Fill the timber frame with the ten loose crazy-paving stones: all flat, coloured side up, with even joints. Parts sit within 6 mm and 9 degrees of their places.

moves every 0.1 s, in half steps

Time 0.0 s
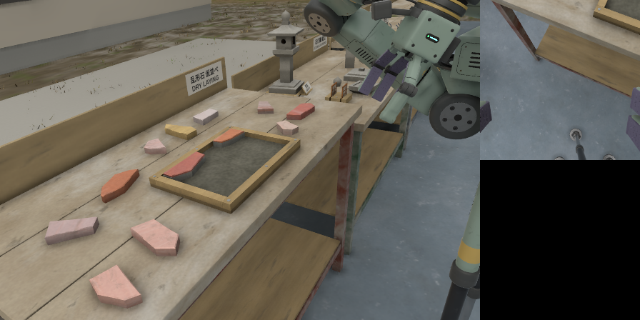C529 R552554386454589500514507599120e550525467

hold
B500502501
B500507505
B499515510
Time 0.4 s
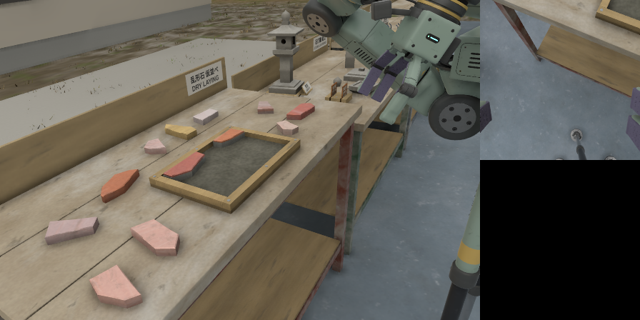C529 R551554384454589500513507599120e549525466

B499522515
B499528519
B499533522
B498536524
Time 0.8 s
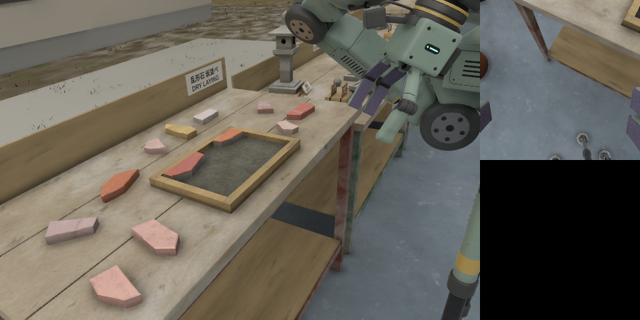C529 R543554368454589497507507600120e538525451

B498538526
B498539526
B498538526
B498536525
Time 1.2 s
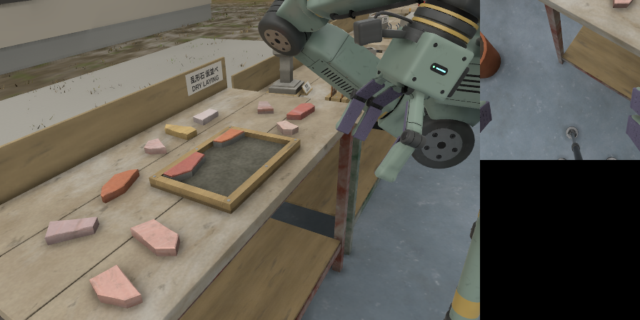C529 R535554346455589494499507600120e523525428

B499533522
B499528519
B499523515
B499516511
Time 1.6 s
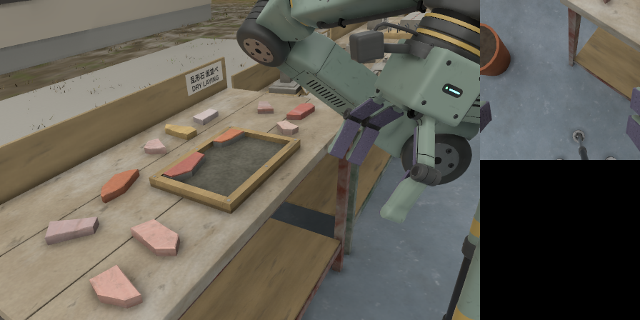C529 R530554330455589491494507600120e513525411

B500508506
hold
hold
hold
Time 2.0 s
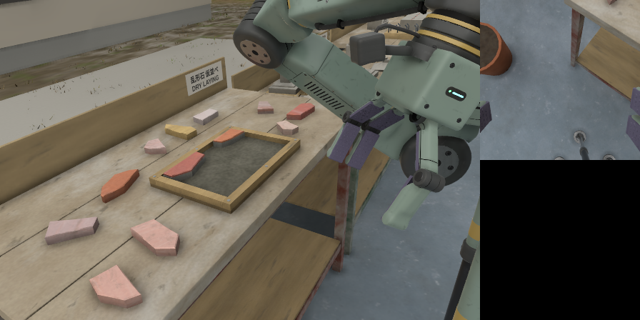C529 R530554329455589491493507600120e512525408

hold
hold
R491502506497500498460
R480504513494498498460
R461504527489496498460
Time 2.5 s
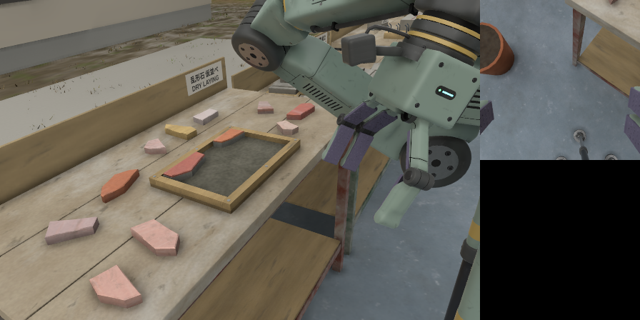C529 R528554330456589488492509599114e510528411

R443506539485496497460
R420514553486496500500e496560605
R405520562487498501500e522548627
R396524568491498503500e527556620
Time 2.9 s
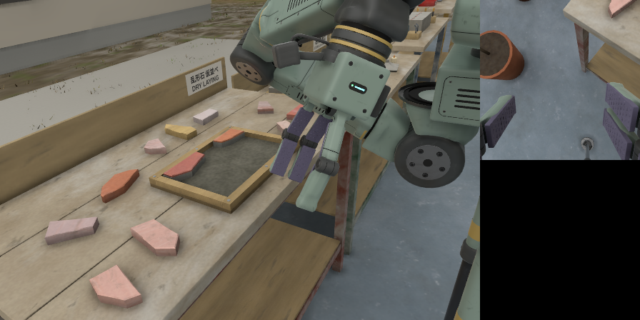C529 R511557341457587478490520598080e510540432

R391530568495498508500e536550607
R390534567500500512500e536548588
R391536565502502511500e525552564
R388540566506504509500e516554549
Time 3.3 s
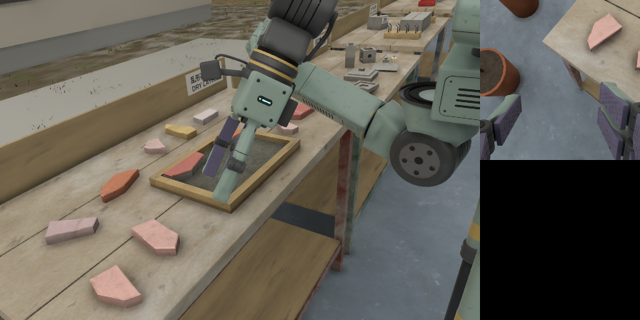C529 R487564356451584476488521597074e516552452

R388542566509504508500e512550536
R390542562511504509500
R390540562511504509500
R386542564510504507500
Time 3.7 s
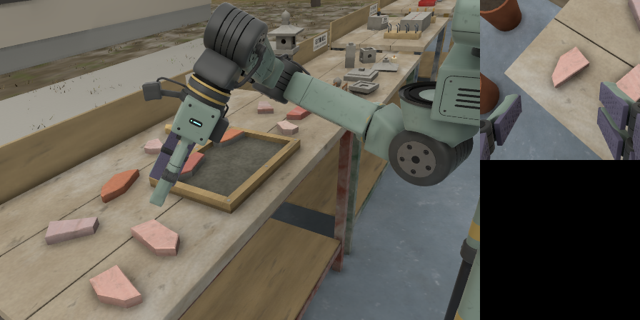C529 R463573370446583483489513599074e519562459

R387542563508504505500
R390542562507502507500e498534506
R390540562507502507500e494532501
R386542564508504505500e491528496
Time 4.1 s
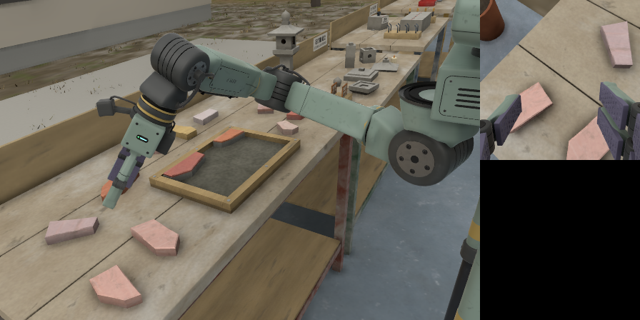C529 R438582385443581488490507599074e519569461

R387540563508502505500
R390540559506502506500
R396538557506502506500
R408532550505502503500
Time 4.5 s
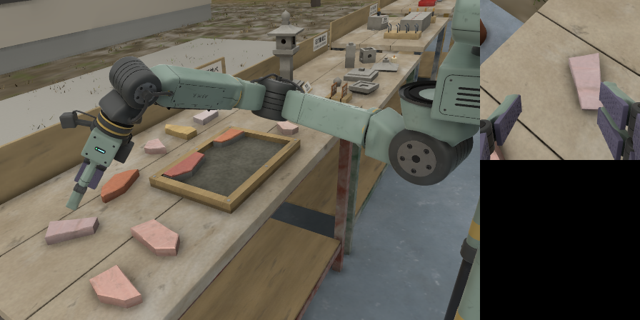C529 R414591399440580493492502600074e516573458

R427524538504502501500
R451516523
R470510514
R486504503
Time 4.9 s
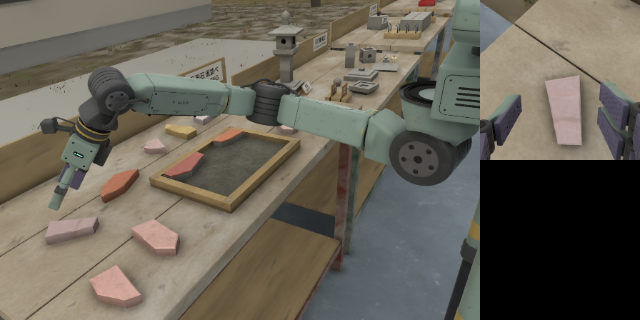C529 R403595406441580495492501600074e512574454

hold
hold
hold
R493516503502500501500
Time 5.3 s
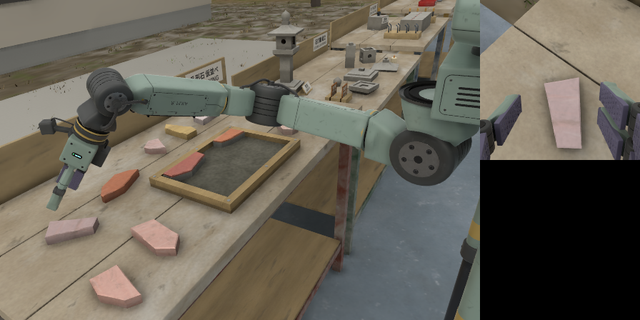C529 R402595405440580495492500600074e512574454

R487536506
R484552506
R485558505499502502500
R491554503
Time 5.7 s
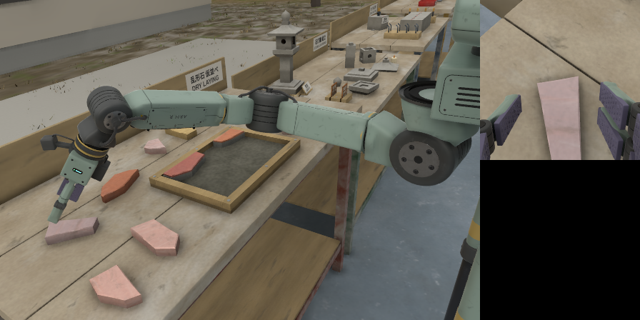C529 R399606407440580496493500600074e512579453

R498542503
R502532501
R501528498
R499520497
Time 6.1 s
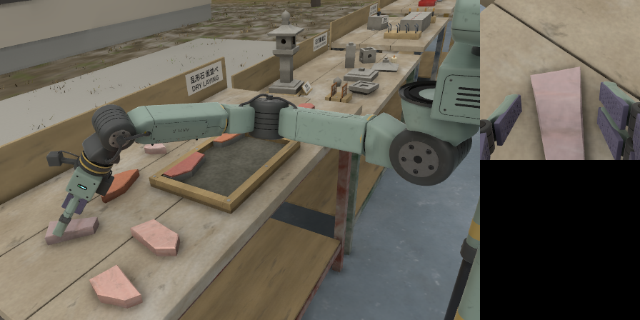C529 R399614407439579496493500600074e512583454

R500512500
hold
hold
hold
R500502500
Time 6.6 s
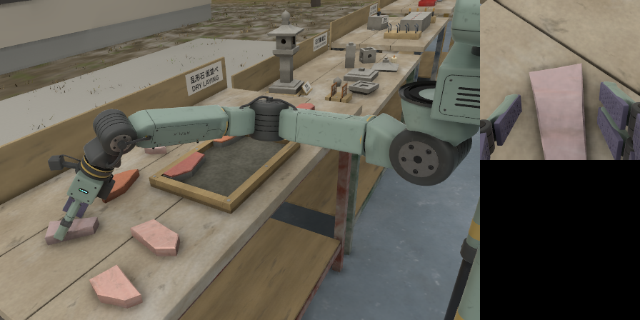C529 R399615407439579496493500600074e512584454

R500508500501500498500
R500510500
R500510500
R500510500
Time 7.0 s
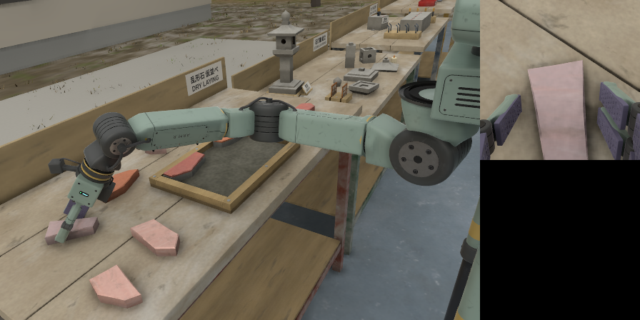C529 R399617407440580496493500600074e512585454

R500510500
R500510500
R500500500
hold
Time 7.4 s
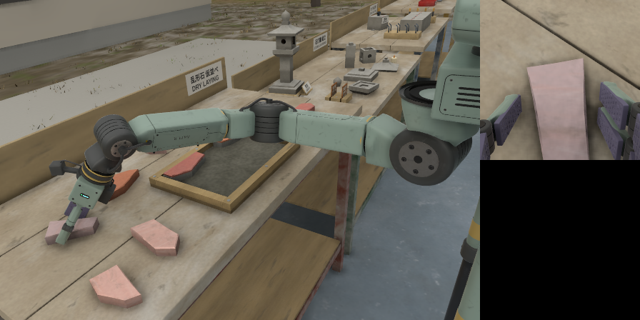C529 R399618407440580496493499600074e512585454

hold
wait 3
R502496501
R502492501498500499461
hold
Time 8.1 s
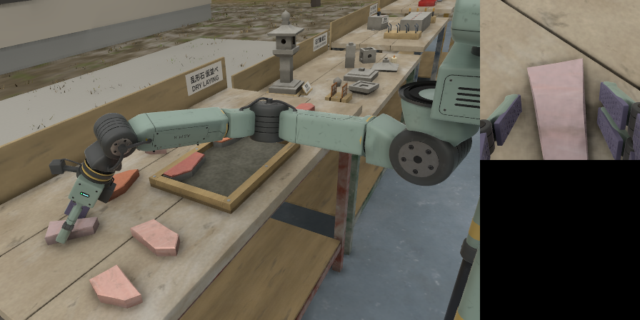C529 R399617407440580496493500600074e512585454

R500498500
hold
hold
hold
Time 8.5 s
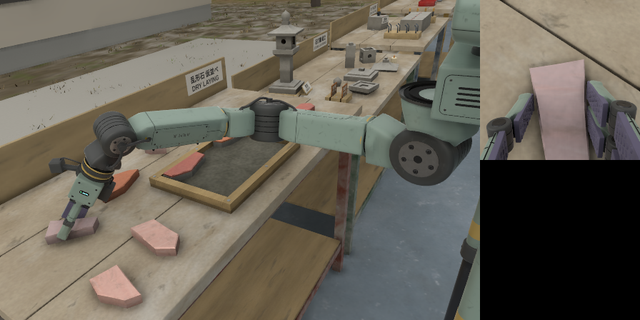C529 R399617407440580496493500600051e512585454

hold
hold
hold
hold
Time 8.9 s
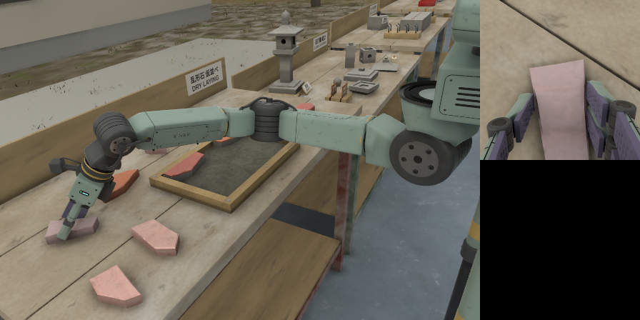C529 R399617407440580496493500600050e512585454

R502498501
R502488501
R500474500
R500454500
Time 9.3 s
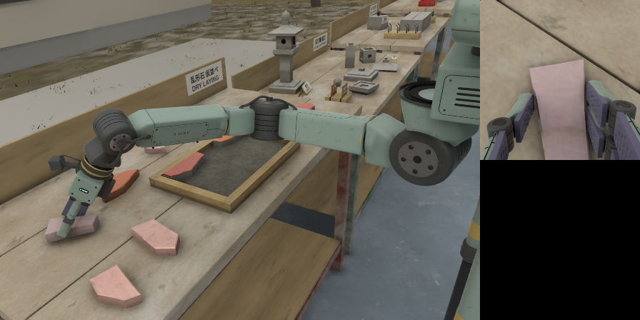C529 R399615407441580496493500600050e512584454

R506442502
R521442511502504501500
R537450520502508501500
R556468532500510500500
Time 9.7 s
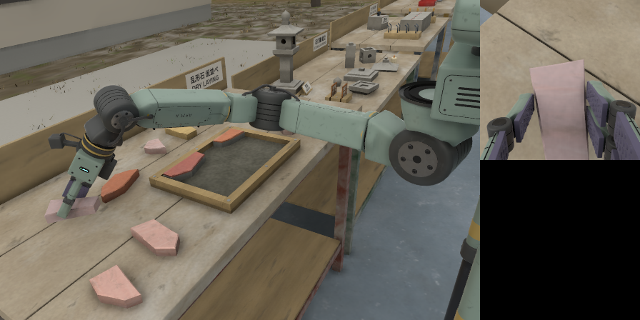C529 R404603409440580498496499600050e514578457

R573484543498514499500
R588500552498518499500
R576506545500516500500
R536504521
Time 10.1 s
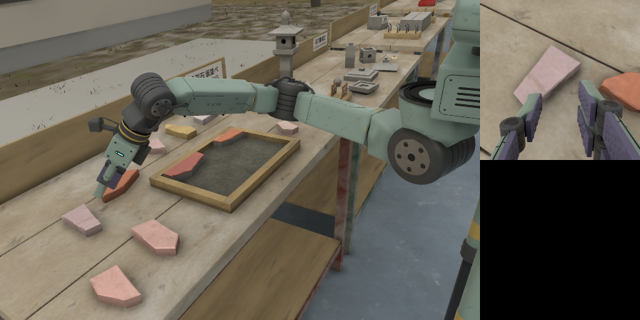C529 R420601419439579505508500600035e527578469

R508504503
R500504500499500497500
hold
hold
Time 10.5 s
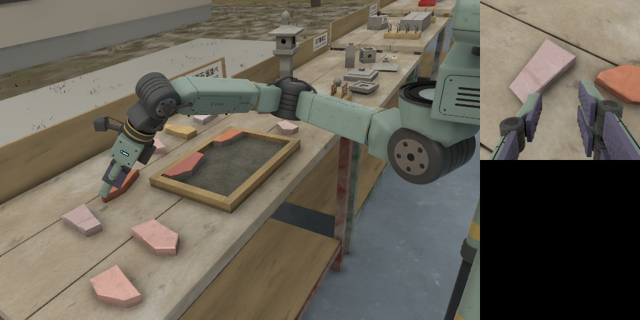C529 R421601420440580505508500600035e527578469

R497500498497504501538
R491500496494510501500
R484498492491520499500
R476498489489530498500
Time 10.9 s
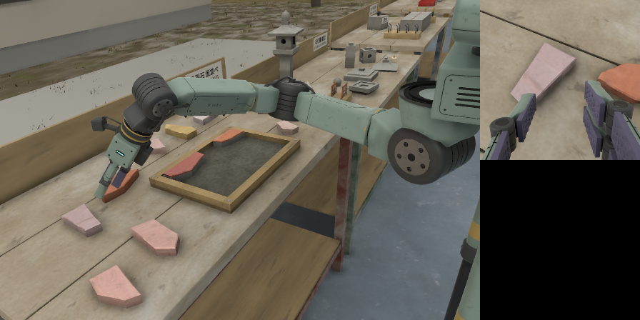C529 R419601419440580506516504599051e525577467

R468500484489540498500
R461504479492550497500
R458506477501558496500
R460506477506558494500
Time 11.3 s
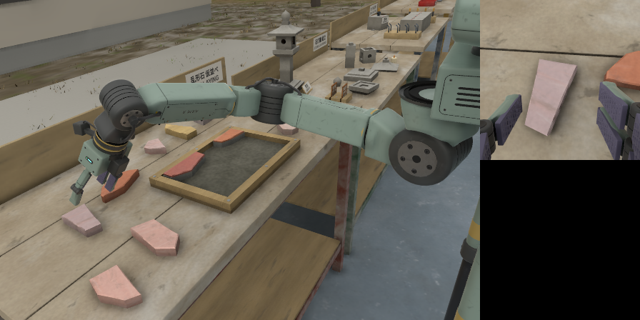C529 R411602415448582523550508586073e513573454

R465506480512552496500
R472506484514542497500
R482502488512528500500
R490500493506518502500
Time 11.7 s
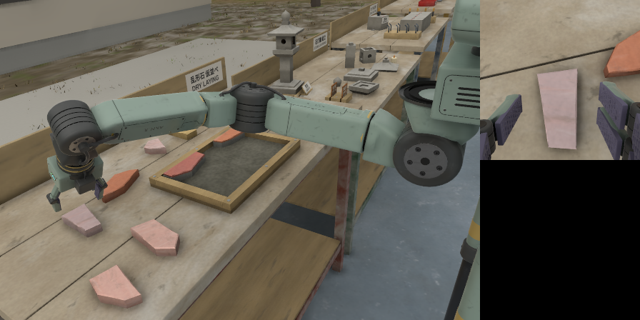C529 R405603411461581544575500566073e502569436

hold
R498500499502502501500
hold
hold
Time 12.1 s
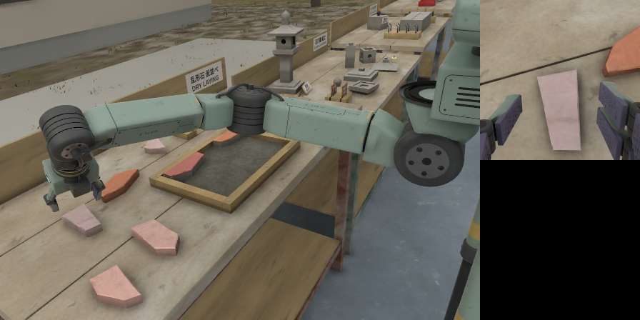C529 R404603411462580547578500563073e501569434

R496508507
R492516512500498500500
R491524513
R492528512
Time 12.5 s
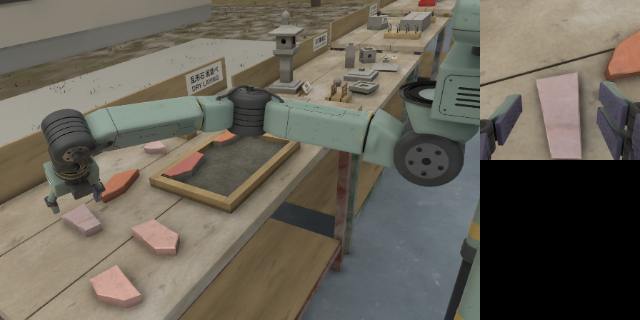C529 R403606413461580546577500564073e501571435

R495534508
R498538503500498500500
R500534500
R500532500
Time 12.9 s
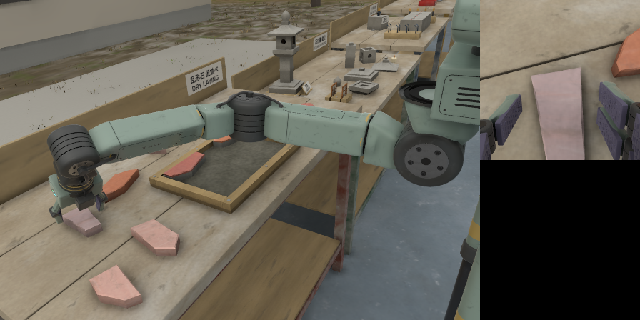C529 R402614414461580546577500564073e501574436

R500524500
R500514500500500500462
hold
hold
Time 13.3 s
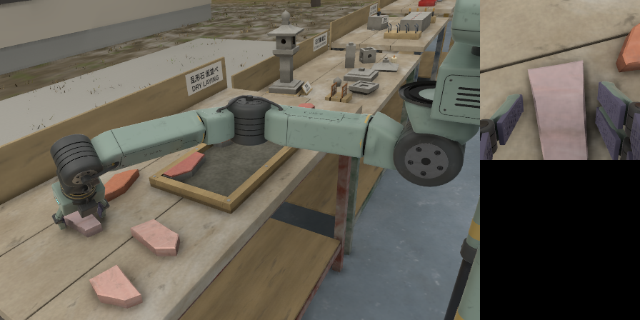C529 R402617414461580546577500564068e501576436

hold
hold
hold
hold
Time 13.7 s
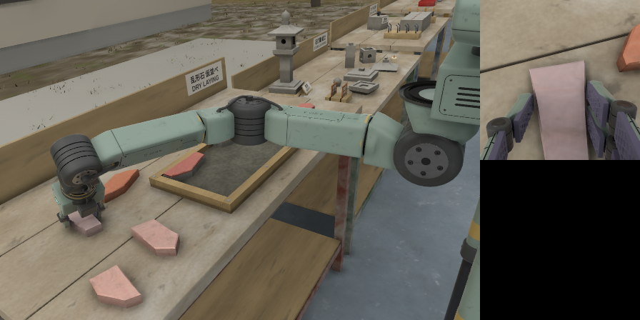C529 R402617414461580546577500564051e501576436

hold
hold
hold
R500498500
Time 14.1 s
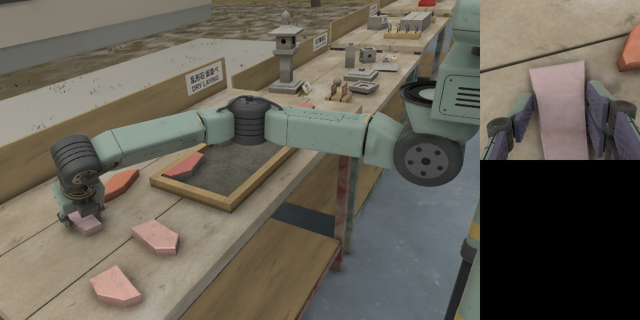C529 R402617414461580546577500564051e501576436

R500488500
R500474500
R503456499
R508444503
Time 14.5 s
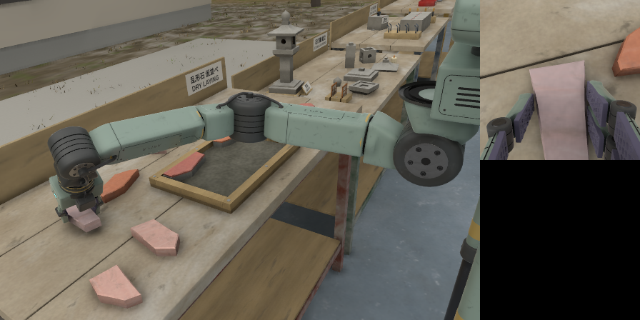C529 R403612414461580546577500564050e501573436

R524444511500498500500
R539448521500496500500
R560468532500494500500
R583484542500492500500e554504585
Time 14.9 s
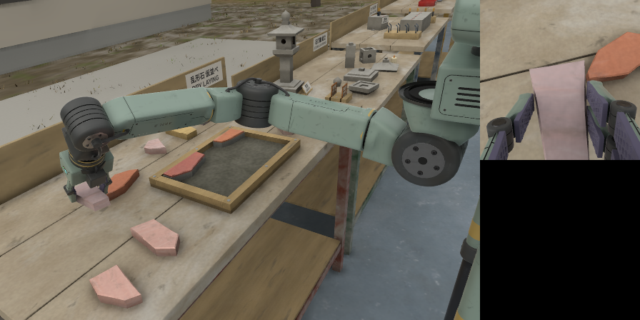C529 R411602418459580545574500567050e507569445

R600496551499490497500
R614498560499490497500e591494602
R620502561499490497500e606478598
R619504559499490497500
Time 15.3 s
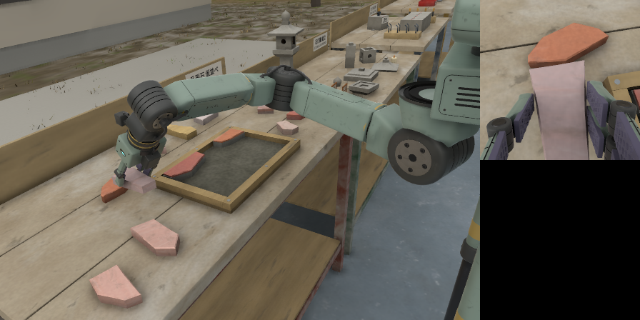C529 R435601430456580541569500573050e526568467

R622506563499488497500
R620506561499488497500
R620506561500490500500
R619506559500490500500
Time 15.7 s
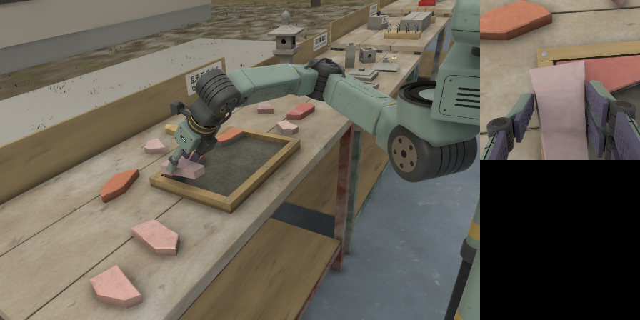C529 R461603444452579537562500578050e554571483

R617504559499488497500
R609504557499490497500
R590504545498492499500
R572504535500494500500
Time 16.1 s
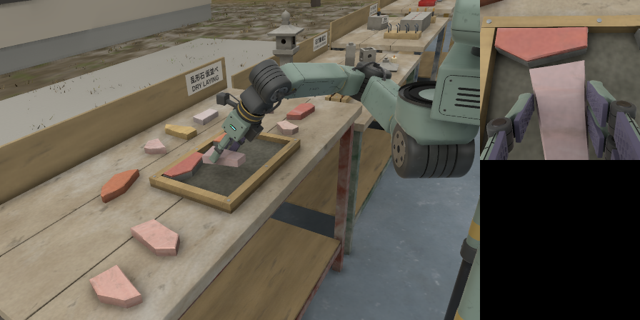C529 R485604455450580533556500583050e585578488

R547502523501496498500
R528500516
R513500506500498500500
hold
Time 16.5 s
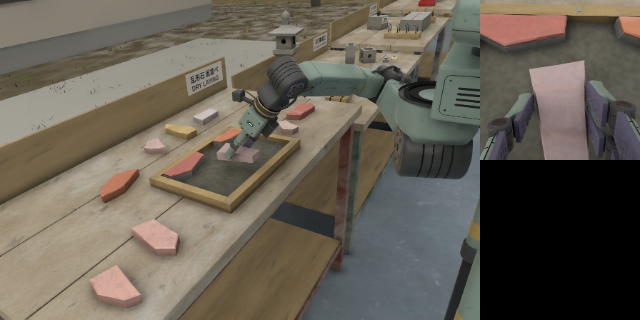C529 R492604459449580532553500585050e595580487

hold
hold
R500506500
R503514499
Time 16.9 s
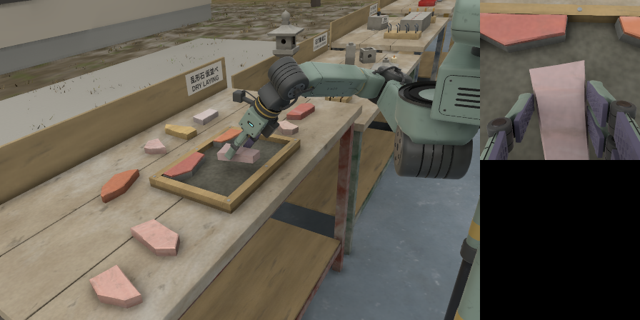C529 R492605459449580532553500585050e596581487

R503520499
R500524500
R500526500
R501524498
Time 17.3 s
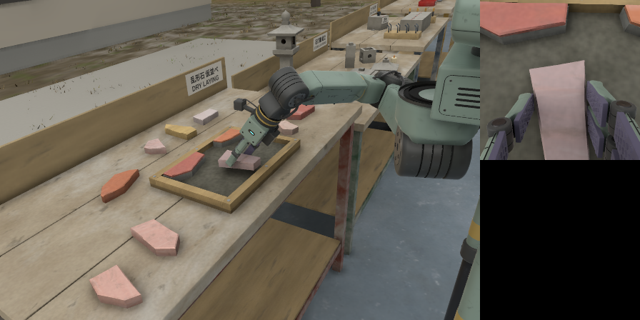C529 R492610459449580532553500585050e597584487

R501520498498500499500
R502514501
R502508501
R500504500500500500510
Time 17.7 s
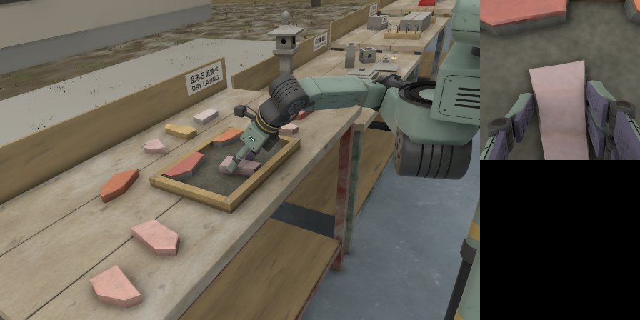C529 R492614459450580532553500585050e597586486

R500502500500500500508
hold
hold
R499498497
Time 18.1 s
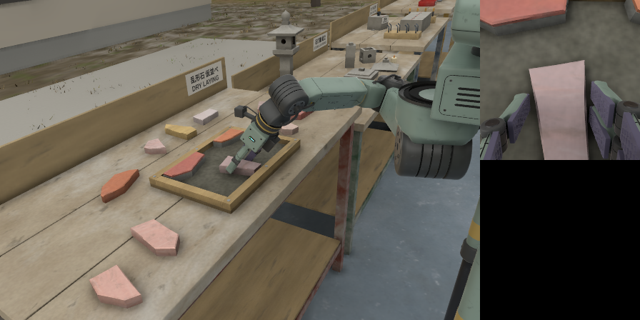C529 R492614459449580532553500585059e598586486

R499488497
R500476500
R502462501
R498450499500500500520
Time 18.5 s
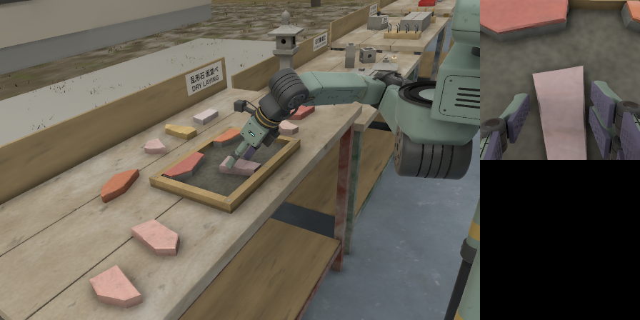C529 R492609459449580532553500585059e597583487

R492448487500502500500
R484454473497502501500
R476472453496504499500
R464484434493504500500
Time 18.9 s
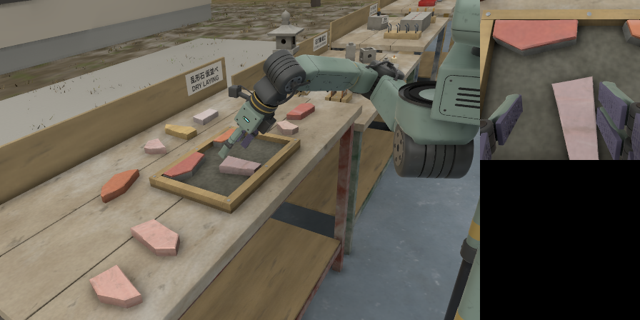C529 R489600453450581531555502584077e587576488

R455494416486504503500e402482496
R447496398481504504500e390494493
R447496391477502506500
R444496387474502507500
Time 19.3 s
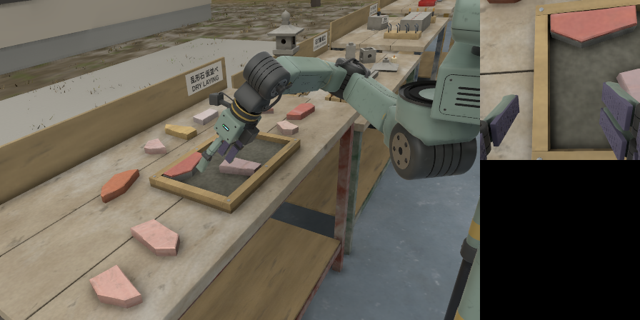C529 R478598431449583521557514581079e564573486

R445496390472502506500
R443496389471500508500
R447496391474500507500
R446498389475502505500
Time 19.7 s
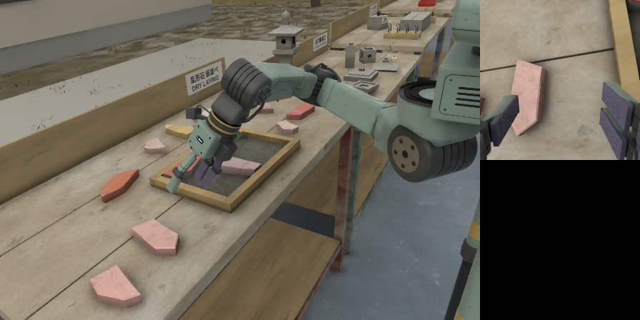C529 R466597407445583505557533575079e543573478

R445500390478504505500
R445502390479504503500
R447500391480504501500
R448502397482502502500
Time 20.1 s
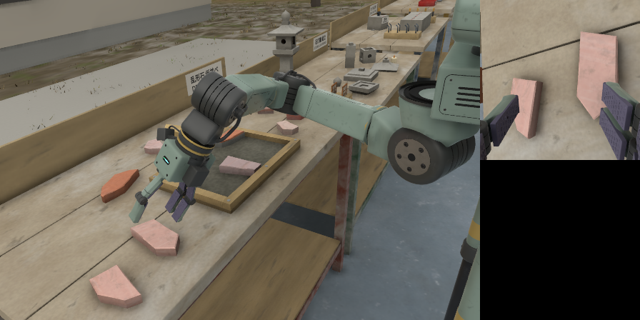C529 R454598383444583494559545567079e524573465

R454502410484502502500e438512441
R464502431487502501500
R476502453492502502500
R486500474
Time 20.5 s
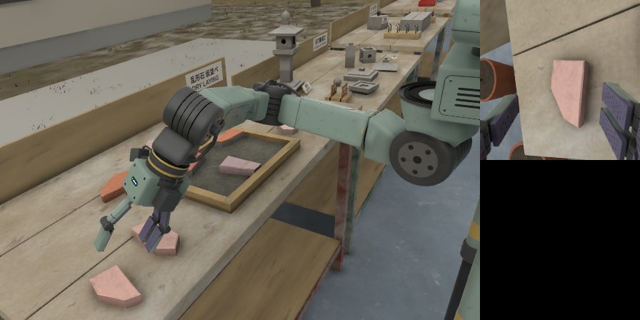C529 R446598366444582487560551561079e513574454

R495500490497500501500
hold
hold
R500500500
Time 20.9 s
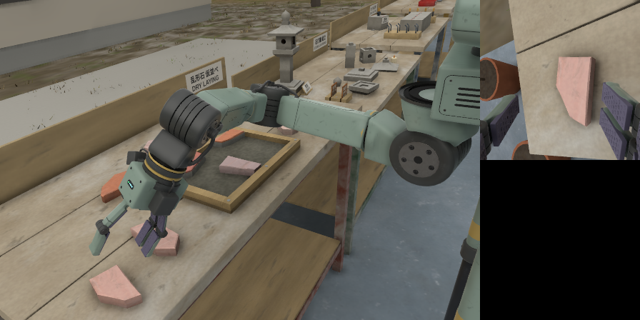C529 R445598365443581486560552561079e512575453

R498502499501500498500
R491510499504500486500
R482518498508500469500
R471526498513500451500
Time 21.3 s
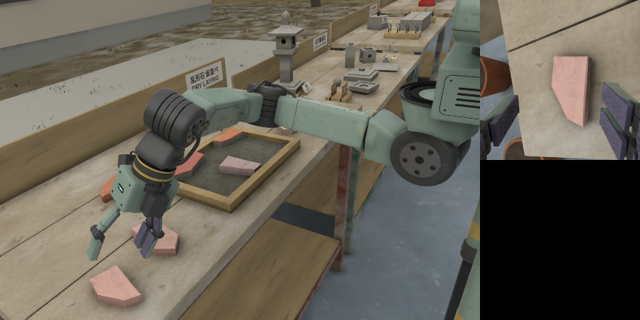C529 R443600365453588489566543562079e509573449

R464530496516500439500
R470534495515498440500
R477540495511500454500e465480418
R482544498507502471500e480490446
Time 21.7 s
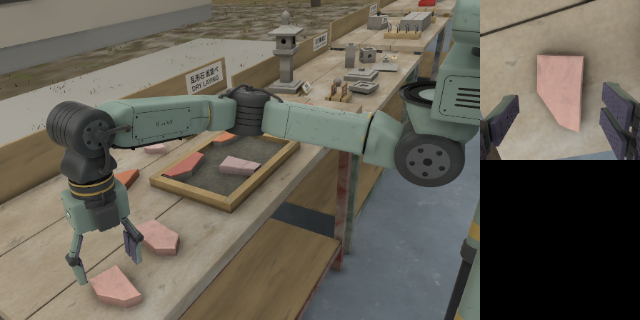C529 R437608363494600499576505565079e499568429

R490538501503500488500
R497532501
R499522502
R499512502501502503462
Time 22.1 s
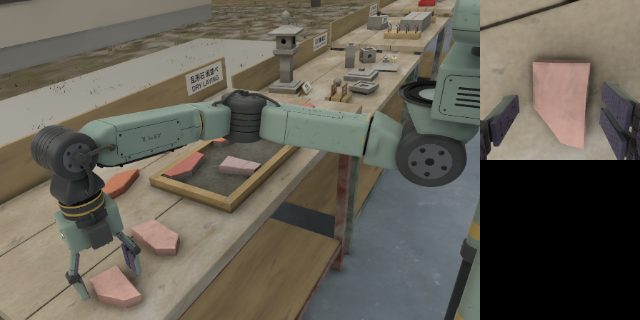C529 R435615364500600500576500565079e498570427

R500504500
R500500500500500500500
hold
hold
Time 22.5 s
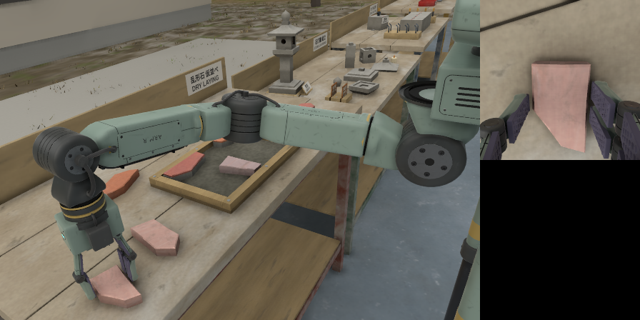C529 R435616364500600500576500565055e498571427

hold
hold
hold
hold
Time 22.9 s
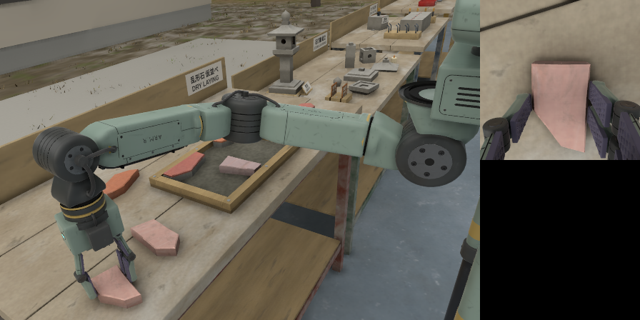C529 R435616364500600500576500565055e498571427

hold
R500494500
R500482500
R502464501
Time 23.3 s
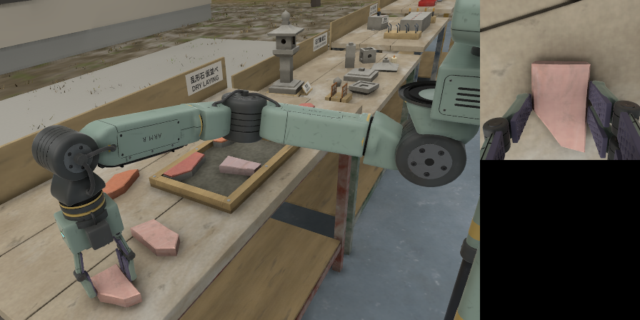C529 R435614364500600500576500565055e498570427

R503448502e507460500
R508442513500504500500e513448509
R519446529500510500500e519458526
R532458550500514500500
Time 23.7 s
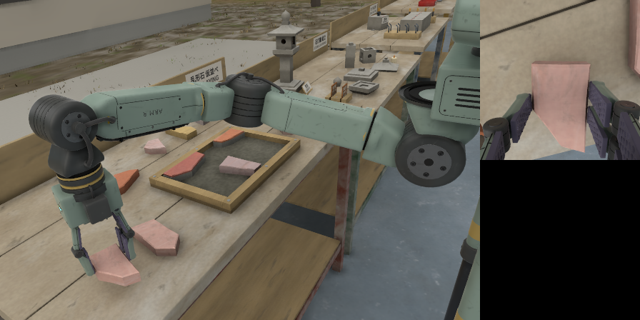C529 R438603367499600500578500562055e500561429

R545476567500520500500e540472571
R557490585498526499500e556468589
R568498601499530497500e569480600
R574500610499534497500
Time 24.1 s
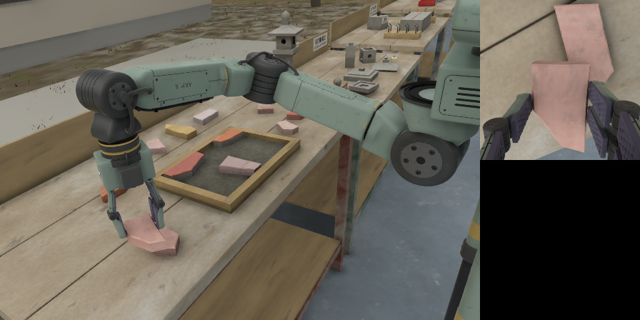C529 R449600385499600500588501547055e512556448

R576500614499536497500
R574502613501534498500
R576502614501534498500
R574502613499534497500
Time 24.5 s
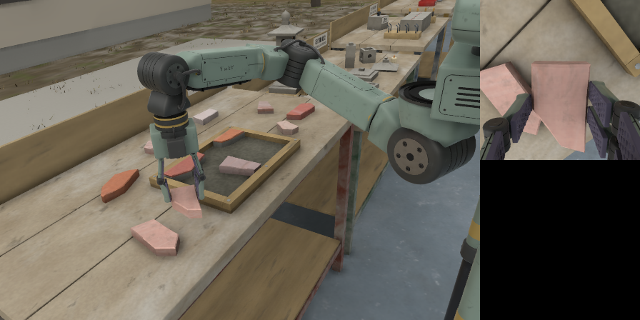C529 R466601410499600500598501521055e534555469

R573502612499534497500e606514564
R576504614501536498500
R574504613500534500500
R574502613500534500500
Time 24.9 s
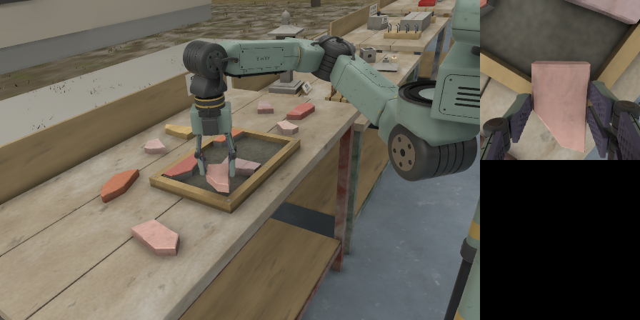C529 R482601434499600500600501496055e558557481

R577502617499536497500e623496523
R574502613499534497500e623482509
R576502614501534498500
R574502610501534498500
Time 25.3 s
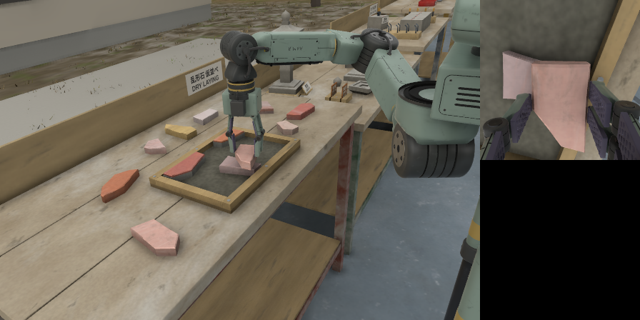C529 R499602460499600500595501469055e586556484

R568502604500532500500
R560502591500528500500
R549500575501522498500
R538500556501516498500
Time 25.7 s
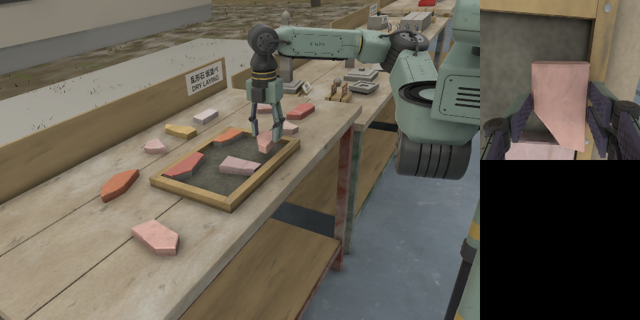C529 R513603480500600499587500450055e602557483

R522500536502512501500
R511500517
hold
R500498500
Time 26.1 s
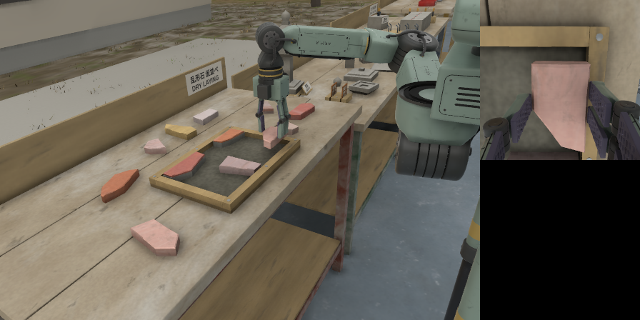C529 R516603485499600500584501445055e606558482

hold
hold
R501504503499500497500
R501512506
R502522504
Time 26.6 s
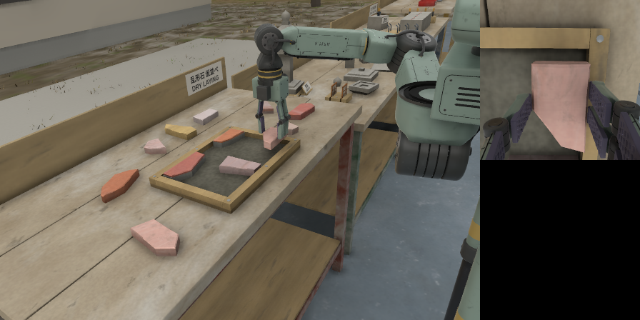C529 R516605486500600500584500445055e605558482

R502528501500502500500
R500524500e502518504
R500520500
R500516500
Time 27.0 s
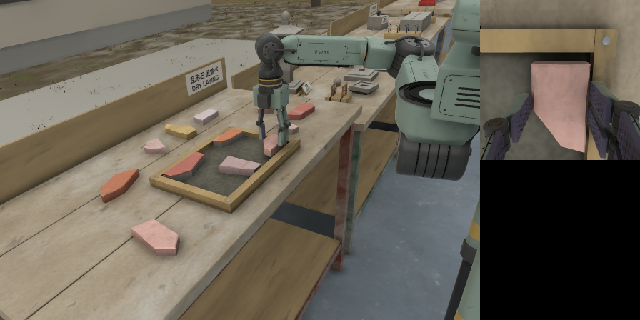C529 R516610486500600500583500445055e606562483

R500512500
R500508500
R500504500500500500510
R500502500500500500508
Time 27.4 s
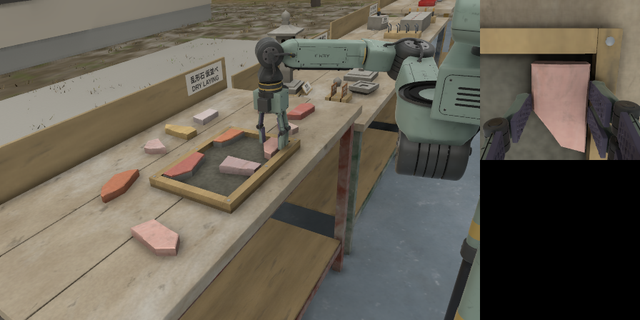C529 R516613486500600500583500445056e606563483

hold
hold
R500498500
R500492500
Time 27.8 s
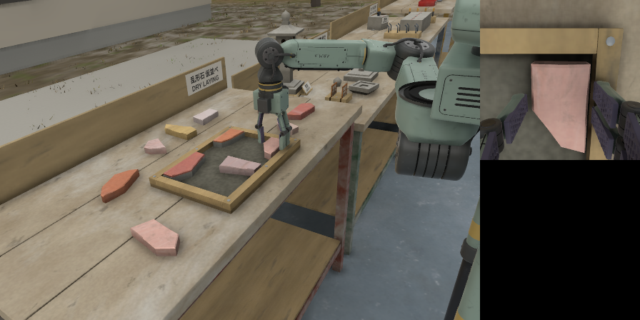C529 R516613486500600500583500445063e606563483

R502482501
R503472502502500501500
R505464508503500502515
R511458524508500505500
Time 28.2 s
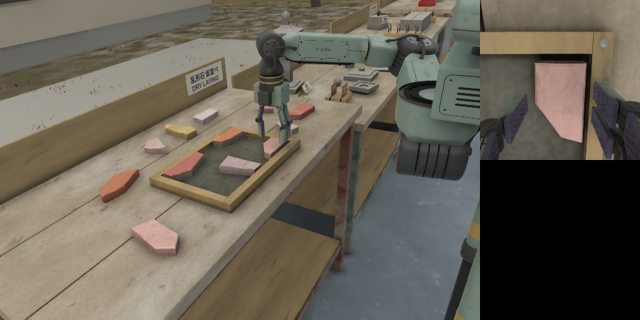C529 R517607487499600501583501445064e607560482

R519460544516502508500
R532470568525504509500
R541480591530504505500
R548490610534506496500e531490485
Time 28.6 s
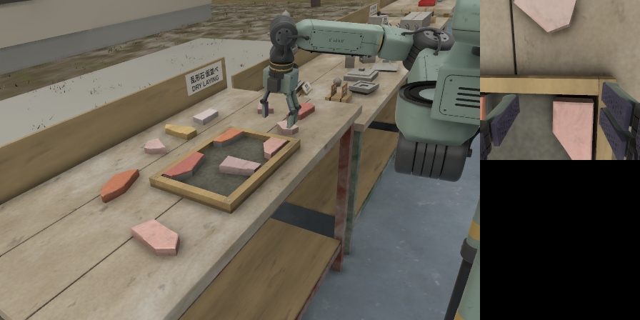C529 R523600501494598518582515444078e615556478

R550496621535508487500
R550502625534508477500
R551506626530510469500
R547508622523512465500
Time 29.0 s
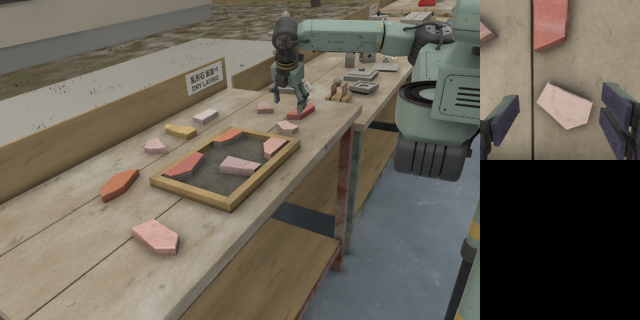C529 R534600528511591540581516443078e614552477

R546510620518512464500
R539512602510510470500
R532512583505508477500
R521510556504506483500
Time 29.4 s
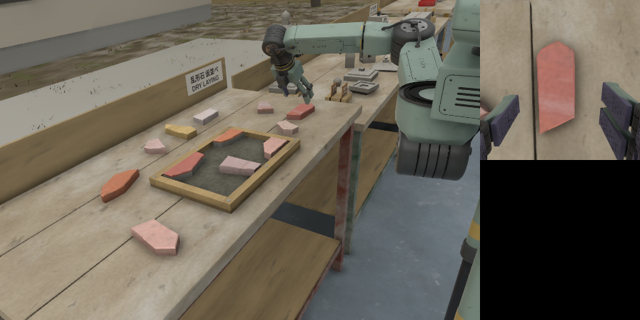C529 R543602550534583545578502438078e603551481

R511506534504504491500
R505502515502502497500
hold
hold
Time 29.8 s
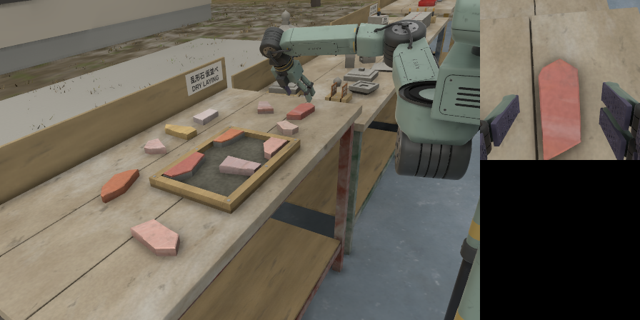C529 R545603555538581545577500436078e600552481

hold
hold
R505508508
R510516514
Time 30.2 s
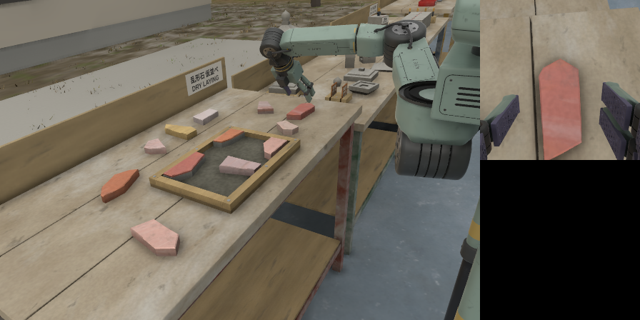C529 R545604556538580546577500436078e600552482

R512522515500498500500
R511528512
R507534507
R502538504
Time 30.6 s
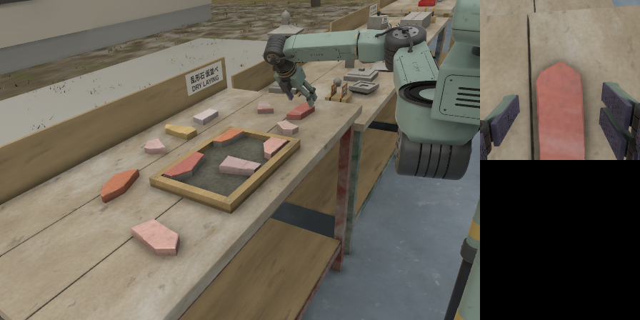C529 R548610558538580546578500437078e601555482

R500534500
R500532500
R500522500
R500512500500500500462
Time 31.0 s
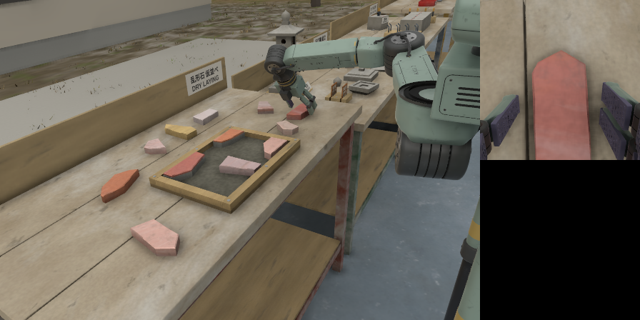C529 R548616558538580546578500437078e601558483

R500506500
hold
hold
hold
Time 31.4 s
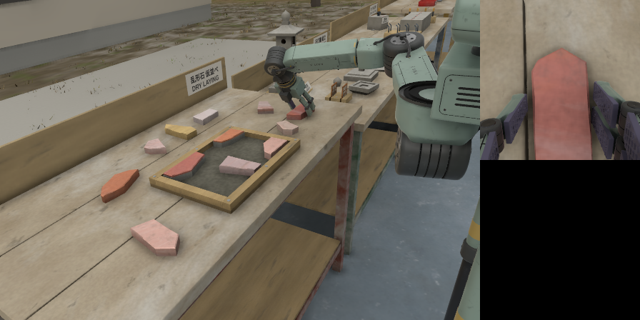C529 R548617558538580546578500437059e601559483

hold
hold
hold
hold
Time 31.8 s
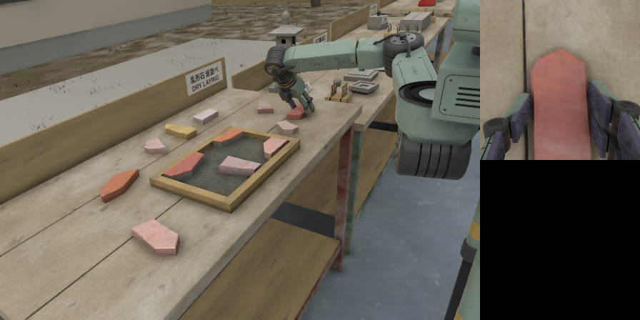C529 R548617558538580546578500437055e601559483

hold
R500498500
R500488500
R500474500
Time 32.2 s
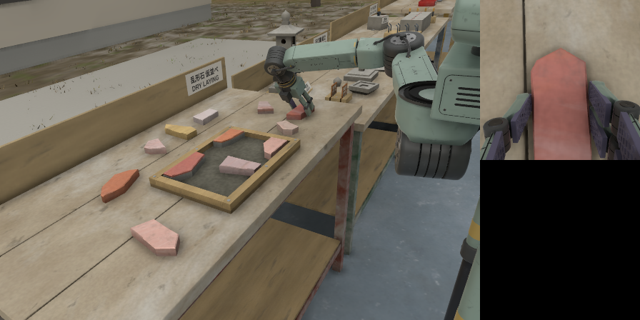C529 R548617558538581546578500437054e601558483

R499454497500498500500
R494440494500496500500
R484442480500486500500
R474450464500472500500
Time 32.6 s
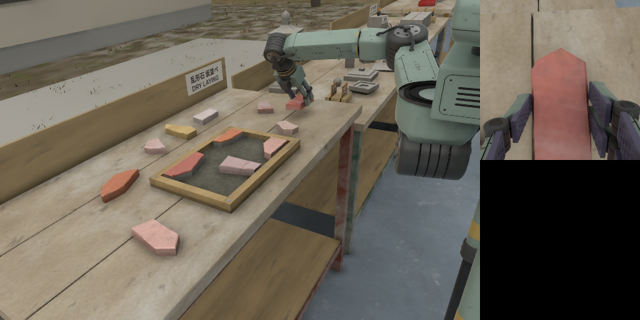C529 R546606556535581547581500441054e602553481

R459466442500458500500
R445484426500446500500
R430496409500432500500
R421502394500420500500
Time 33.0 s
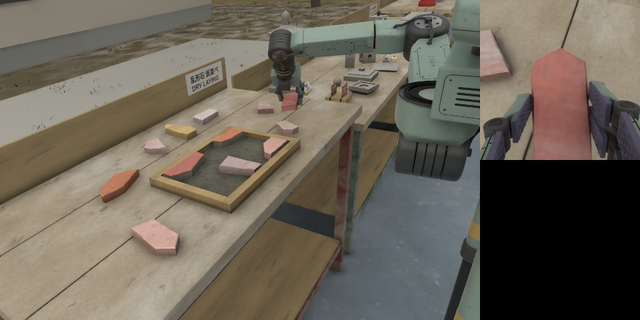C529 R534602541513580558598500479054e612548477

R419502390500418500500
R416504388497416501500
R417506386497416501500
R417506386499416502500
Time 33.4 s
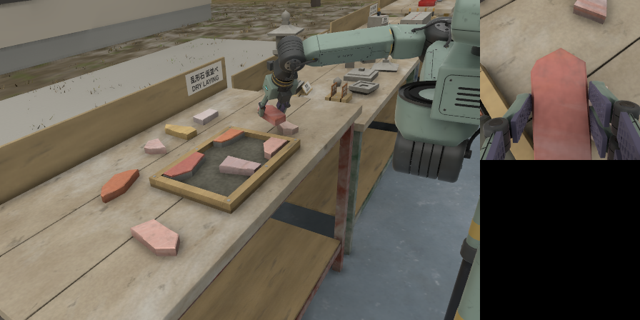C529 R516603516476581554591499541054e621551474

R421504391500420500500
R429504401500426500500
R437502414499436502500
R449502431499450502500
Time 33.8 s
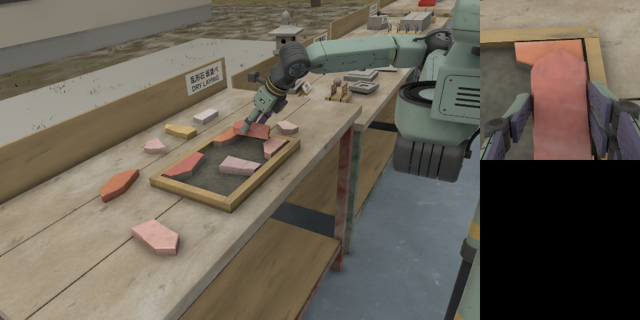C529 R501604494451581534556499583054e621558476

R467502455499466502500
R481500474499480502500
R492498487
R498498496500498500500
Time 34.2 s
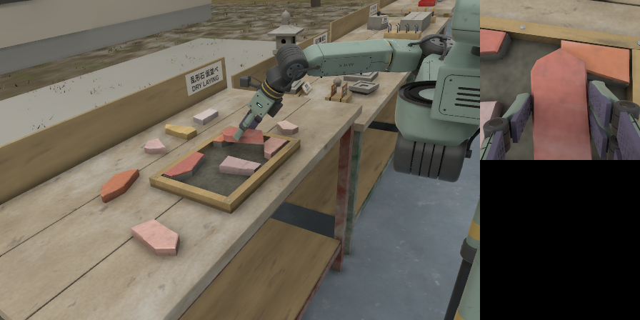C529 R496604487446580525541500591054e619561478

hold
R500498500
hold
R500504500
R500512500499502502500
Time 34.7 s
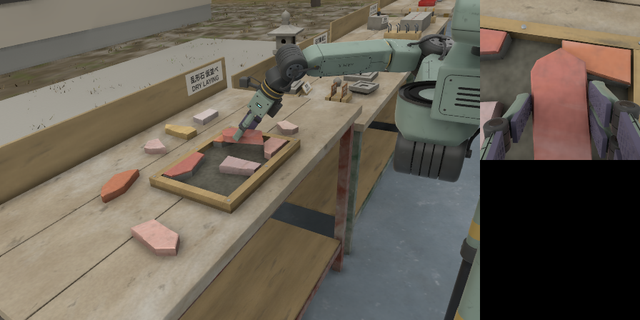C529 R496605487446581524541500591054e619561478

R498520499
R500526500
R501528498
R501522498
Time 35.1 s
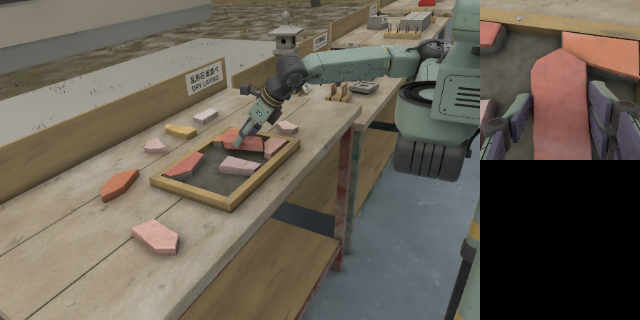C529 R495611487446580524542501591054e619564479

R501516498
R500512500
R500508500
R500504500500500500510
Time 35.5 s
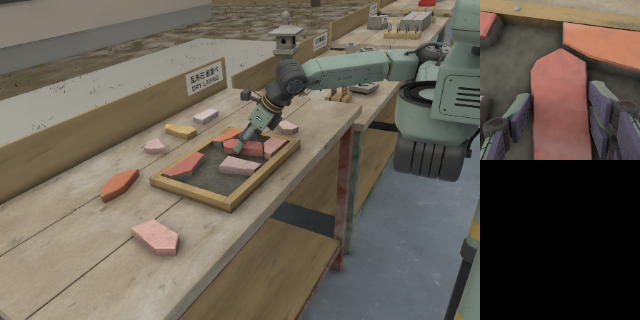C529 R495614487446580524542500591054e619565479

R500500500500500500509
hold
hold
hold
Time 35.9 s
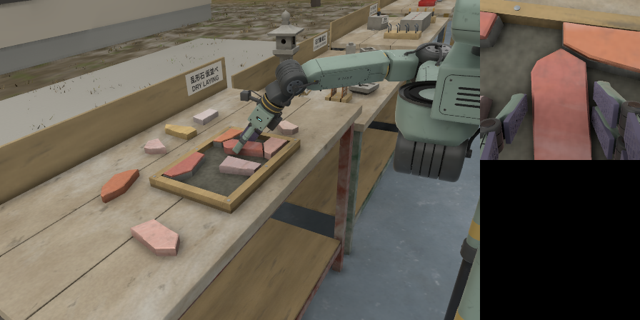C529 R495614487446580524542500591064e619565479

R500492500
R500482500
R502470501
R503462499499500497460
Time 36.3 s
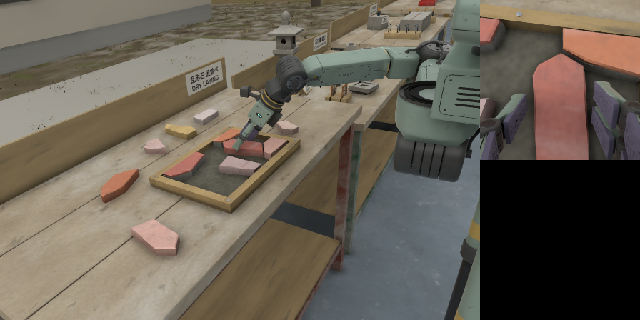C529 R495610487446580524542501591064e619564479

R507460500497500493460
R511466498493500488460
R521480497491500480460
R531492496489500473461
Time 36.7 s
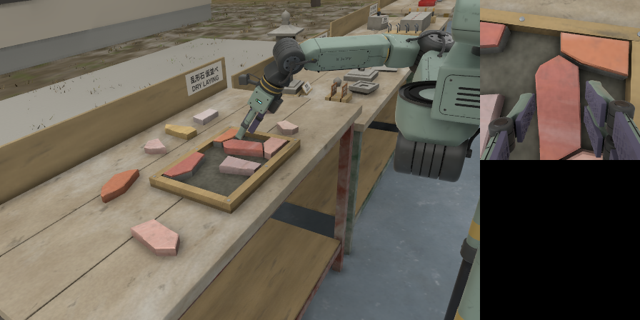C529 R498603487453586521542500591044e617557478

R541500496485500469500
R547506495484500466500
R549510494485498464500
R549514494484498466500
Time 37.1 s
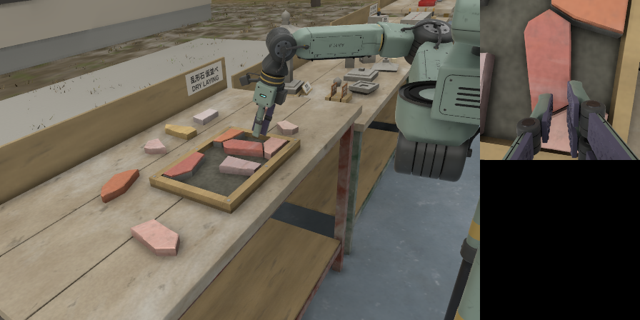C529 R508604485477597510541500591014e613551478

R541516496485500469500
R534516496488500471500
R521512497493500478500
R513508499494500487500
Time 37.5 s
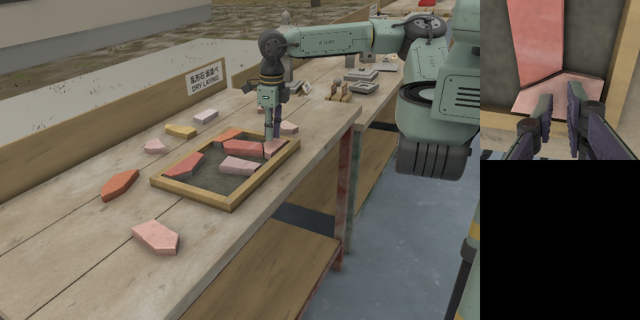C529 R516607484497600501541500591014e608549478

R507504500497500493500
hold
hold
R498512499
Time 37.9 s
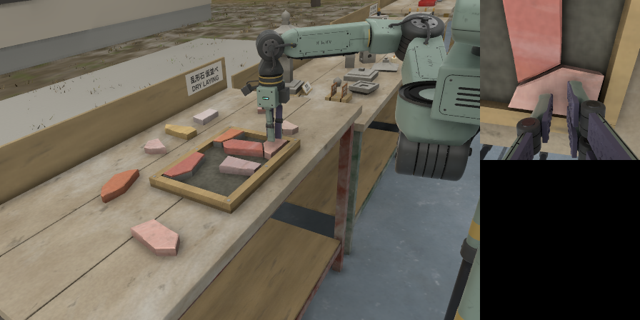C529 R517608484500600500541500591014e607548478

R498522499
R499526502
R502522501
R500516500
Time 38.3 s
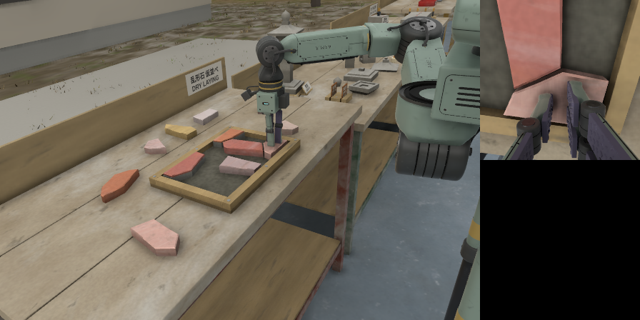C529 R516611485499600500541500591014e607550479

R500518500
R502518501
R503518502
R505518503
R507518504
R508518505
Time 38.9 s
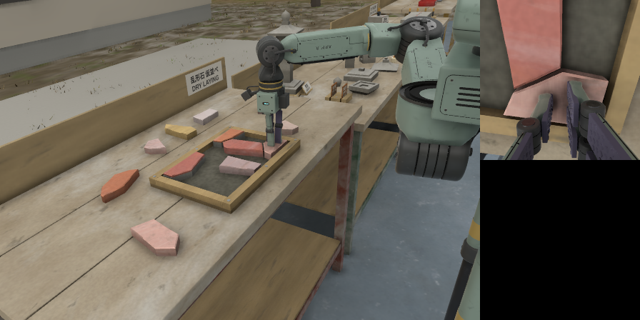C529 R516611485499600500541500591014e607550479

hold
R508518505
R508516505
R507504504
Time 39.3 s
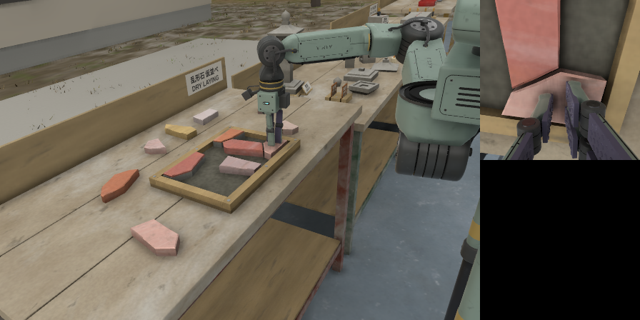C529 R517612485499600500541501591013e607550479

R506492502
R494478494501500498500
R481470481
R460476462e461504513
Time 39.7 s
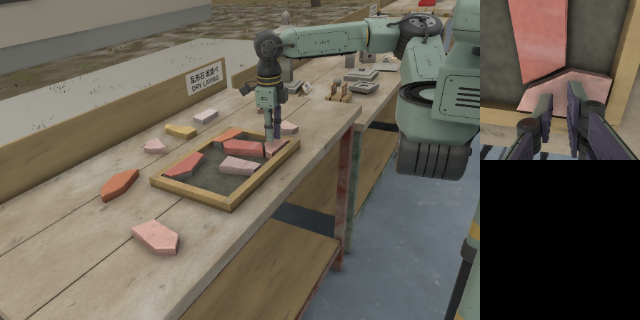C529 R515607482500600500542500591014e606548479

R442484443e441520521
R429494430e424508517
R422500425
R431506434
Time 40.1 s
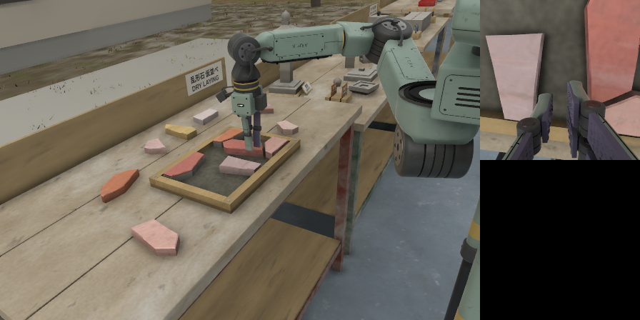C529 R499606467501600500541499591014e590549482

R445510445
R463512462
R480510480
R491504492
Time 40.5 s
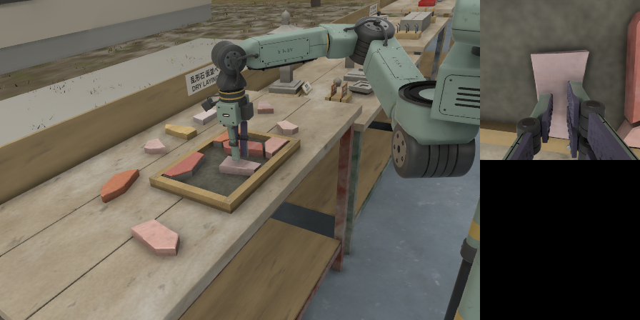C529 R492608460501600500541500591014e579548482

hold
hold
hold
R500512500
R500522500499500502500
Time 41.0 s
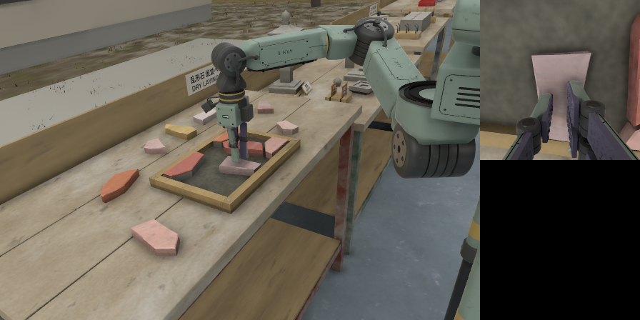C529 R491610460500600500541500591014e579549482

R500526500
R500522500
R500516500
R500518500
R502518501
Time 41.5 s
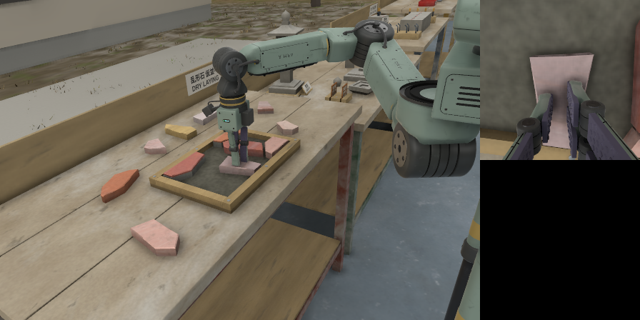C529 R491611460500600500541500591014e579550483

R501518503
R502518504
R501518506
R503518507
hold
R503518507
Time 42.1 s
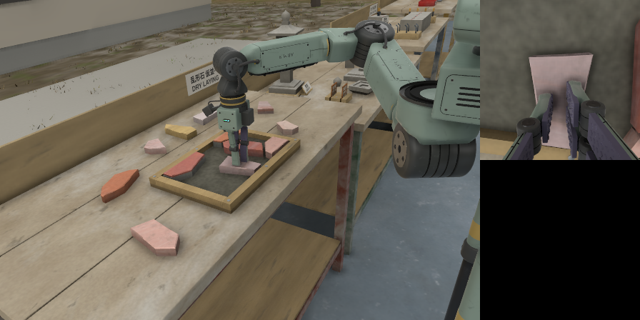C529 R492612460500600500541501591013e579550483

R503516507
R501504506
R501492506
R502484504
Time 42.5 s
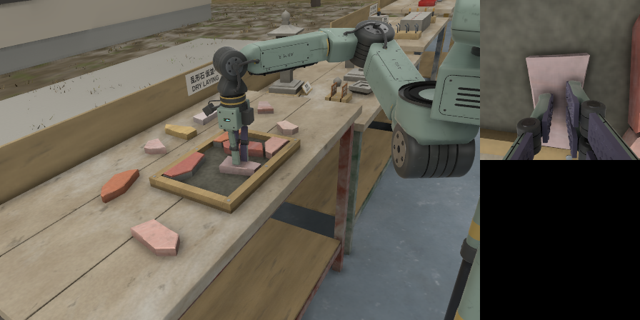C529 R492611461500600499542501591014e580550483

R502480501502500501540
R506478509504504505540
R517474521508508510540e540492497
R534470539513512516540e566518505
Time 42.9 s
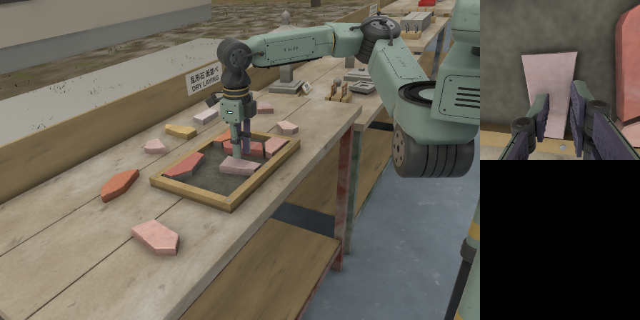C529 R494606463496600503544499590025e584548482

R550472559519518522540e594526502
R566482581523526527539
R576492595526530526500
R584498605530532527500
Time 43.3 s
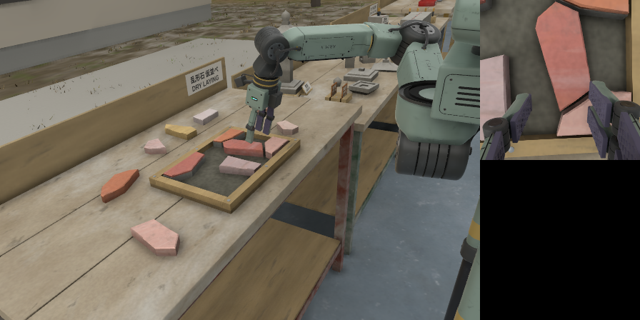C529 R508602480480595522560495579060e609552479

R583504604530532524500
R582506606528534519500
R577506598522532514500
R567508587515528510500
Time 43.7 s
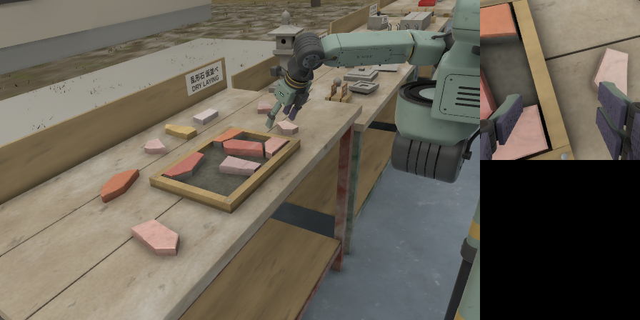C529 R525603503474585546579491561072e631557470

R554510571508522505500
R535508549503514502500
R520504528500508500500
R510502511501504498500
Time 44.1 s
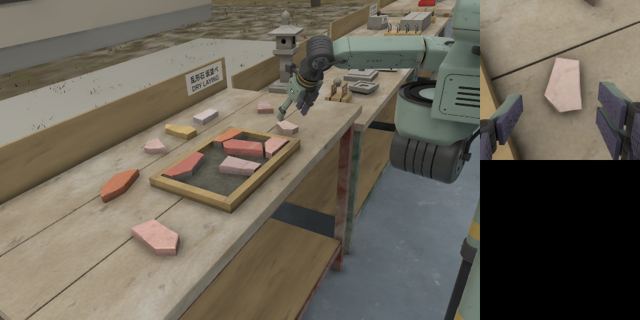C529 R534604514477582552586492551072e637560467

R502502504
hold
hold
R496504509484502495500
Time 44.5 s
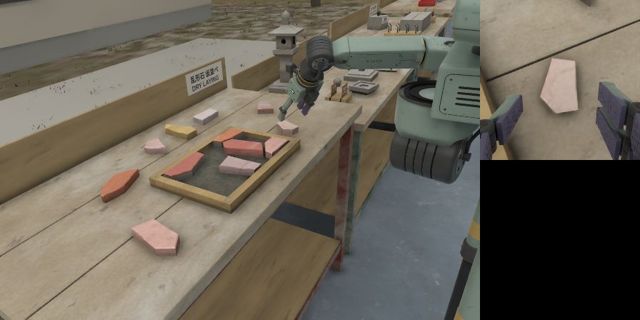C529 R534604515478582552586491550072e637560467

R492510519468502486500
R485514531451500480500
R482516538438500474500
R483520534442500476500
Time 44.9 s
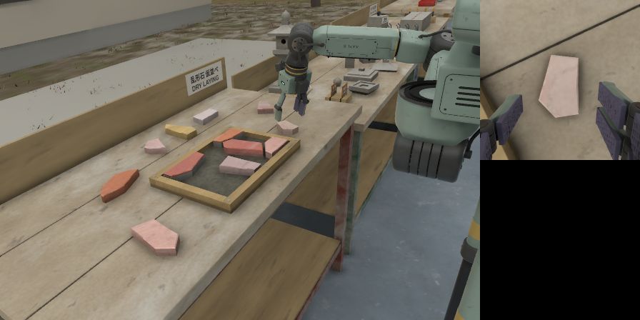C529 R532607521492598520586497552072e621558476

R486524525457500482500
R495528516478500490500
R498530506
R502526501
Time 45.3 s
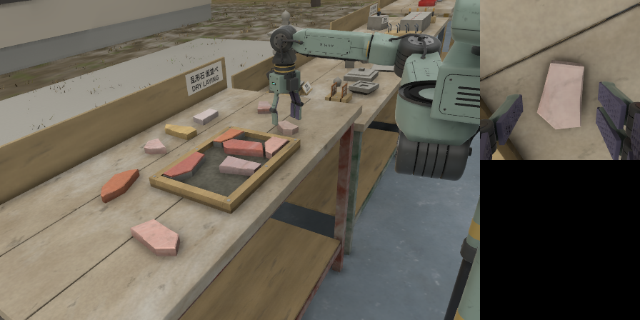C529 R530613525500600499585500552072e609561482

R500518500500500500462
hold
hold
R500500500
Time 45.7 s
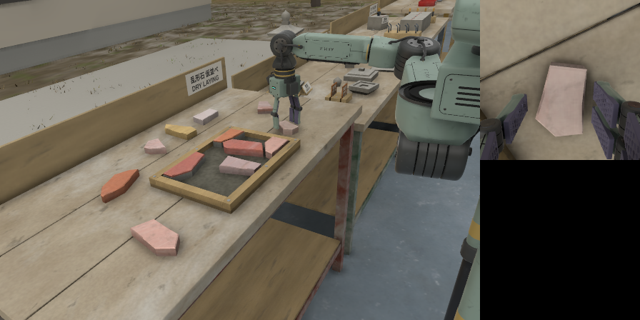C529 R530615525500600499585500552059e609562482

hold
hold
hold
hold
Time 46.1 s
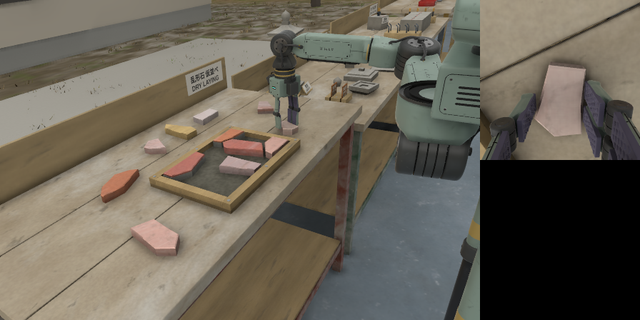C529 R530615525500600499585500552047e609562482

hold
hold
hold
R500492500
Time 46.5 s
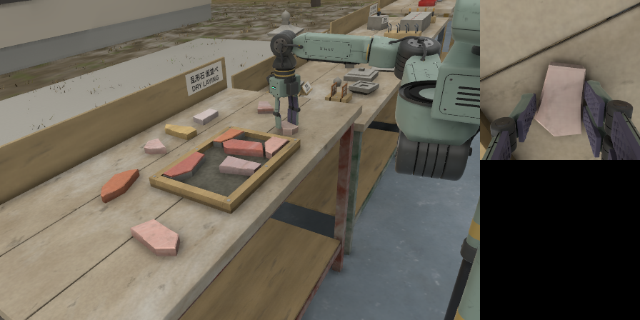C529 R530615525500600499585500552046e609562482

R500480500
R500462500
R497448498502498501500e491482499
R488444492500488500500
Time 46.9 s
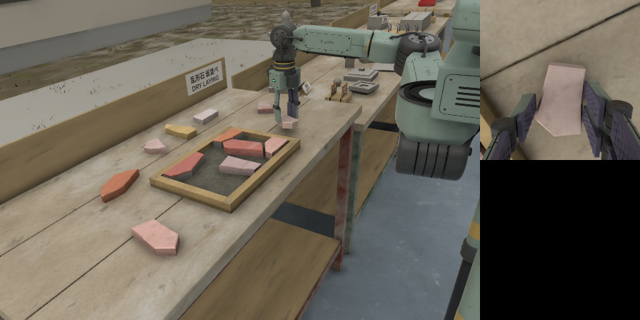C529 R530608524500600500585500553046e609559481

R477452485500476500500
R463466476500462500500
R448482466500450500500
R435496460500438500500
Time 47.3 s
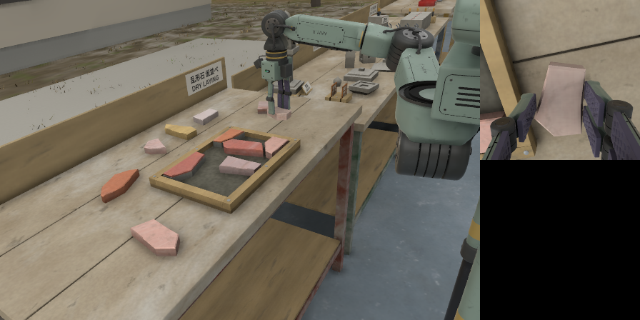C529 R522600519500600500567500574046e603556482

R427500455500428500500
R423500450500424500500
R423502450500424500500
R421502449499422502500
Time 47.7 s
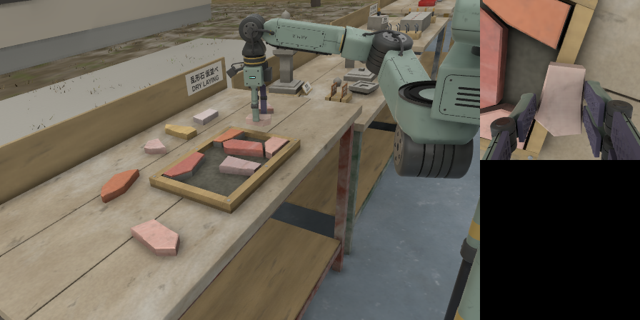C529 R505601509500600500517500599046e590557485

R420502450499422502500
R422504451502424501500
R423504450502424501500
R425504451499426502500
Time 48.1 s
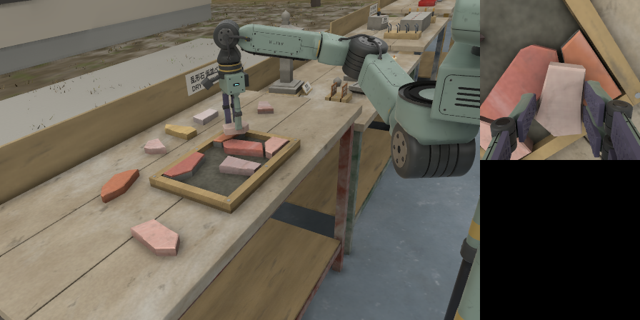C529 R488602498500600500459500591046e575559485

R428502453499428502500
R440502461502438501500
R453500469502452501500
R468500479500468500500
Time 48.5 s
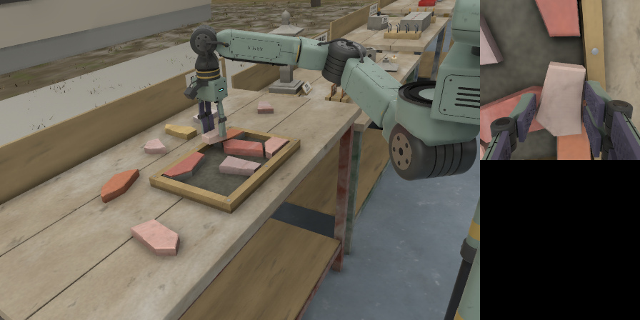C529 R474602489500600500422500563046e562560483

R479500489500480500500
R490500493499490502500
hold
hold
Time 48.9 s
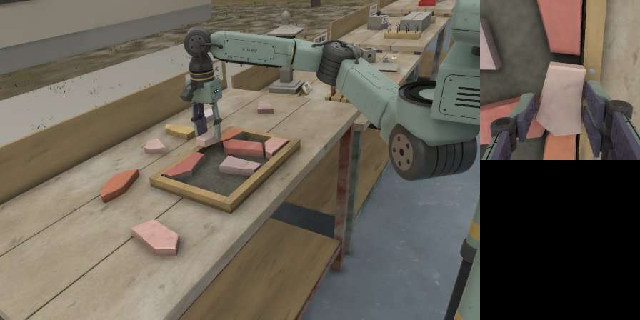C529 R471603487500600500416500555046e560561483

hold
R498506499
R499514497501502498500
R499522497
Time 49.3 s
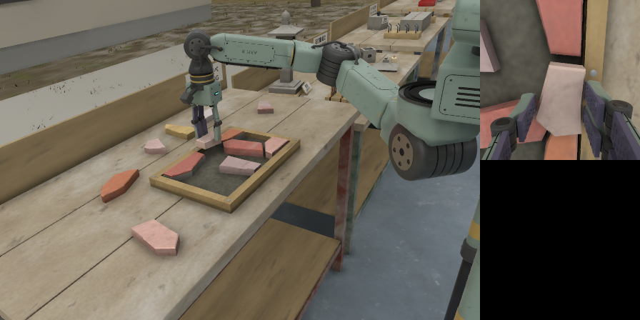C529 R471605487500600500417500556046e560561483

R499526497
R501528498
R502526501
R502518501
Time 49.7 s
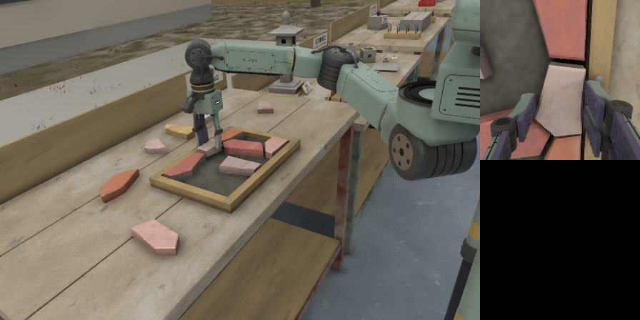C529 R471611487500600500417500556046e560564484

R500512500
R500508500
R500506500500500500510
R500502500500500500509
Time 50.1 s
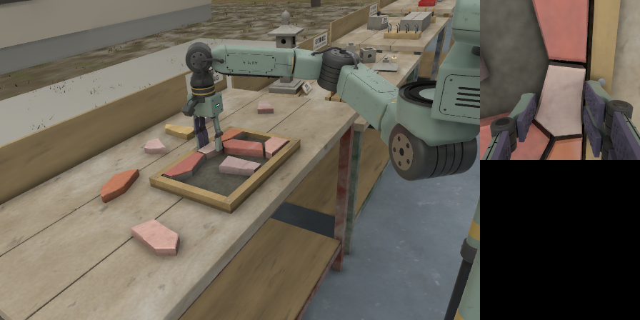C529 R471612487500600500417500556048e560565484

hold
hold
hold
R500494500
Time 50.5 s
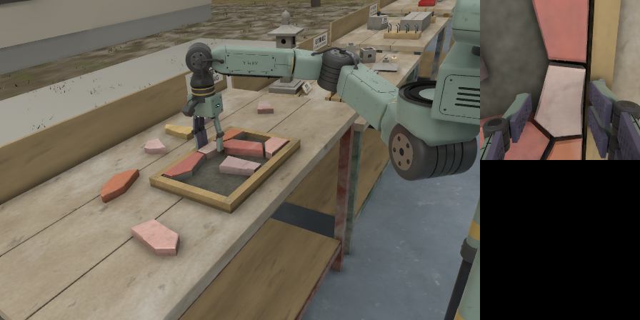C529 R471612487500600500417500556055e560565484

R500486500
R501476503503500502500
R501470506506500506521
R505464515512504515500
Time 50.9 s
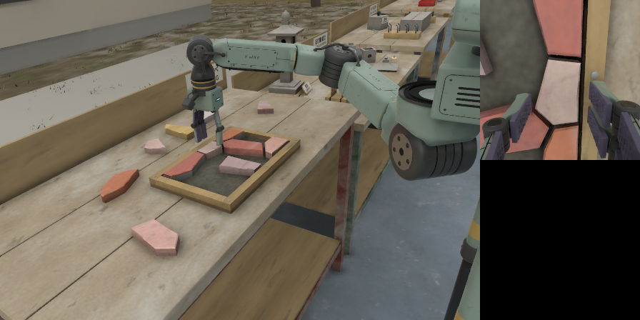C529 R472607488497600503417495556057e561563484

R507462526520506525500
R507468540527508532500
R509476551533510538500e582506510
R508482553534508539500e583516509
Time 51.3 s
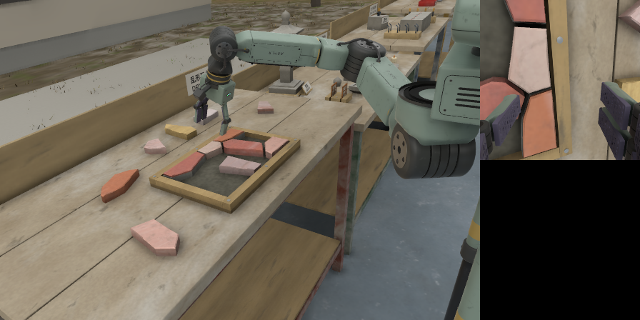C529 R473600497473593526427463557076e576561486

R508488546532508535500
R504492531525506528500
R502496518517502518500
R502498508509500508500
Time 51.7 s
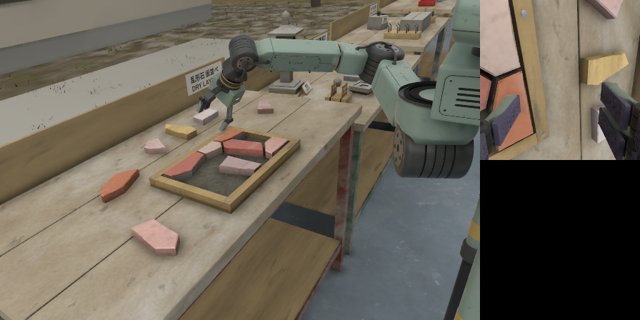C529 R474599503458581542437441550076e589564486

hold
hold
hold
B502498500
B506493500
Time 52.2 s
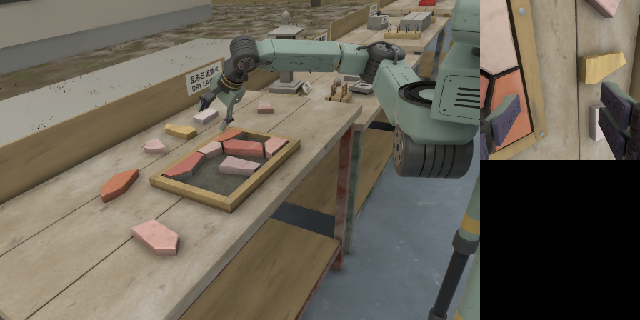C529 R474598504458580542437440550076e589564487

B512486500
B518478500
B524471499
B529466499
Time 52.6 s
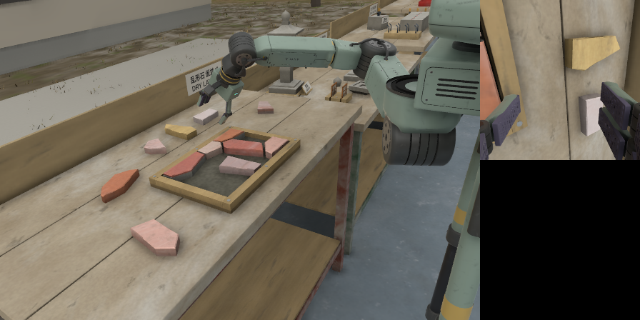C529 R473598518458580542437440550076e588564498

B531464499
B532463500
B531464500
B529465499
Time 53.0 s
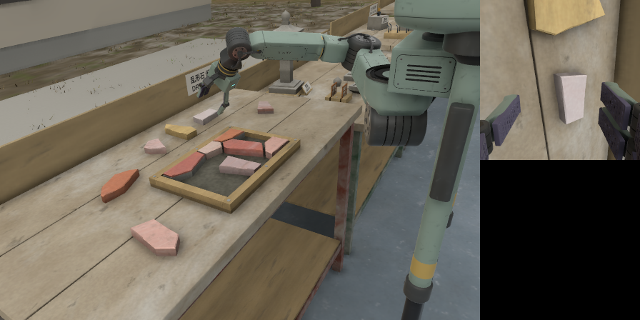C529 R470599540458580542437441550076e585564520

B527468499
B524472500
B518479500
B512486500
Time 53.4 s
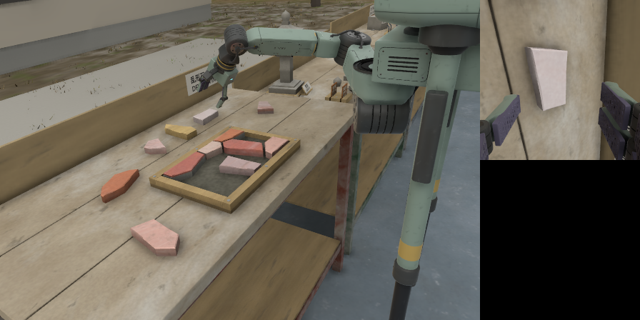C529 R469599555458580542437441551076e584564536

B505493500
hold
hold
hold
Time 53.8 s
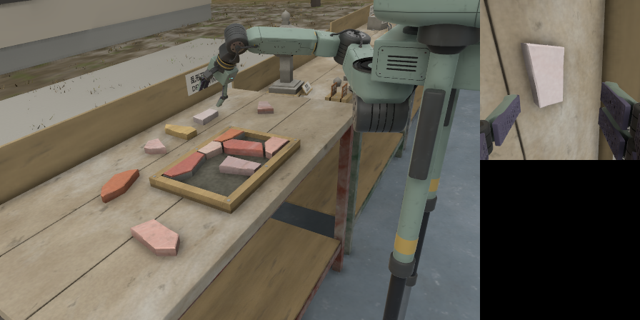C529 R469598556458580542437441550076e584564538

hold
hold
hold
R493510507489500488500
R484520513476500475500
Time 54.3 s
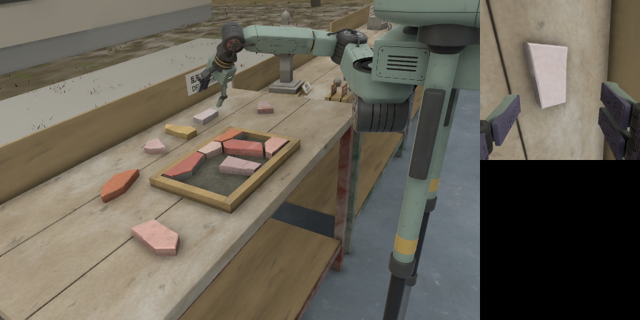C529 R468600557463585537434448554076e581564538

R477524516467500467500
R475522520461498460500
R475524520460498459500
R476534518465500465500
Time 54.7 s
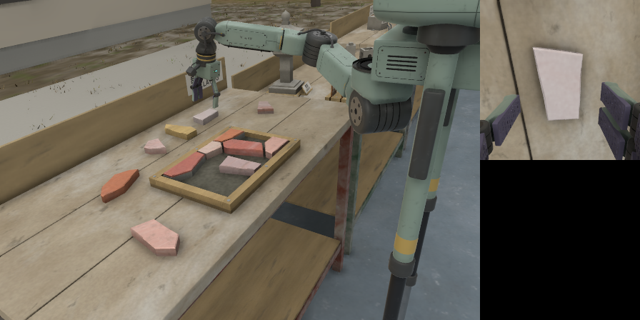C529 R462606561490599509423487563076e558562536

R481542514474500474500
R492542509487500484500
R498536503
R501524503
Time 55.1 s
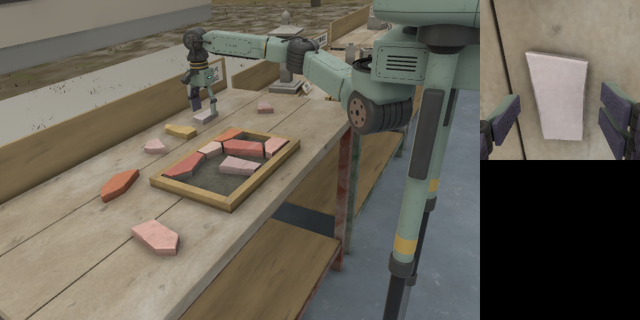C529 R461614562500600500423500563076e545566533

R501516503502500501462
hold
hold
hold
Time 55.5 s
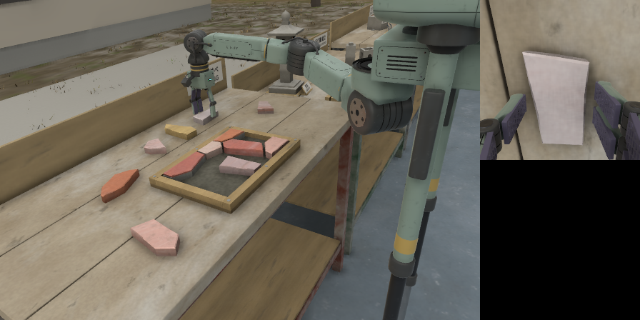C529 R461616562500600500422500563061e545567533

hold
R500500500
hold
hold
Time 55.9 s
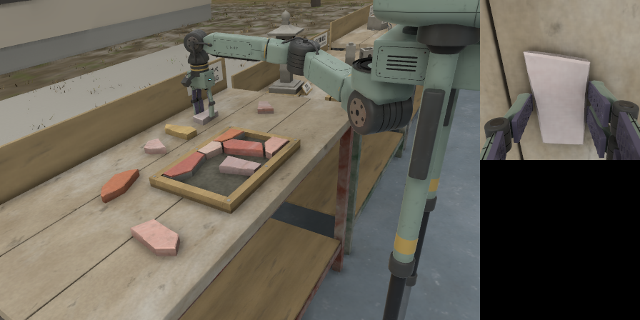C529 R461615562500600500423500563053e545567533

hold
hold
R500498500
R500488500
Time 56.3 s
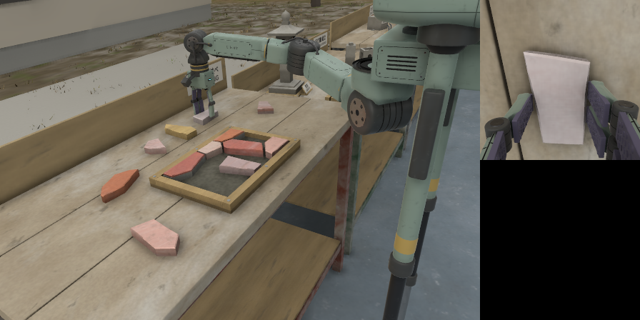C529 R461615562500600500423500563053e545567533

R500474500
R501456498500502500500
R504446493500504500500
R512446482500512500500
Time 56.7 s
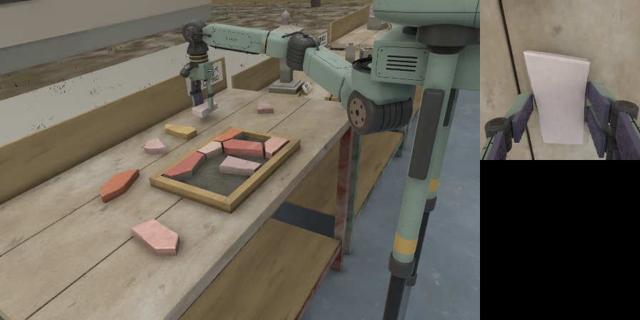C529 R461606561500600500424499565053e545563532

R522452466500522500500
R536468449498534499500
R544484436498544499500
R552496420498554499500
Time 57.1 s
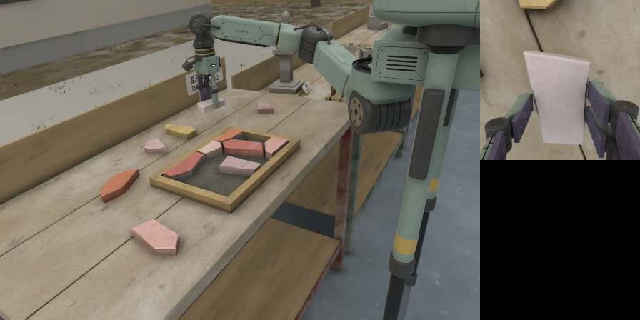C529 R469600549500600501446499584053e555559534

R562500404498564499500e572496514
R567502401497566501500e570494510
R567502401497568501500e566490505
R567502401498568499500
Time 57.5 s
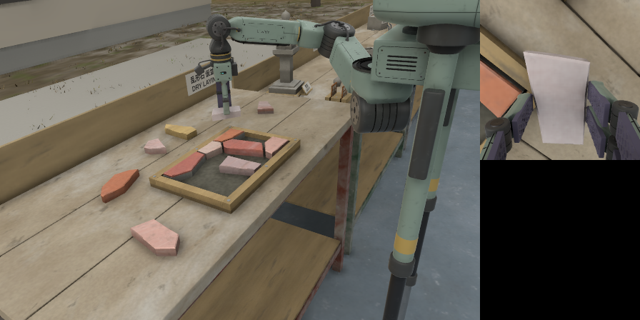C529 R483601528499600501493499600053e571557537

R566504399498566499500
R564504401498564499500
R560504412498560499500
R549504425496552499500
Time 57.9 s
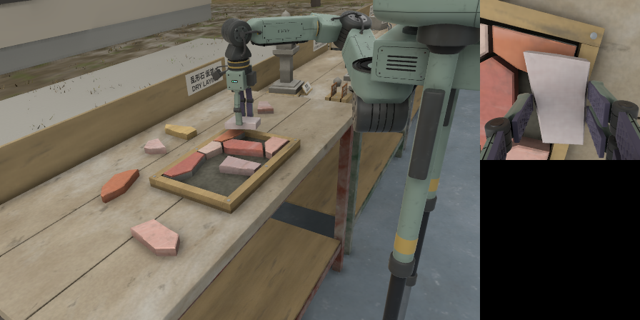C529 R497602508500600501539499592053e582551535

R538502441496538499500
R525502461498526499500
R515500477500516500500
R507498490498508499500
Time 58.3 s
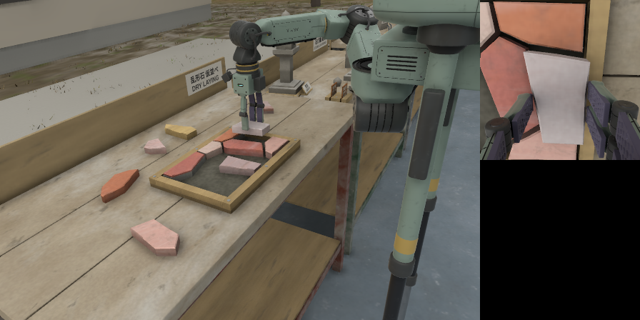C529 R502603500500600500554500584053e586547533

R502498497
hold
hold
R498506499
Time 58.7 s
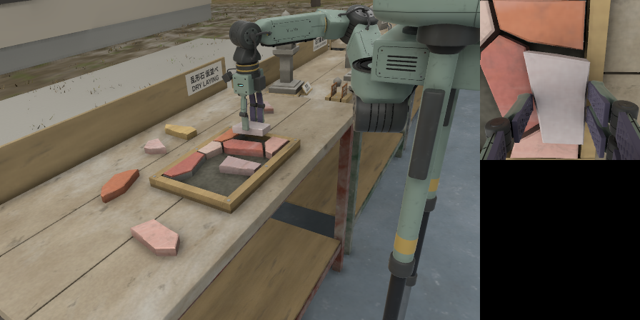C529 R502603500500600500555500584053e586547533

R498514499501498503500
R500520500
R500526500
R500526500
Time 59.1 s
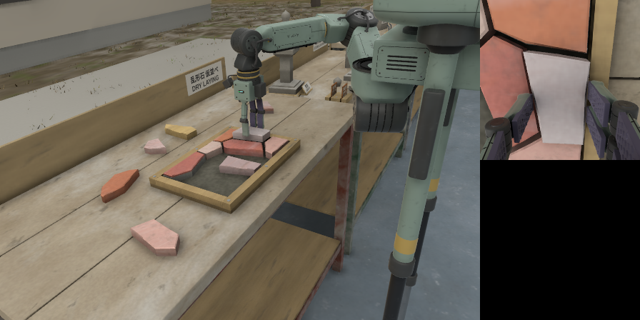C529 R502608500499600500554500584053e586549534

R501522498
R500514500
R500508500500500500510
R500502500500500500509
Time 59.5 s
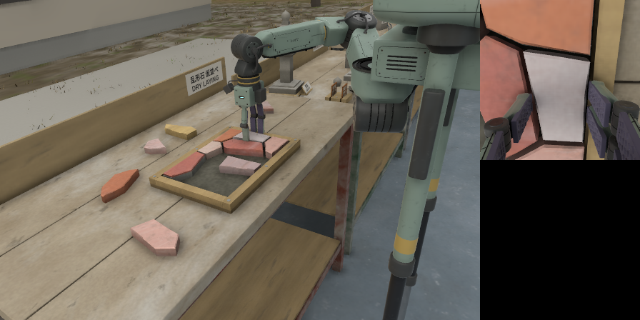C529 R502611500499600500554500584056e586551534

hold
R500500500
hold
R501494498
R502484501500500500540
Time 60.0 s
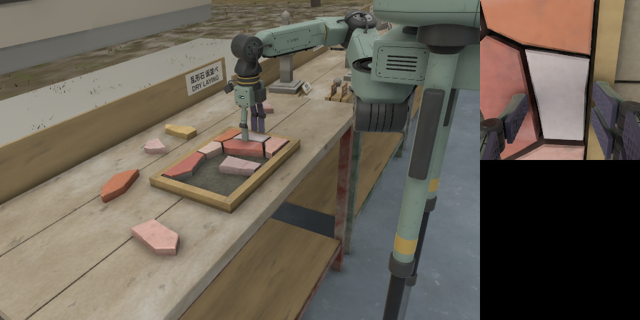C529 R502611500499600500554500584062e586551534

R502476511503498502540
R505472522505496508540
R511472545507492514538
R516474568513488520500
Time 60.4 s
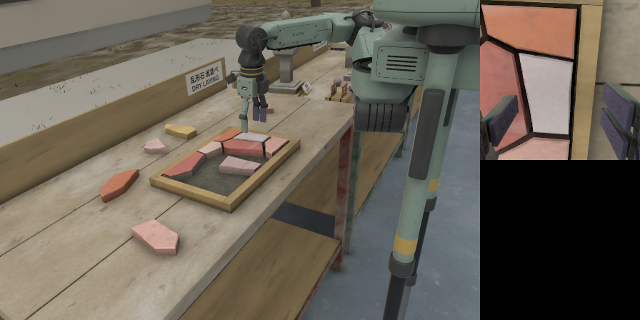C529 R503605505493600504551500586084e592550533

R519484591518484531500
R524494609522480536500
R527500620521480538500
R526502625518478535500
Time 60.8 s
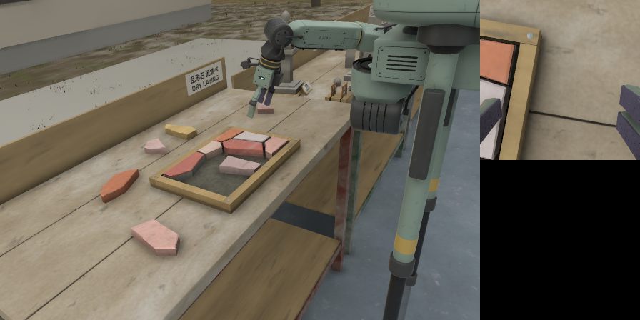C529 R508603528467593515538499592106e616564529

R525502626514478530500
R525504626509478527500
R525506623504480519500
R523506618502480511500
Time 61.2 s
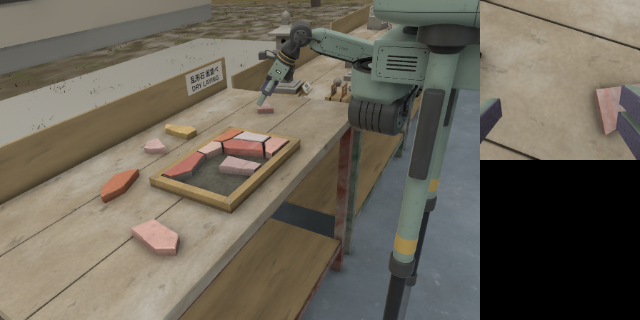C529 R514604556447584513523499597106e628582524

R519506599501482506500
R514506578499486504500
R508504553499492504500
R506502530501496503500
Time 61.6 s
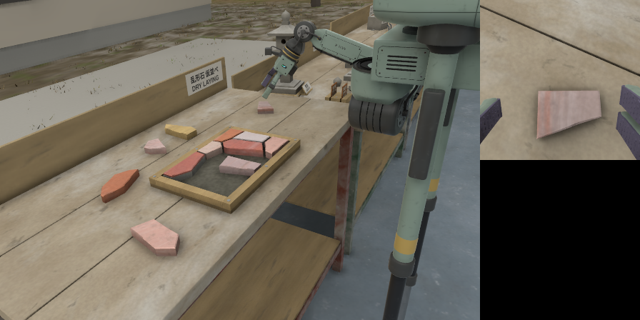C529 R518605573442581506512500599106e625587525

R503500514
hold
hold
hold
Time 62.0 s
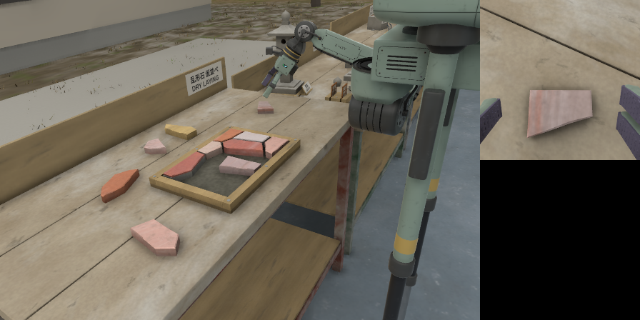C529 R518605575442581506511500599106e625587526

R493506500499500497500
R487512501
R486518503
R489524502
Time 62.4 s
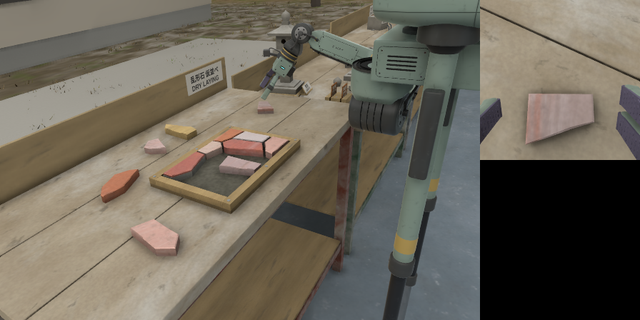C529 R516607575443582506511500599106e623587527

R494532501
R497538501
R500532500
R500524500500500500462
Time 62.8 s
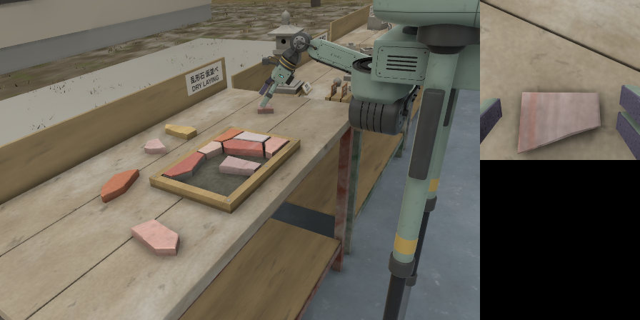C529 R515615576443582506511500599106e623591526

hold
hold
R500500500
hold
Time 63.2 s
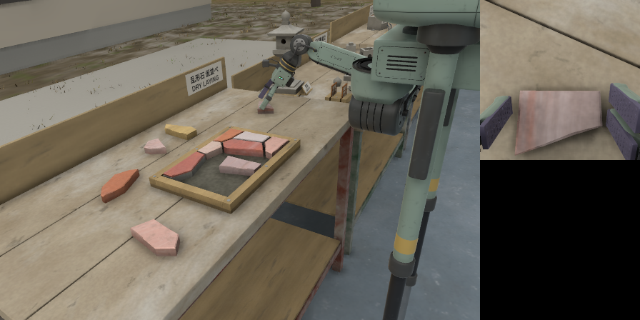C529 R515616576443582506511500599086e623592526

hold
hold
hold
hold
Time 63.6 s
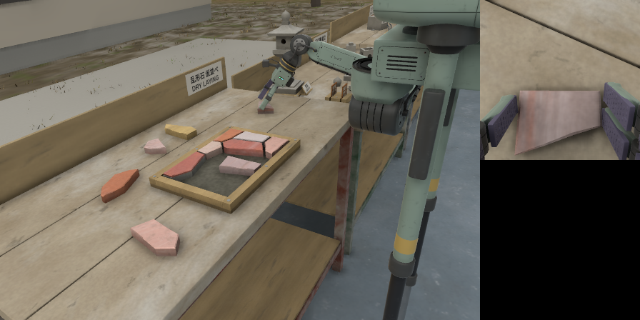C529 R515616576443582506511500599081e623592526

hold
R500498500
R500488500
R500474500
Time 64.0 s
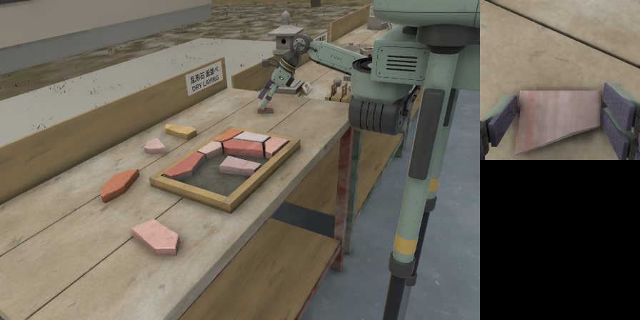C529 R515615576443582506511500599081e623592526

R499456497500498500500
R498444492
R495444475500494500500
R490450457500490500500
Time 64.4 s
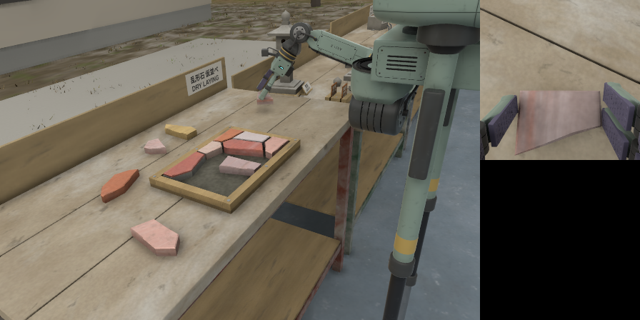C529 R514605573443582505509500600081e622586527

R482468433500486500500
R477484411500480500500e500504500
R473496392500474500500
R468500377498470499500
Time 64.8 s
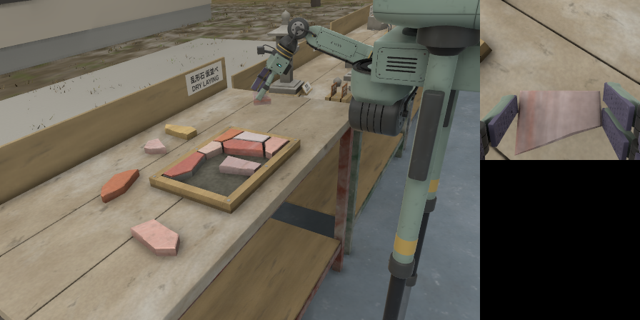C529 R510600555443582497494499600081e622585527

R466500368498470499500
R468502369497470501500
R466502368497470501500
R467502371497470501500
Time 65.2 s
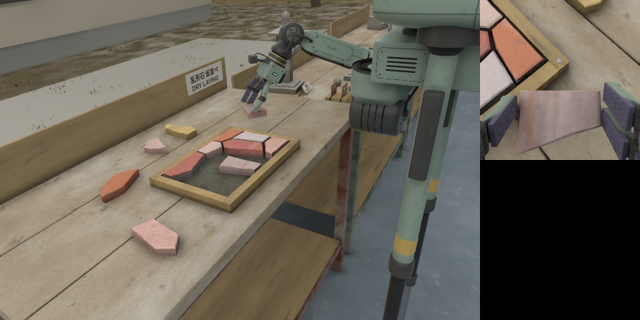C529 R502601526446582484472500596081e618586529

R468502369500470500500
R468502367499470502500
R466502368499470502500
R467504371498468499500
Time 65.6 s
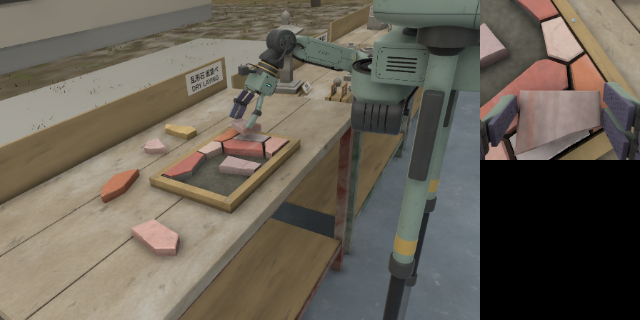C529 R495602497450582472451500587081e607584534

R467502371498470499500
R467502371499470502500
R468502369499470502500
R468502369497470501500
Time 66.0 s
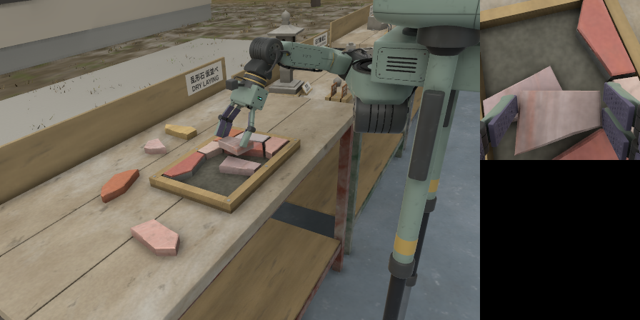C529 R488602468459582461432500574081e585579539

R469502379499472502500
R469500382499474502500
R476500405499478502500
R480500428499484502500
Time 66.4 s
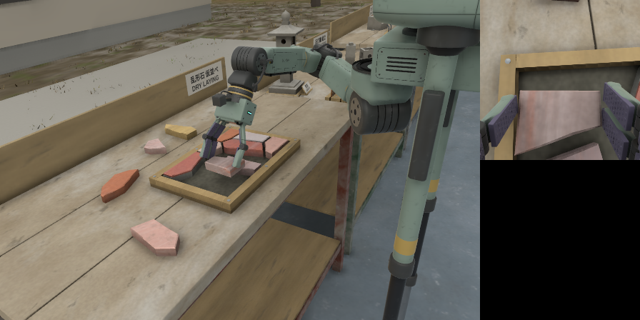C529 R482603443467582454419500559081e560573538

R485500450497488501500
R491500470498494499500
hold
R498498499
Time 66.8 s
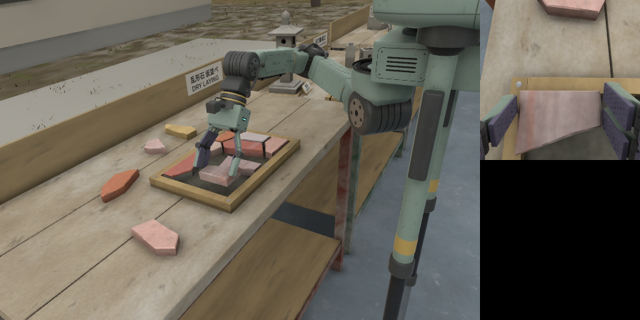C529 R480603435470582452416501554081e551572536

hold
R500498500
hold
R498506499501500503500
R498514499
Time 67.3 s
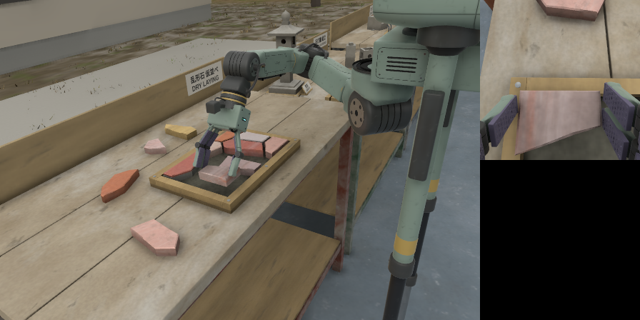C529 R480604435469582452416500554081e551572536

R498520499
R500526500e499520502
R500526500
R500524500
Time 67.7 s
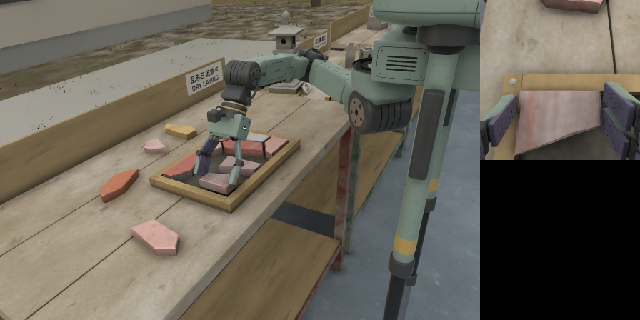C529 R479609435469582452416500554081e551575536

R500518500
R500512500
R502508501
R502504501500502500510
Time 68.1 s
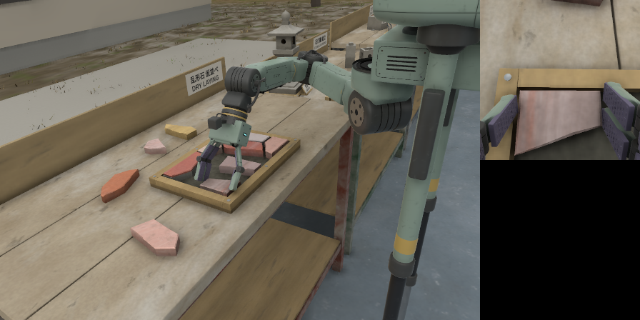C529 R479613435469582452416500554081e552577536

R500502500500502500509
hold
hold
R499498502
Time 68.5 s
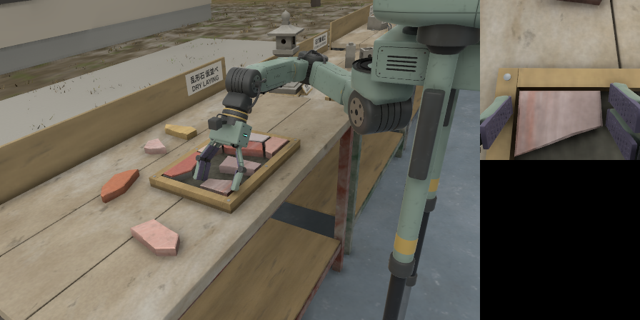C529 R479613435468582452416500555090e552577536

R499492502
R500484500
R502472501501500498500
R502466501503504495483
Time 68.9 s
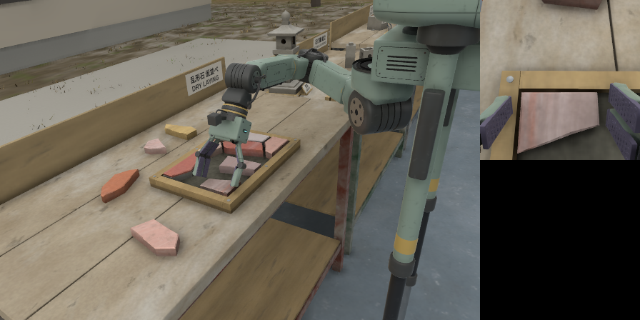C529 R479610435469582452416500555090e551575536

R505462508507514486500
R508466517511524476500
R511476527513540465500
R514488533517554459500
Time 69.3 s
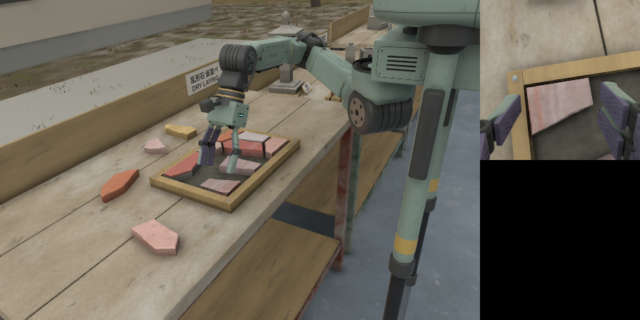C529 R481602439476590464430509571073e548560533

R518498538520566458500
R522506543522574459500e479448474
R523512546523578465500e468490484
R521516545523578472500e469510492
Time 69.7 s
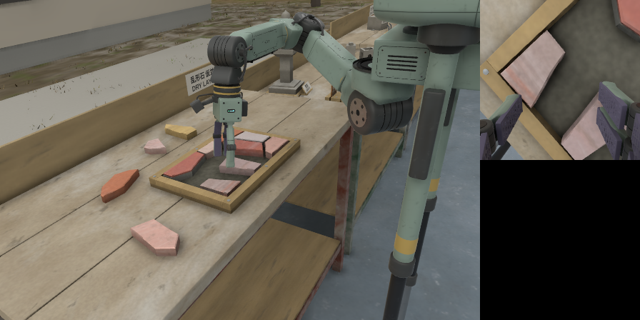C529 R486603448492599488480510598073e544549528

R521516545518578480500e493498496
R519514544512576489500e514494504
R518510538506566494500e521508511
R515506531502552497500e525510514
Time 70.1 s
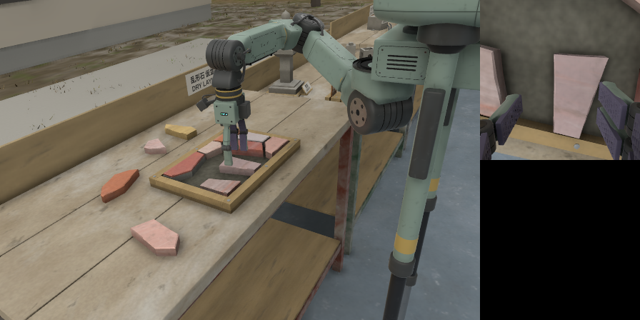C529 R490606457499600500536500593073e546549529

R509504523501534498500
R506502513500520500500
R502500504500510500500
R500500500
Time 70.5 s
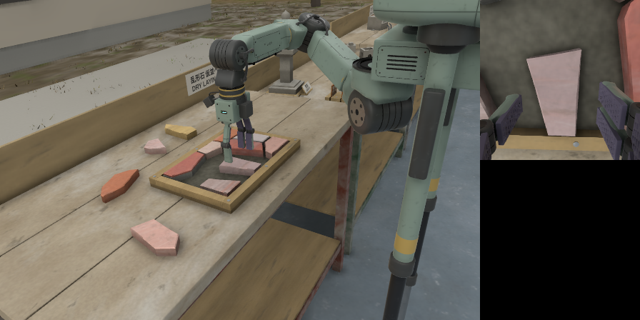C529 R492606460500600500553500585073e549549530

hold
hold
R502514501
R502526501
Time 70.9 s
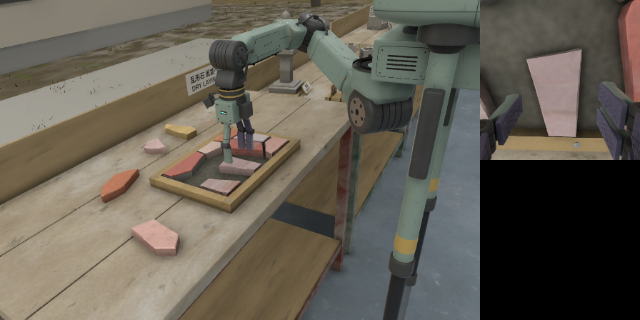C529 R492608460500600500553500585073e549549530

R500530500
R501528498
R500520500
R500510500499500502469
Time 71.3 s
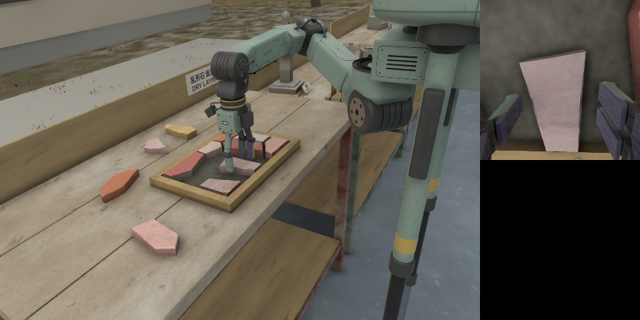C529 R492613461500600500553500585073e549552531

R500506500
R500502500
hold
hold
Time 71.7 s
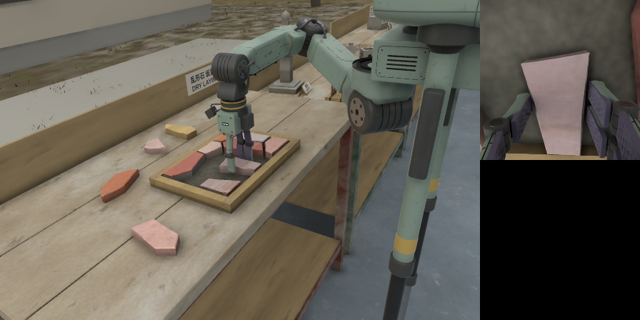C529 R492614460499600500553501585051e549552531

hold
hold
hold
R500500500501500498510
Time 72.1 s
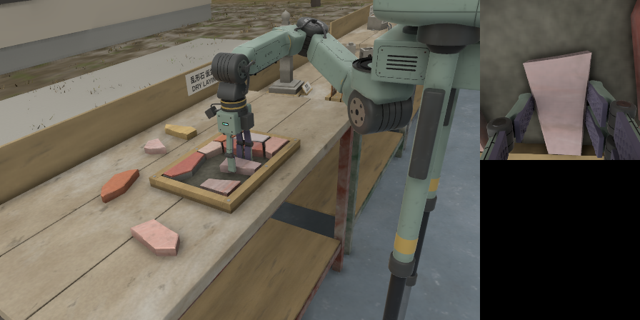C529 R492614460499600500553501585050e549552531

hold
hold
hold
R500498500
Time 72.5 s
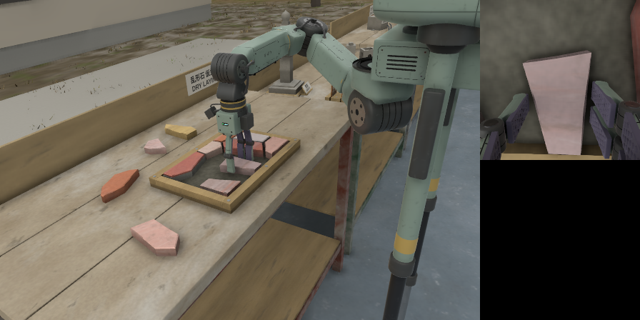C529 R492614460500600500553500585060e549552531

R500490500
R500480500
R499470502501502503500
R494460506499502504520
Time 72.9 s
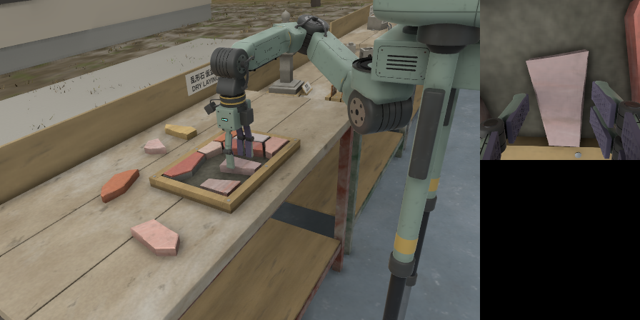C529 R492610460499600500553500585060e549550530

R480456516502506508500
R461460527502510516500
R442470541503516528500
R425478553505522539500e531502508
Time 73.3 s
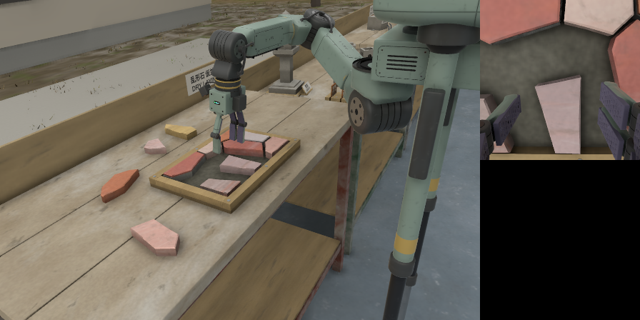C529 R483602466486599502559506580080e554547530

R411484564506524542500e525508509
R399488570505526544500e517508506
R394492574505528544500e507514507
R393494573503528540500
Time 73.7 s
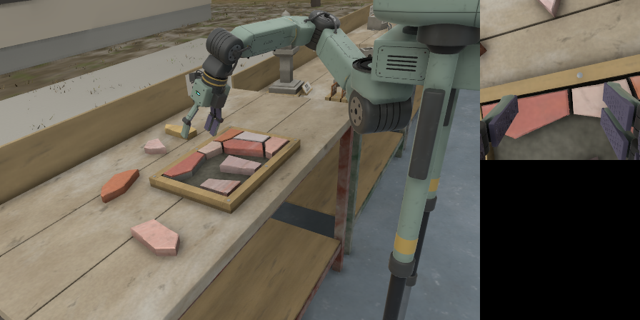C529 R462599481458590511569524568080e557549532

R394496572500526533500
R396498571497526527500
R414500559496520517500
R428502548495516511500
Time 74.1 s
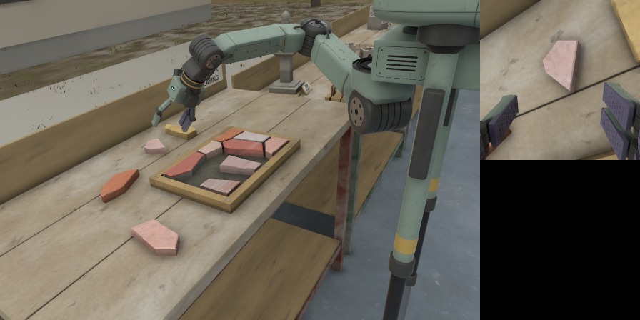C529 R441598496445581519575538554080e551553532

R450504532496512507500
R474504519498506503500
R487502508
R496500502
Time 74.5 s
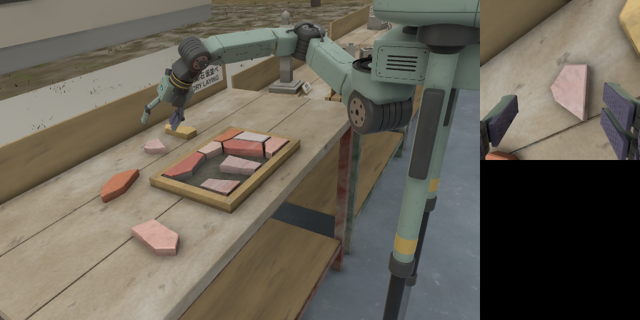C529 R433598501444580520576542549080e548555531

hold
R501500498500502500500
R500500500
hold
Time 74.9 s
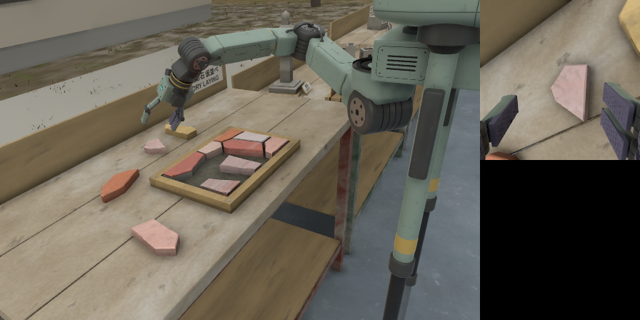C529 R433598501444580520577542549080e547555531

R497502501499500497500
R491510503495500485500
R483518508488500471500
R475524510482502457500
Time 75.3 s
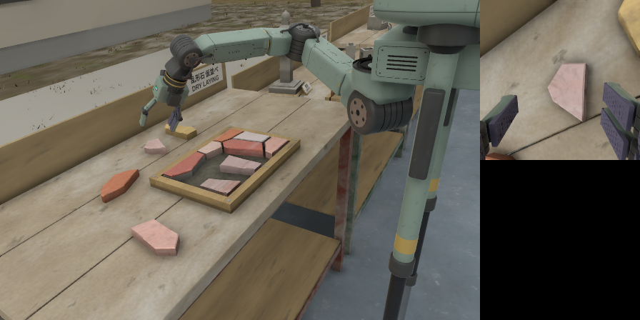C529 R431600502453587517581535547080e542555529

R471526512480504446500
R469526511481502445500
R473534509483502453500
R478544507486502462500
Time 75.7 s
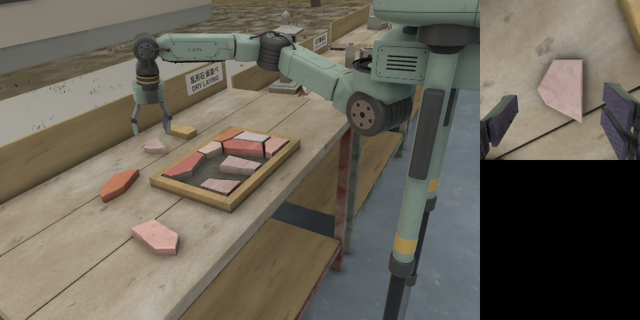C529 R425607504491600503590507542080e519558516

R490544505494502480500
R498536503
R501524503
R499514502499500502462
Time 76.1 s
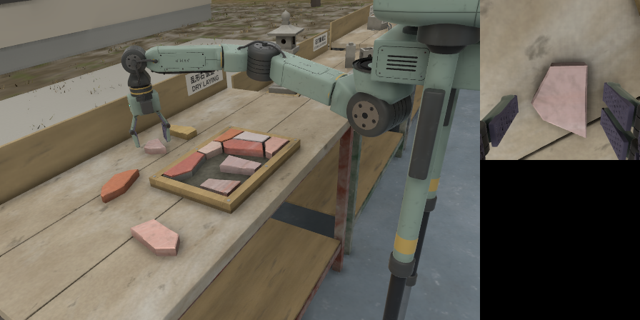C529 R424615505500600500591500542080e513563512

R499508502500500500500
hold
hold
hold
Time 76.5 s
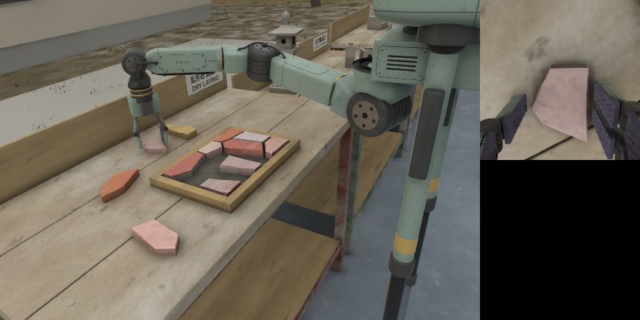C529 R424616505500600500591500542060e513563512

hold
hold
hold
hold
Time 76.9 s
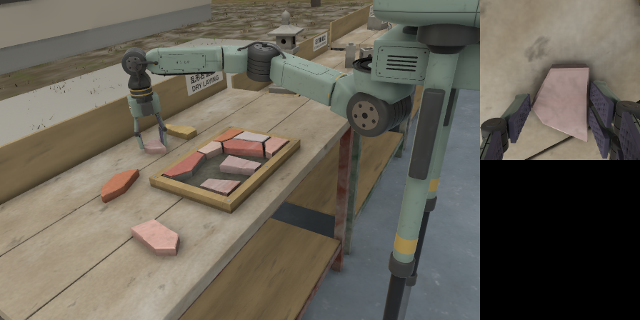C529 R424616505500600500591500542057e513563512

hold
R500498500
R500488500
R500474500
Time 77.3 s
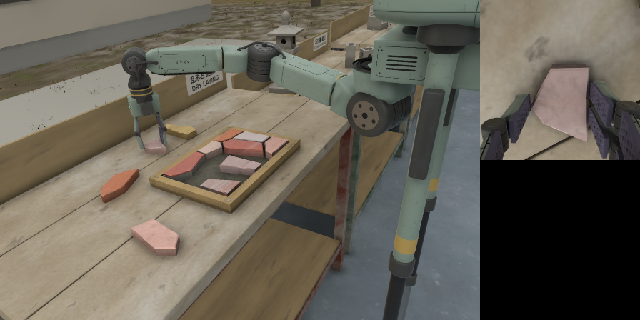C529 R424615505500600500591500542057e513563512

R501458498500498500500
R502448497500494500500
R505448492500486500500
R510452485500474500500
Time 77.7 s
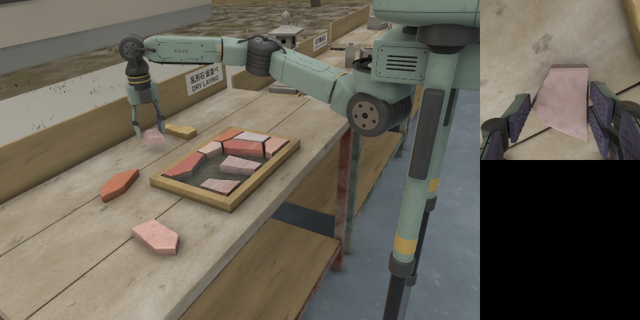C529 R424605504500600500588500547057e513558510

R515468477500458500500
R521484471500444500500
R526496464500432500500
R529498459500424500500
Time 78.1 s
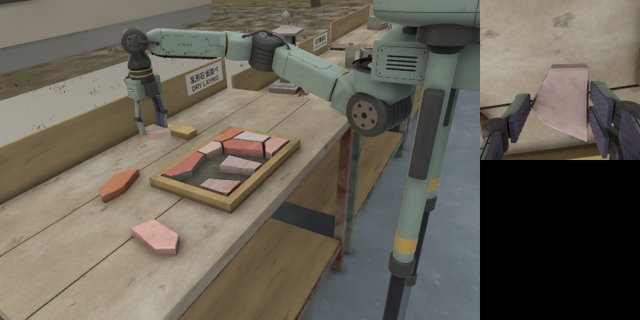C529 R429601498499600501562500578057e517556513

R531500456498420499500
R531500456499420497500
R530502458501420498500
R528500456500420500500
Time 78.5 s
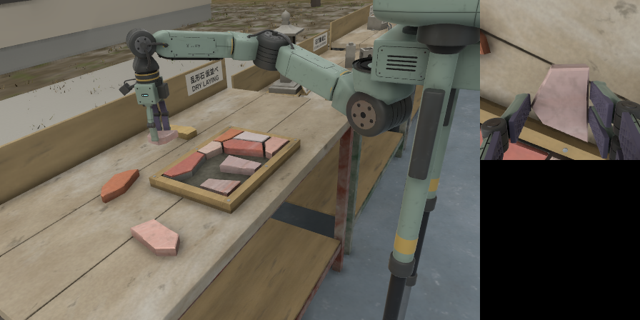C529 R435601488499600501505499600057e520557516

R529500455498420499500
R531502456499420497500e505516508
R531502456498416499500
R530500458500418500500e507496504
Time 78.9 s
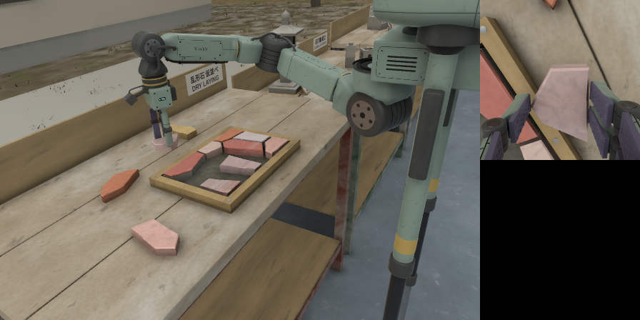C529 R442601478499600500446500584057e521559518

R531502456500418500500e509480501
R531502456501418498500
R530500458501420498500
R529502455498418499500
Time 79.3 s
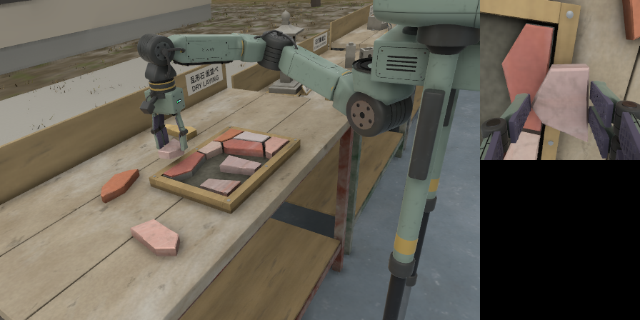C529 R449602468500600501407499536057e523558518

R529502455498418499500
R531500456500418500500e501490498
R530500458500420500500e501482496
R530500458500420500500e494496494
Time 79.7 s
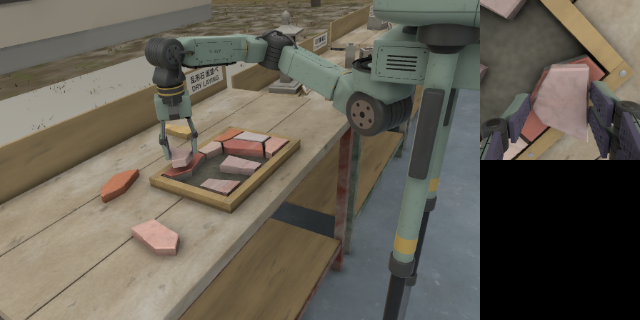C529 R456602459499600500403499474057e522557518

R528502456501422498500
R528502461499428497500
R524500468498438499500
R516500475500452500500e496496495
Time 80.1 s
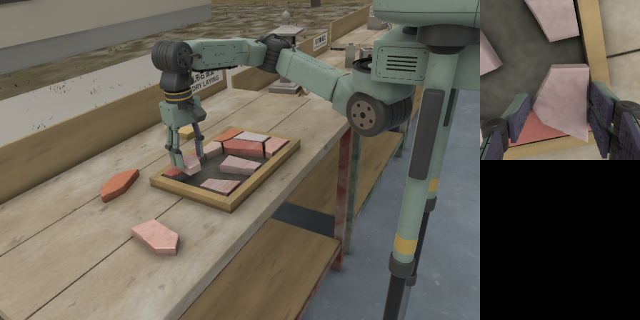C529 R462603450500600500431500428057e520560517

R512500482500468500500e502478494
R508498488500482500500e504482498
Re503490499
R500498500500498500500
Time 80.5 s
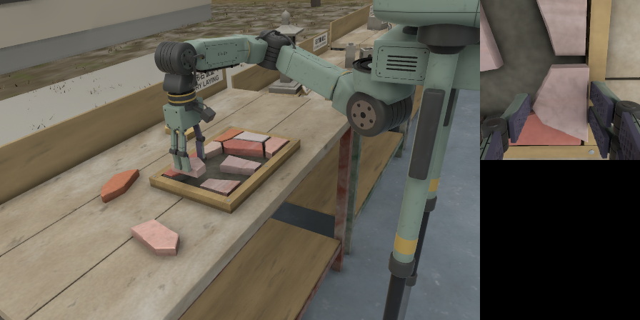C529 R463603447500600500444500417057e520556516

hold
hold
R501506498498502499500
R502514497498506499500
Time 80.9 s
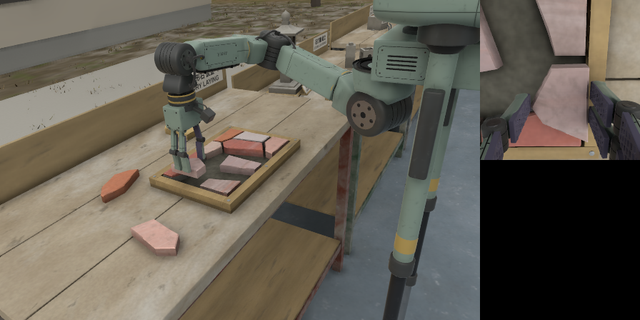C529 R464604447500600500443500418057e520556516

R502522497
R501526498
R500528500
R500522500
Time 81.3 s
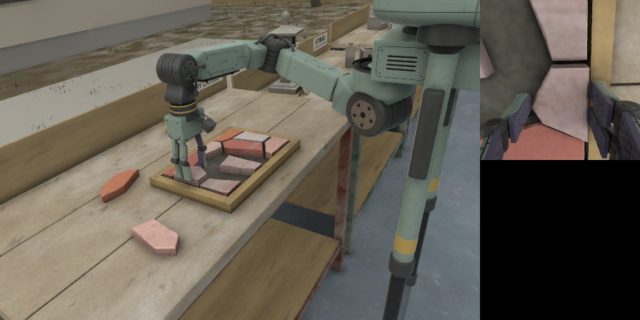C529 R464610447500600500442500419057e520559517

R502518501
R502512501
R500508500
R500504500500500500510
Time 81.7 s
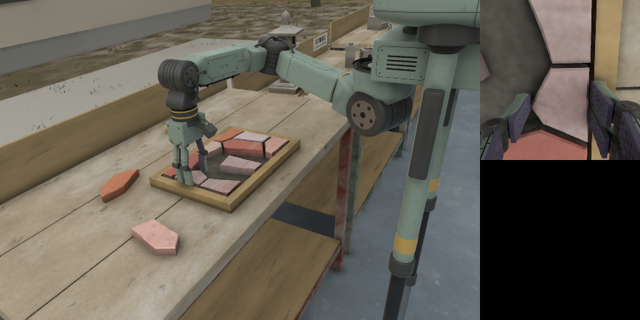C529 R464613447500600500442500419057e520561517

R500502500500500500509
hold
hold
R500498500
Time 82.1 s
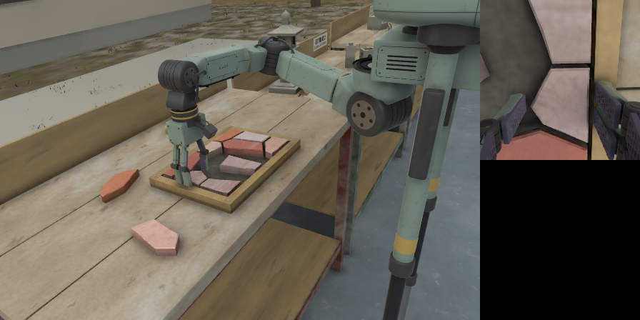C529 R464613447500600500442500419066e520561517

R500492500
R498484499
R499476497499500502500
R499468490499502504514
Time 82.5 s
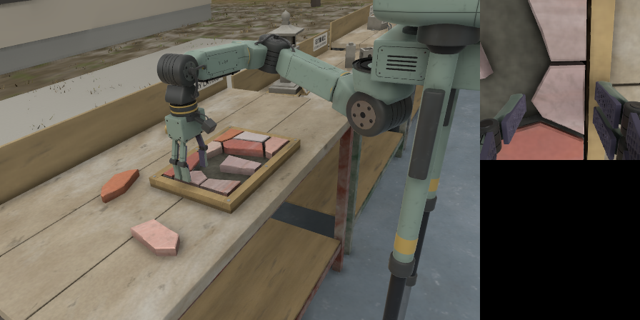C529 R464609447499600499442499419066e520559517

R499464473498504513500
R496464447497506522500
R490472420493508529500
R488480394490510534500
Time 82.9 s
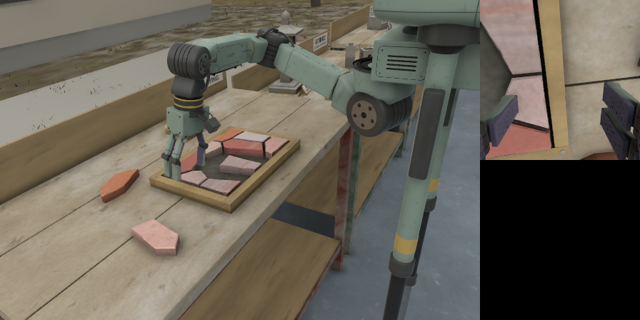C529 R462602432481598496439485422080e519554514

R486486379483512537500
R486488371476512537500
R486490386474508533500
R488494409476506530500
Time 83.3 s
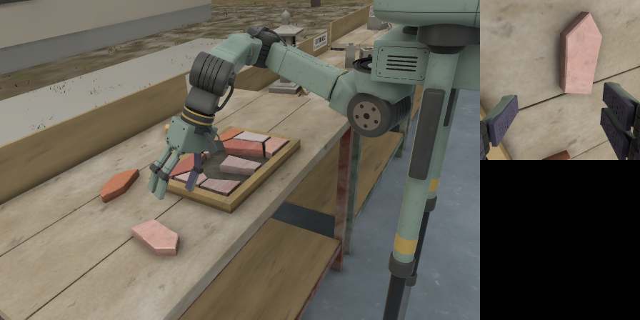C529 R459599407456588484441458432080e511551504

R493496438480504523500
R496498462486502515500
R496500483493500507500
R499500497
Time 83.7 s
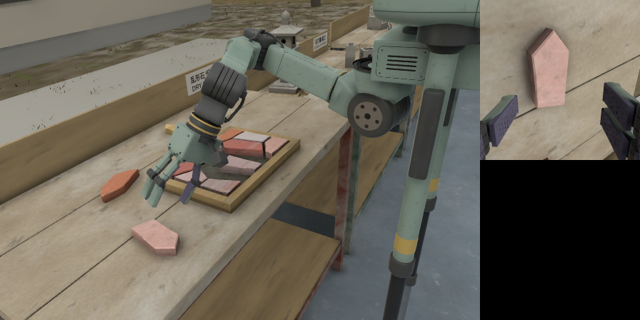C529 R458599400448582478444447436080e509552502

R500500500
R500500500
R498502499501500498500
R492508497506500487500
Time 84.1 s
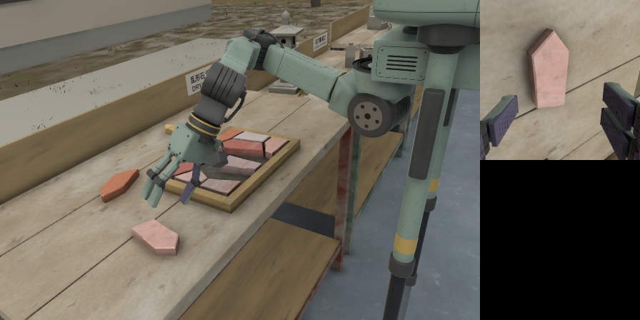C529 R458599400449583479443449436080e508552502

R483518494512500470500
R470528488522500452500
R463532483527498436500e436514394
R469538485524498442500
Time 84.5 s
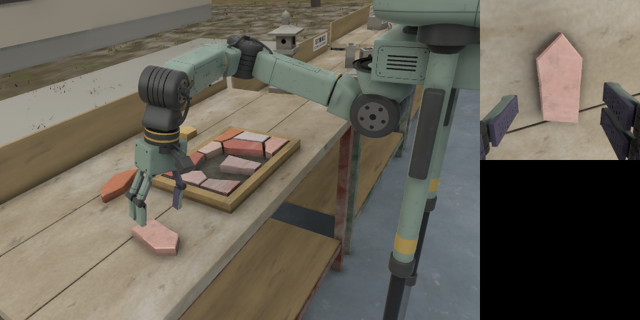C529 R452605397486599493431485429080e499553486

R479544489518498457500
R486540496511500479500
R494536498
R499528502
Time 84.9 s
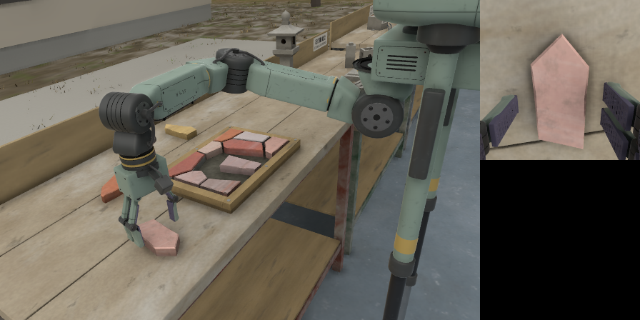C529 R449614396500600500430501429080e493558474

R500518500499500502462
R498508499
hold
hold
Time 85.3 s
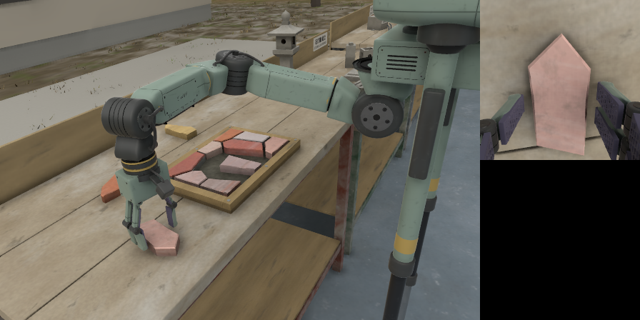C529 R449616396500600500430500429065e492559475

hold
hold
hold
hold
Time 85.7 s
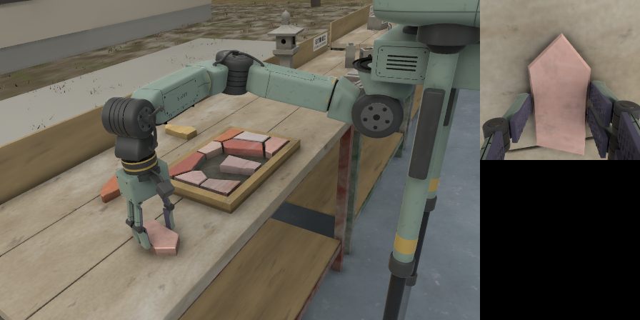C529 R449616396500600500430500429055e492559475

hold
hold
hold
R500490500
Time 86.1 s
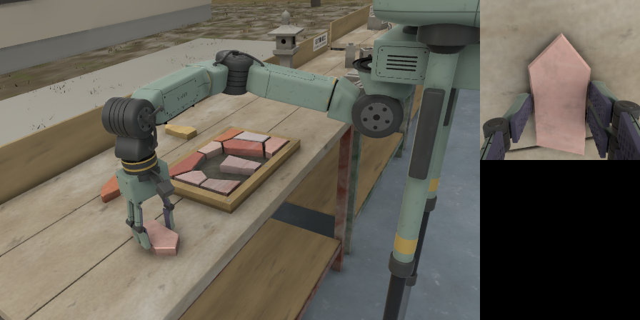C529 R449616396500600500430500429055e492559475

R500478500
R502462501500502500500
R503448502500504500500
R506444509500512500500
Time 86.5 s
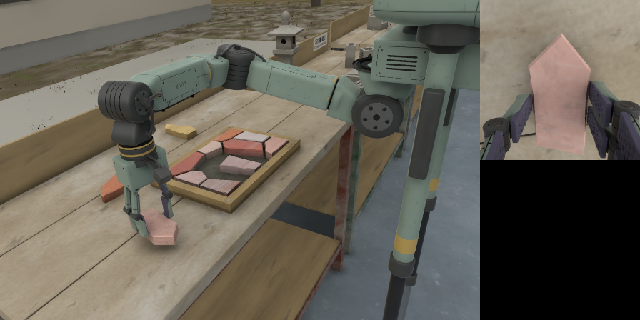C529 R450607396500600500428500431055e493556475

R511450517500524500500
R517466525500538500500
R522482536500552500500
R529492543500564500500
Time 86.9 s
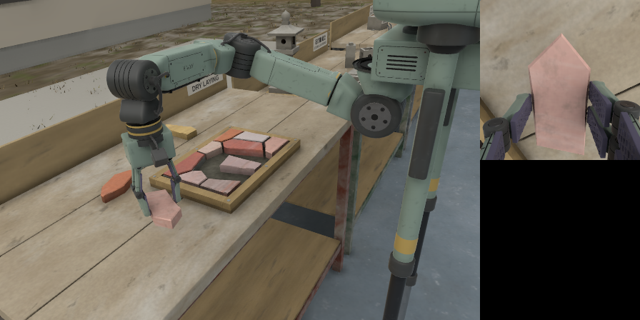C529 R454601403500600500409499458055e497550480

R534496551500572500500
R535500552498578499500
R536502555499580497500e528506556
R536500555501580498500e529508555
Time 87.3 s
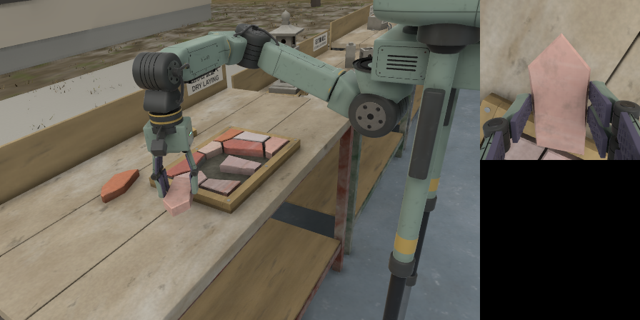C529 R462601414500600499401500516055e504548492

R536500555501580498500e534502553
R537500553500580500500e536508555
R536502555500580500500e539502550
R534502553499580497500e544492546
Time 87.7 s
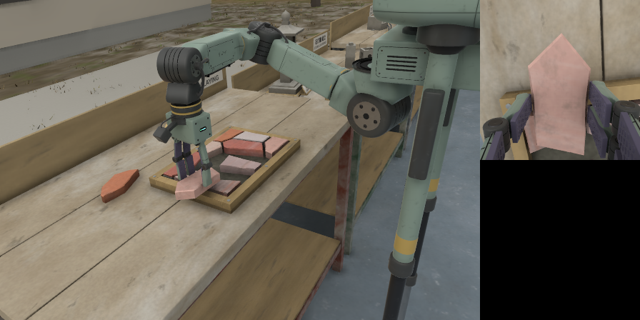C529 R470602427499600500429500571055e512548504

R535500552499580497500e540508548
R534500553501580498500e543504544
R536502555501580498500e554488542
R535500552500578500500e555492540
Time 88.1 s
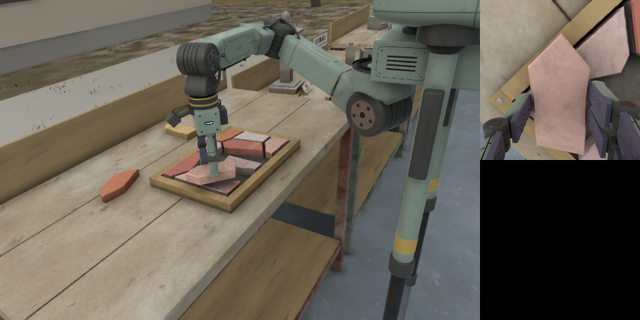C529 R478603438500600499483500598055e523548515

R533500548500572500500e544512538
R528500542501562498500e539510532
R523500534501550498500e536494521
R516500523501534498500e528486511
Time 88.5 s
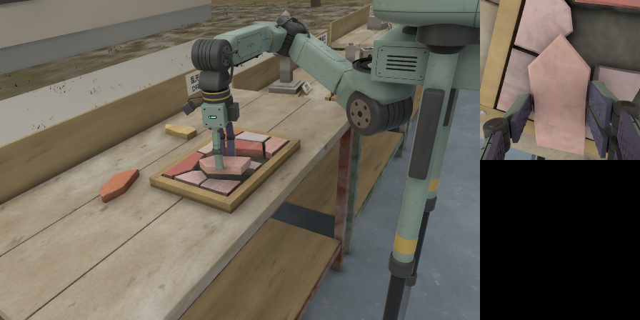C529 R484603447500600500526500597055e533549522

R509500515500522500500
R503498507500510500500
hold
R500498500
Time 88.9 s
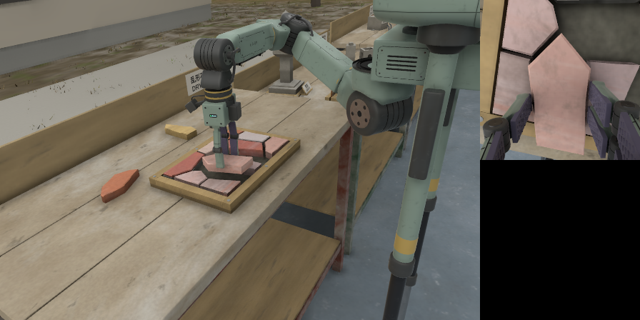C529 R484603448500600500532500595055e535547523

R500498500500500500500
R500498500
R500504500
R499510502
R499518502501498498500
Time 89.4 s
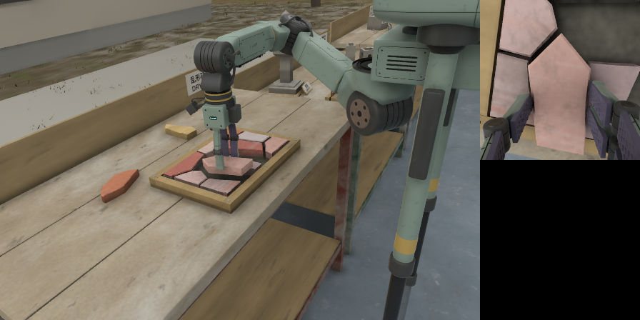C529 R484605448500600500533500595055e535548523

R500524500
R500526500500500500500
R500522500
R500514500
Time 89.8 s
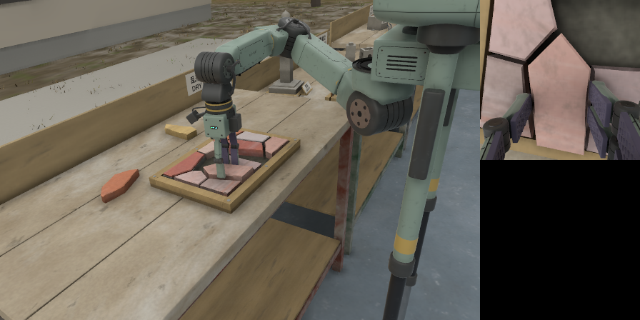C529 R484611448500600500532500595055e534550523

R500508500500500500510
R500502500500500500508
hold
hold
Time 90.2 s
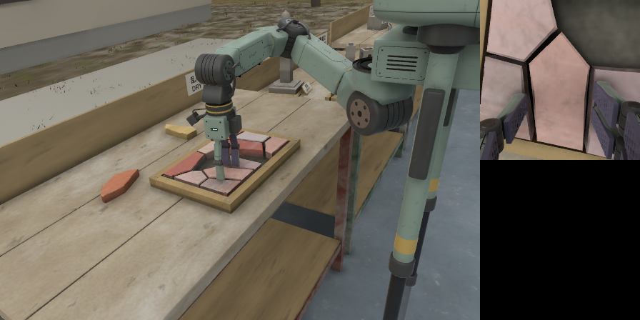C529 R484611448500600500532500595063e534551524

hold
R500496500
R500488500500500500517
R493478500499506504500
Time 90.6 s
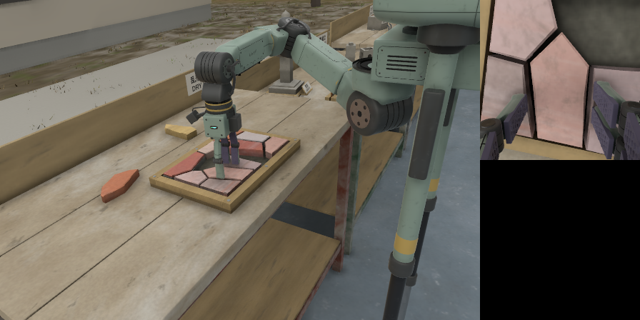C529 R484610448500600500533500595065e534550523

R480468501499514509500
R458464502498528518500e496508502
R437462505496542528500e495516504
R413470505490558537500e499498497
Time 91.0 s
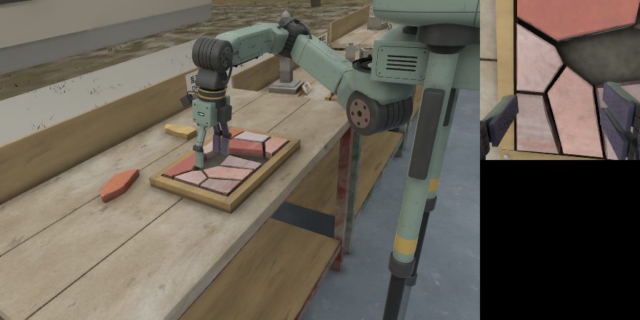C529 R473602449483599500555510583080e534550523

R394476505485568541500e498484492
R381480506477574542500e489490488
R377484509470576542500e483500489
R376492507465574539500e475512491
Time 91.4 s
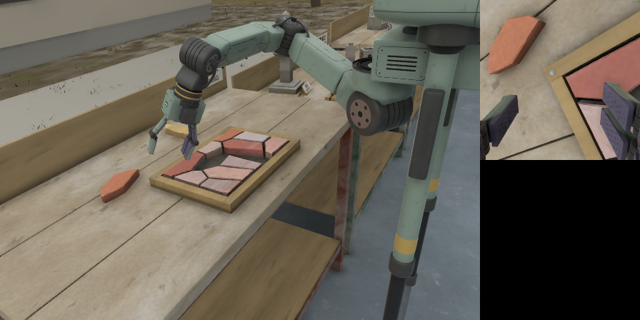C529 R447598451454589500582543537080e532548521

R381498506464568534500e465522487
R394502505465558525500
R414504504469546515500
R438504503477534509500
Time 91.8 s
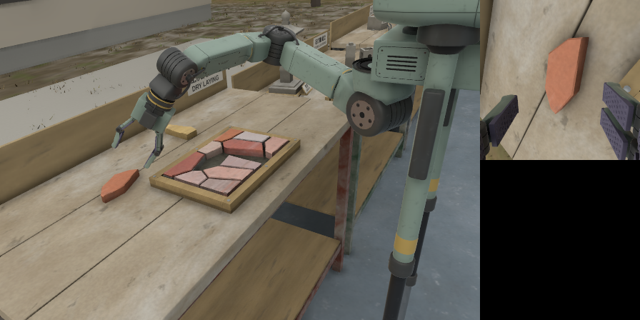C529 R425598452441581501581558490080e524554518

R463504502485520505500
R483502501493510503500
R494502501
hold
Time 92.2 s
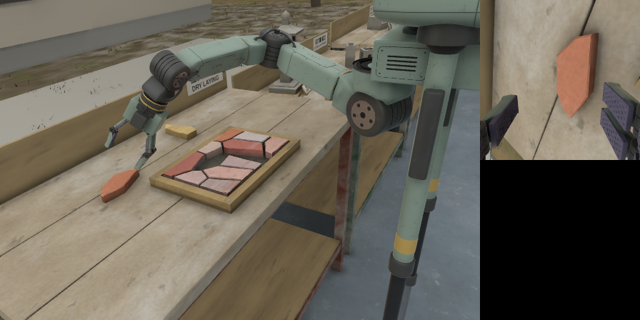C529 R422598452440580501579559482080e521555516

hold
R490510501499500483500
R480520501499500466500
R472524499499500454500
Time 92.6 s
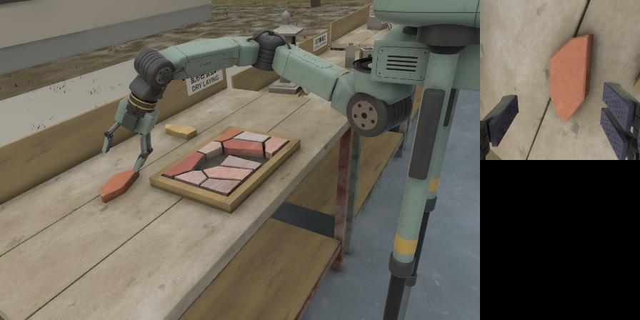C529 R419601452455589501588544482080e516555512

R468524501500500445500
R469524499498500444500
R472534499498500451500
R476544501500500460500
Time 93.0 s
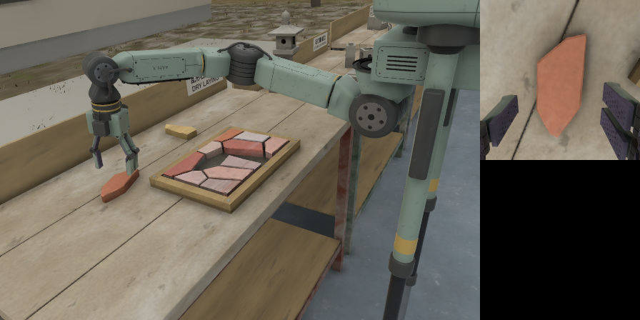C529 R413608452494600499598506482080e500559492

R487542501501500477500
R496534502
R499526504502502501500
R499518502501502503462
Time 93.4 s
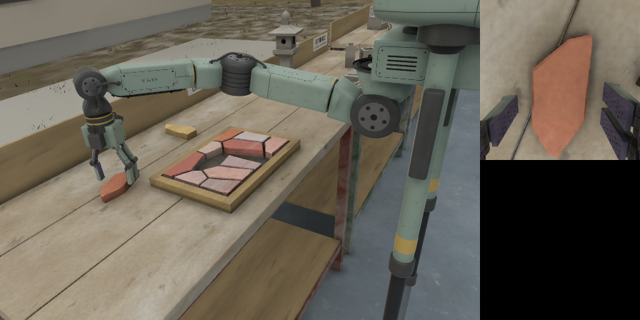C529 R412615452500600500598500482080e495563485

hold
hold
hold
hold
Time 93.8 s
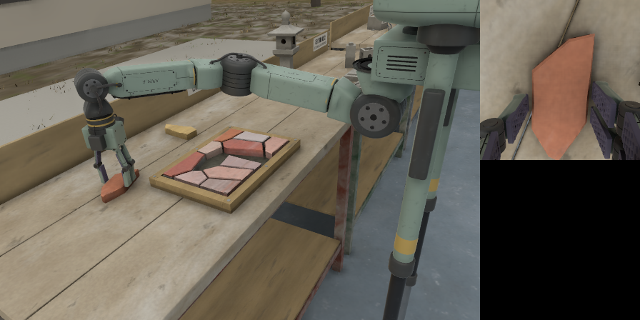C529 R412616452500600500598500482057e495564485

hold
hold
hold
hold
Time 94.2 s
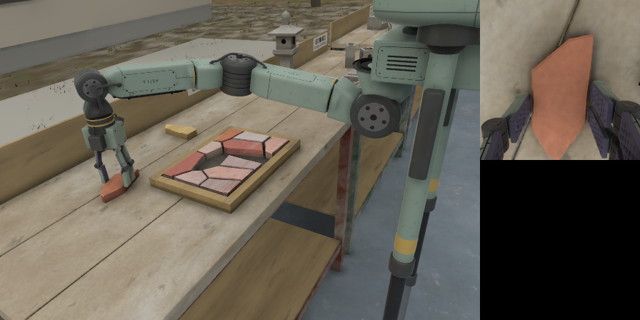C529 R412616452500600500598500482057e495564485

hold
hold
R500490500
R500478500
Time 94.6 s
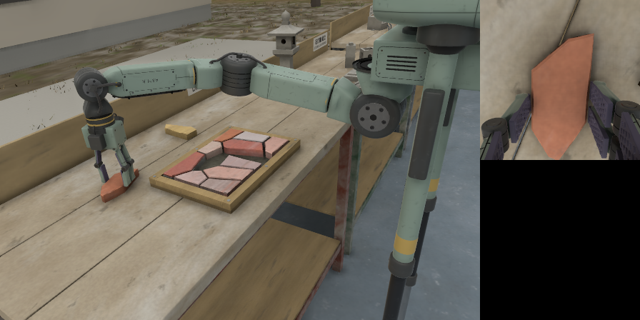C529 R411615452500600500598500481056e495563485

R500458500500498500500
R504446501500496500500
R511442502500486500500
R518452505500474500500
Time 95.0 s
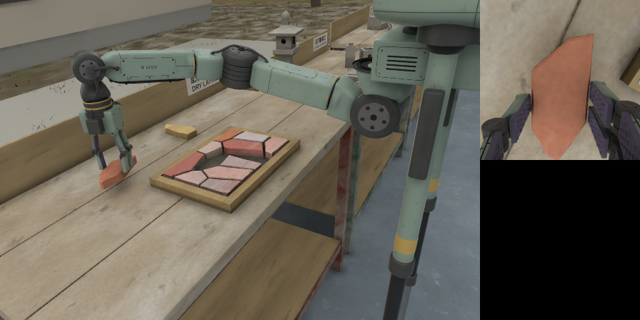C529 R413604452500600500599500490056e496559484

R528466509500460500500
R538484511500448500500
R548492514500434500500
R554496516500424500500
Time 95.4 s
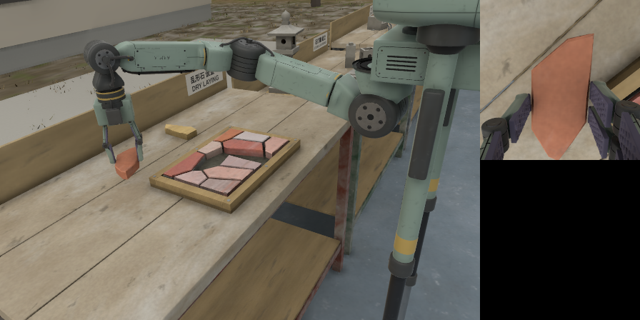C529 R422601455499600500594501533056e501556493

R558500517501420498500
R558500514499422497500
R558500514499420497500
R557500515500420500500e532518547
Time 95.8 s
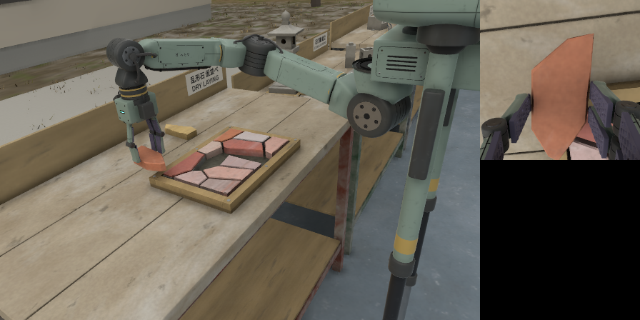C529 R435601458499600500558500581056e509557505

R558500517500420500500e533520545
R558500517499420497500e539500540
R557502515499418497500e544484536
R557500515500420500500e542490535
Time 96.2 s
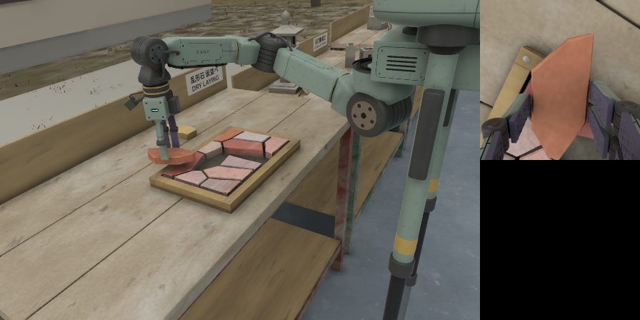C529 R448602462499600500499500600056e518558514

R557500515500420500500e538512537
R557500515501420498500e539504532
R557502515501420498500e545488529
R557500515498422499500e545498529
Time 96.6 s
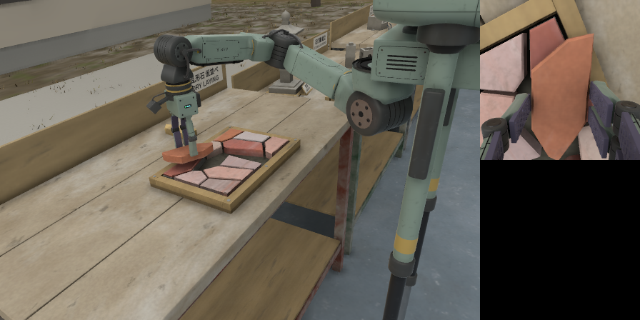C529 R460603465499600500442499581056e527558522

R554498516498424499500e541512529
R551500514501428498500e542492523
R545500512501436498500e538488518
R535498509501450498500e529498514
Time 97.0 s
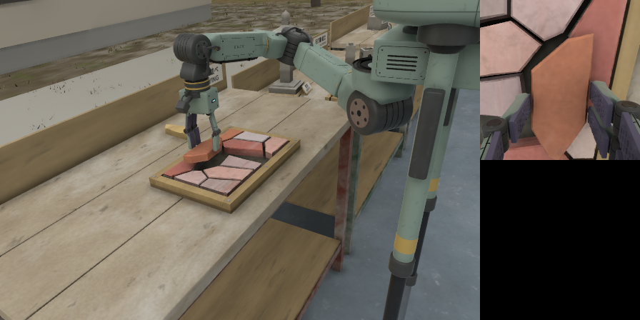C529 R471603468500600500409500542056e537557527

R523500505500466500500
R514500504500480500500
R508498503500490500500
hold
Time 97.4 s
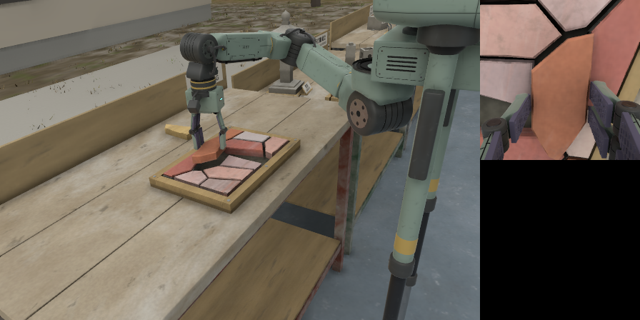C529 R474603469499600500404499529056e539559529

hold
R501504498499502497500
R501512498499504497500
R499520497
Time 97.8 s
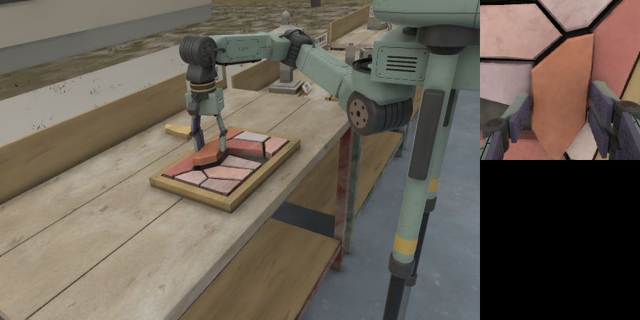C529 R474605469501600500405501531056e539559529

R501526498
R500526500
R500520500
R500512500
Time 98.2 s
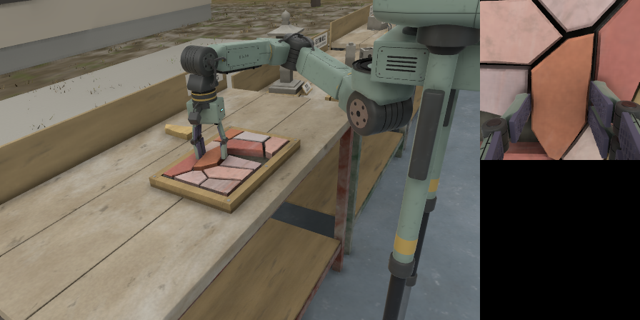C529 R474611469501600500405501531056e539562530

R500508500500500500510
R500504500500500500509
hold
hold
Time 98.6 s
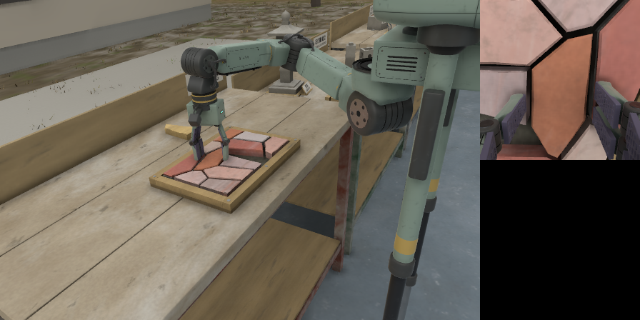C529 R474611469501600500405501531066e539563530

R500498500
R500492500
R499486502501502503508
R497476508501508506500
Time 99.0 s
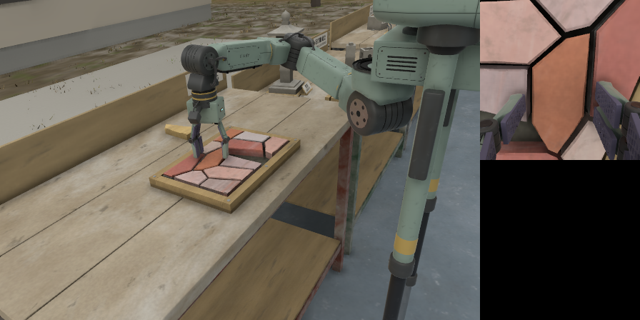C529 R474609469499600500405499532069e539562530

R495466518502514511500
R489462536503528521500
R481462552503542528500
R473470571502558537500
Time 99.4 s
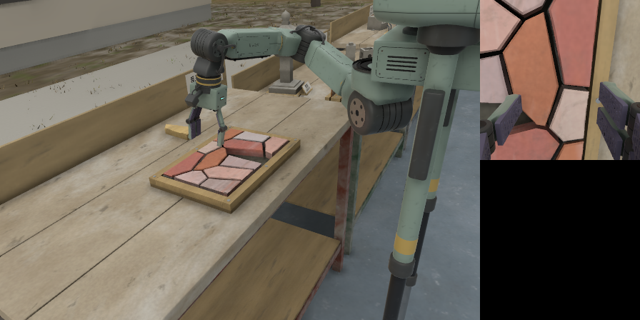C529 R470601478482598505419483556074e547558532

R466480585500568543500
R463490590496570543500
R461494596492574545500e556522517
R463502593489572543500
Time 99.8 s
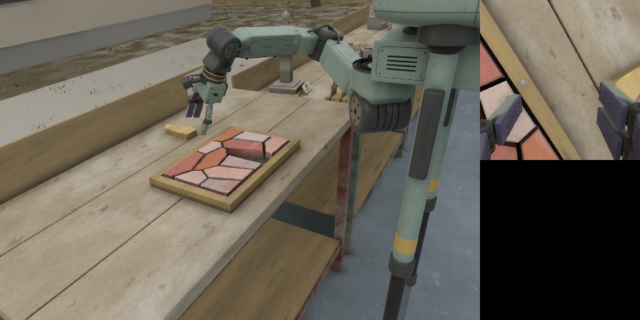C529 R462599499457588518469467589074e562559536

R460508594485570541500
R460514591481566533500
R461518589476562525500
R467518576476552518500
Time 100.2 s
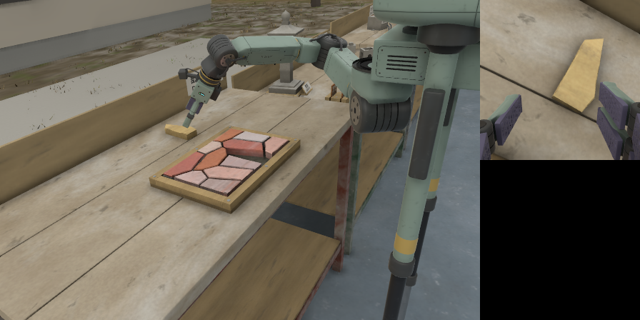C529 R454602518449582528521480596074e566566538

R472516561481542514500
R481512540486530510500
R489508524493518507500
R495504511498508503500
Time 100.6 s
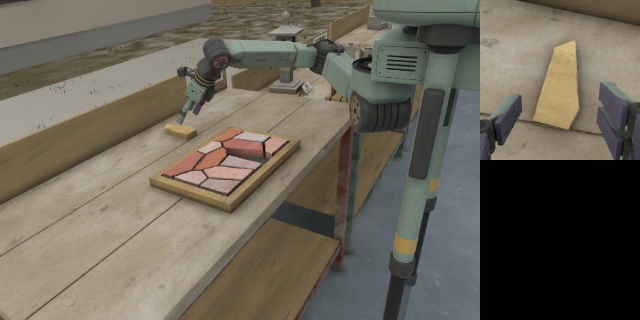C529 R450604527450581531541491591074e565570538

hold
hold
hold
hold
R492504505490500486500
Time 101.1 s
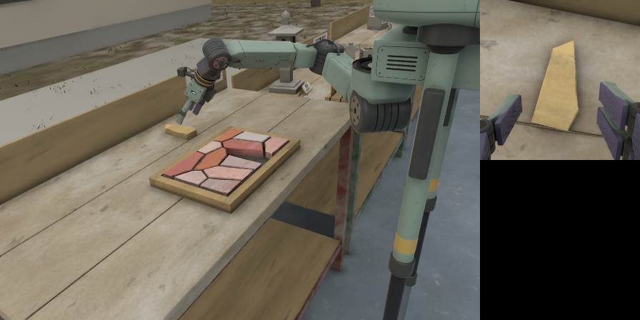C529 R450604527451582530541491591074e564571538

R482510510481500471500
R474514514475500458500
R470514516471502450500
R470514516469502449500
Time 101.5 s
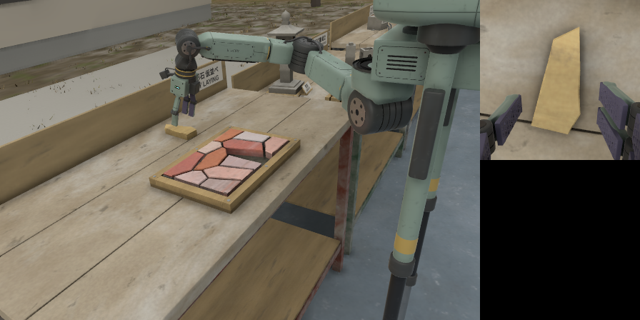C529 R444607530481598512540497592074e547567534

R475520512473500456500
R483526511482500469500
R491530506491502485500
R498530503
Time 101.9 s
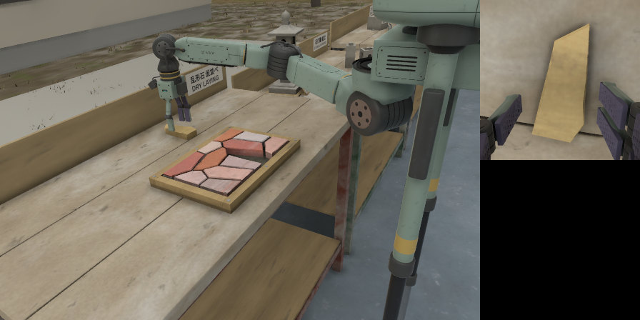C529 R441613531501600499540500592074e529567525

R501522503
R502514501502500501462
R500506500
R499502502500500500500
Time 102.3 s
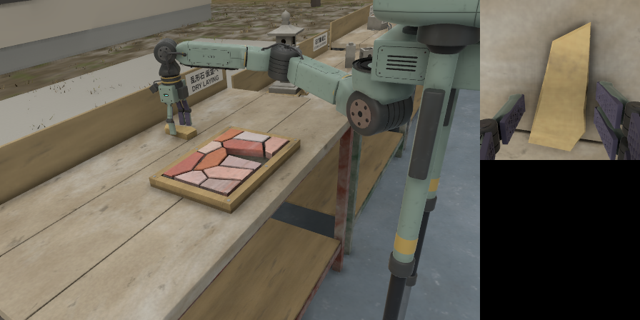C529 R441616532500600500540500592064e530569526

hold
R500500500
hold
hold
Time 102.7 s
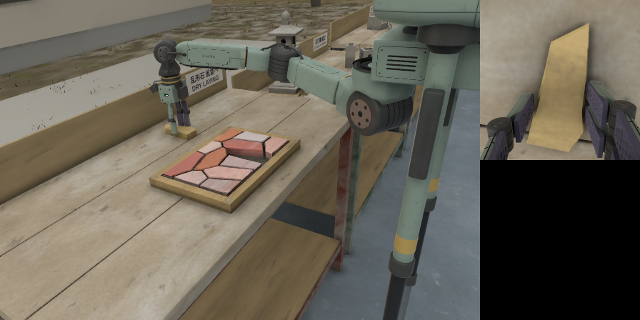C529 R441616532500600500540500592050e530569526

hold
hold
hold
R501496498
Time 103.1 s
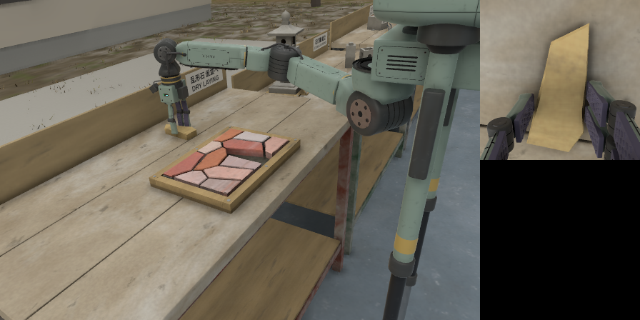C529 R441616532500600500540500592050e530569526

R501486498
R500470500
R501452498
R507442493
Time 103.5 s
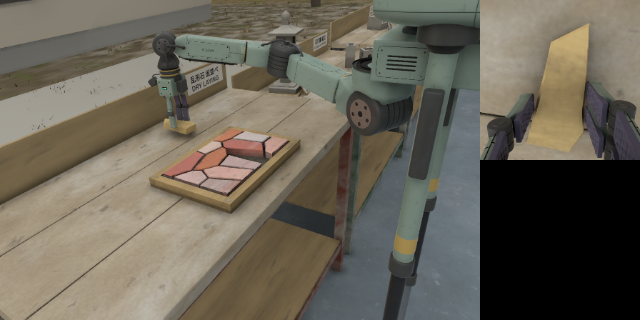C529 R441608531500600500540500592050e530566525

R519442481
R535452465500498500500e534464510
R551470447500496500500e552466519
R564486434e557486525
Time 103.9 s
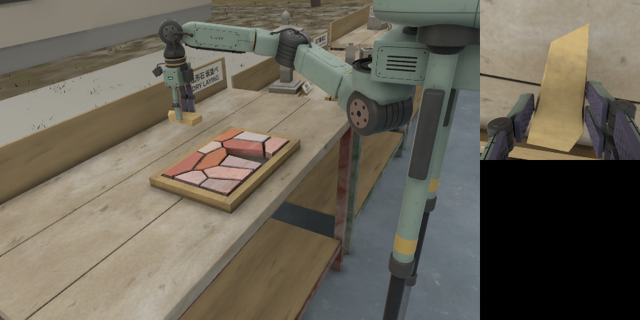C529 R450600522500600501538499592050e537559528

R578496417498496499500e564496527
R586500408
R590502406498496499500
R594504404498494499500
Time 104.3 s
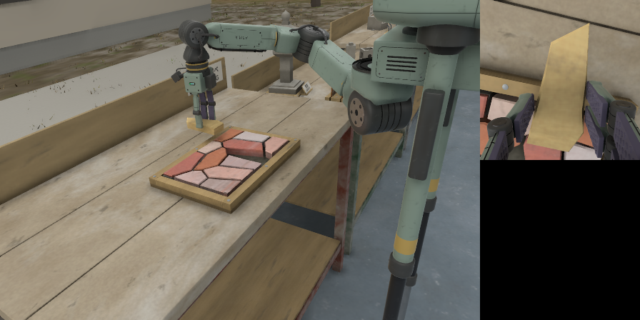C529 R466600505499600501536500593050e551558533

R594504404
R589502408497496498500
R586504408498494496500e524500506
R578504417499496497500
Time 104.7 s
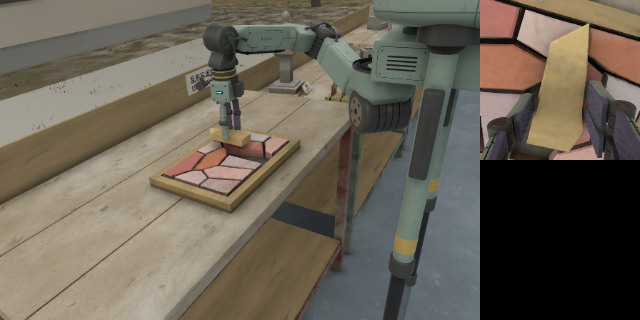C529 R488602482500600501532499595050e559557535

R565504430498498499500
R552502446498498499500
R535500465498498499500
R518500480
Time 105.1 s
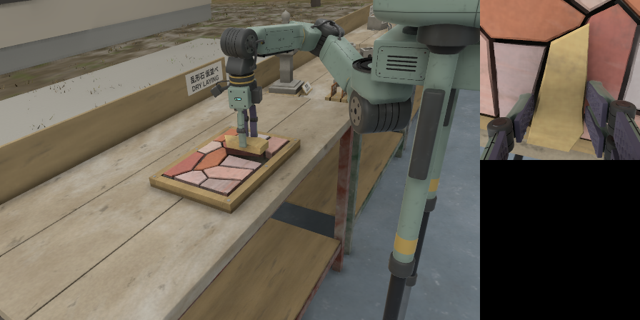C529 R498603472500600501530500595050e562555535

R507500490
R502498497
hold
hold
R498506499
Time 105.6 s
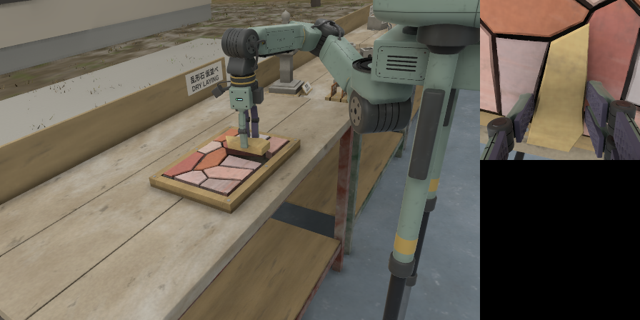C529 R499603471500600500530500595050e562555535

R497512501
R499520502
R500526500
R500526500
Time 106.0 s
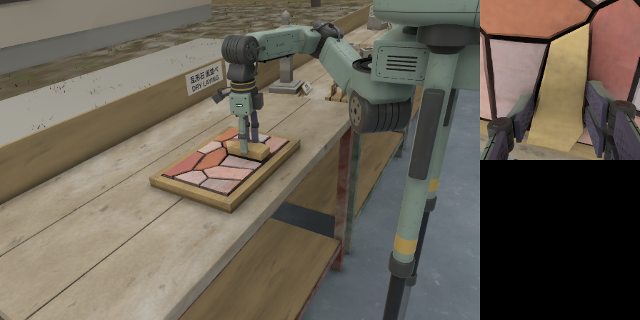C529 R498607471500600500530500595050e561557535

R500522500
R500514500
R501508498500500500510
R500504500500500500509
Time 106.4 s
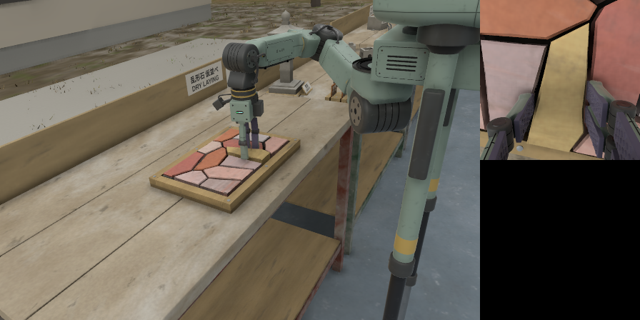C529 R498611471500600500530500595052e561559536

hold
hold
R500498500
R500490500
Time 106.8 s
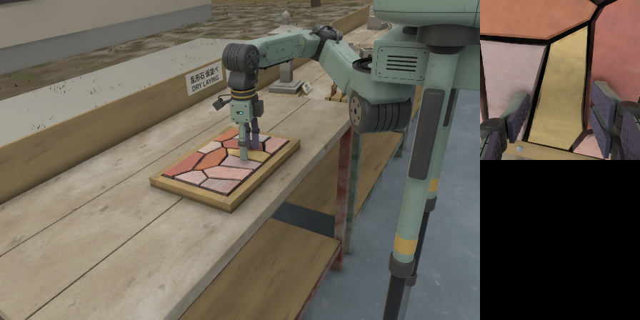C529 R498611471500600500530500595059e561559536

R502480501500500500540
R504468505499502502540
R506456513499504504540
R512452529505510508540
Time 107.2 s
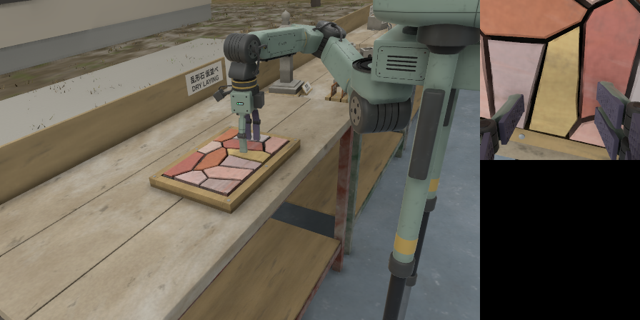C529 R499604473498600500532501595073e564556536

R520452549507516512540e564490504
R530462567506524516538e591508507
R537470586509530520500
R541474598515534524500
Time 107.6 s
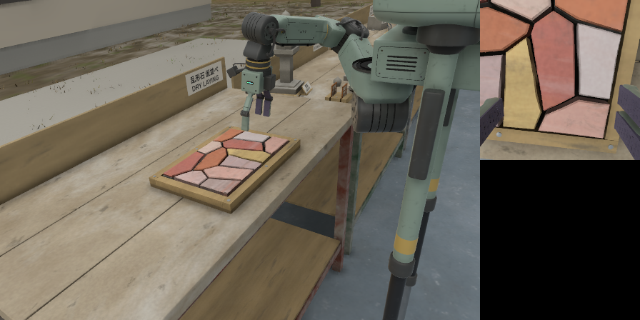C529 R505595487487599507548501588108e584556536

R544476600519536526500
R544478600522536529500
R543478602525536528500
R543476599525534524500e589528470
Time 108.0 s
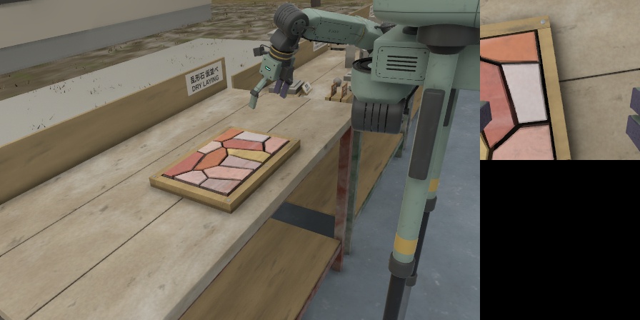C529 R515590510470591528570501571120e611561531

R539478594521532519500
R532482583514530512500
R525486569506524506500
R515490546502516501500e520490487
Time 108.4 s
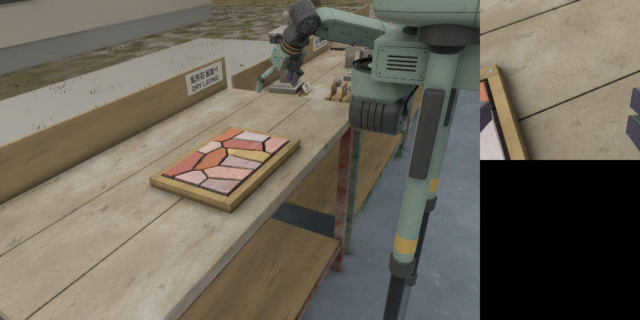C529 R522586528469585543583502555120e623565526

R510496528500510500500e516482487
R504498512e510488492
hold
hold
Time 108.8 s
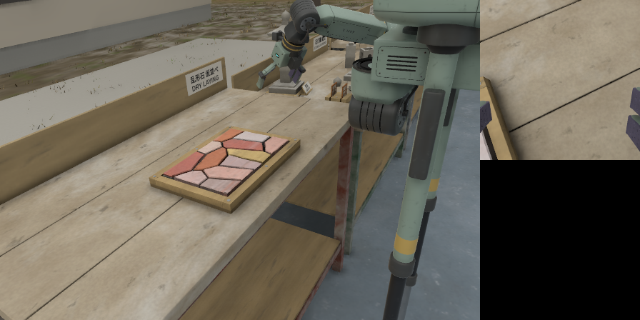C529 R524585532471585544586502551120e625563524

hold
hold
hold
hold
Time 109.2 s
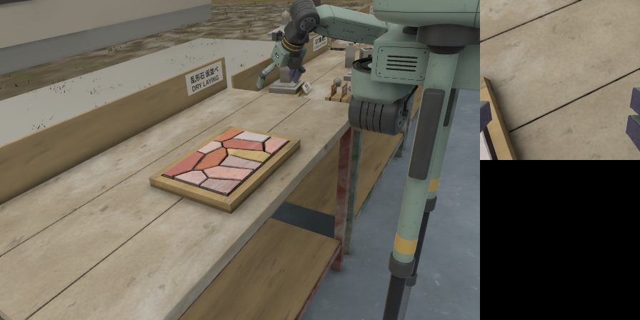C529 R524585532471585545586502551120e625563524

hold
hold
hold
hold
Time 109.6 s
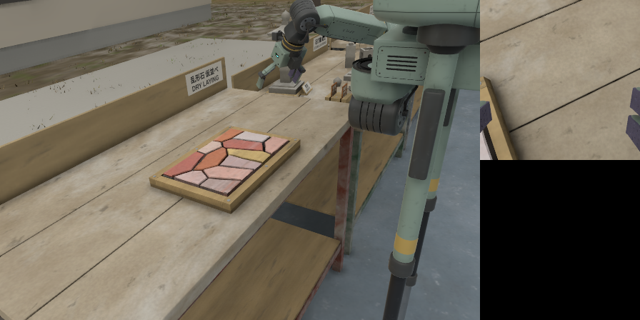C529 R524585532471585545586502551120e625563524

done
